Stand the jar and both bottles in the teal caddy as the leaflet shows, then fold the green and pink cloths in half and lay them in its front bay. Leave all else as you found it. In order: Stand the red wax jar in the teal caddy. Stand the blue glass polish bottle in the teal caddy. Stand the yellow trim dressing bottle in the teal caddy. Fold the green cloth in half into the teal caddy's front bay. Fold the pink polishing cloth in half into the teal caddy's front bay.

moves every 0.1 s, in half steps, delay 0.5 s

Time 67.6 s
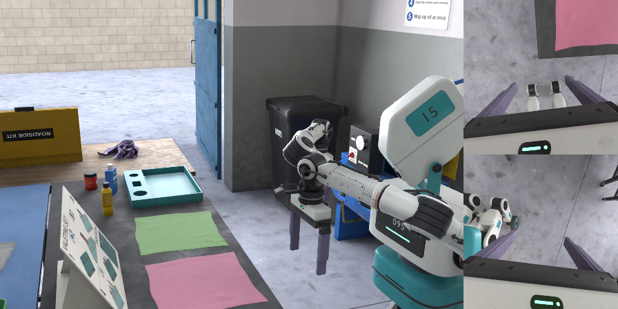C518 R583682691500600500461500592128e554616622 L552668541500600500461500592128e608613493

hold
R500496500 L500496500
R500486500e500486500 L500486500e500486500
R500472500e500470500 L500472500e500470500
R500458500e500460500 L500458500e500460500
R500450500e502456499 L500450500e501456502
R500450500e502456499 L500450500e501456502
R500456500e500458500 L500456500e500458500
R500458500e500458500 L500458500e500458500
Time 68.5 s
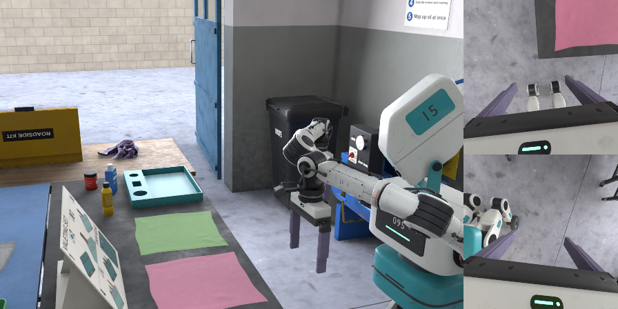C518 R583678692500600500461500592128e554613622 L551665541500600500461500592128e608609493

R500460500e500458500 L500460500e500458500
R500462500e500458500 L500460500e500460500
R500460500e500460500 L500460500e500460500
R500460500e500460500 L500462500e500460500
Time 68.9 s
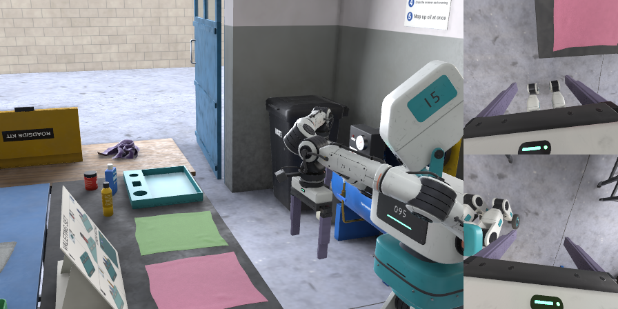C518 R582668691500600500461500592128e555603622 L551654541500600500461500592128e608600494

R500462500e500460500 L500462500e500460500
R500464500e498460501 L500462500e500460500
R500468500e498462501 L500468500e498462497
R500482500e497474502 L500482500e498474497
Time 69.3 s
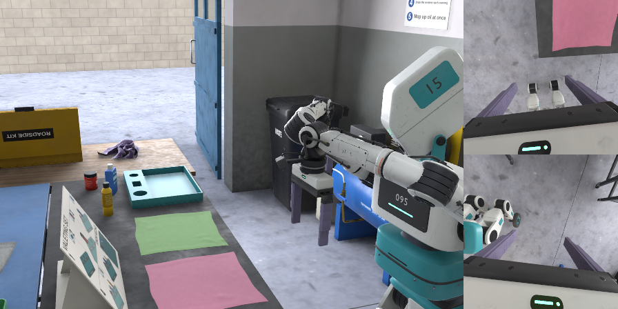C518 R582660691500600500461500592128e555596622 L551646541500600500461500592128e608593494

R500494500
hold
hold
hold
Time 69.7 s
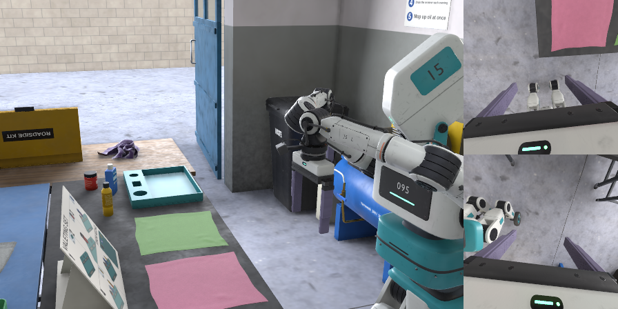C518 R582651692500600500461500592128e554585622 L552637541500600500461500592128e608582494

hold
hold
hold
R498498504503500501500
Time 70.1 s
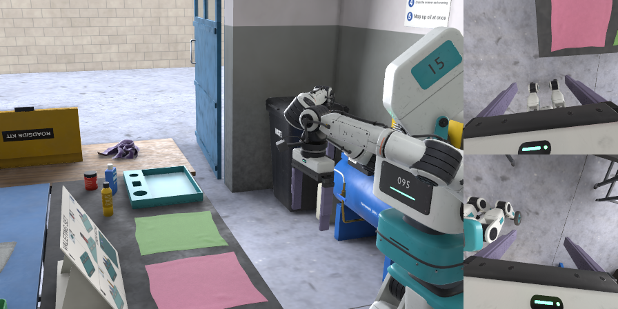C518 R583650692500600500461500592128e554584622 L551637541500600500461500592128e608581493

R496496509506502503500e495510499
R494492513507502505500e489516502
R492490514510502506500e488520500
R489488520513502506500e487522498
R488484523516500507500e487524498
R486478527518500508500e486528499
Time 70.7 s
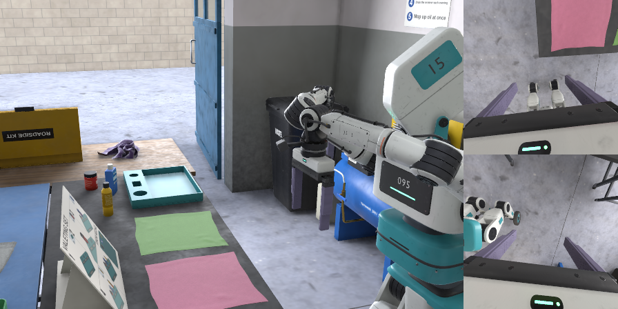C518 R582650692499600502462497592128e554585622 L552637541500600500461500592128e608581493

R482474529521500508500e485534497
R480470533527498510500e485538497
R477462536531494510500e483542498
R474454538533492509500e482546501
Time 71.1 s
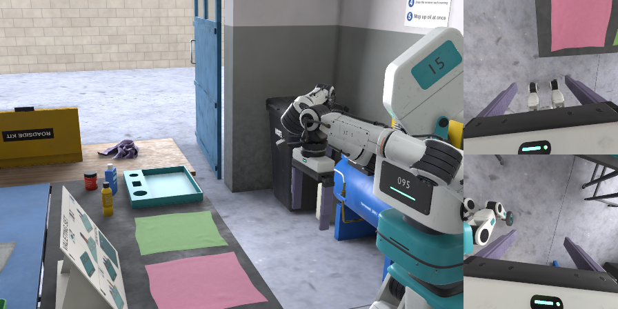C518 R580647697494599512463487592128e551590622 L551637541500600500461500592128e608581493

R468446537536490509500e482552501
R465436535540488509500e484556505
R457426530545484506500e487560501
R450418522549478504500e488564503
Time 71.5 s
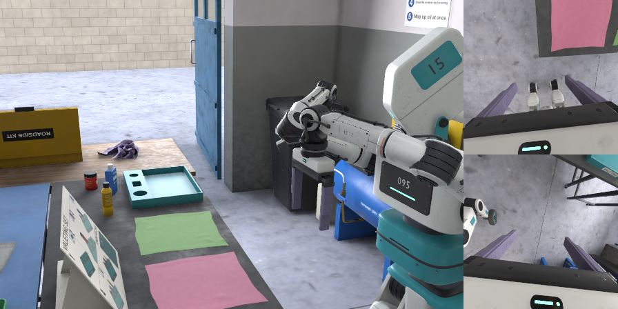C518 R575640704487594531463467587128e547598621 L551636541500600500461500592128e608581493

R442410511552472502500e490566506
R433406497556468497500e494570506
R422404481559464493500e497576506
R410404460561458490500e500578512
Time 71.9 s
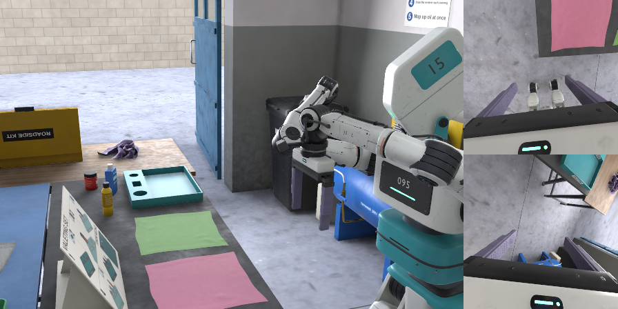C518 R567626711477580556458441569128e544610621 L551637541500600500461500592128e608581493

R397408435564454483500e505580513
R385418414567450479500e511578519
R374430404566448475500e512574528
R367444404561450474500e512558537
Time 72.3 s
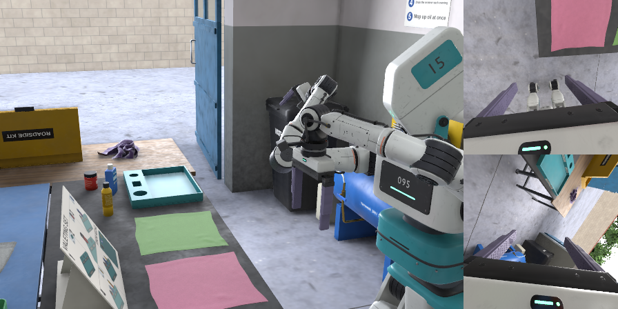C518 R553606710463552577446421527128e542626623 L551637541500600500461500592128e608581493

R367456411557454474500e512544549
R372466420551458477500e511534558
R382478425548460479500e512526572
R399490422547460482500e517520580
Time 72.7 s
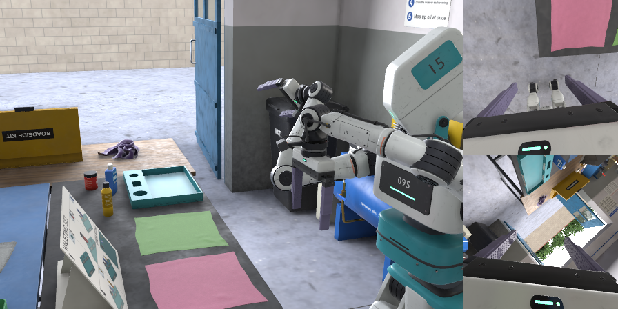C518 R529588693439521577435432467128e544643627 L551637541500600500461500592128e608581493

R417498414544458484500e520512586
R434506407534458487500e520498581
R448512403523456489500e518486575
R459520401512456488500e518474575
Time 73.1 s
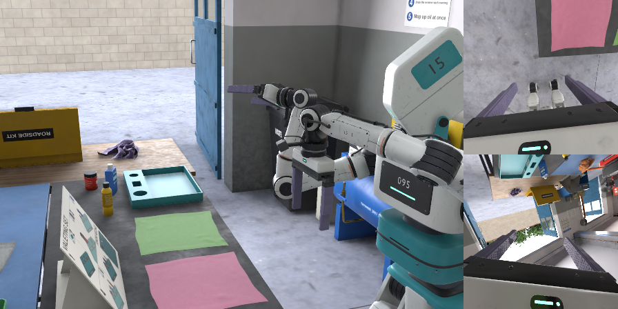C518 R501580674420506560442466426128e547651639 L551637541500600500461500592128e608581493

R471534406503460485500e519466572
R481548416497462479500e522462569
R493564428493466472500e525462566
R502582441489472465500e529462566
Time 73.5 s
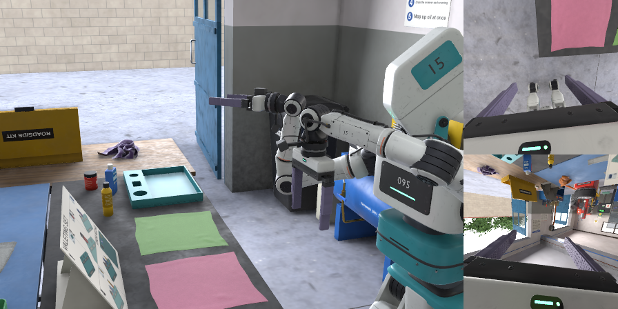C518 R486582654406503534466494406128e550651656 L551637541500600500461500592128e608581493

R513596455486478460500e534462561
R526604469483484455500e538462561
R538610482480490449500e542462559
R550616494477496444500e542464552
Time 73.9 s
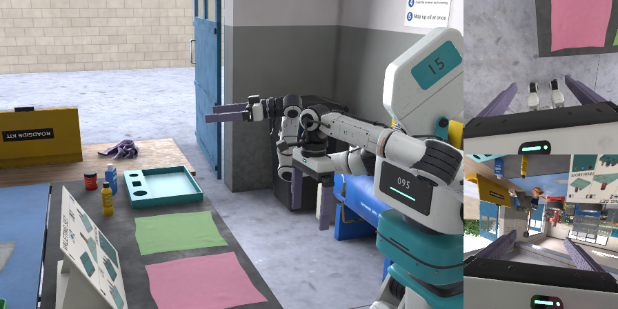C518 R481594635402519507492498400128e555643671 L551637541500600500461500592128e608581493

R561616501472506440500e541466546
R561606501464520438500e530466531
R544584500461534442500e514468515
R522558494466542453500e494474497
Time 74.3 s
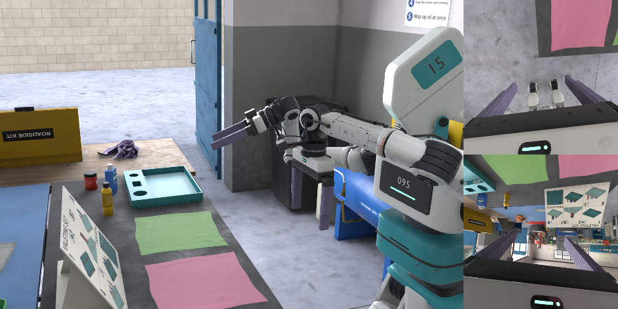C518 R487617627414550492502487401128e563635684 L551637541500600500461500592128e608581493

R508540493472546461500e482476485 Le500498500
R504530495477548465500e481476483 Le501500502
R504524500481550467500e484472484 Le503500501
R506520506483552471500e486472485
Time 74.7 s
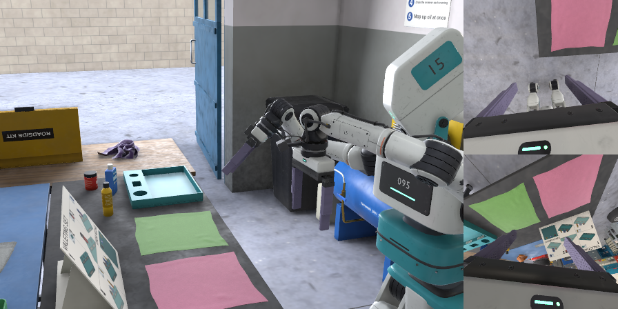C518 R498640627441580485478466408128e569628691 L552636541500600500461500592128e608581493

R505514509487552473500e491472489
R505512513489552474500e490470487
R504506519490554476500e494468490
R503502521492554479500e498466492
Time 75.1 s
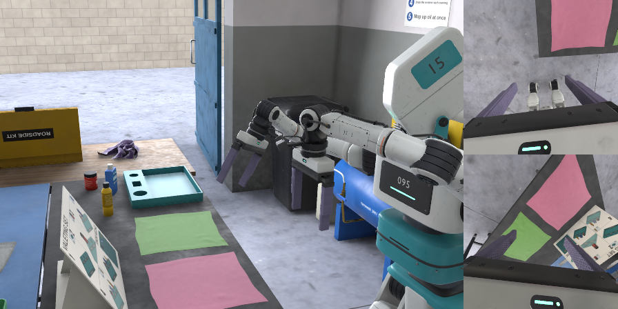C518 R500647627460591487438463431128e566623688 L551637541500600500461500592128e608581493

R505498525494554482500e501466495
R504496527495554484500e501468495
R503492529498554485500e504470495
R504490530499554487500e503470494
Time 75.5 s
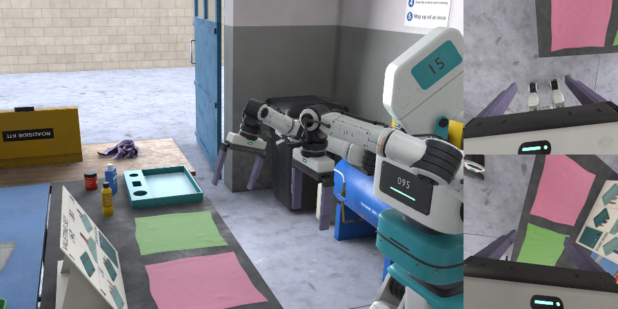C518 R501650629475596492410474465128e564616685 L551636541500600500461500592128e608581494

R505488532498552489500e508470498
R503486533498550489500e508472498
R504484535499548491500e508474498
R504482535499546494500e512472500
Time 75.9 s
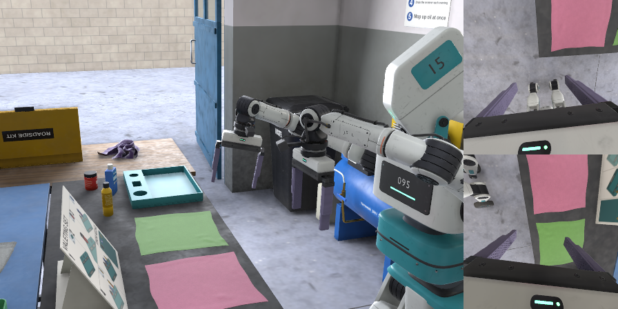C518 R501649635485599497401485506128e564609684 L551637541500600500461500592128e608581493

R505482532499544494500e512476500
R505482532500542496500e509478499
R504484530500540496500e509480499
R506482529500536496500e509480499
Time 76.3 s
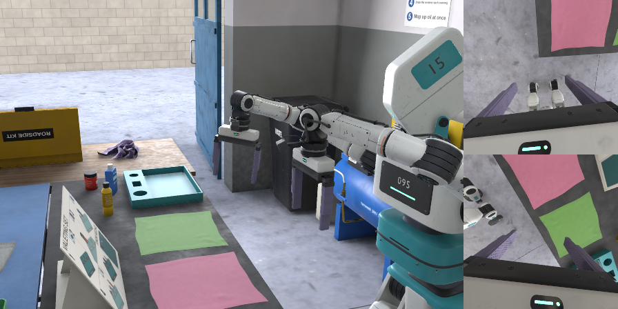C518 R502646643493600500410493543128e566603684 L551637541500600500461500592128e608581493

R504484527500534496500e508482498
R505484525499530498500e510484501
R504486523499526498500e510486501
R505488520499524498500e507488500
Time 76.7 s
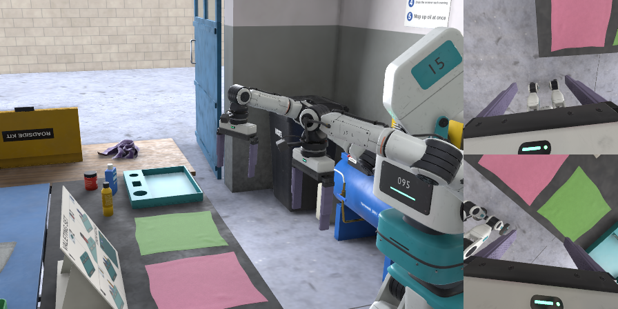C518 R503642649496600501426497567128e567599684 L551637541500600500461500592128e608581493

R504490519502522499500e507490500
R504490514502518499500e504492500
R503492512499512498500e504494500
R502494508499510498500e505496501
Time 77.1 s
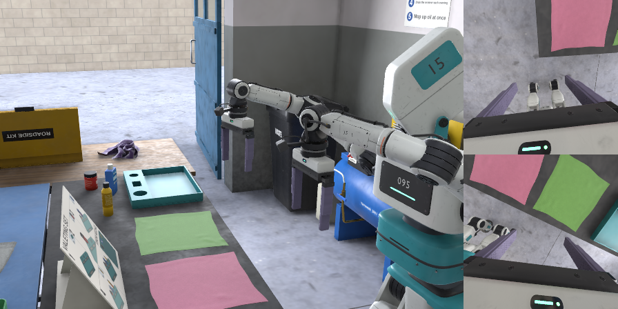C518 R504638655499600500446499584128e570594684 L551637541500600500461500592128e608581493

R501498506500506500500e503496501
R501498502
hold
hold
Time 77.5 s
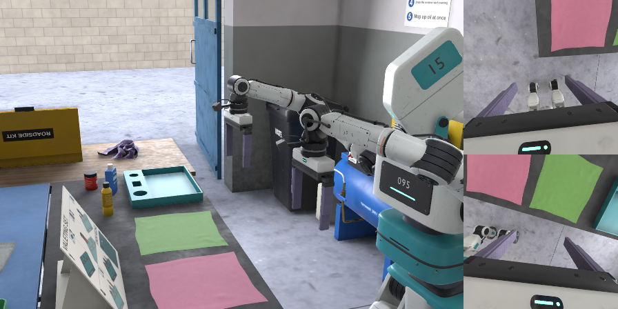C518 R505636658500600500458500591128e571593684 L551636541500600500461500592128e608581494

hold
B500500498
B500500493
B500500485
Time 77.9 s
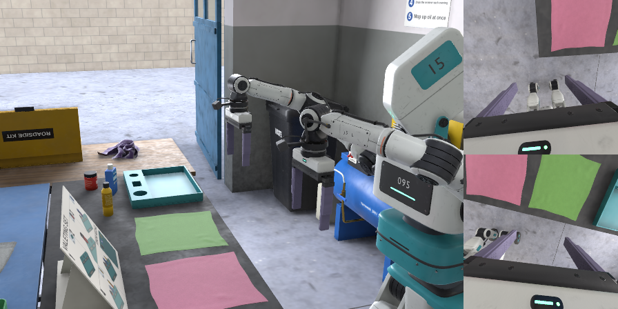C518 R505636659500600500461500592128e572592684 L551637541500600500461500592128e608581493

B500500477
R499500503 B500500469
R501500502 L501500502 B500500462
R501500502 L499500503 B500500455
R501500502 B500500449
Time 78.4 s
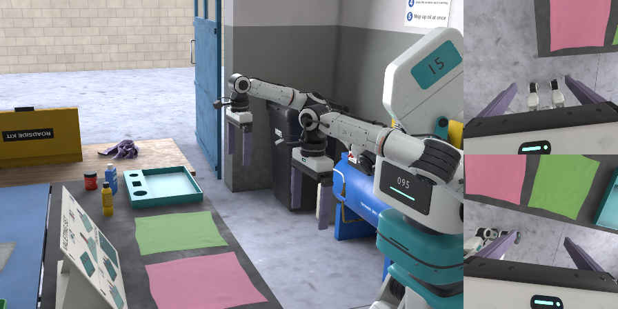C518 R507636662500600500463500593128e574592686 L551637543500600500463500593128e606581495

R501500502500502500500 B500500443
B500500437
R501500502 B500500432
L501500502 B500500428
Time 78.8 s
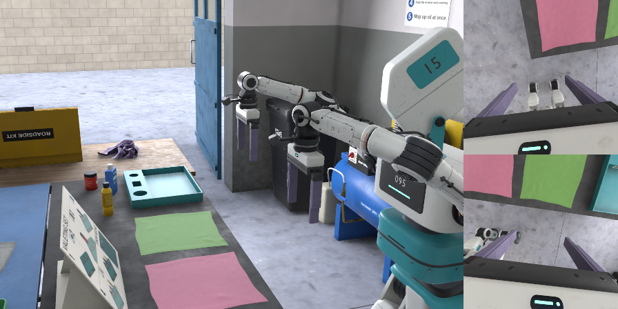C518 R517636679500600500474500597128e587592694 L547637556500600500474500597128e597581501

B500500424
B500500421
B500500419
R502500499 B500500418
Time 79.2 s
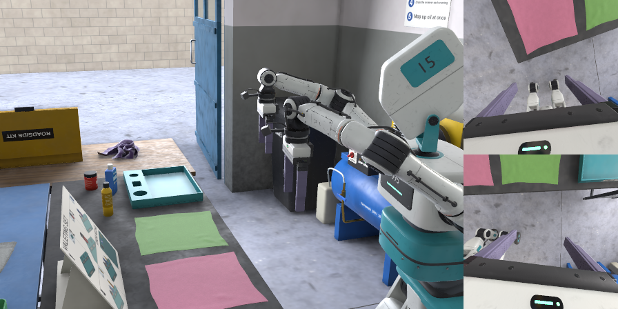C518 R538636703500600500493500600128e609592705 L544637576500600500493500600128e583581513

B500500418
B500500418
B500500418
B500500420
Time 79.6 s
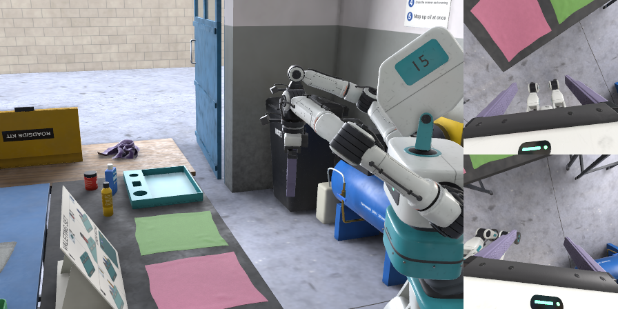C518 R570636727500600500517500599128e640592712 L546637603500600500516500599128e568581532

B500500423
R500500500 B500500426
B500500430
B500500435
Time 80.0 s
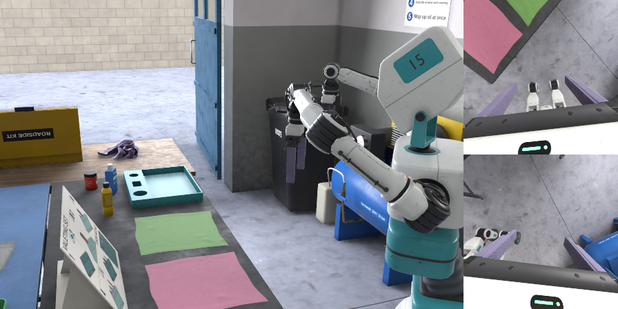C518 R604636742500600500538500592128e665592713 L553637626500600500538500593128e561581549

B500500440
B500500446
R497500499 B500500452
B500500458
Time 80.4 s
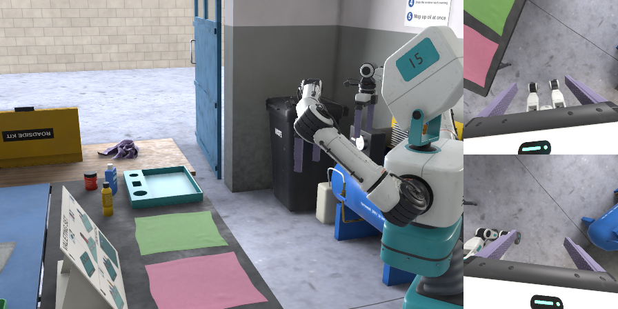C518 R647636749500600500561500579128e702592704 L568637650500600500560500580128e555581577

L497500499 B500500465
B500500473
B500500481
R498500501 L499500498 B500500489
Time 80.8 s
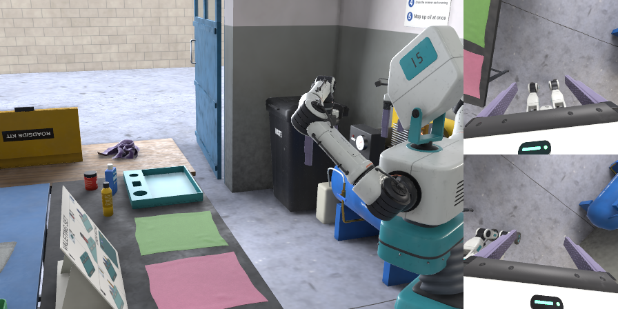C518 R675636748500600500573500568128e722592694 L581637664500600500573500569128e556581594

R497500502
R497500499500498500500 B504500500
B510500501
R499500503 B517500500
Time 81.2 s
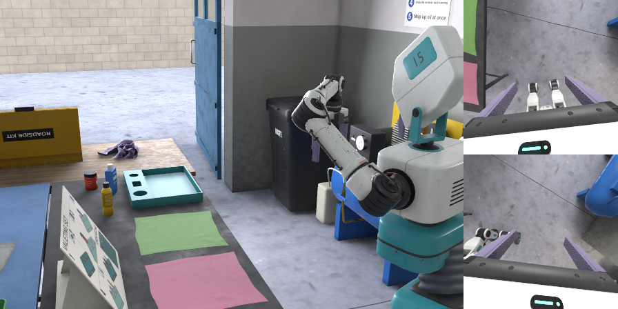C518 R689636746500600500579500562128e730592689 L588637669500600500578500562128e557581601

B523500500
B529500500
B535500500
B541500500
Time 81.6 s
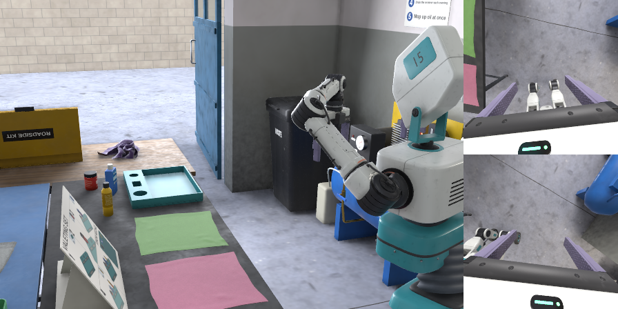C518 R689636747500600500579500562128e731592689 L588636671500600500579500562128e556581604

B546500500
B550500500
B554500500
B558500501
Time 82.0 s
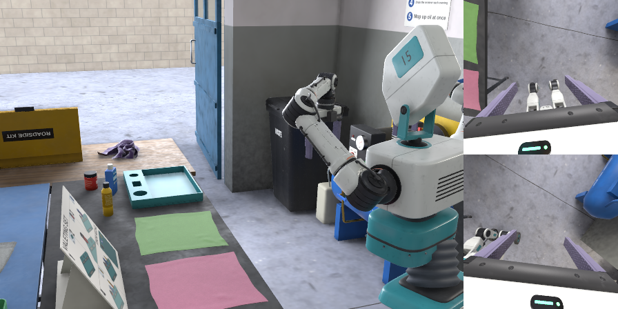C518 R683636755500600500579500562128e726592696 L582636679500600500579500562128e551581610

B562500501
B566500500
B568500500
B570500500
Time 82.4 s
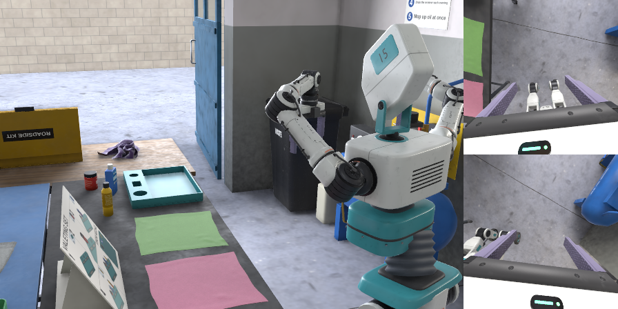C518 R670636771500600500579500562128e714592711 L569636696500600500579500562128e539581626

B571500500
B572500500
B573500501
B573500501
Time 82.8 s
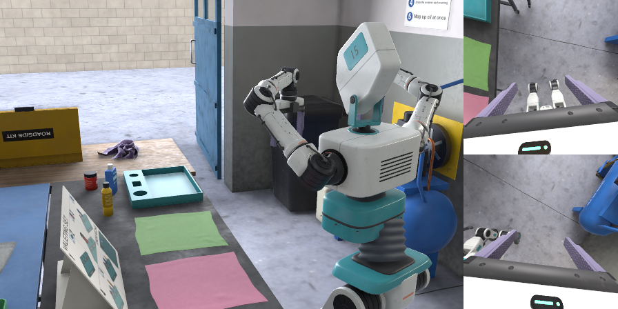C518 R653636793500600500579500562128e697592733 L552636717500600500579500562128e523581647

B572500500
B570500500
B568500500
B566500500
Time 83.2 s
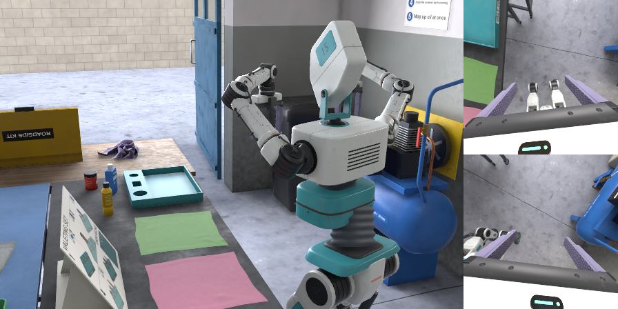C518 R631636821500600500579500562128e673592763 L530636745500600500579500562128e498581678

B564500500
B560500500
B556500500
B552500501
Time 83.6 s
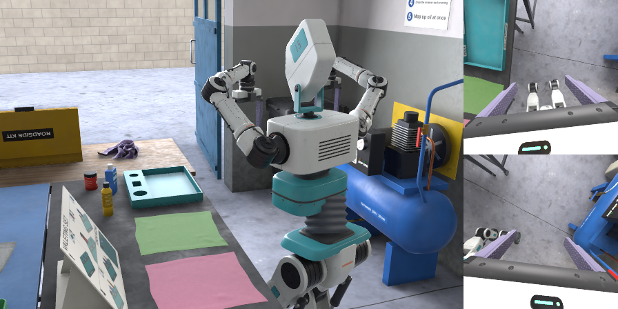C518 R612636846500600500578500562128e653592788 L510637770500600500579500562128e479581702

B547500501
B542500500
B537500500
B531500500
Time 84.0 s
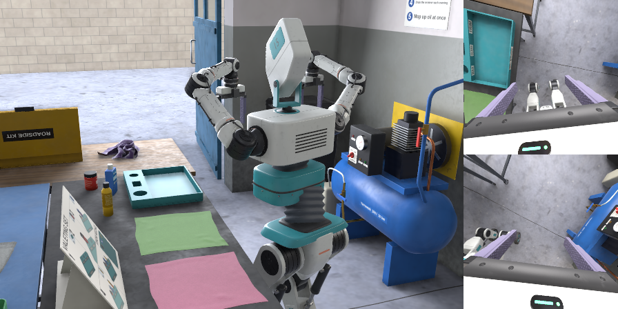C518 R595636867500600500578500562128e637592809 L494637791500600500579500562128e463581723

B525500500
B519500500
B512500500
B506500500
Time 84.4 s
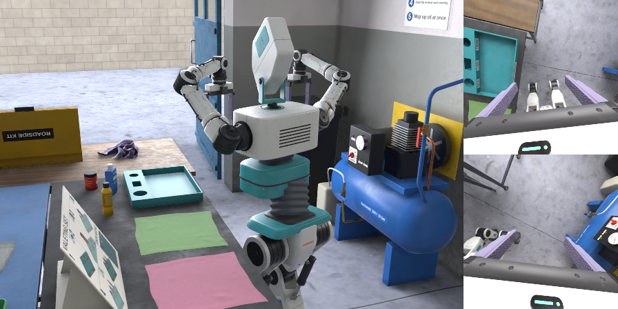C518 R584636880500600500578500562128e628592821 L483637804500600500579500562128e454581735

B502500502
B500500508
B500500516
B500500524
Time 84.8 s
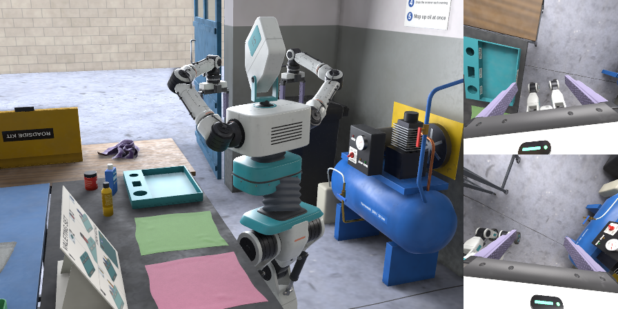C518 R578636889500600500578500562128e620592831 L476637812500600500578500562128e446581745

R497500499 L497500499 B500500531
R497500499 B500500538
B500500545
B500500552
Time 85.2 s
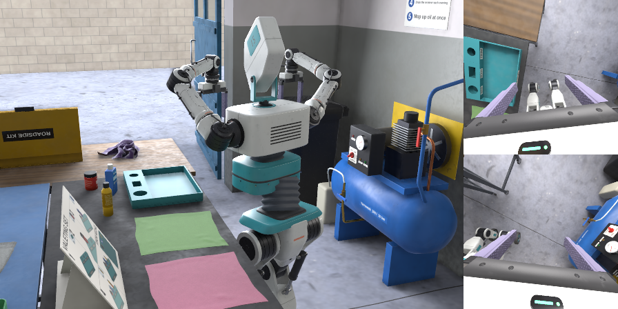C518 R575636889500600500577500563128e618592832 L475637811500600500577500563128e445581744

R498500501 B500500558
L499500498 B500500563
B500500568
R499500498 B500500572
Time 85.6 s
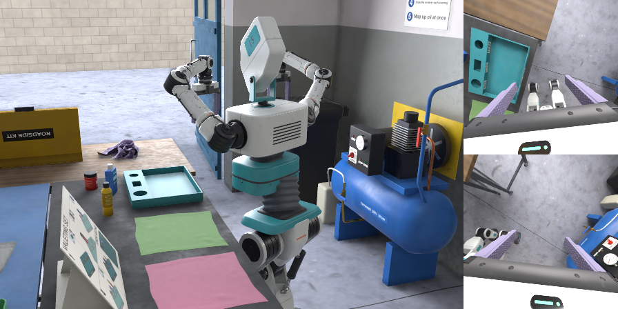C518 R558636892500600500571500571128e608592838 L466636804500600500571500571128e444581735

B500500575
B500500578
B500500581
B500500582
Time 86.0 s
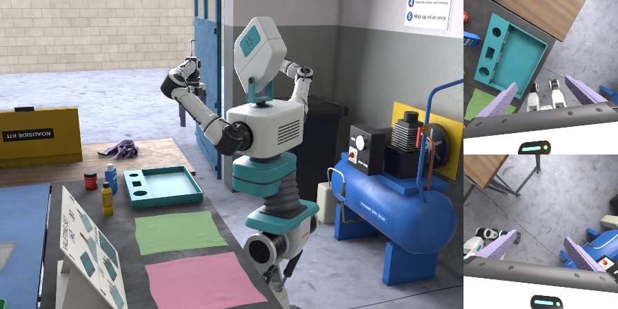C518 R527636892500600500557500582128e587592848 L453637789500600500557500582128e443581718

B500500583
B500500583
B500500582
B500500580
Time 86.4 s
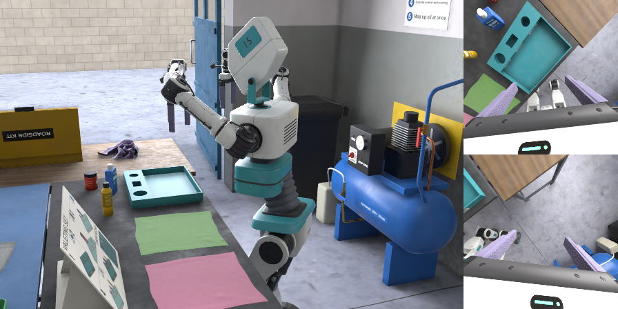C518 R484636882500600500533500594128e550592856 L439637763500600500533500594128e449581689

B500500577
B500500574
B500500571
B500500567
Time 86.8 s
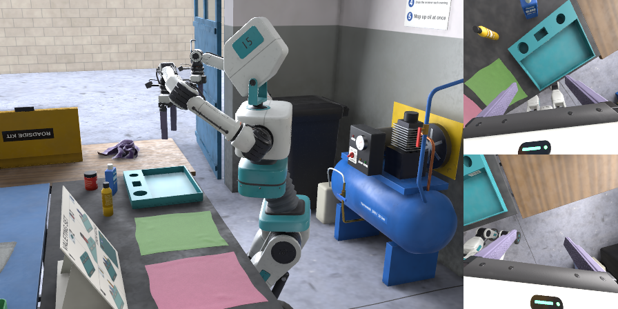C518 R446636862500600500508500600128e517592853 L433637736500600500508500600128e461581667

B500500562
B500500556
B500500549
B500500543
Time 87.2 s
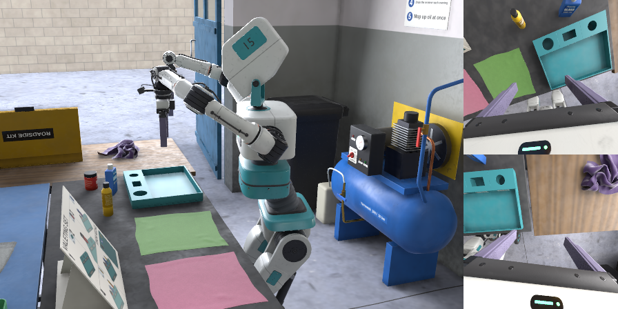C518 R420636840500600500488500599128e495592847 L433637714500600500488500599128e472581654

R501500502 B500500536
B500500529
L499500503 B500500521
R499500503 B500500513
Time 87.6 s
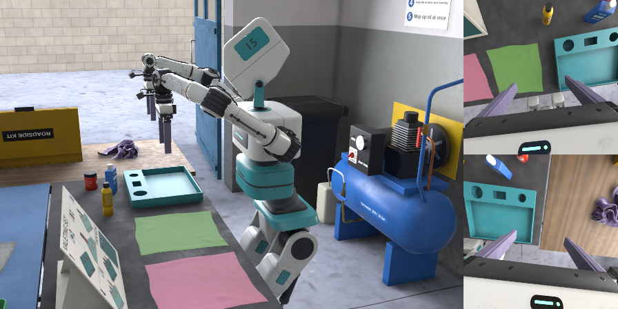C518 R401636815500600500470500595128e472592835 L436637694500600500470500595128e487581642

R500500504 B500500505
hold
hold
hold
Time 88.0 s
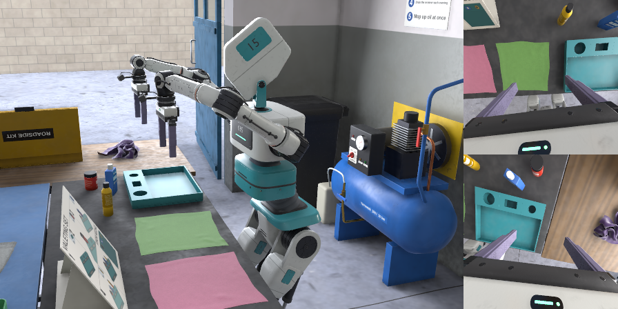C518 R392636799500600500460500592128e459592826 L440637682500600500460500592128e498581635

hold
R489508493499500503460
R475520485499500505460e485514495
R452536470496500509460e478520490
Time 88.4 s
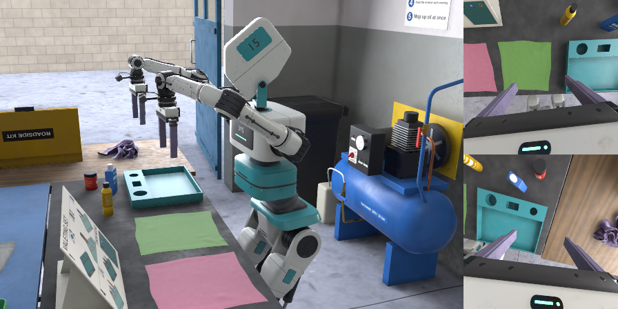C518 R392636799500600500459500591128e458592825 L441637682500600500459500591128e498581635

R435550459494502513460e469524483
R423556452493502516475
R419560448494502517500
R418560446492502518500e463528473
R418560446492502518500e464530470
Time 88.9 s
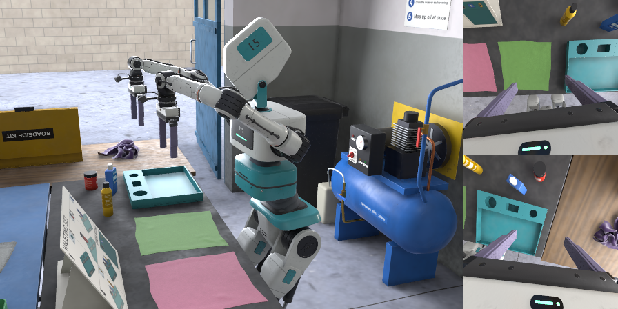C518 R389638797498600499459500591124e457593825 L441637682500600500459500591128e498581635

R417562449492502518500e466524466
R416562447492500518500e468524461
R419562448492500518500e469526458
R420564450492502518500e469530455
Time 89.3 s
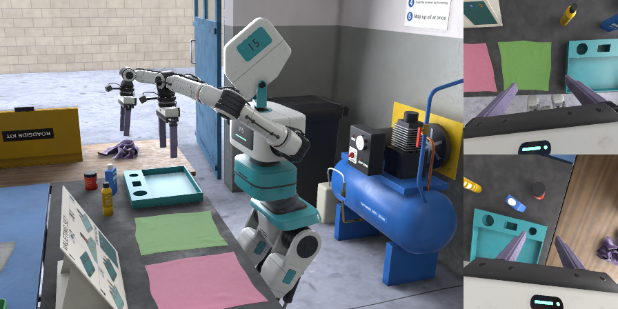C518 R374649787488599495460500592078e449598819 L441637682500600500459500591128e498581635

R424564454494502517500
R433560460495502515500
R455548471495500512500
R475534485
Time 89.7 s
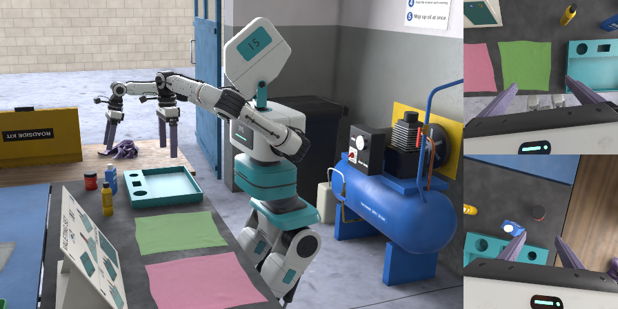C518 R356663775476597490461500592078e441604811 L441636682500600500459500591128e498581635

R490516494
R496506498
hold
hold
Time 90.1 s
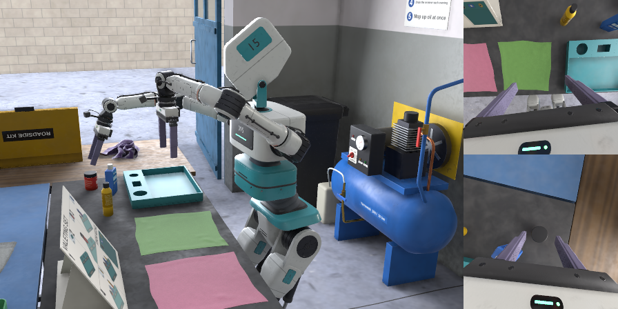C518 R339678764465592485462500593078e434613799 L441637682500600500459500591128e498581635

R502512503
R505526504501502502500
R505548504
R501560502
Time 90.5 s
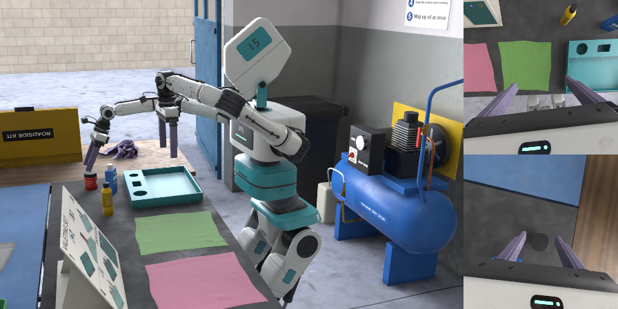C518 R337682763463592484462500592078e433614798 L441637682500600500459500591128e498581635

R498554501e497520495
R499536498e500510496
R500516500
hold
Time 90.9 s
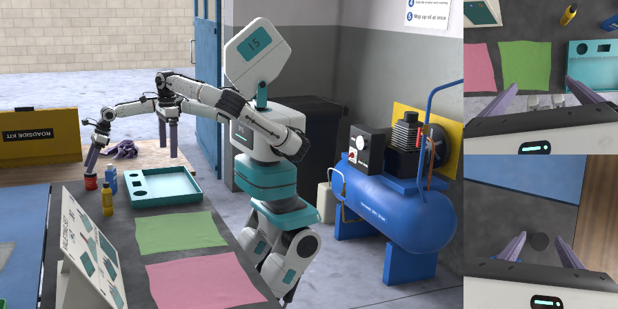C518 R338684764462591485462500593078e434615799 L441637682500600500459500591128e498581635

hold
R500500500500500500473
hold
hold
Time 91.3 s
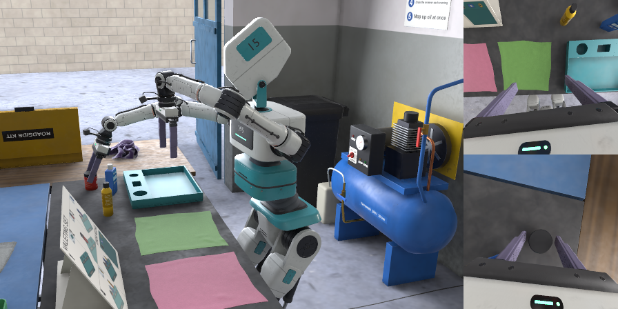C518 R338696764462591485463499593078e433619798 L441637682500600500459500591128e498581635

hold
hold
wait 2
R500500500500500500493
R500500500500500500504
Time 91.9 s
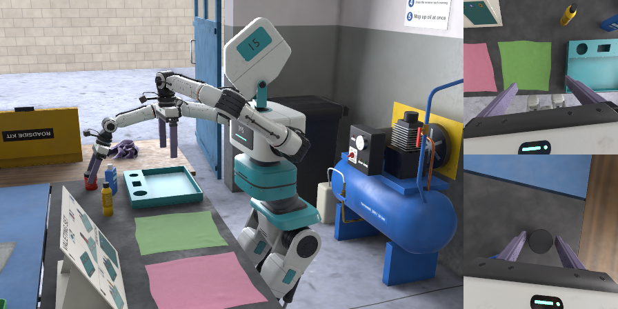C518 R338696764462591485463499593065e433620798 L441637682500600500459500591128e498581635

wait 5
R500484500
R500466500
R500432500
R500406500
R500392500e505454497
R502390496e507450491
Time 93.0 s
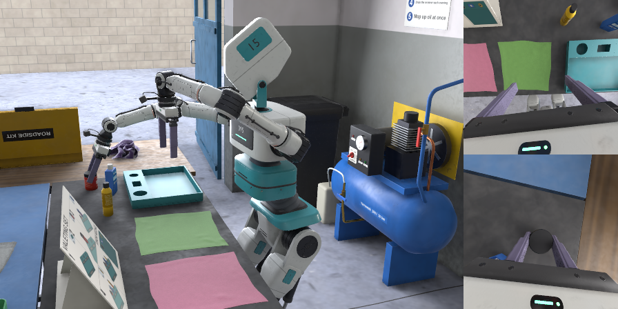C518 R338695764462591485463499593055e433619799 L441637682500600500459500591128e498581635

R508396479500494500500
R518410455500488500500
R530446425500480500500
R538480403500474500500
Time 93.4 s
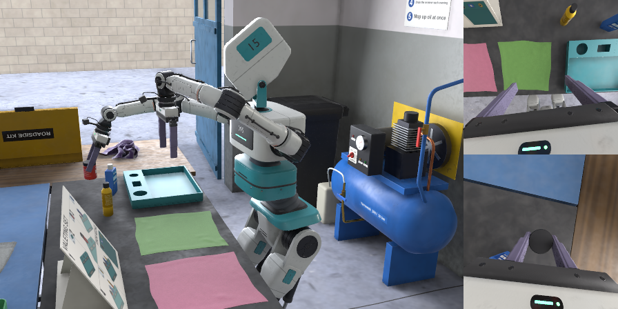C518 R338680764462591485463500593055e434614800 L441637682500600500459500591128e498581635

R543504396500472500500e500490488
R550514399498472501500e497492490
R562518408497470499500e501496502
R575518419499468498500e504500511
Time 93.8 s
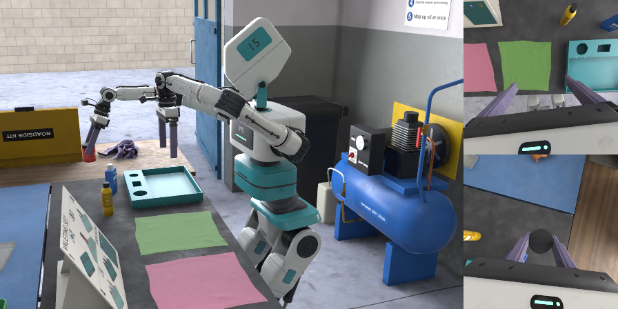C518 R342659755463591482455500589055e435604797 L441637682500600500459500591128e498581635

R590518440500466500500e511498531
R602518461500466500500e519498549
R610516482499468498500e524504560
R613518499499470498500e527510565
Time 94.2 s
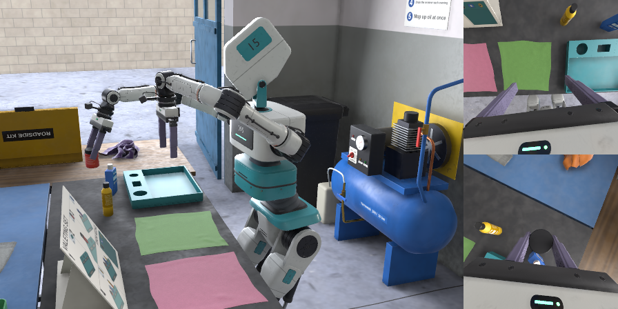C518 R351661735467591475439499579055e435603795 L441637682500600500459500591128e498581635

R611520507499472498500e531512565
R607528512499474498500e529516557
R589548510501478497500
R566564510501484497500
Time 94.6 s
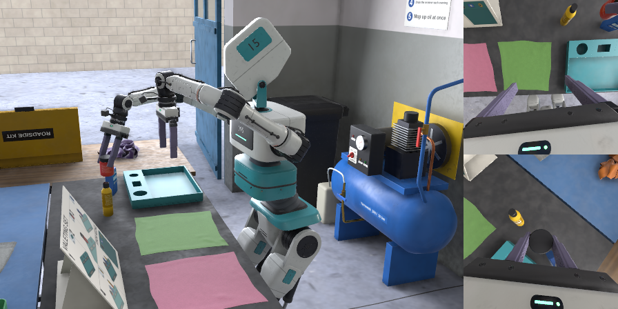C518 R372665724474591468421499562055e437602801 L441637682500600500459500591128e498581635

R536560507501490497500
R513542502
R503520501500500500500
R500506500
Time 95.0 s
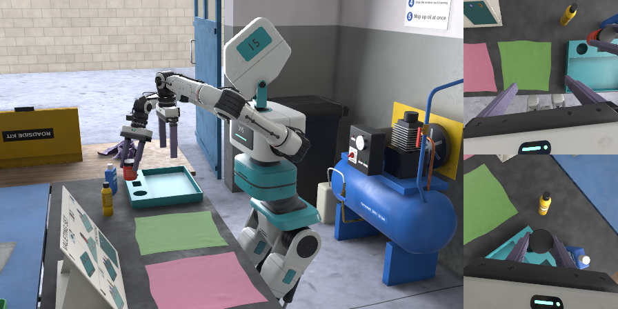C518 R397672725481591463410499543055e444606817 L441636682500600500459500591128e498581635

hold
hold
R500506500
R500514500
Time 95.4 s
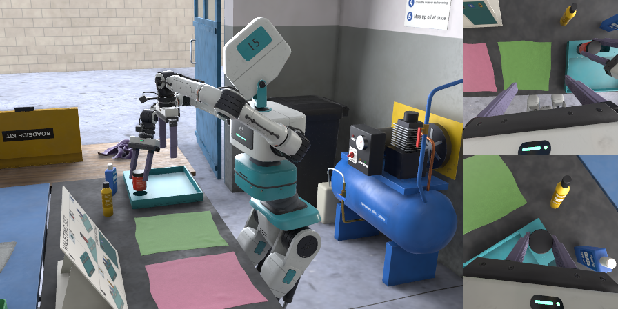C518 R402682726484591462408500539055e445609819 L441637682500600500459500591128e498581635

R500522500
R500526500
R500530500
R500534500e495500491
R500532500e495500491
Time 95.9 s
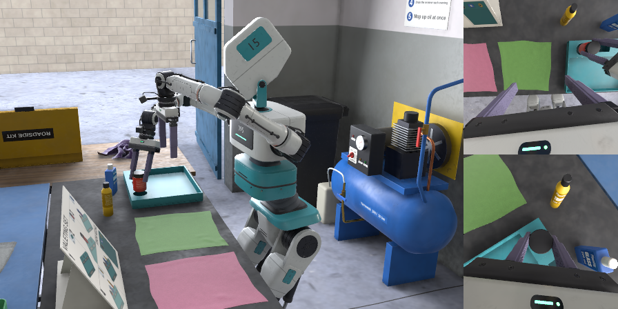C518 R402683726484591462408500539055e444610819 L441637682500600500459500591128e498581635

R500524500e496508498
R503514501
hold
hold
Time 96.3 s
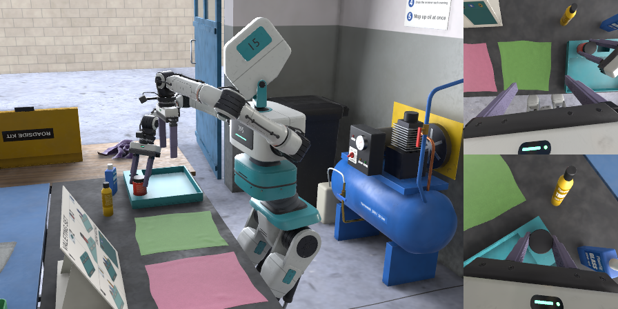C518 R402688726484591462408500539055e444612818 L441637682500600500459500591128e498581635

hold
R500500500502500499522
hold
R500500500500500500500
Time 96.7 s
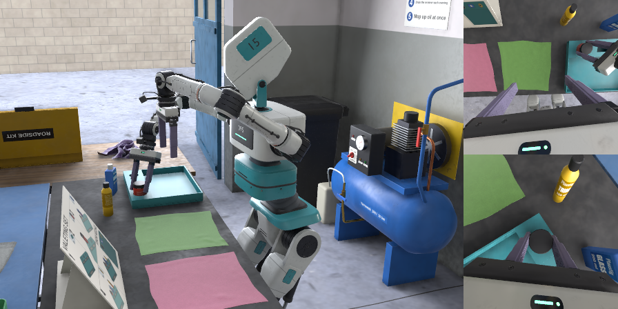C518 R402694726484591462408500539055e443613817 L441636682500600500459500591128e498580635

hold
hold
hold
R500498500
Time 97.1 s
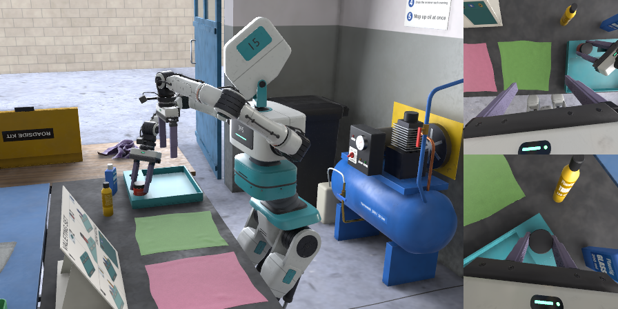C518 R402694726484591463408500539055e443613817 L441637682500600500459500591128e498580635

R498486501
R498466501
R497436502
R491414508504496500500
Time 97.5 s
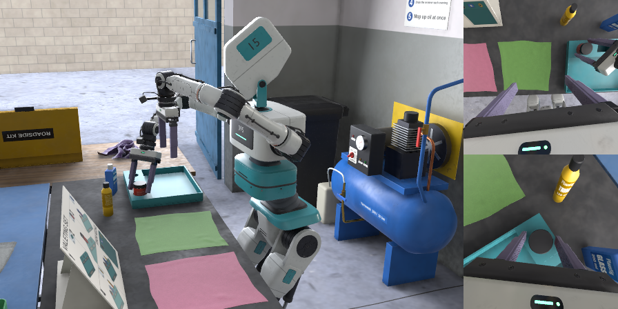C518 R402694726484591463408500539077e443613817 L441637682500600500459500591128e498580635

R471412522510490497500e499468487
R450422534517484493479e488466468
R432444547523480491500e479470452
R423464554525476492500e471476438
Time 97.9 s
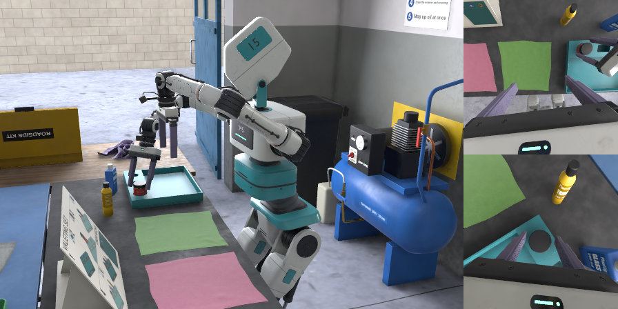C518 R402689726484591463408500539077e443612818 L441637682500600500459500591128e498580635

R416476558528474493500
R414480559529474494500
R418488557529476497500
R425498553525478499500
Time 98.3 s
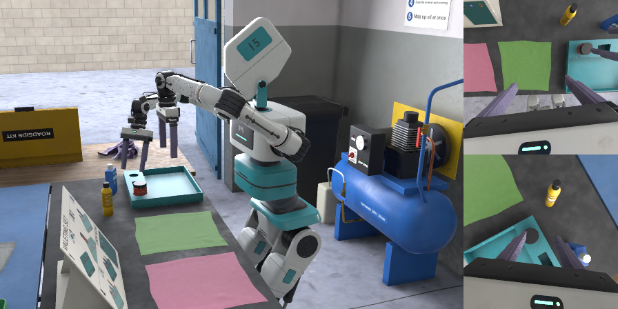C518 R391670733491596472404500529066e442604813 L441637682500600500459500591128e498581635

R446512539519486501500
R469520523513492502500
R485516511
hold
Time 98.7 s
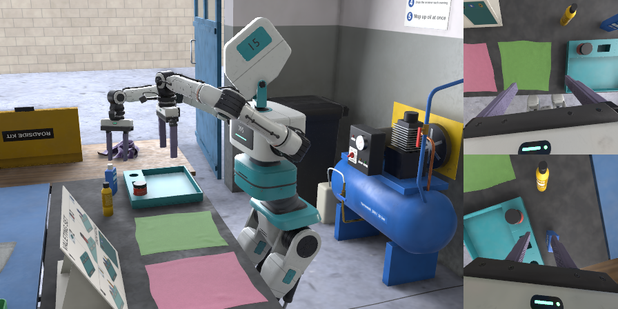C518 R374665745500600491400501510056e435602795 L441637682500600500459500591128e498581635

hold
hold
R501514502
R503532501501502502500
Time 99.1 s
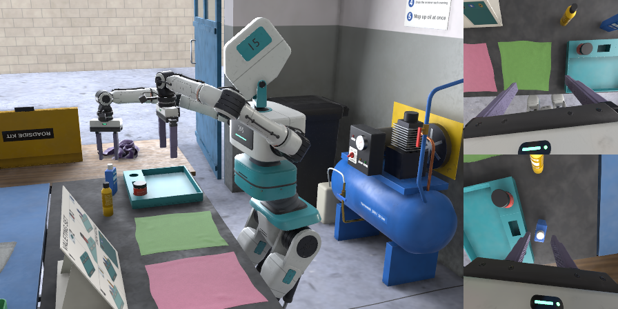C518 R366667751501600500400501502056e432605785 L441637682500600500459500591128e498581635

R503552501e498514513
R503566501500502500500e501518513
R503574501e496526509
R501570502e497526506
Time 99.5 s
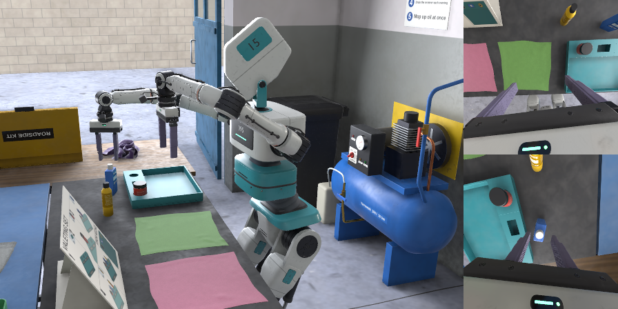C518 R366668751500600500400500502056e432605785 L441637682500600500459500591128e498581635

R499556503
R500538500
R499518498
R499506498
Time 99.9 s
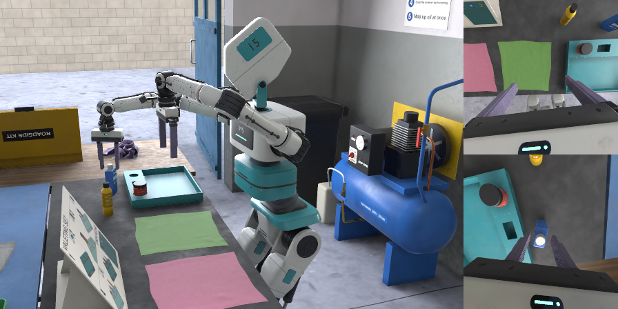C518 R367680751500600500400500503056e432608788 L441637682500600500459500591128e498581635

hold
R500500500500500500473
hold
hold
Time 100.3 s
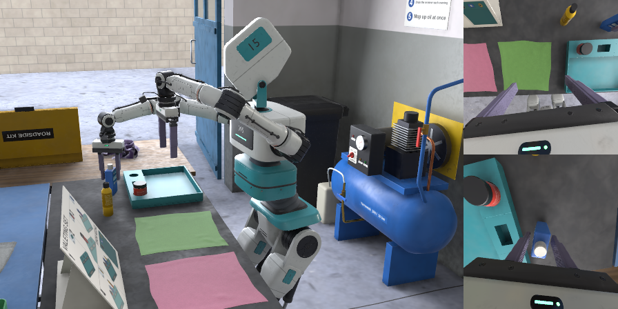C518 R366691751500600500400500504056e431613788 L441637682500600500459500591128e498581635

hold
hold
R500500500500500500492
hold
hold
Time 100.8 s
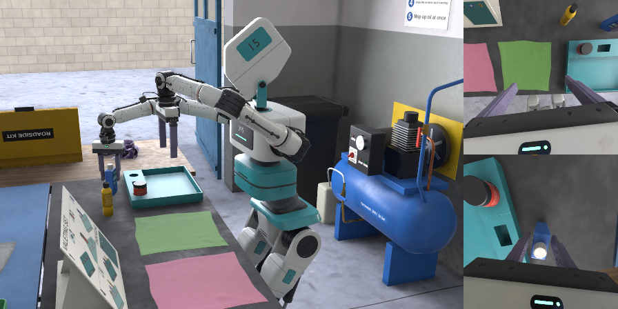C518 R366691751500600500400500504039e431613788 L441637682500600500459500591128e498581635

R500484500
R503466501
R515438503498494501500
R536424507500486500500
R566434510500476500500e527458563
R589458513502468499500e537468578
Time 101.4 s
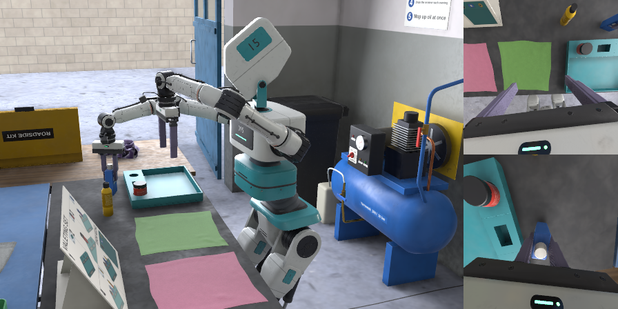C518 R367690751500600501400500504034e431613788 L441637682500600500459500591128e498581635

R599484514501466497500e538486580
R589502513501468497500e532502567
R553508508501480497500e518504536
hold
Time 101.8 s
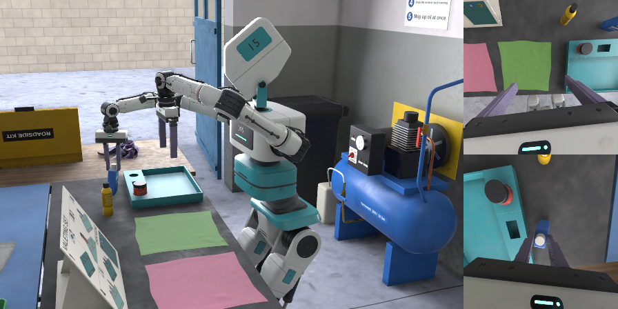C518 R372677752499600500400499496032e433608793 L441637682500600500459500591128e498581635

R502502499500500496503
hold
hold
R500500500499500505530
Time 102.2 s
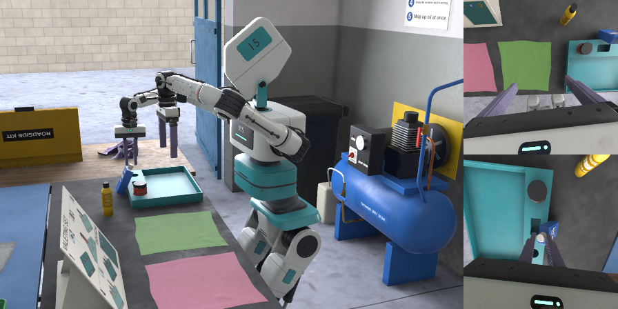C518 R391674755498600500404498473026e441604810 L441637682500600500459500591128e498581635

R500500500496500509500
R499500503496500516500
R499502503493498523500
R499502503491498528500
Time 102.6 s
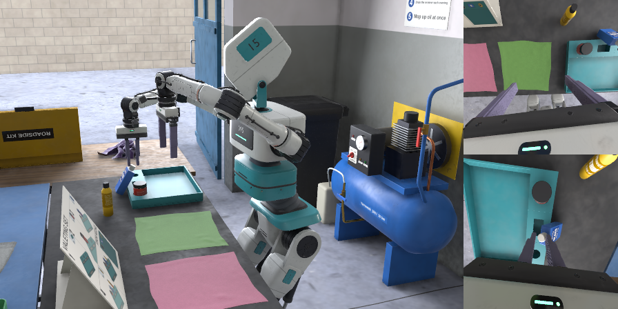C518 R391675755500600500404500472029e441604811 L441637682500600500459500591128e498581635

R499500503490498531500
R501500502490498531500
R501500502490500531500
R500500500489500529500
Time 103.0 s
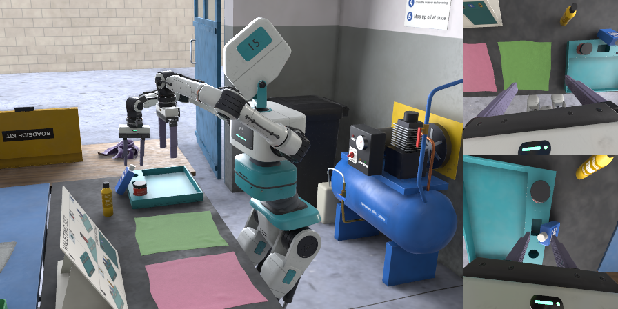C518 R391675755490599498405490472056e444605815 L441637682500600500459500591128e498581635

R500498500490498527500
R500498500492498518500
R500498500497500511500
R500500500499500505500
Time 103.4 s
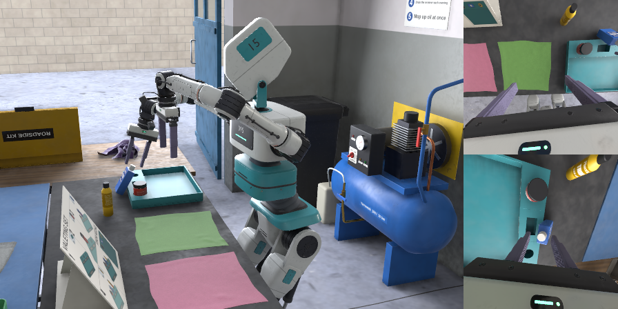C518 R391675756465593489411463473056e453611828 L441637682500600500459500591128e498581635

hold
hold
hold
R495510499
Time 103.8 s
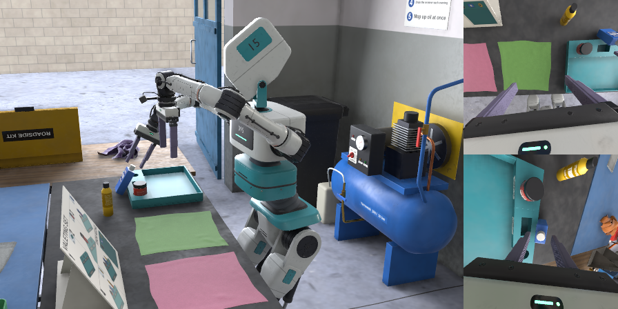C518 R391674756451586484418449475056e458615834 L441637682500600500459500591128e498581635

R487520498
R479536496500498500500
R473548493e481496483
R472552491e479492480
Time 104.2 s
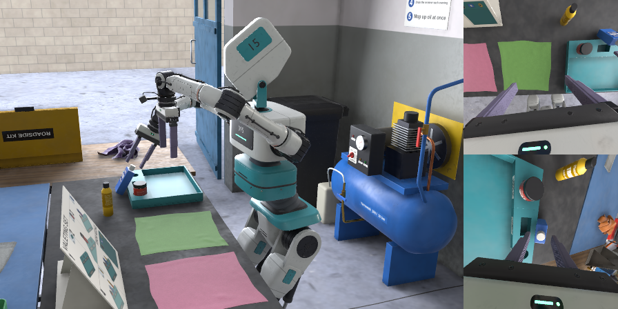C518 R391675756450585483419448475056e458616834 L441637682500600500459500591128e498581635

R472546491e479498480
R478536494e485504486
R486524496e490506492
R494512497e493508495
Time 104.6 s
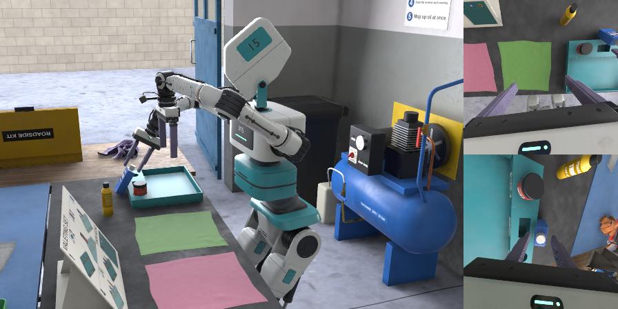C518 R387682755451585483419448474056e456615832 L441636682500600500459500591128e498581635

hold
hold
R501500502500500500472
hold
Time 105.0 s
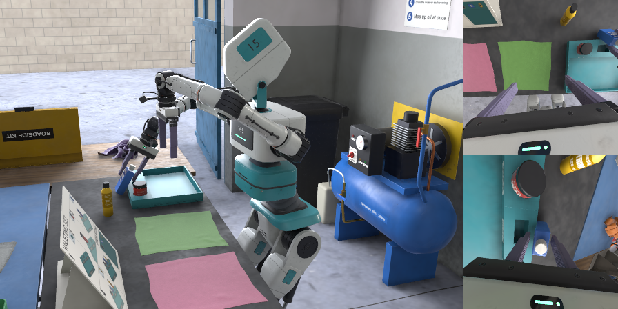C518 R383690753451585483419448474056e452616829 L441637682500600500459500591128e498581635

hold
hold
hold
hold
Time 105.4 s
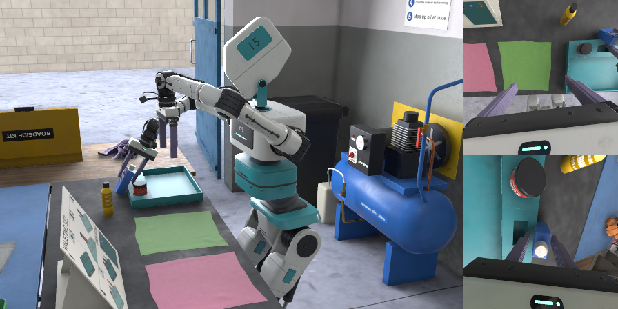C518 R382690753451585483419448474056e451616828 L441637682500600500459500591128e498580635

hold
hold
R500488500502500496490
R500472500504500491500
R500446500505500485500
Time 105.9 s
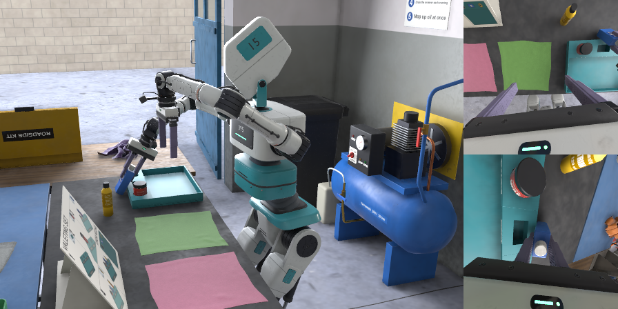C518 R382690753451585483419448474034e452616829 L441637682500600500459500591128e498580635

R503430501506500478500
R513442502509500472500
R523466503510500469500e480468465
R529488506510500469500e480476465
R532496507510500469500e481482467
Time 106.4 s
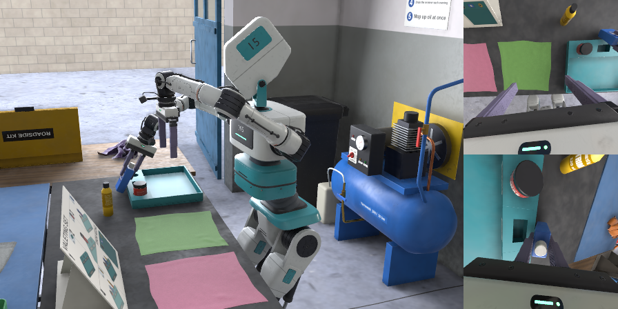C518 R382687753455588485416453473034e451615828 L441637682500600500459500591128e498580635

R534502506511500471500
R529502506510502473500
R521500504507502480500
R513498502503500489500
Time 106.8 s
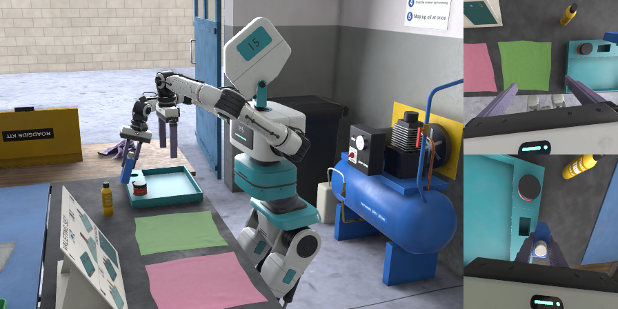C518 R387676754479597492407477470034e446607820 L441637682500600500459500591128e498581635

R507500500501500495500
hold
hold
hold
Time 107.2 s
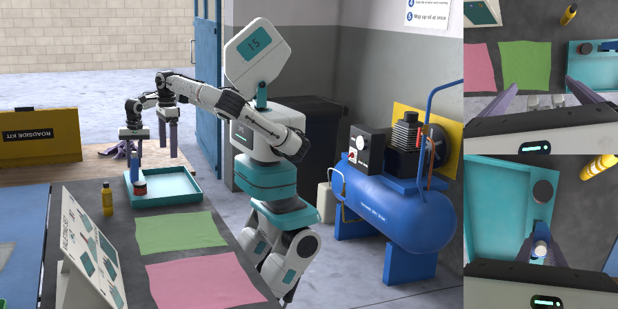C518 R393677755497600498405497470034e443606815 L441637682500600500459500591128e498581635

R500506500
R500512500
R501520502
R501524502
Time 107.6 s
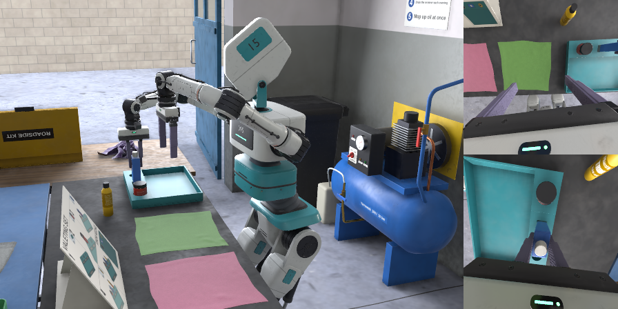C518 R394677756501600499405501470034e442605813 L441637682500600500459500591128e498581635

R500530500
R500532500
R500530500
R500522500
R500510500
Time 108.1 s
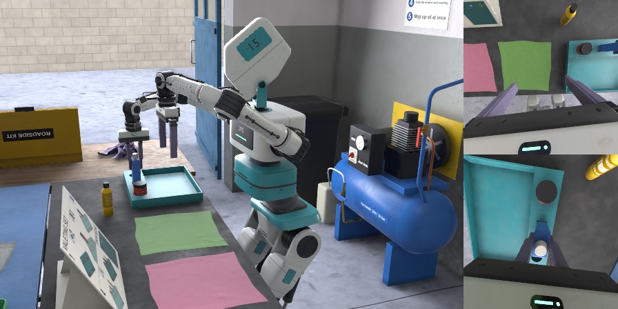C518 R394680756501600499405501470034e442607813 L441637682500600500459500591128e498581635

hold
hold
R500502500500500500522
hold
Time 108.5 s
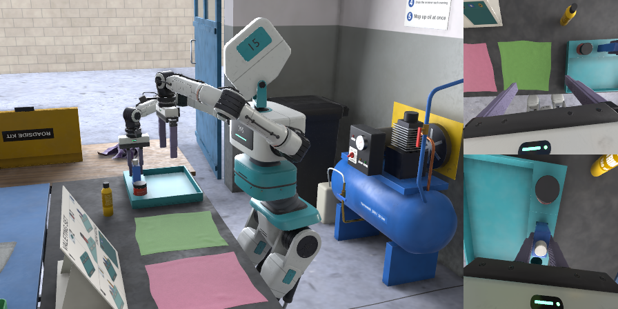C518 R394687756501600500405501470034e441610813 L441637682500600500459500591128e498581635

hold
hold
hold
hold
R500492500
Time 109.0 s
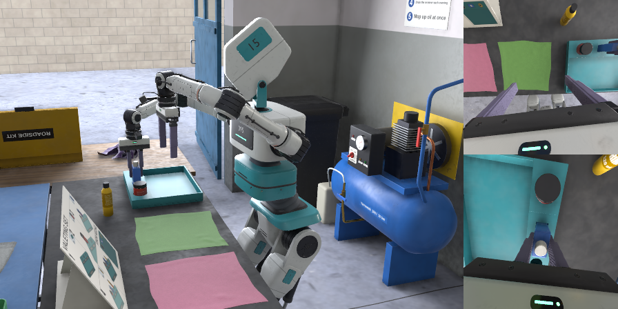C518 R394688756501600499405500470034e441610813 L441637682500600500459500591128e498581635

R502478499e504484500
R502454487500504500506
R503432470498508501500
R509432444495516499500
R512450417492524498500
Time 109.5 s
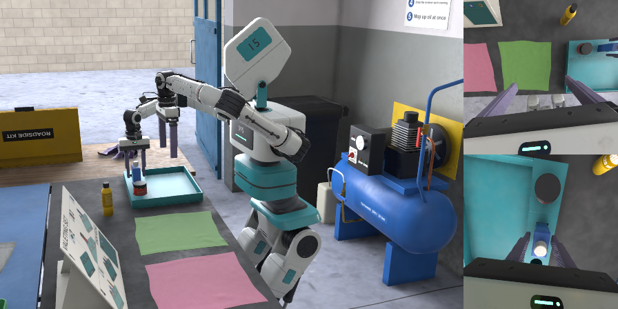C518 R394688756501600499405501470056e441610813 L441637682500600500459500591128e498581635

R509470397492530498500e478474439
R503484390493532500500
R488488389491534501500
R472490393488534500500
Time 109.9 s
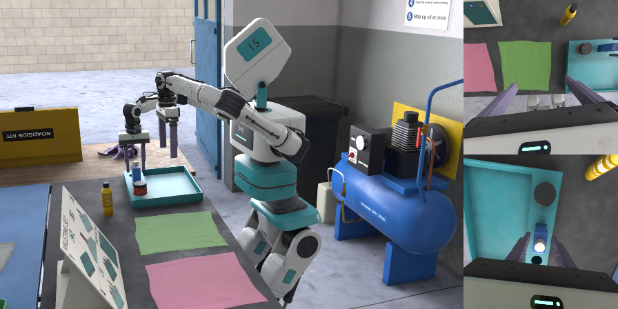C518 R394679753500600499404500473056e441606812 L441637682500600500459500591128e498581635

R457490398489534502500e483496415
R445490402489534502500e486500409
R439490408490532503500e489508407
R435490417491530505500e495516408
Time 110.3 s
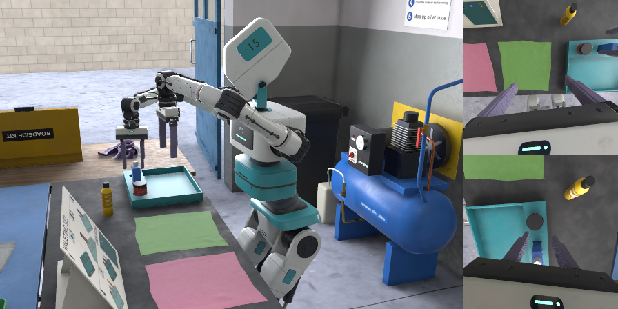C518 R396671729500600492400500497062e436600795 L441636682500600500459500591128e498581635

R443492434491524505500e499516419
R458496455493518504500
R473496478
R489498493499504503500
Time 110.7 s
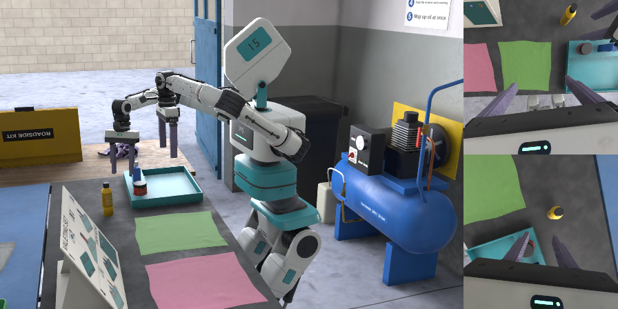C518 R386669707497599485403501523062e433601775 L441636682500600500459500591128e498581635

hold
hold
hold
hold
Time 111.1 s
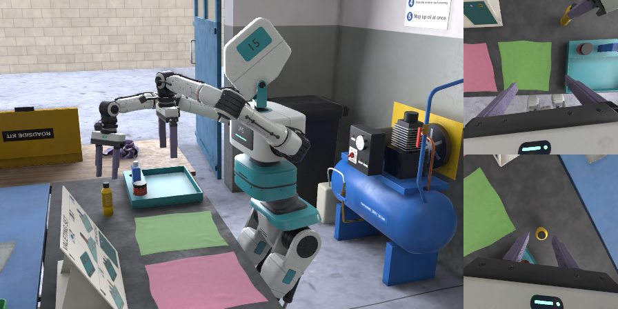C518 R377667695493598481407501537062e433604762 L441637682500600500459500591128e498581635

R500510500
R501522502
R501540502
R501554502499500498500
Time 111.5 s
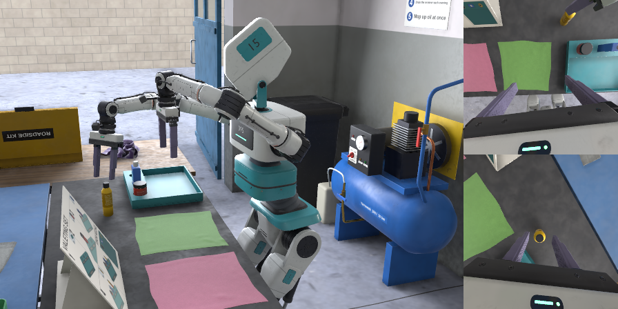C518 R375667694492598481408500539062e433604760 L441637682500600500459500591128e498581635

R501562502
R500562500e496522505
R500562500
R502558499
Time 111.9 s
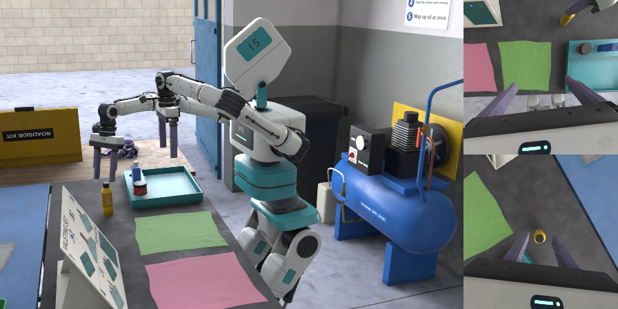C518 R375670694492598481408500539062e433605761 L441637682500600500459500591128e498581635

R500544500
R500528500
R500514500
hold
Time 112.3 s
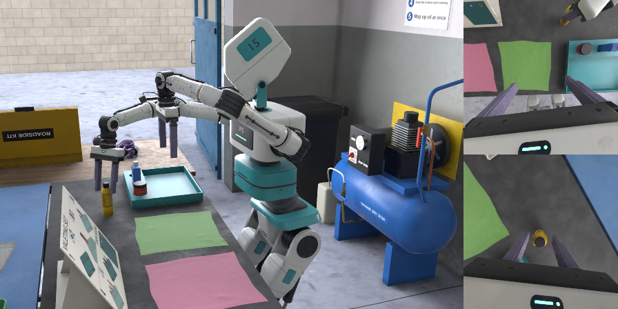C518 R376685694492598481408500539062e431612762 L441636682500600500459500591128e498581635

hold
R500498500500500500473
hold
hold
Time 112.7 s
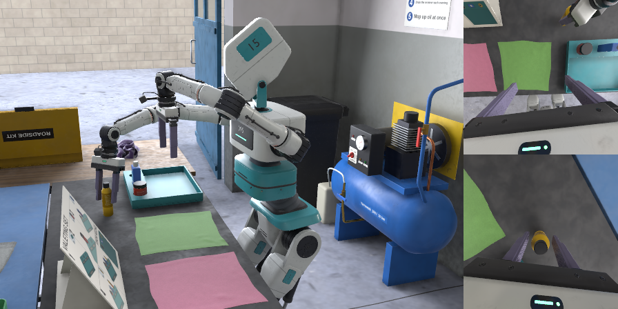C518 R376692694492598481408501539062e430615762 L441637682500600500459500591128e498581635

hold
hold
hold
R500500500500500500492
hold
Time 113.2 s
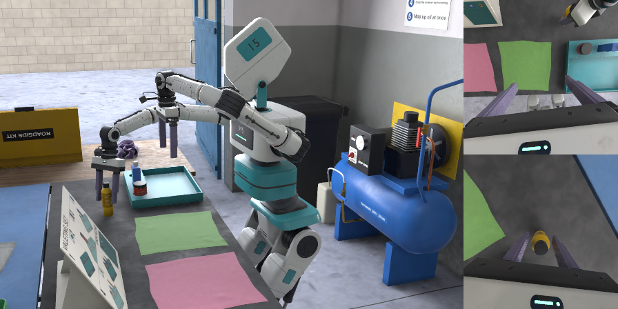C518 R376692694492598481408501539058e430615762 L441637682500600500459500591128e498581635

hold
R499486503
R498470508
R495454531498508501500
R490446559500516500500e504458554
R485456585500520500500
R484474600500524500500
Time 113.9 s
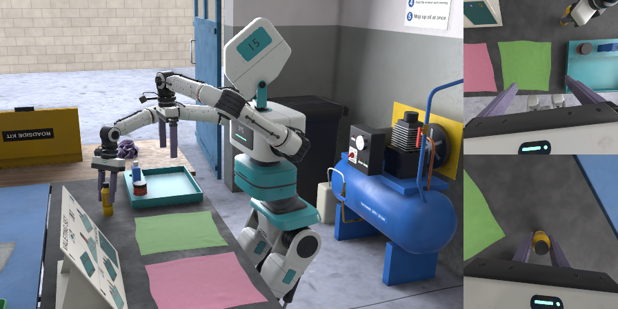C518 R376691694492598481408500539039e430615762 L441637682500600500459500591128e498581635

R484488607502526499500
R485490606502526499500e514486575
R491490607500526500500e518486578
R498488608500528500500e521492580
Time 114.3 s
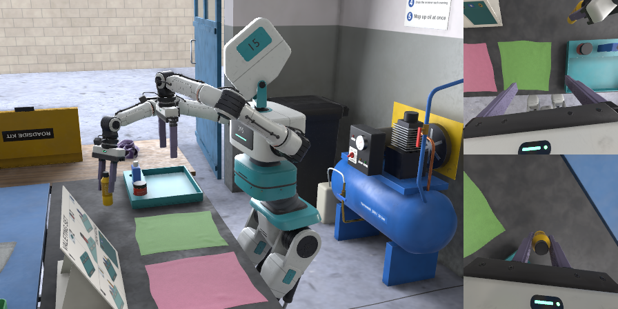C518 R374682703490598481411500546039e431609769 L441637682500600500459500591128e498581635

R507490607501528497500e528494579
R514490608501526497500e535492579
R522490605502526499500
R530490603502526499500
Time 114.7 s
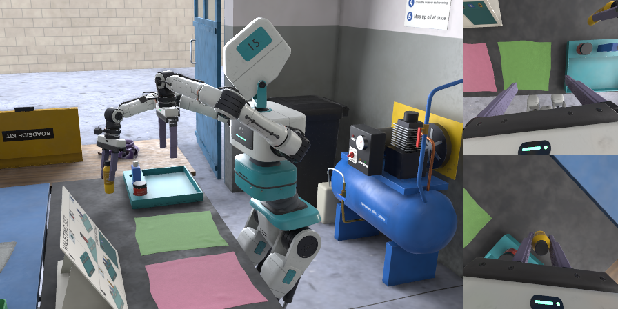C518 R370679729486598484423500564039e433605792 L441637682500600500459500591128e498581635

R536490602502526499500e547528584
R537490599500526500500e552532581
R538498596500526500500e552528569
R533506585501522497500e548524555
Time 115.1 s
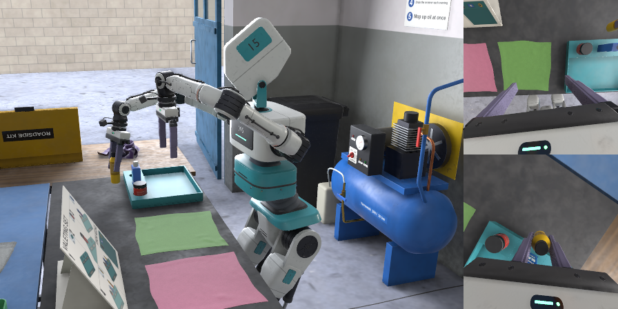C518 R372677750484598486436500577039e438604805 L441637682500600500459500591128e498581635

R522516557501516497500
R512522528
R503516510
R501504502
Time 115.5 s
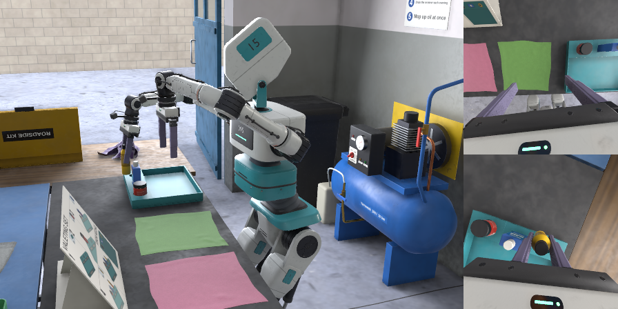C518 R379675772481598490453500588039e449608824 L441637682500600500459500591128e498581635

hold
hold
R502506499
R502512499
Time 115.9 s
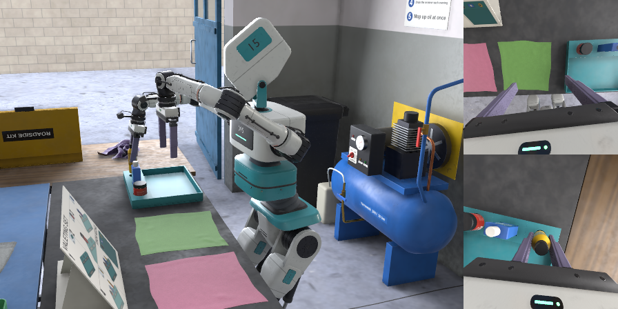C518 R384679782481598492462500592039e456613832 L441637682500600500459500591128e498581635

R500518500
R499522498
R500530500
R500534500
R500530500
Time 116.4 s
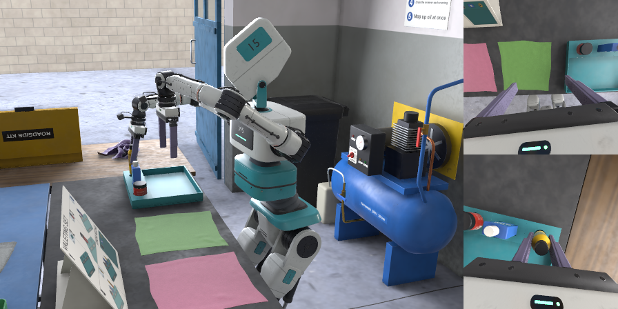C518 R384681782482598492462500592039e457614833 L441637682500600500459500591128e498581635

R500522500
R500510500
R500502500500502500500
hold
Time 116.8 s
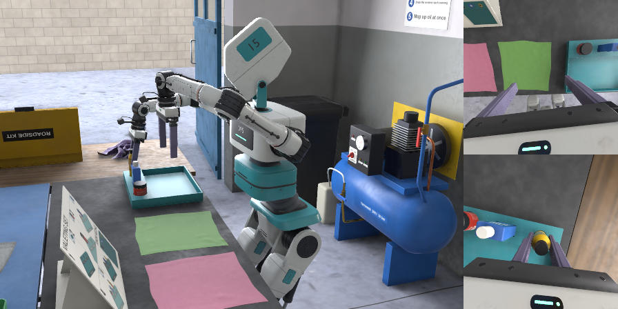C518 R384687782482598492462500592039e456615832 L441637682500600500459500591128e498581635

hold
R502500499500500500522
hold
hold
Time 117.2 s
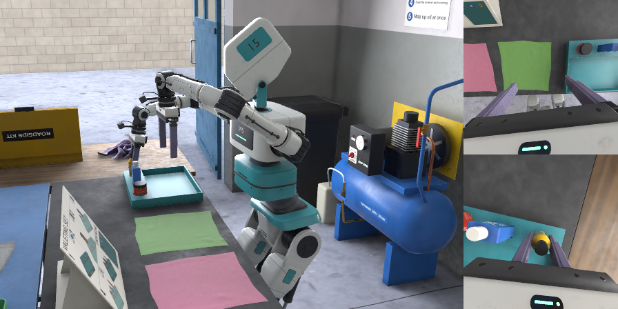C518 R384690782482598492462500592039e456616832 L441637682500600500459500591128e498581635

hold
R500498500
R500486500
R500470500
R500442500
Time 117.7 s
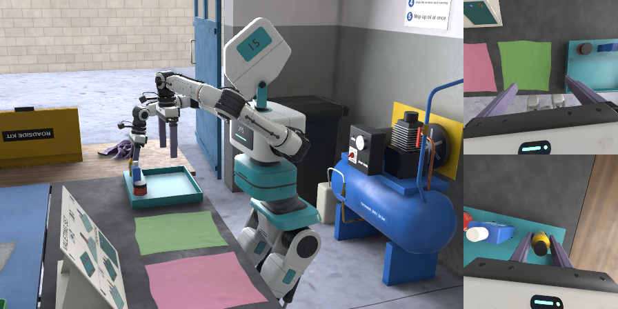C518 R384690782481598492462500593061e456616832 L441637682500600500459500591128e498581635

R499418498500498500500
R507408489502494499500 L503504494500506500500
R515412475502490499500 L505508485500514500500
R528442456502482496500 L506512475500524500500
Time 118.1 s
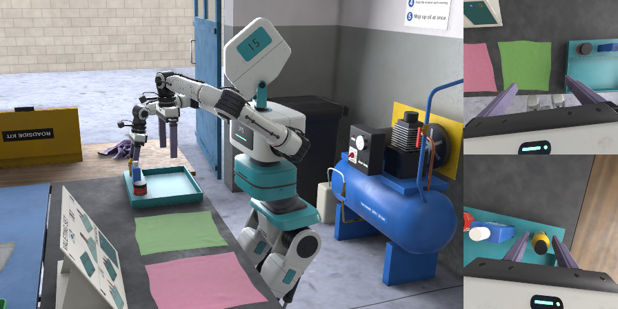C518 R384687782481598492462500593061e456615833 L441637682500600500459500591128e498581635

R536476439502474496495 L508518465500532500460
R541496432502470496500 L510522462500536500460
R543500431502470496500 L513520462500536500460
R543500431501470495500 L513520462500536500500
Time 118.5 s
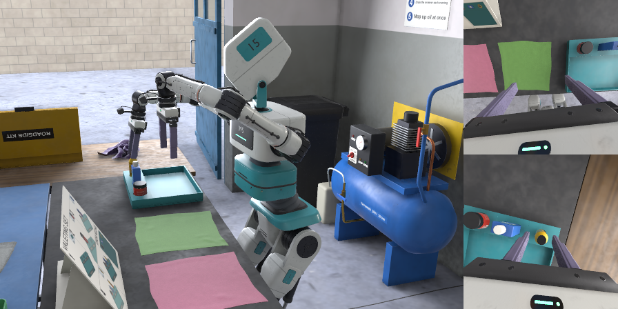C518 R385668779482598492459500591061e456611832 L441637680500600500464500593128e499581634

R541500432501470495500e480480474 L512520461500536500460e516512468
R541500432502470496500e480478470 L510520462499536498467
R541500432503470498500e479480468 L511518463499536498500
R541500432502470496500e477482465 L513520462500536500500
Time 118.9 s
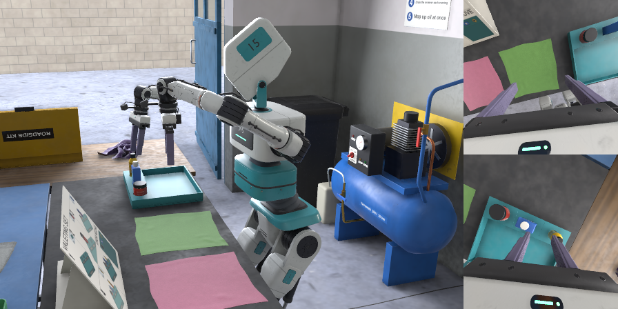C518 R393665768486599491443499582056e454609829 L443641674500600500486500599120e500584628

R541500432502470496500e478480462 L513520462500536500500
R540498433503470498500 L511520463500536500500
R542498434503470498500 L510520462500536500500
R542500434502472496500 L512522461500536500500
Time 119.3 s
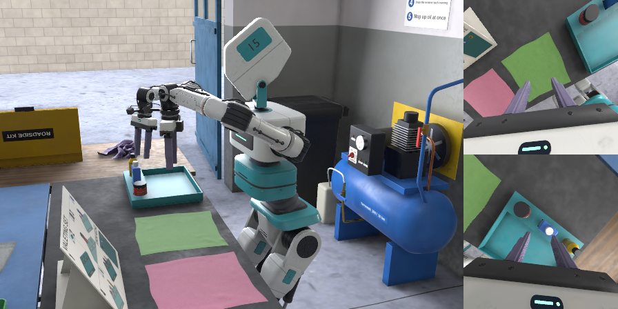C518 R403665751491599490424499565056e448604821 L446646664500600500517500599056e504589618

R540500433502472496500 L512520461498536501500
R540500433502470499500e482480446 L511520463498536501500
R541500435502470499500 L511520463500536500500
R541498435503470498500 L513520462500536500500
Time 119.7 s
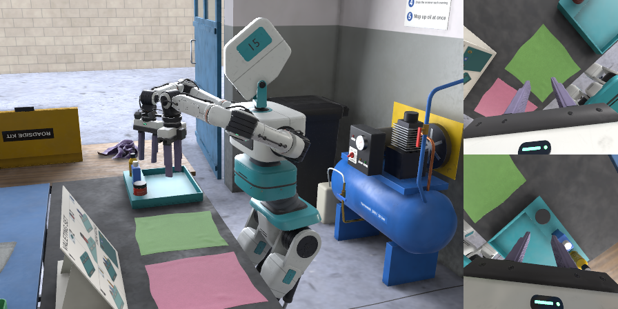C518 R411665738494599492412499548056e444601814 L448650657500600500540500592056e507592613

R540498433503470498500 L513520462499536498500
R541500432504472500500 L511520463499536498500e521512481
R541500435503472501500 L510520462500536500500
R541500435503470501500e495488431 L510520462500536500500
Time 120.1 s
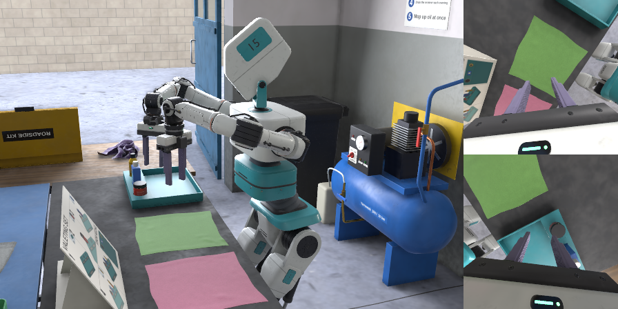C518 R422665722498600493403500525056e439596800 L451655648500600500566500575056e513598605

R541500435503470501500e498490429 L511522463500536500500
R540508433503470501500e499496427 L511530463500536500500
R535524438502472499500e499506431 L512542465500534500500
R526556457502482499500 L506568475498524501500
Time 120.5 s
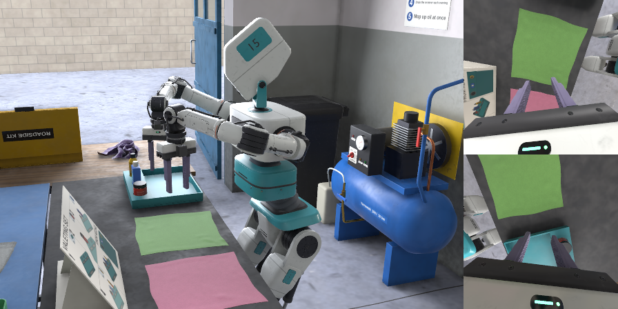C518 R431665707500600497400500503056e436594784 L454659640500600500584500554056e517602601

R513586479500490500500 L503594489500512500500
R503598494500496500500 L500600496500504500500
R499592498e488538488 L500590500e500532496
R500566500 L500566500
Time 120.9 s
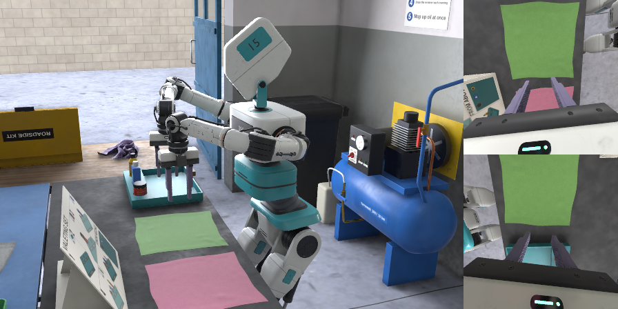C518 R439667693500600499402500480056e436593768 L456666632500600500595500530056e522606596

R500540500 L500540500
R500520500 L500518500
L500506500
hold
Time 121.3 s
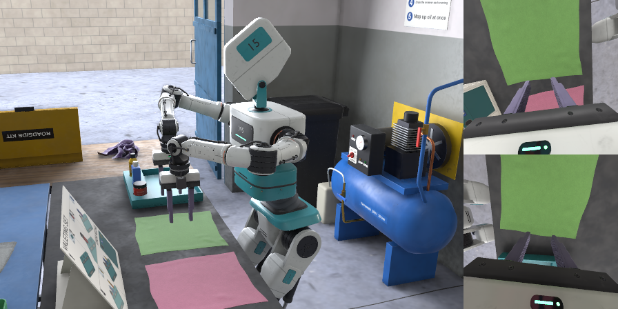C518 R441687690500600501403500476056e433602763 L457686630500600500597500525056e523615594

hold
R501508502 L500508500
R501522502 L501522502
R502540503500498500500 L501540502
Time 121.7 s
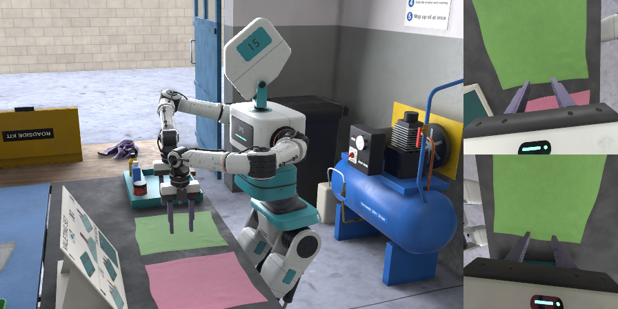C518 R441692690500600500403500476056e433605762 L457692630500600500597500525056e523617594

R502552503 L501552502
R504548502 L501550502
R502538503 L503538501
R501528502e500506496 L500526500
R500520500e500504496 L500518500
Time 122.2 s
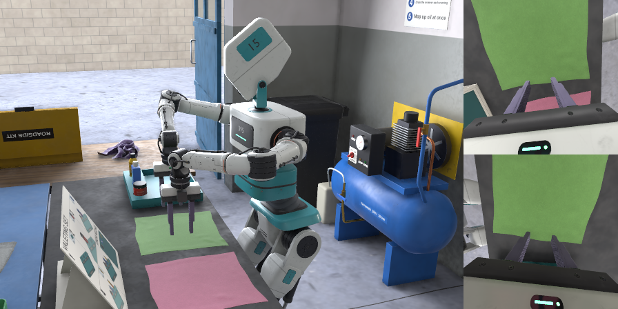C518 R441695690500600500403500476056e432607762 L457695630500600500597500525056e522620594

L500512500
R500504500 L500504500
hold
hold
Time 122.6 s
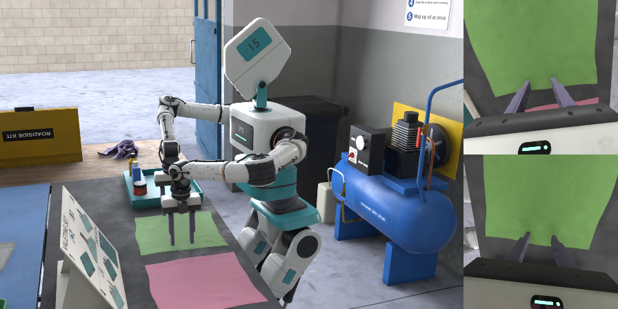C518 R442705691500600500403500475056e431611760 L457705630500600500597500525056e522624594

R499504498500500500490 L502502499500500500490
R501504497500500500490 L501502497500500500490
R501504497498500501490 L501504497500500500490
R501504495498500501490 L500504496
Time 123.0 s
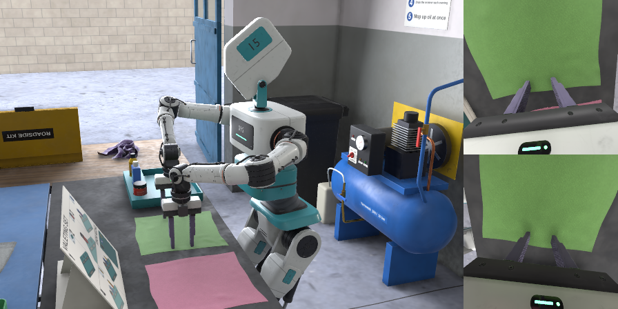C518 R442706691500600500403500475056e431612760 L457707630500600500597500525056e521624594

R500504496500500500490 L500502496500500500490
R499504494500500500490 L501502495500500500490
R500504493497500499490 L501502495500500500490
R500504496498500501490 L501502495500500500490
R500504496498500501490 L500504496500500500490
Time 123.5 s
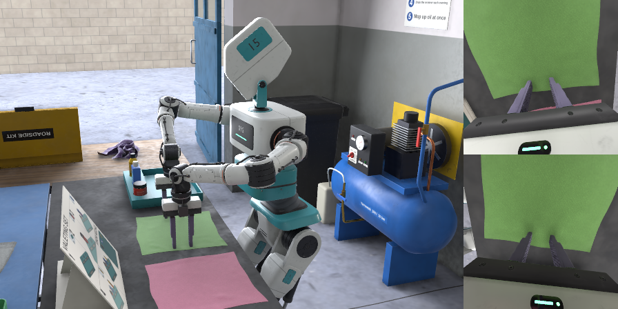C518 R442706691500600500403500475047e431612760 L457707630500600500597500525046e522624594

R500504496500500500490 L501504495500500500490
R500504496500500500490 L501502495500500500491
R500504496500500500491 L500502493500500500492
R500504496498500501491 L500502496500500500495
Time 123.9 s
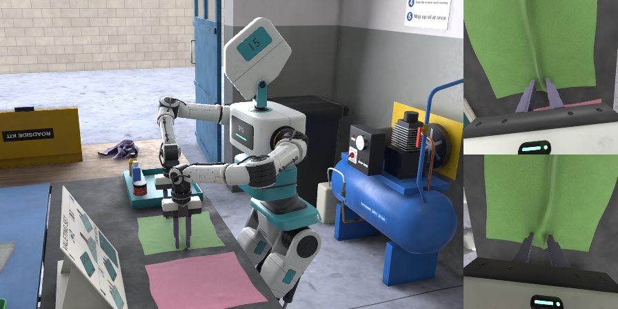C518 R442706690500600500403500475029e431612759 L458707630500600500597500525026e522624594

R501502497497500499495
R502502499499500498500 L499500498
hold
hold
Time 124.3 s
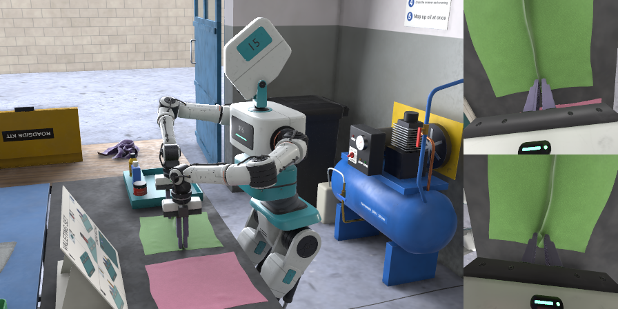C518 R442706690500600500403500475011e431612759 L458707629500600500597500525007e523624594

R500502500
hold
hold
R500490500 L499490498
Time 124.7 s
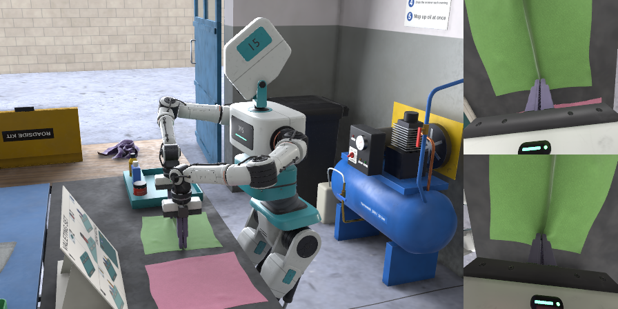C518 R442706689500600500403500475003e431612759 L458707629500600500597500525003e523624594

R500476500 L500474500
R500452500 L502452499e506470499
R500432500e506462510 L500432500e504464500
R501422502e509454511 L500420500
R500418500 L500418500
R500418500 L503420501
R500416500 L500418500
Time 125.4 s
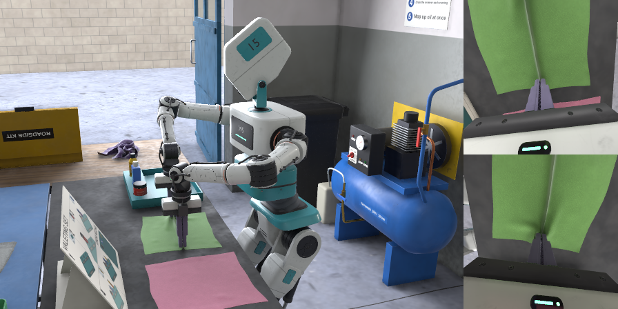C518 R442703689500600500403500475003e432610760 L458703629500600500597500525003e523621593

R501418502 L500418500
R498418501e515460505 L500418500e498462508
R498422501e515460503 L500422500e497460511
R500428500 L500428500
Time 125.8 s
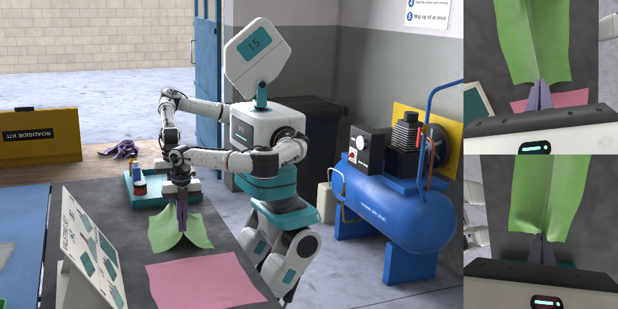C518 R442685689500600499403500475003e434601763 L458685629500600500597500525003e525614594

R500446500 L500446500
R500466500 L500466500
R500484500 L500484500
hold
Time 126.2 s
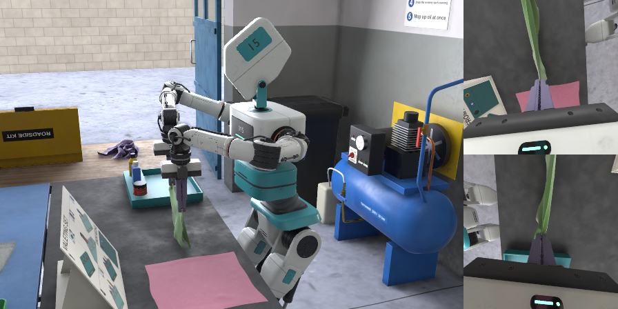C518 R442670689500600499403500475003e436595764 L458670629500600500597500525003e525609594

hold
hold
hold
hold
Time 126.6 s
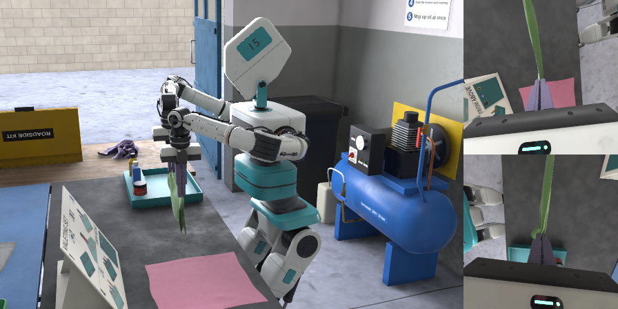C518 R442657689500600499403500475003e438590765 L458657629500600500597500525003e525604596

hold
hold
hold
hold
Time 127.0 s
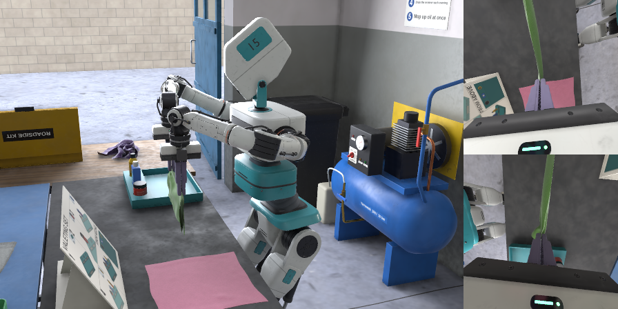C518 R442657689500600500403500475003e438590765 L458657629500600500597500525003e524603596

hold
B497500496
B489500483
B479501466
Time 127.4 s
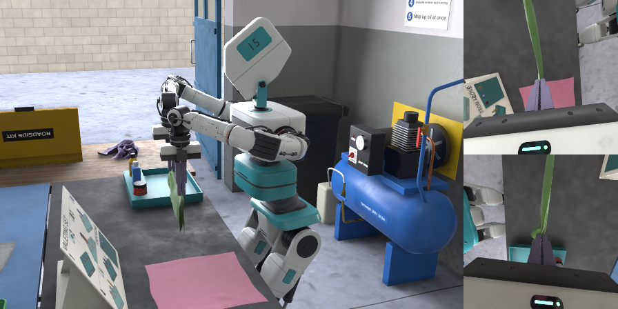C518 R442657689500600500403500475003e438590765 L458657629500600500597500525003e524603596

L500498504 B472501456
R502498503 B473501458
B482500471
B493500486
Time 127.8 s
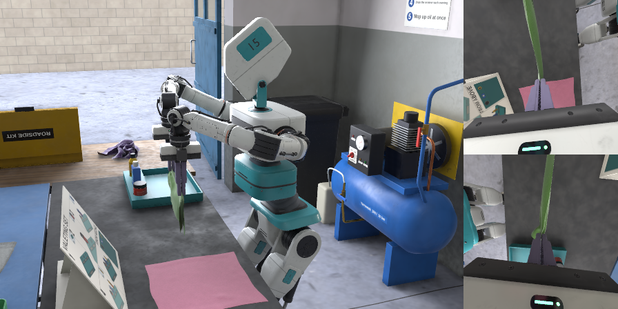C518 R442657690500600500403500476003e438590765 L458657629500600501597500524003e524603596

R497502495 L497502495500500500500 B500500486
R499502498 L499502498 B502500472
B501500455
L500498504 B500500443
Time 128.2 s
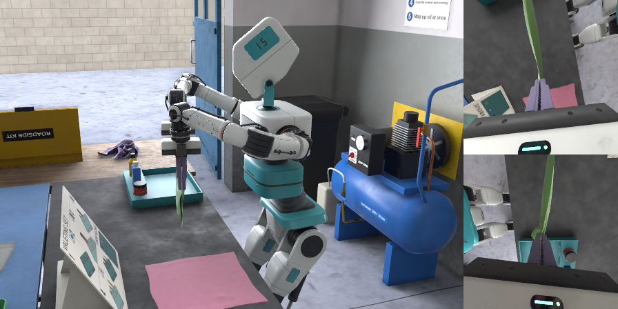C518 R450657707500600499401500488003e456590783 L457657645500600500599500512003e518603604

R499500503 B500500436
L498500501500502500500 B500500435
B500500441
B500500451
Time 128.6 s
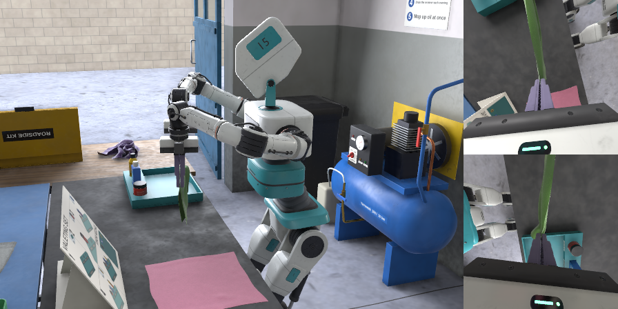C518 R449657714500600500400500495003e461590791 L452657651500600500600500505003e508603608

L501500497 B500500466
B499500483
R501500497 L502500496
R500500496 L502500496
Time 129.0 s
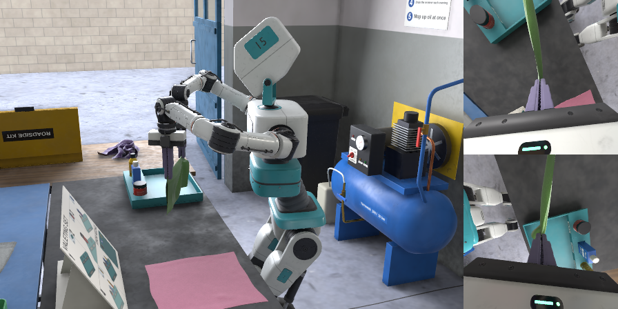C518 R448657732500600499401500512003e471590804 L441657670500600500599500488003e491603616

hold
R498500501
hold
hold
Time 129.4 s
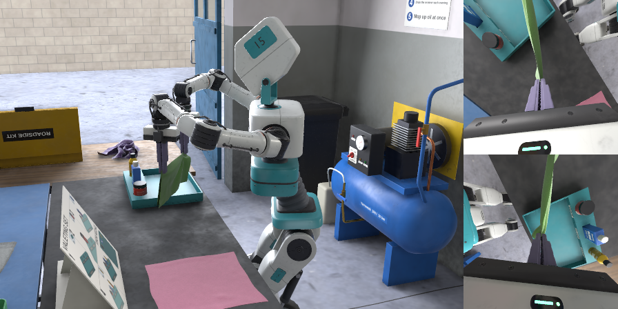C518 R449657744500600499403500523003e480590813 L435657683500600500597500477003e479603624

hold
hold
hold
hold
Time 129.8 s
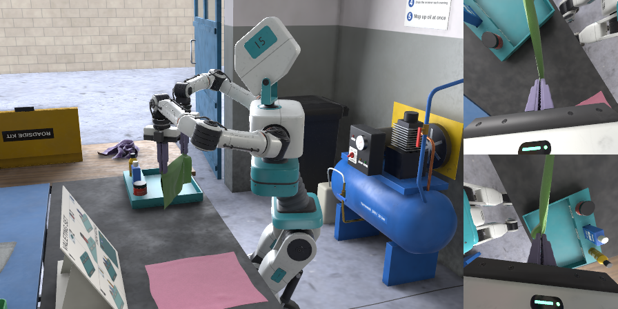C518 R449657743500600500403500522003e480590812 L435657682500600500597500477003e480603623

hold
hold
hold
hold
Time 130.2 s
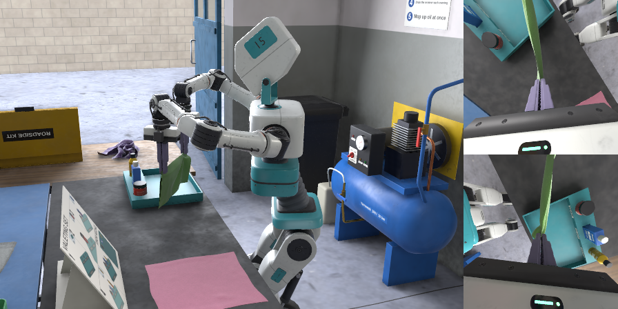C518 R449657743500600500403500522003e480590812 L435657682500600500597500477003e480603623

hold
R490500511500496500500 L496500509500496500500
R476502523500492500500 L492500521500492500500
R457502541500488500500 L486502539500488500500
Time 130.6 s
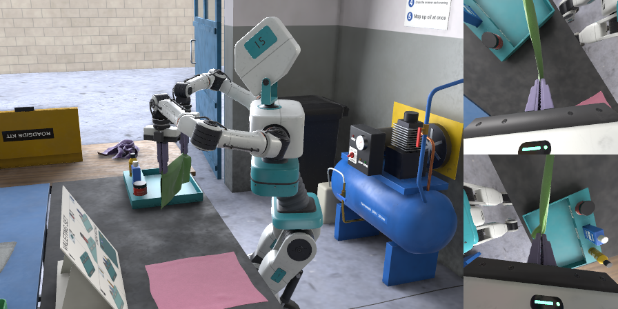C518 R449657743500600500403500522003e480590812 L435657682500600500597500477003e480603623

R443504557500484500500 L480504553500484500500
R437504562500480500500 L477504560500480500500
R435504563501480502500e499514514 L477502560500480500500
R434502562501480502500e499512510 L479502559501480502500
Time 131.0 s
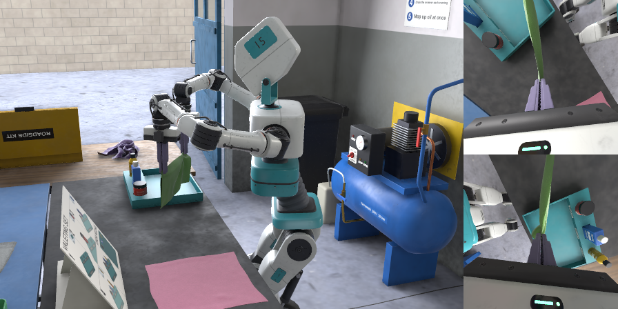C518 R448657745500600500402500520003e480591813 L435657683500600500598500479003e478603625

R432502563502480503500e497514506 L477504560502480503500
R432506563500480504500e496514505 L476506563500478504500
R432506563501480506500 L477506564499478505500
R431506561500478507500 L477506564500480507500
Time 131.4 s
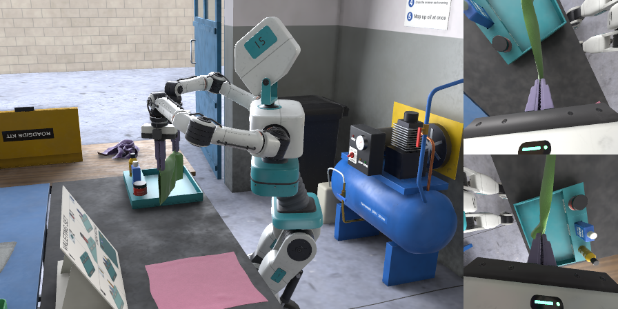C518 R437657755500600499400501510003e479595817 L431657693500600500599500490003e473602633

R432506558501478509500 L476506565500480507500e490492562
R432508558501478509500 L477508567500478507500e491492568
R435510559499480510500 L478510566499478510500e493496567
R449526551499482510500 L485526557499482510500
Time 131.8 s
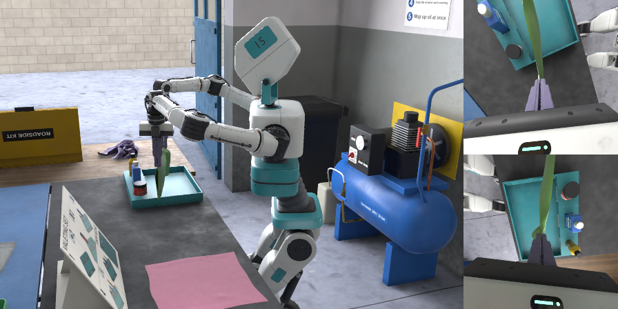C518 R420659770499600499400499493003e478598819 L425659708498600500600502508003e467601648

R466544541499486510500 L495542547499488510500
R492556526499492510500 L509556527498494508500
R515560514498498508500 L521562513500498507500
R534558510498500508500e532516562 L534558510500500507500
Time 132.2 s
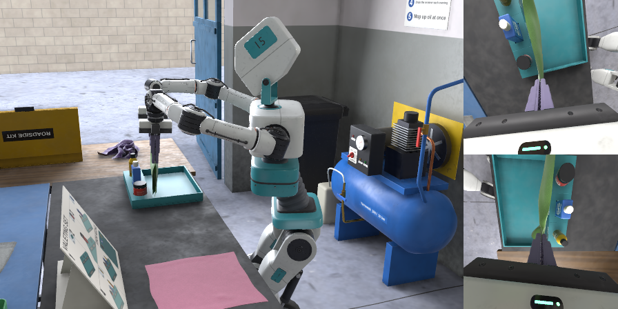C518 R407660781494600499403494479003e477602818 L421660721494600498598506521003e465600659

R542552512498500508500e537512564 L545552513498500508500
R549548516496500509500e543514565 L549548516498500508500
R551548516496500509500 L550548515498500508500
R550546515497500506500 L550548515497500506500e499504514
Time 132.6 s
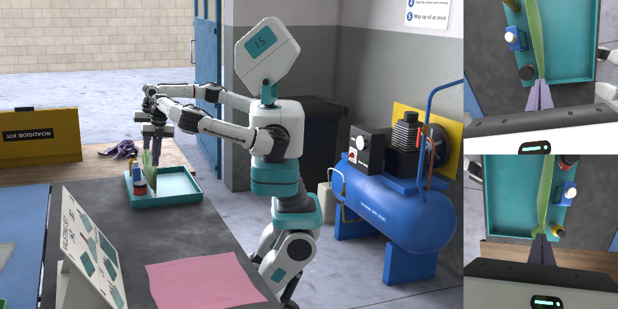C518 R400668790488599496406487469003e477607822 L419668731488599495594513531003e464603668

R550546515497500506500 L549546516497500506500
R550548515497500506500 L549546516497500506500
R549548516497500506500 L550548515497500506500
R549548516499500505500 L549548516499500505500
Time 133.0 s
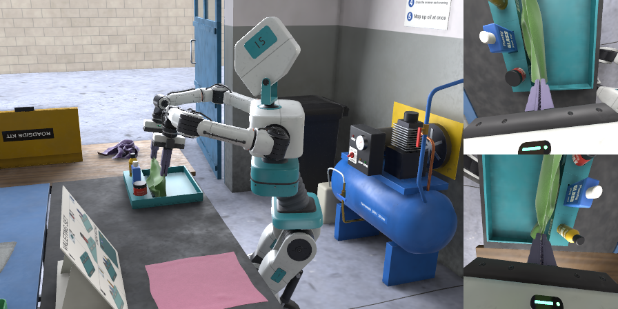C518 R408680793482598494407481469003e485611836 L428680734481598494593520531003e463606666

R548546514499500505500 L548546514499500505500
R538538513498500504500 L539538512499500505500
R528528509499500503500 L528526509
R515514505 L514514504
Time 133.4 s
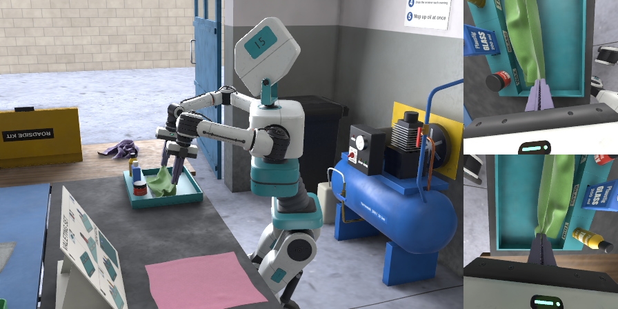C518 R419691797476597492408474470003e495615848 L439691737476597492592525530003e463608670

hold
L500500500
hold
R500500500500500500522 L500500500498500501523
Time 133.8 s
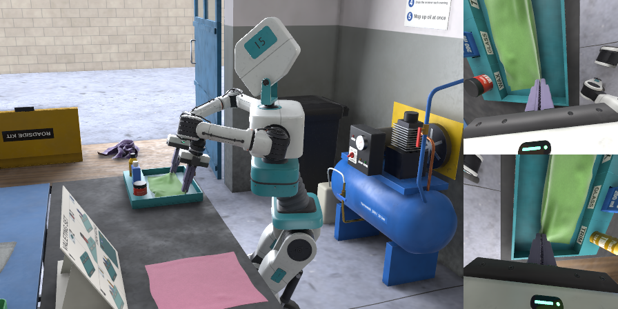C518 R430701800471595490409470470003e505620855 L450701741471595491591531530003e462612677

hold
hold
hold
hold
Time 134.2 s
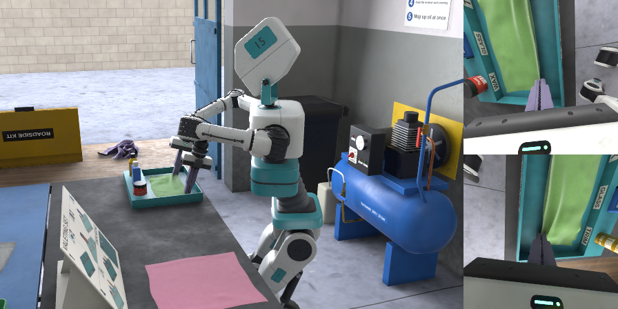C518 R431702800471595491410469470003e505621856 L451702741471595491591530530003e462612677

hold
R500498500 L501498502
R505488501e506490503 L506488503e502488503
R511472503e512484505 L511472503502500499500e503476498
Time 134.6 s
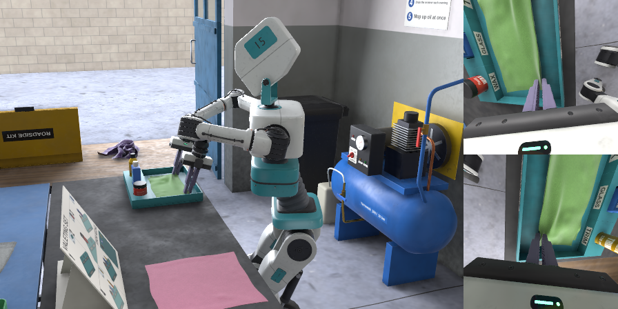C518 R431702800471595491410469470025e505621856 L451702741471595490590531530025e462612677

R514446504501500495500 L514446504503500494500
R512426505504500486500 L511424503504498486500
R498410501506500478500 L497410499507500480500
R485406495509500472500 L485406495508500474500
R479408492509500472500e437448444 L480408493507500473500
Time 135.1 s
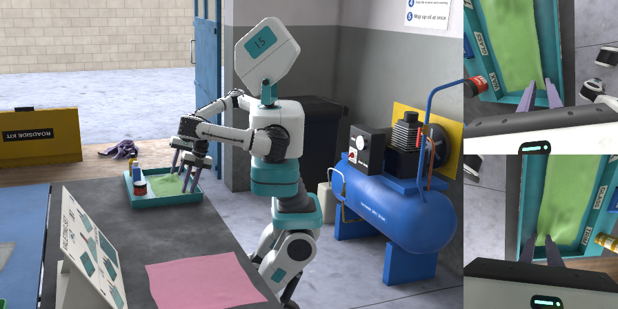C518 R431701801471595491410469470025e506620856 L451701741471595490590531530026e462611678

R482416492508500474500e445450442 L481416495508500474500
R488436495508500482500 L486438496505500481500
R494460497505500488500 L492464498503500489500
R496482500 L496484500501500495500
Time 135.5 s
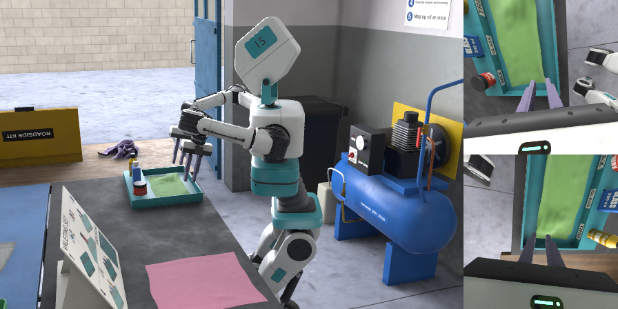C518 R433683801482598494407481470025e501611852 L452683742482598494593519531026e464604670

hold
L500500500
hold
B500500501
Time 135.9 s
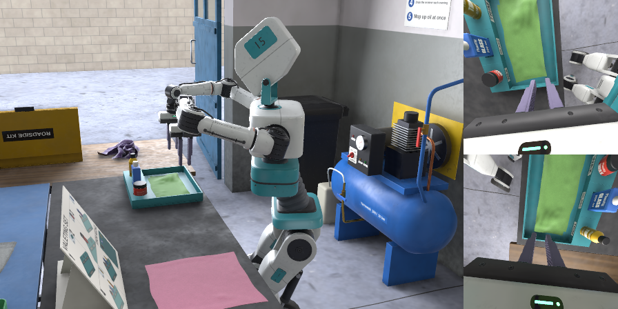C518 R429667800499600499405499469025e492604842 L449667740499600500595501531026e464602667

B498500507
B493500517
R501500497 B488500530
L502500496 B484499542
R500498496 B480499553
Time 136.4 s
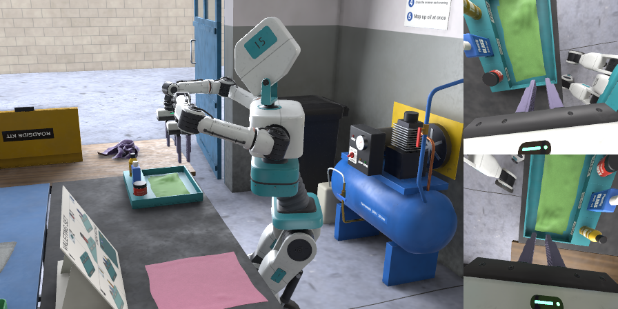C518 R429666800500600500405500469025e491603841 L449666741500600500595500531026e464602667

L499500498 B477499562
R501500497500498500500 B474499568
B472498573
R500500500 L502500499 B471498576
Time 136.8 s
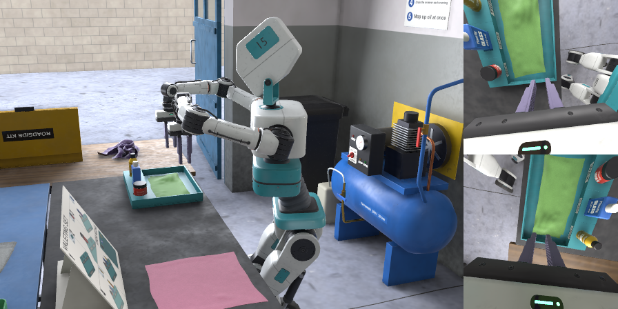C518 R428666794500600500407500464025e489603838 L451666735500600500593500536026e470602663

B472498576
B472498574
B474498570
B476498564
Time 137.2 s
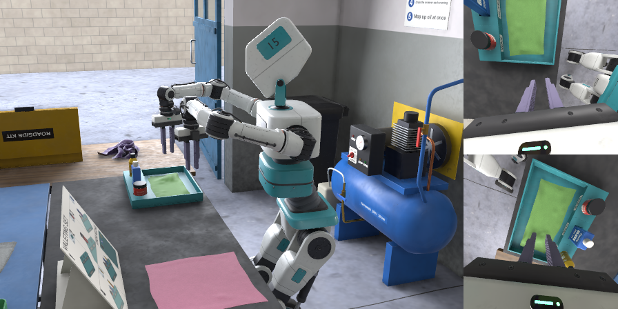C518 R428666769500600500415500447025e479603824 L461666716500600500585500552026e493602648

B479499556
L498500501 B483499546
R499500503 B487499535
L497500502 B491500523
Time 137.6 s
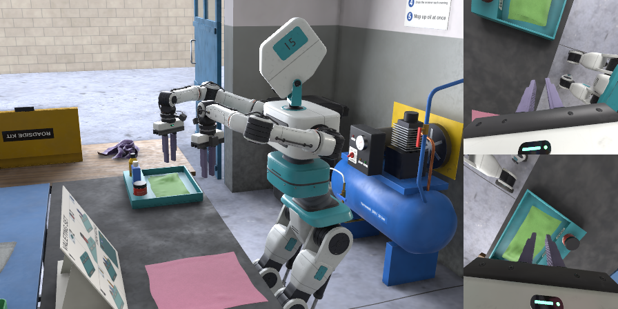C518 R436666737500600500431500427025e471603801 L481666694500600500569500572026e533602636

B496500511
R498500501500502500500 L498500501 B503500507
B510500514
B518501527
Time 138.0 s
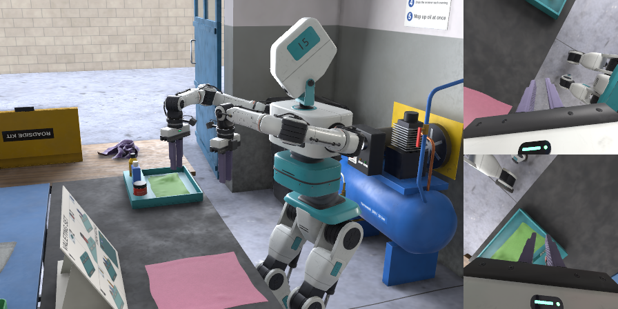C518 R445666718500600500444500417025e469603788 L496666683500600500557500582026e555602634

B525501540
R501502495 L502502496 B531501552
L501502497 B537502561
R501500497500498500500 B542503567
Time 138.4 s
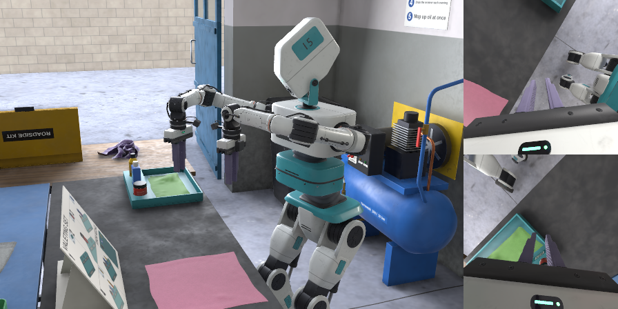C518 R446666713500600500447500415025e467603784 L499666680500600500553500585026e558602633

B545503572
B546503576
B547503576
B546503574
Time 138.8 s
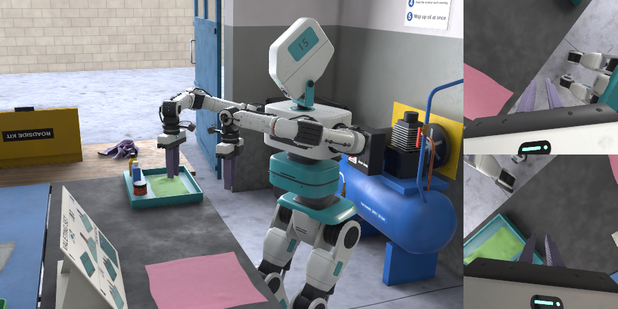C518 R442666692500600500456500410025e456603766 L498666665500600500544500590026e562602625

L502500499 B544503571
B540503565
B535502557
B529502548
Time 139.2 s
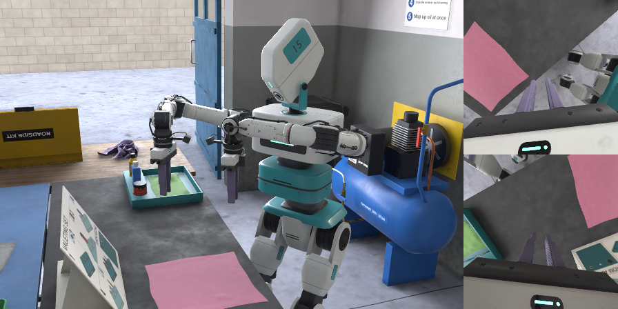C518 R442666642500600500480500402025e436603711 L503666630500600500521500598026e576602605

B522501537
R499498503 L499498503 B515500524
L498498504 B507500511
R496500505
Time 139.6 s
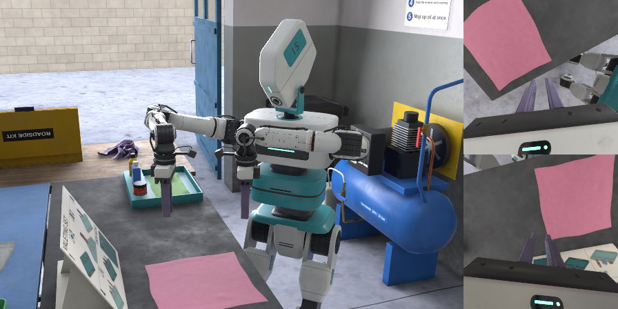C518 R450666605500600500499500400025e431603678 L512666604500600500502500600026e587602595

hold
R500500500500502500500 L500500500
hold
R500500500500500500500
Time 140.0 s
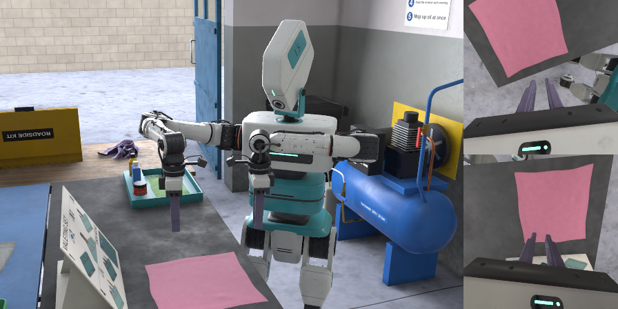C518 R459666584500600500511500401025e432603654 L521666590500600501490499600026e596602589

hold
hold
hold
R496510493500498500531 L495508499500498500531
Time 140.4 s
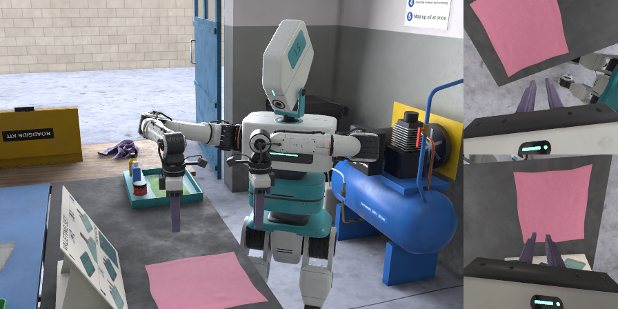C518 R458666583500600500510500401025e432604653 L521666590500600500490500599026e596602589

R492520486500496500500 L489520497500496500500
R484538472500490500500 L479540492500490500500
R477554460500486500500 L471556489500486500500
R473568453500484500500 L464566486500484500500
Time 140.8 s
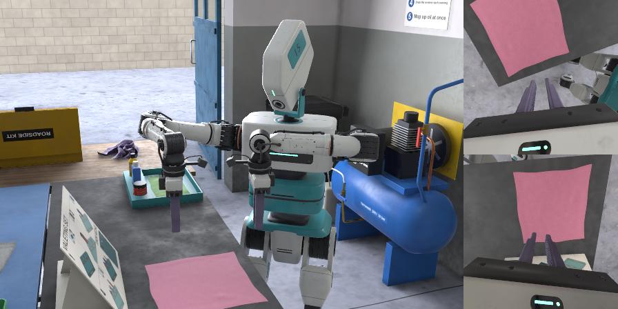C518 R458666583500600500510500401025e431604653 L521666590500600500490500599026e596602589

R469572451498484501500 L462570487500482500500
R470568453498484501500 L462566487498484501500
R475560457498484501500e525528464 L468560489498486501500e469526507
R481544467498488501500 L476544491499490503500
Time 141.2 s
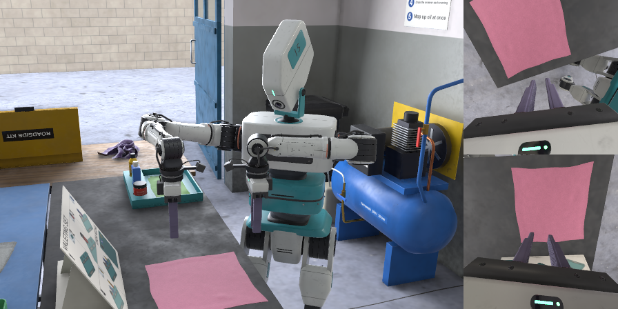C518 R456672579500600500516500401055e433608649 L517672589500600500485500599038e592606589

R488526479498494501500 L485526495499494503500
R495510491 L494510497500496500500
R499502498
L500500500
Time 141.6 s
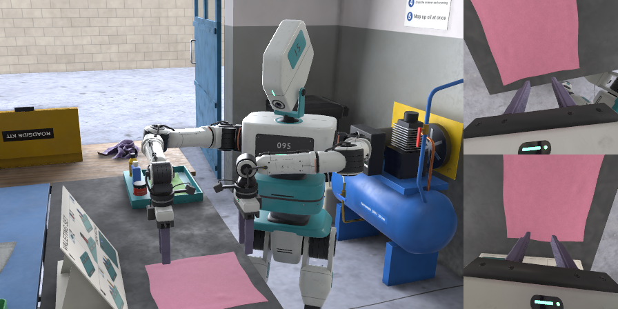C518 R450685570500600501526500403056e436614643 L510685586501600500474500597057e585613589

R500500500
R500502500 L500502500
R500510500 L500510500
R502522499 L500522500
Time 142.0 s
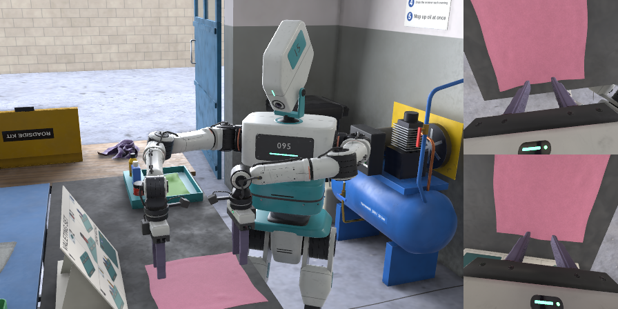C518 R448692565500600500531500405056e440617639 L507692584500600500468500595057e581616591

R502540499 L500540500
R502552499 L500554500498502501500
R500550500 L500550500
R499538498 L500538500
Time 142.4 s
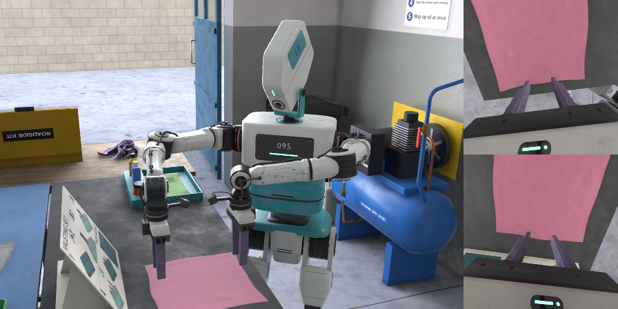C518 R448692565500600500531500405056e439617640 L507692585500600500468500595057e581616590

R500526500 L499526498
R500518500 L500520500
R500512500
L500506500
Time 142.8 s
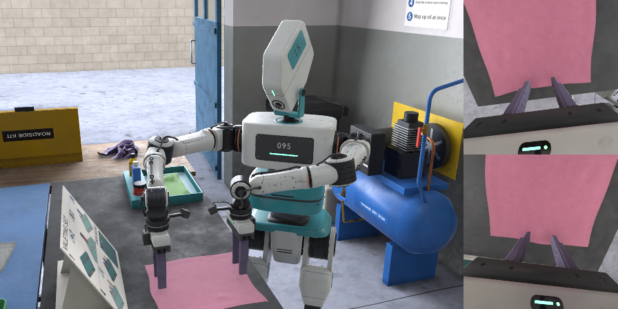C518 R448703565500600500531500405056e440623639 L507703585500600500469500595057e581622590

hold
hold
R501506502500500500490 L502506499500500500490
R501506502500500500490 L503506501500500500490
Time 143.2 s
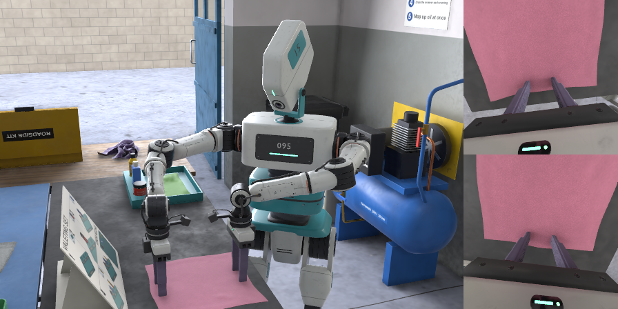C518 R448706565500600500531500405056e440625638 L507707585500600499469500595056e581624590

R503506501502500499490 L503506501500500500490
R503506501502500499490 L504506500
R504506502500500500490e501494497 L506506499500500500490e503494501
R504506502500500500490 L506506499499500498490
R504506502502500499490 L507506500501500497490
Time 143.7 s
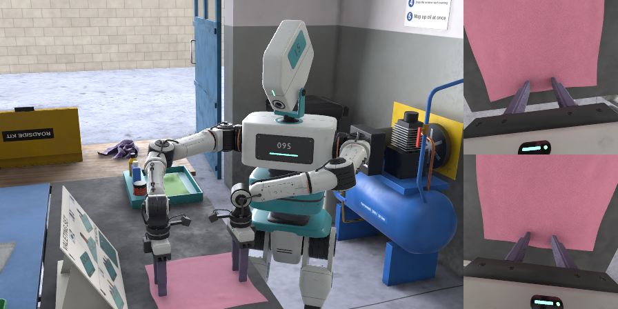C518 R448706565500600499531500405056e440625638 L507707584499600500469500595057e581624590

R504506502502500499490
R504506502502500499490 L506506499500500500490
R504506502502500499490 L507506500500500500490
R504506502500500500491 L507506500501500497490
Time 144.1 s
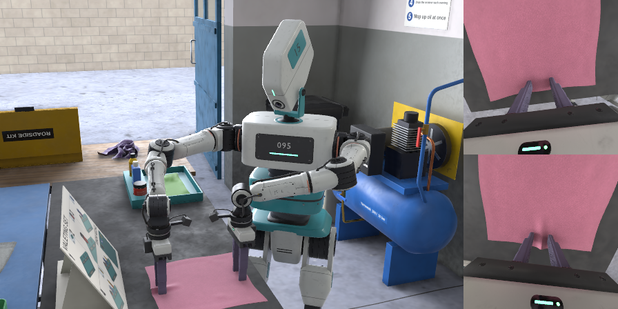C518 R448706565499600500531500405032e440624638 L507707585499600499469500595047e581623590

R504506502500500500494 L505506501501500497490
L504504502499500498490
R502504503502500499495 L503504501500500500491
L502504499502500499494
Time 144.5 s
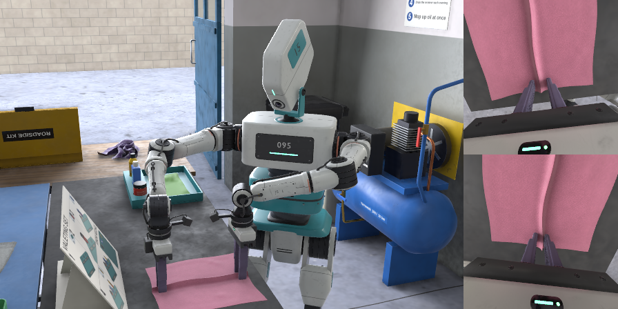C518 R449706565500600500531500405013e440624638 L508707585499600499469500595028e582623590

L502504499502500499495
hold
hold
R501492502 L502492499
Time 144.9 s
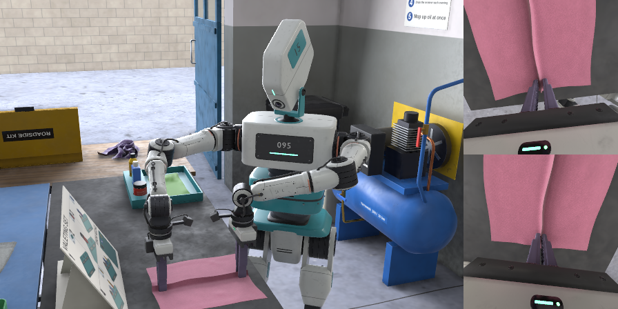C518 R449706565499600499531500405002e440624638 L508707585499600499469500595009e582623590

R501478502 L503476501
R500452500 L501452502
R501430502 L501432502
R500420500 L500420500
R500418500e502460503 L500418500e503452505
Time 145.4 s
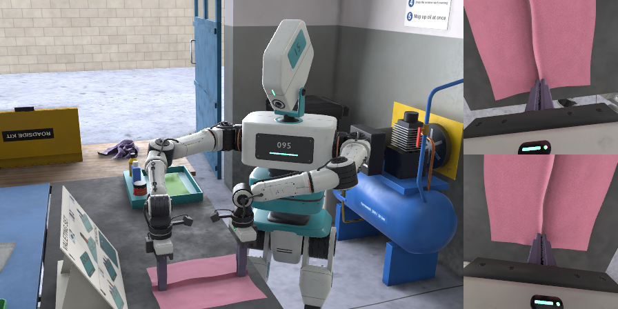C518 R449706565499600500531500405002e440624638 L508706585500600500469500595003e582623590

R500418500e505458501 L502418499
R500416500e507464500 L500416500
R500418500e511462498 L500418500
R500418500 L500418500
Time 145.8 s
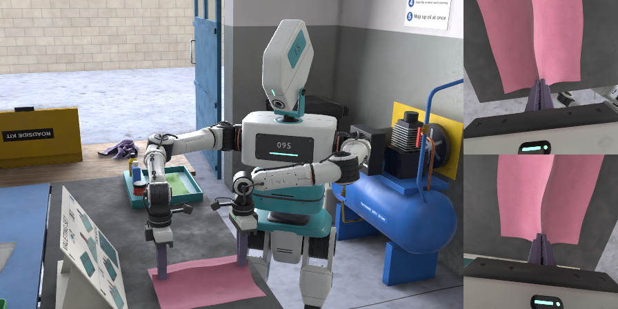C518 R449695565500600500531500405002e439620639 L509695585500600500469500595003e583619589

R499420498 L500420500
R500426500 L500428500
R500446500 L501446502
R500466500 L500466500
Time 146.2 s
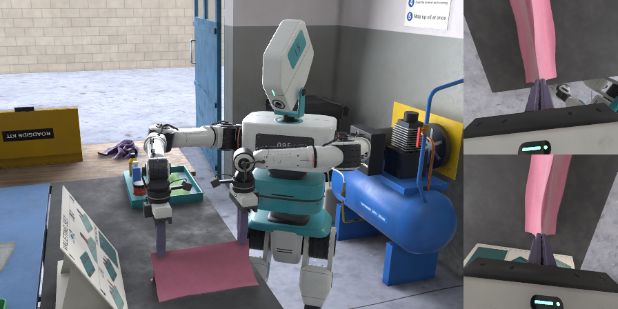C518 R449674565500600500531500405002e441609640 L508674585499600500469500595003e584607591

L500486500
R499496498
L500500500
L500500500
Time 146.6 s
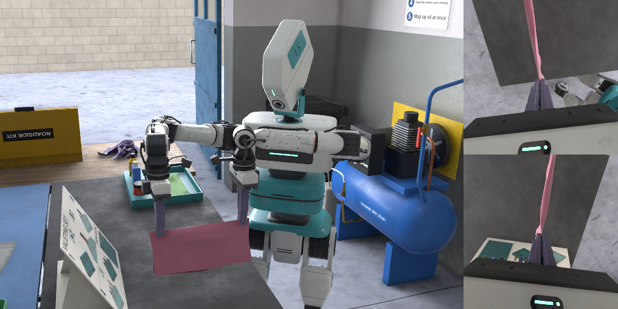C518 R449659566500600500531500405002e444603639 L509659585499600500469500595003e583600593

hold
hold
hold
hold
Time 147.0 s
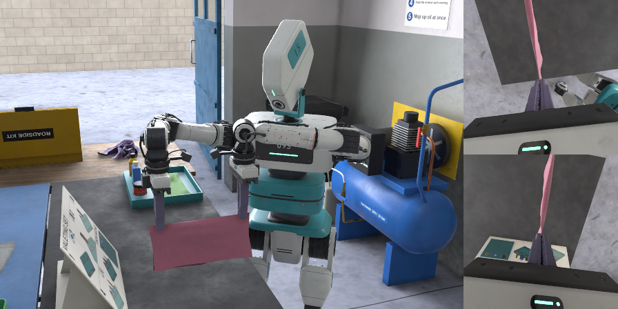C518 R449657565500600500531500405002e444602639 L509657585500600500469500595003e583599594

hold
hold
B499500498
B495500492
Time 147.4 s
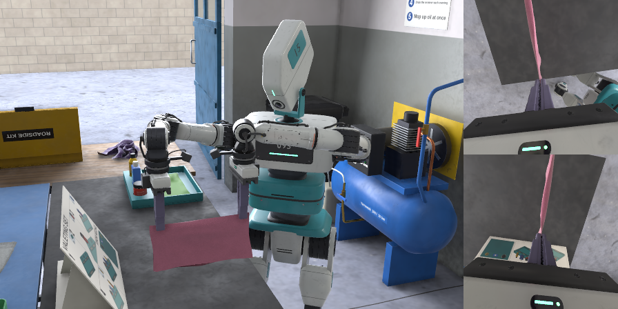C518 R449657565500600500531500405002e444602639 L509657585500600500469500595003e583599594

B487500480
R499498503 B479501467
R499498505 L499498505 B471501455
R498498504 B465502446
B460502437
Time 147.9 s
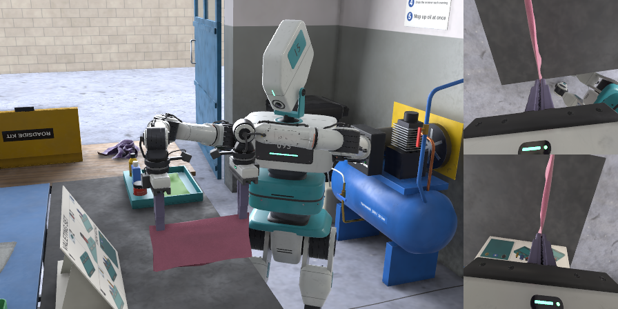C518 R449657566500600500531500405002e444602641 L508657586500600500470500595003e582599594

R499498503 B456503431
L498498501 B453503426
L498498501498500501500 B451503424
L501500502 B452503424
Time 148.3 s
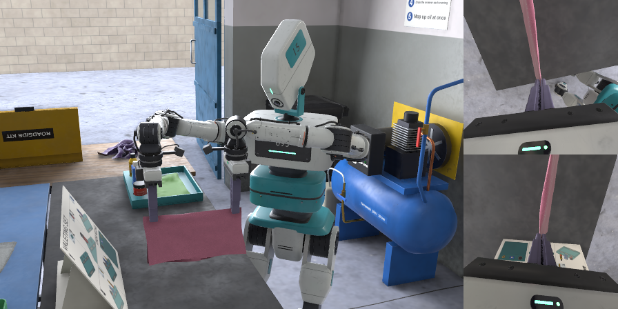C518 R439657588500600500520500402002e442602667 L500657601500600500480499598003e573599603

B453503427
B456503431
L501500497 B460503438
B466502446
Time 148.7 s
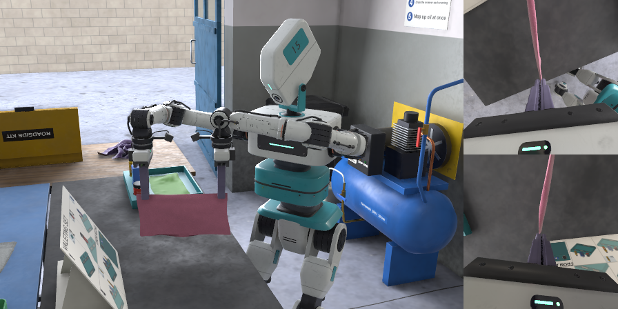C518 R428657627500600500502500400002e445602700 L490657629500600500498500600003e564599615

R501500497 B473501456
B480501467
R500502496 L500500496 B487501479
B495500491
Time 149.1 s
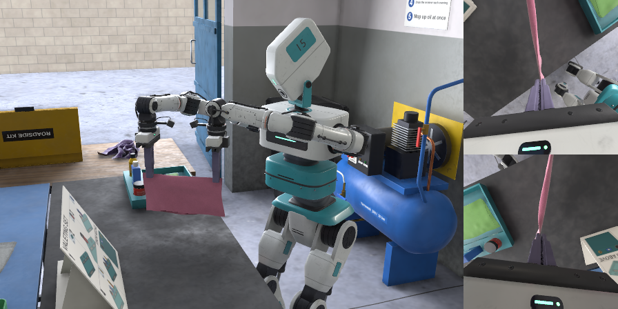C518 R425657677500600500480500402002e457602743 L486657664499600500521500598003e555599634

R500502496 B502500493
L499502498 B508500484
B512499470
R498500504 L499502503 B516499458
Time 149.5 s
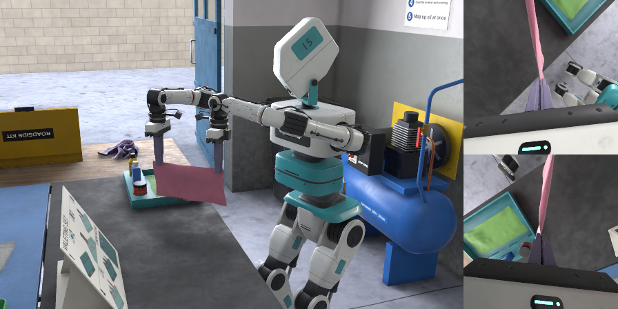C518 R429657707500600500466500406002e470602768 L487657686499600500534501594003e551599647

B520499447
L499500503 B524499439
L498500501 B526498432
R499500503 B528498427
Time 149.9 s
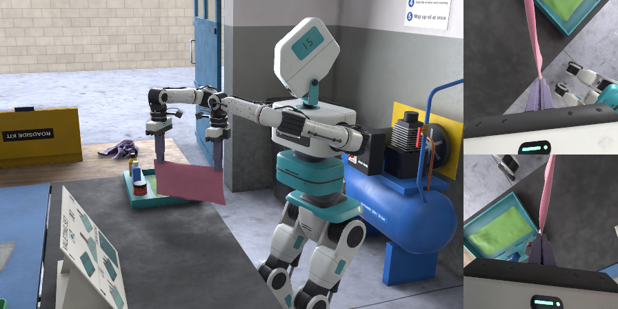C518 R428657712500600501463500407002e471602772 L486657689499600500538500593003e548599647

B529498425
R501500502 B529498424
B529498426
B528498429
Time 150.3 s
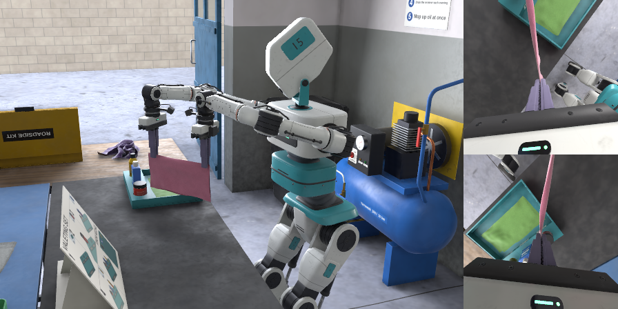C518 R416657736500600500447500415002e470602790 L469657703499600500553500584003e520599653

B525498435
B522499443
B518499453
R499500498 B514500463
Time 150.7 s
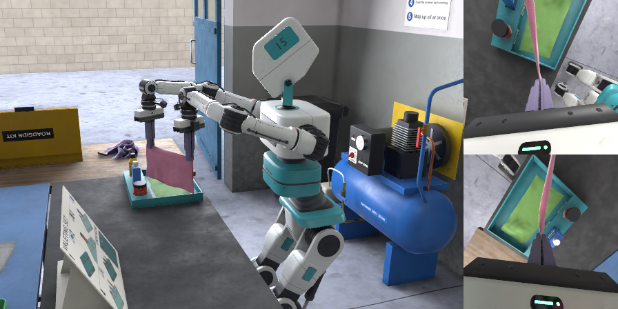C518 R410657766500600500431500428002e472602806 L455657723499600500569500572003e498599661

R499500498 B510500475
R501498497 L501500497 B505500487
R500498496
hold
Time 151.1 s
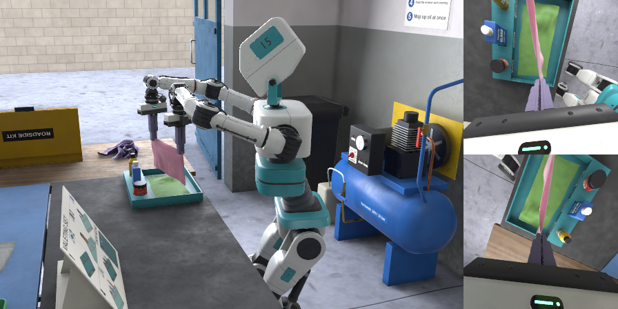C518 R409657796500600500418500443002e478602822 L444657745500600500582500557003e474599676

L502498499
hold
L500500500
hold
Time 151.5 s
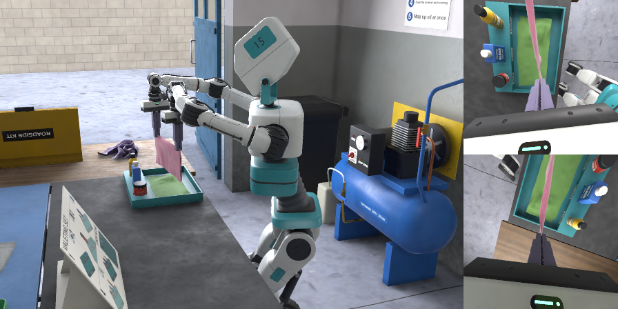C518 R410657808500600500413500450002e481602828 L441657754499600500587500550003e465599683

hold
L500500500
R500500500
hold
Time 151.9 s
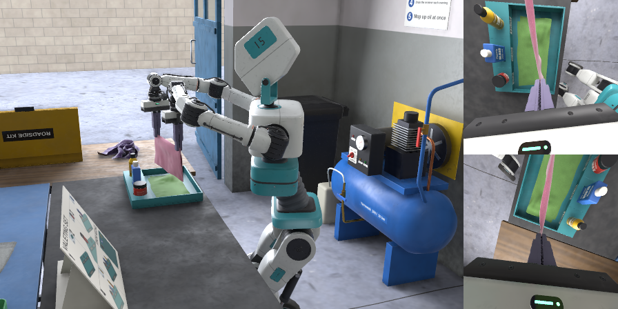C518 R410657808500600500414500450002e481602828 L441657754499600500587500550003e465599683

hold
hold
hold
hold
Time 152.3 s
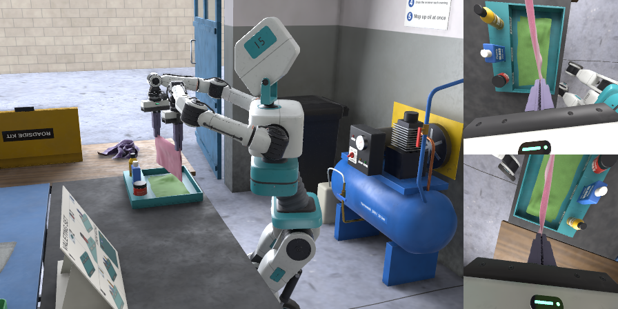C518 R410657808500600500414500450002e481602828 L441657754499600500587500550003e465599683

hold
R496502493500502500500 L489502490498502501500
R490504483499506503500 L478504478499506503500
R480506470499510505500 L462506462498510504500
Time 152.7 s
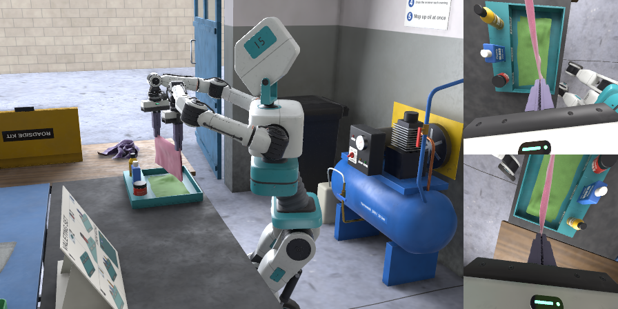C518 R410657808500600500414500450002e481602828 L441657754499600500587500550003e465599683

R474508460497514506500 L448508447496512505500
R471508454495514507500 L441510442497514506500
R468510454495514507500 L439510439497514506500
R470512453495516507500 L440512440497514506500
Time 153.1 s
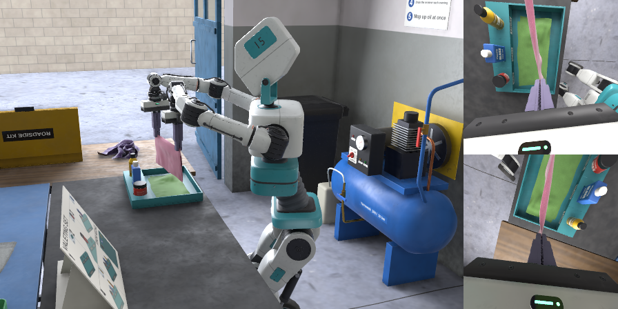C518 R409657807500600500413500451002e480603827 L440657753499600500587501549003e465600681

R473518458498516508500 L444518444496514509500e498504464
R487536470498510508500 L466536462496510509500e498508469
R505554488498506508500 L493550483498506508500
R519560505496502509500e521514555 L516558500497502506500
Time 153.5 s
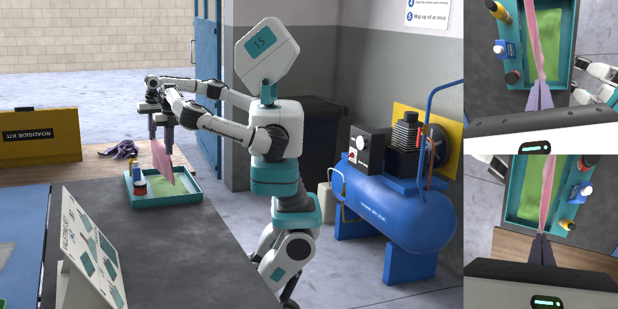C518 R404659798495600498409495459002e477604822 L429659741495600498591505540003e463602674

R531556510495500507500 L530554508498500508500
R541548511497500506500 L539550512498500508500
R545546513497500506500 L545546513497500506500
R547544517497500506500 L547544517497500506500
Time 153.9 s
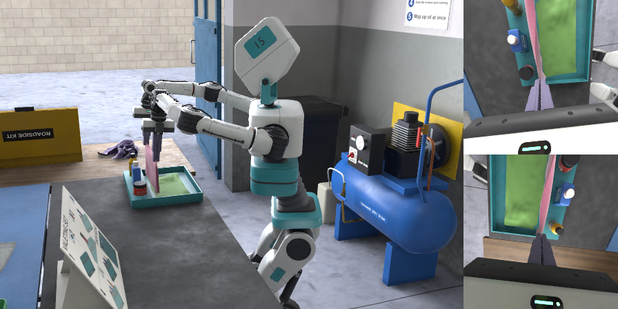C518 R400663790490599497406489468002e476606820 L420664731490599497594511532003e463603668

R547544517497500506500 L547544517498500508500
R546544515498500508500 L548544514498500508500e498506513
R546544515497500506500 L547544512497500506500e498504517
R546544515497500506500 L546544515497500506500
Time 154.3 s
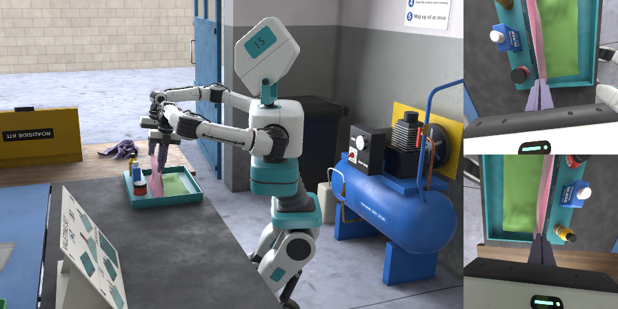C518 R407677792483598495407482469002e484610836 L426677733483598495593518531003e462608665

R546544515499500505500 L546544515499500505500
R546544515499500505500 L546544515499500505500
R545542513499500505500 L545544513498500504500
R535536512498500504500 L535534512498500504500
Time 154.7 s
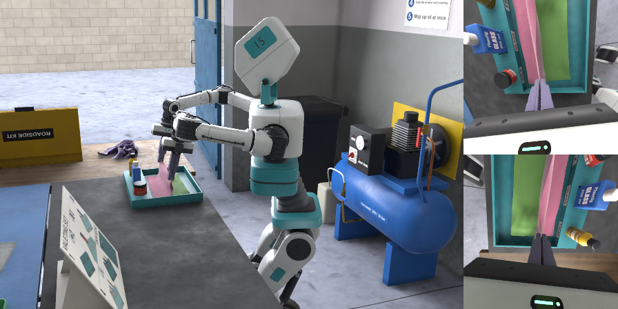C518 R417687795477597493408476470002e493614847 L437687736477597493592524531003e461610668

R524524509 L525524506
R512512505 L511512503
R504504500501500502500
L500500500500500500500
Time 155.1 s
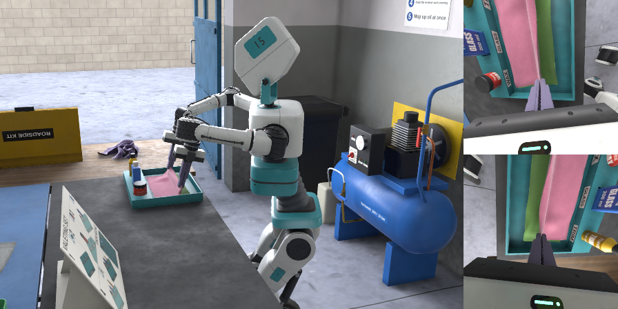C518 R427696799472596491409471470002e502619855 L447696740473596491591529530003e461613674

hold
R500500500500500500523 L500500500500500500522
hold
hold
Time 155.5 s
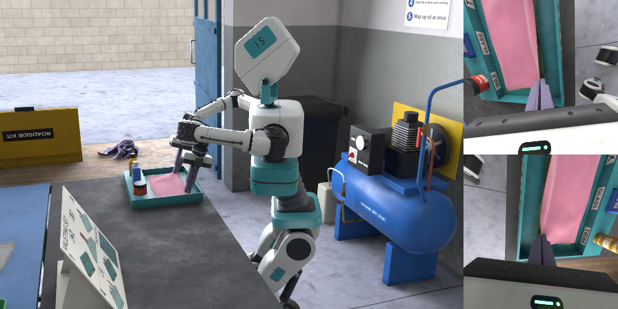C518 R432701800471595490410470470002e505620857 L451701741471595490590531530003e461615676

hold
hold
hold
R501498502 L502498499
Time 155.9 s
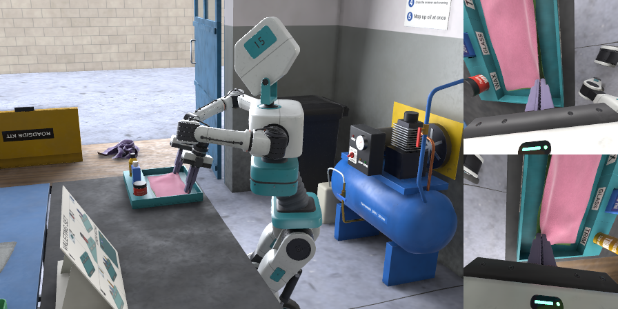C518 R432701800471595490410469470002e505621857 L451701741471595490590531530003e461615676

R506490503 L505490501
R512476505499500498540e508482502 L512476505500500500540
R519452505501500495540e512476505 L520452507501500497540e504470500
R523430507502500492540e511476503 L525430506502500492540
R523414507504500486540e503470498 L523414507505500485540
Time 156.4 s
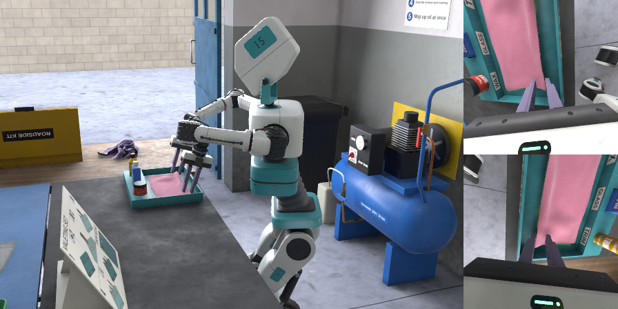C518 R432701800470595490410469470025e505621857 L451701741471595490590530530025e461615676

R519408505507500480540e487458486 L520408507505500481540
R516404504507500477540 L515404505506500478540
R514402504507500477536 L514404504507500477540
R514408504507500477500 L514410504507500480540
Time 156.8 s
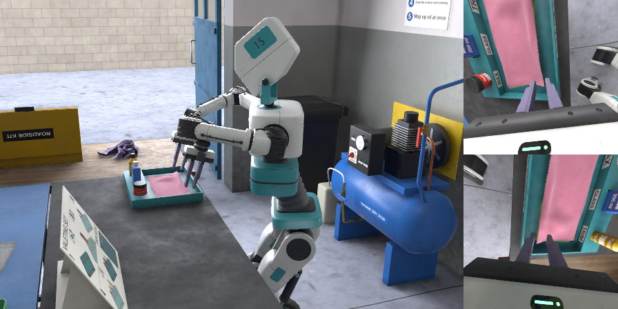C518 R435691801474596491409472470053e508616858 L455691742474596491591528530037e462610676

R511418503507500480500 L512418505505500481524
R508442502505500485500 L509442504504500486500
R504464502 L504464502502500492500
R501484502502500496500e498486492 L502484499
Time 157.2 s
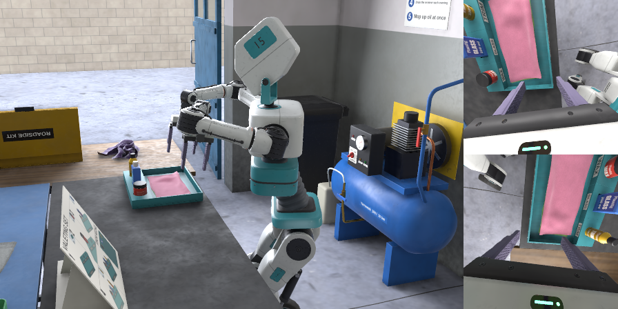C518 R439673803486599495406486469121e506610856 L458673743487599496594514531094e463604672

R501496502
R500500500500500500500
hold
hold
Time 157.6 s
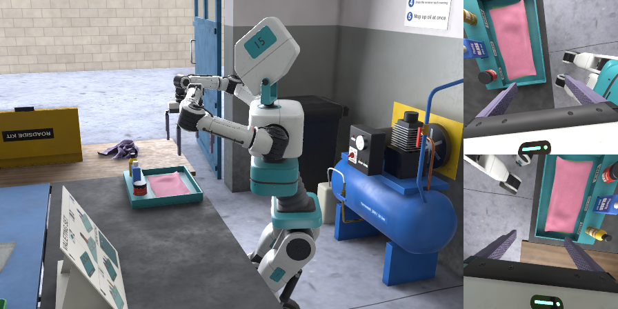C518 R441657803499600499405499469128e500602850 L461657744499600500595501531128e464600670

hold
hold
hold
hold
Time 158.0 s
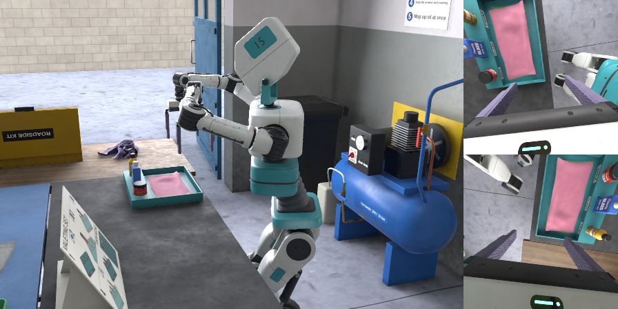C518 R441656803500600500405500469128e500600849 L461656744500600500595500531128e464600670

hold
hold
hold
hold
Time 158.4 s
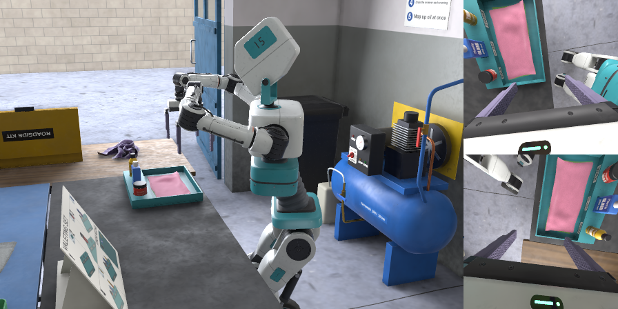C518 R441656803500600500405500469128e500601849 L461656744500600500595500531128e464600670

hold
hold
hold
hold
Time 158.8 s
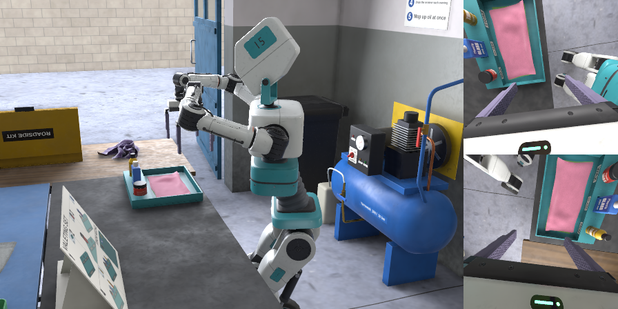C518 R441656803500600500405500469128e500601849 L461656744500600500595500531128e464600670

done
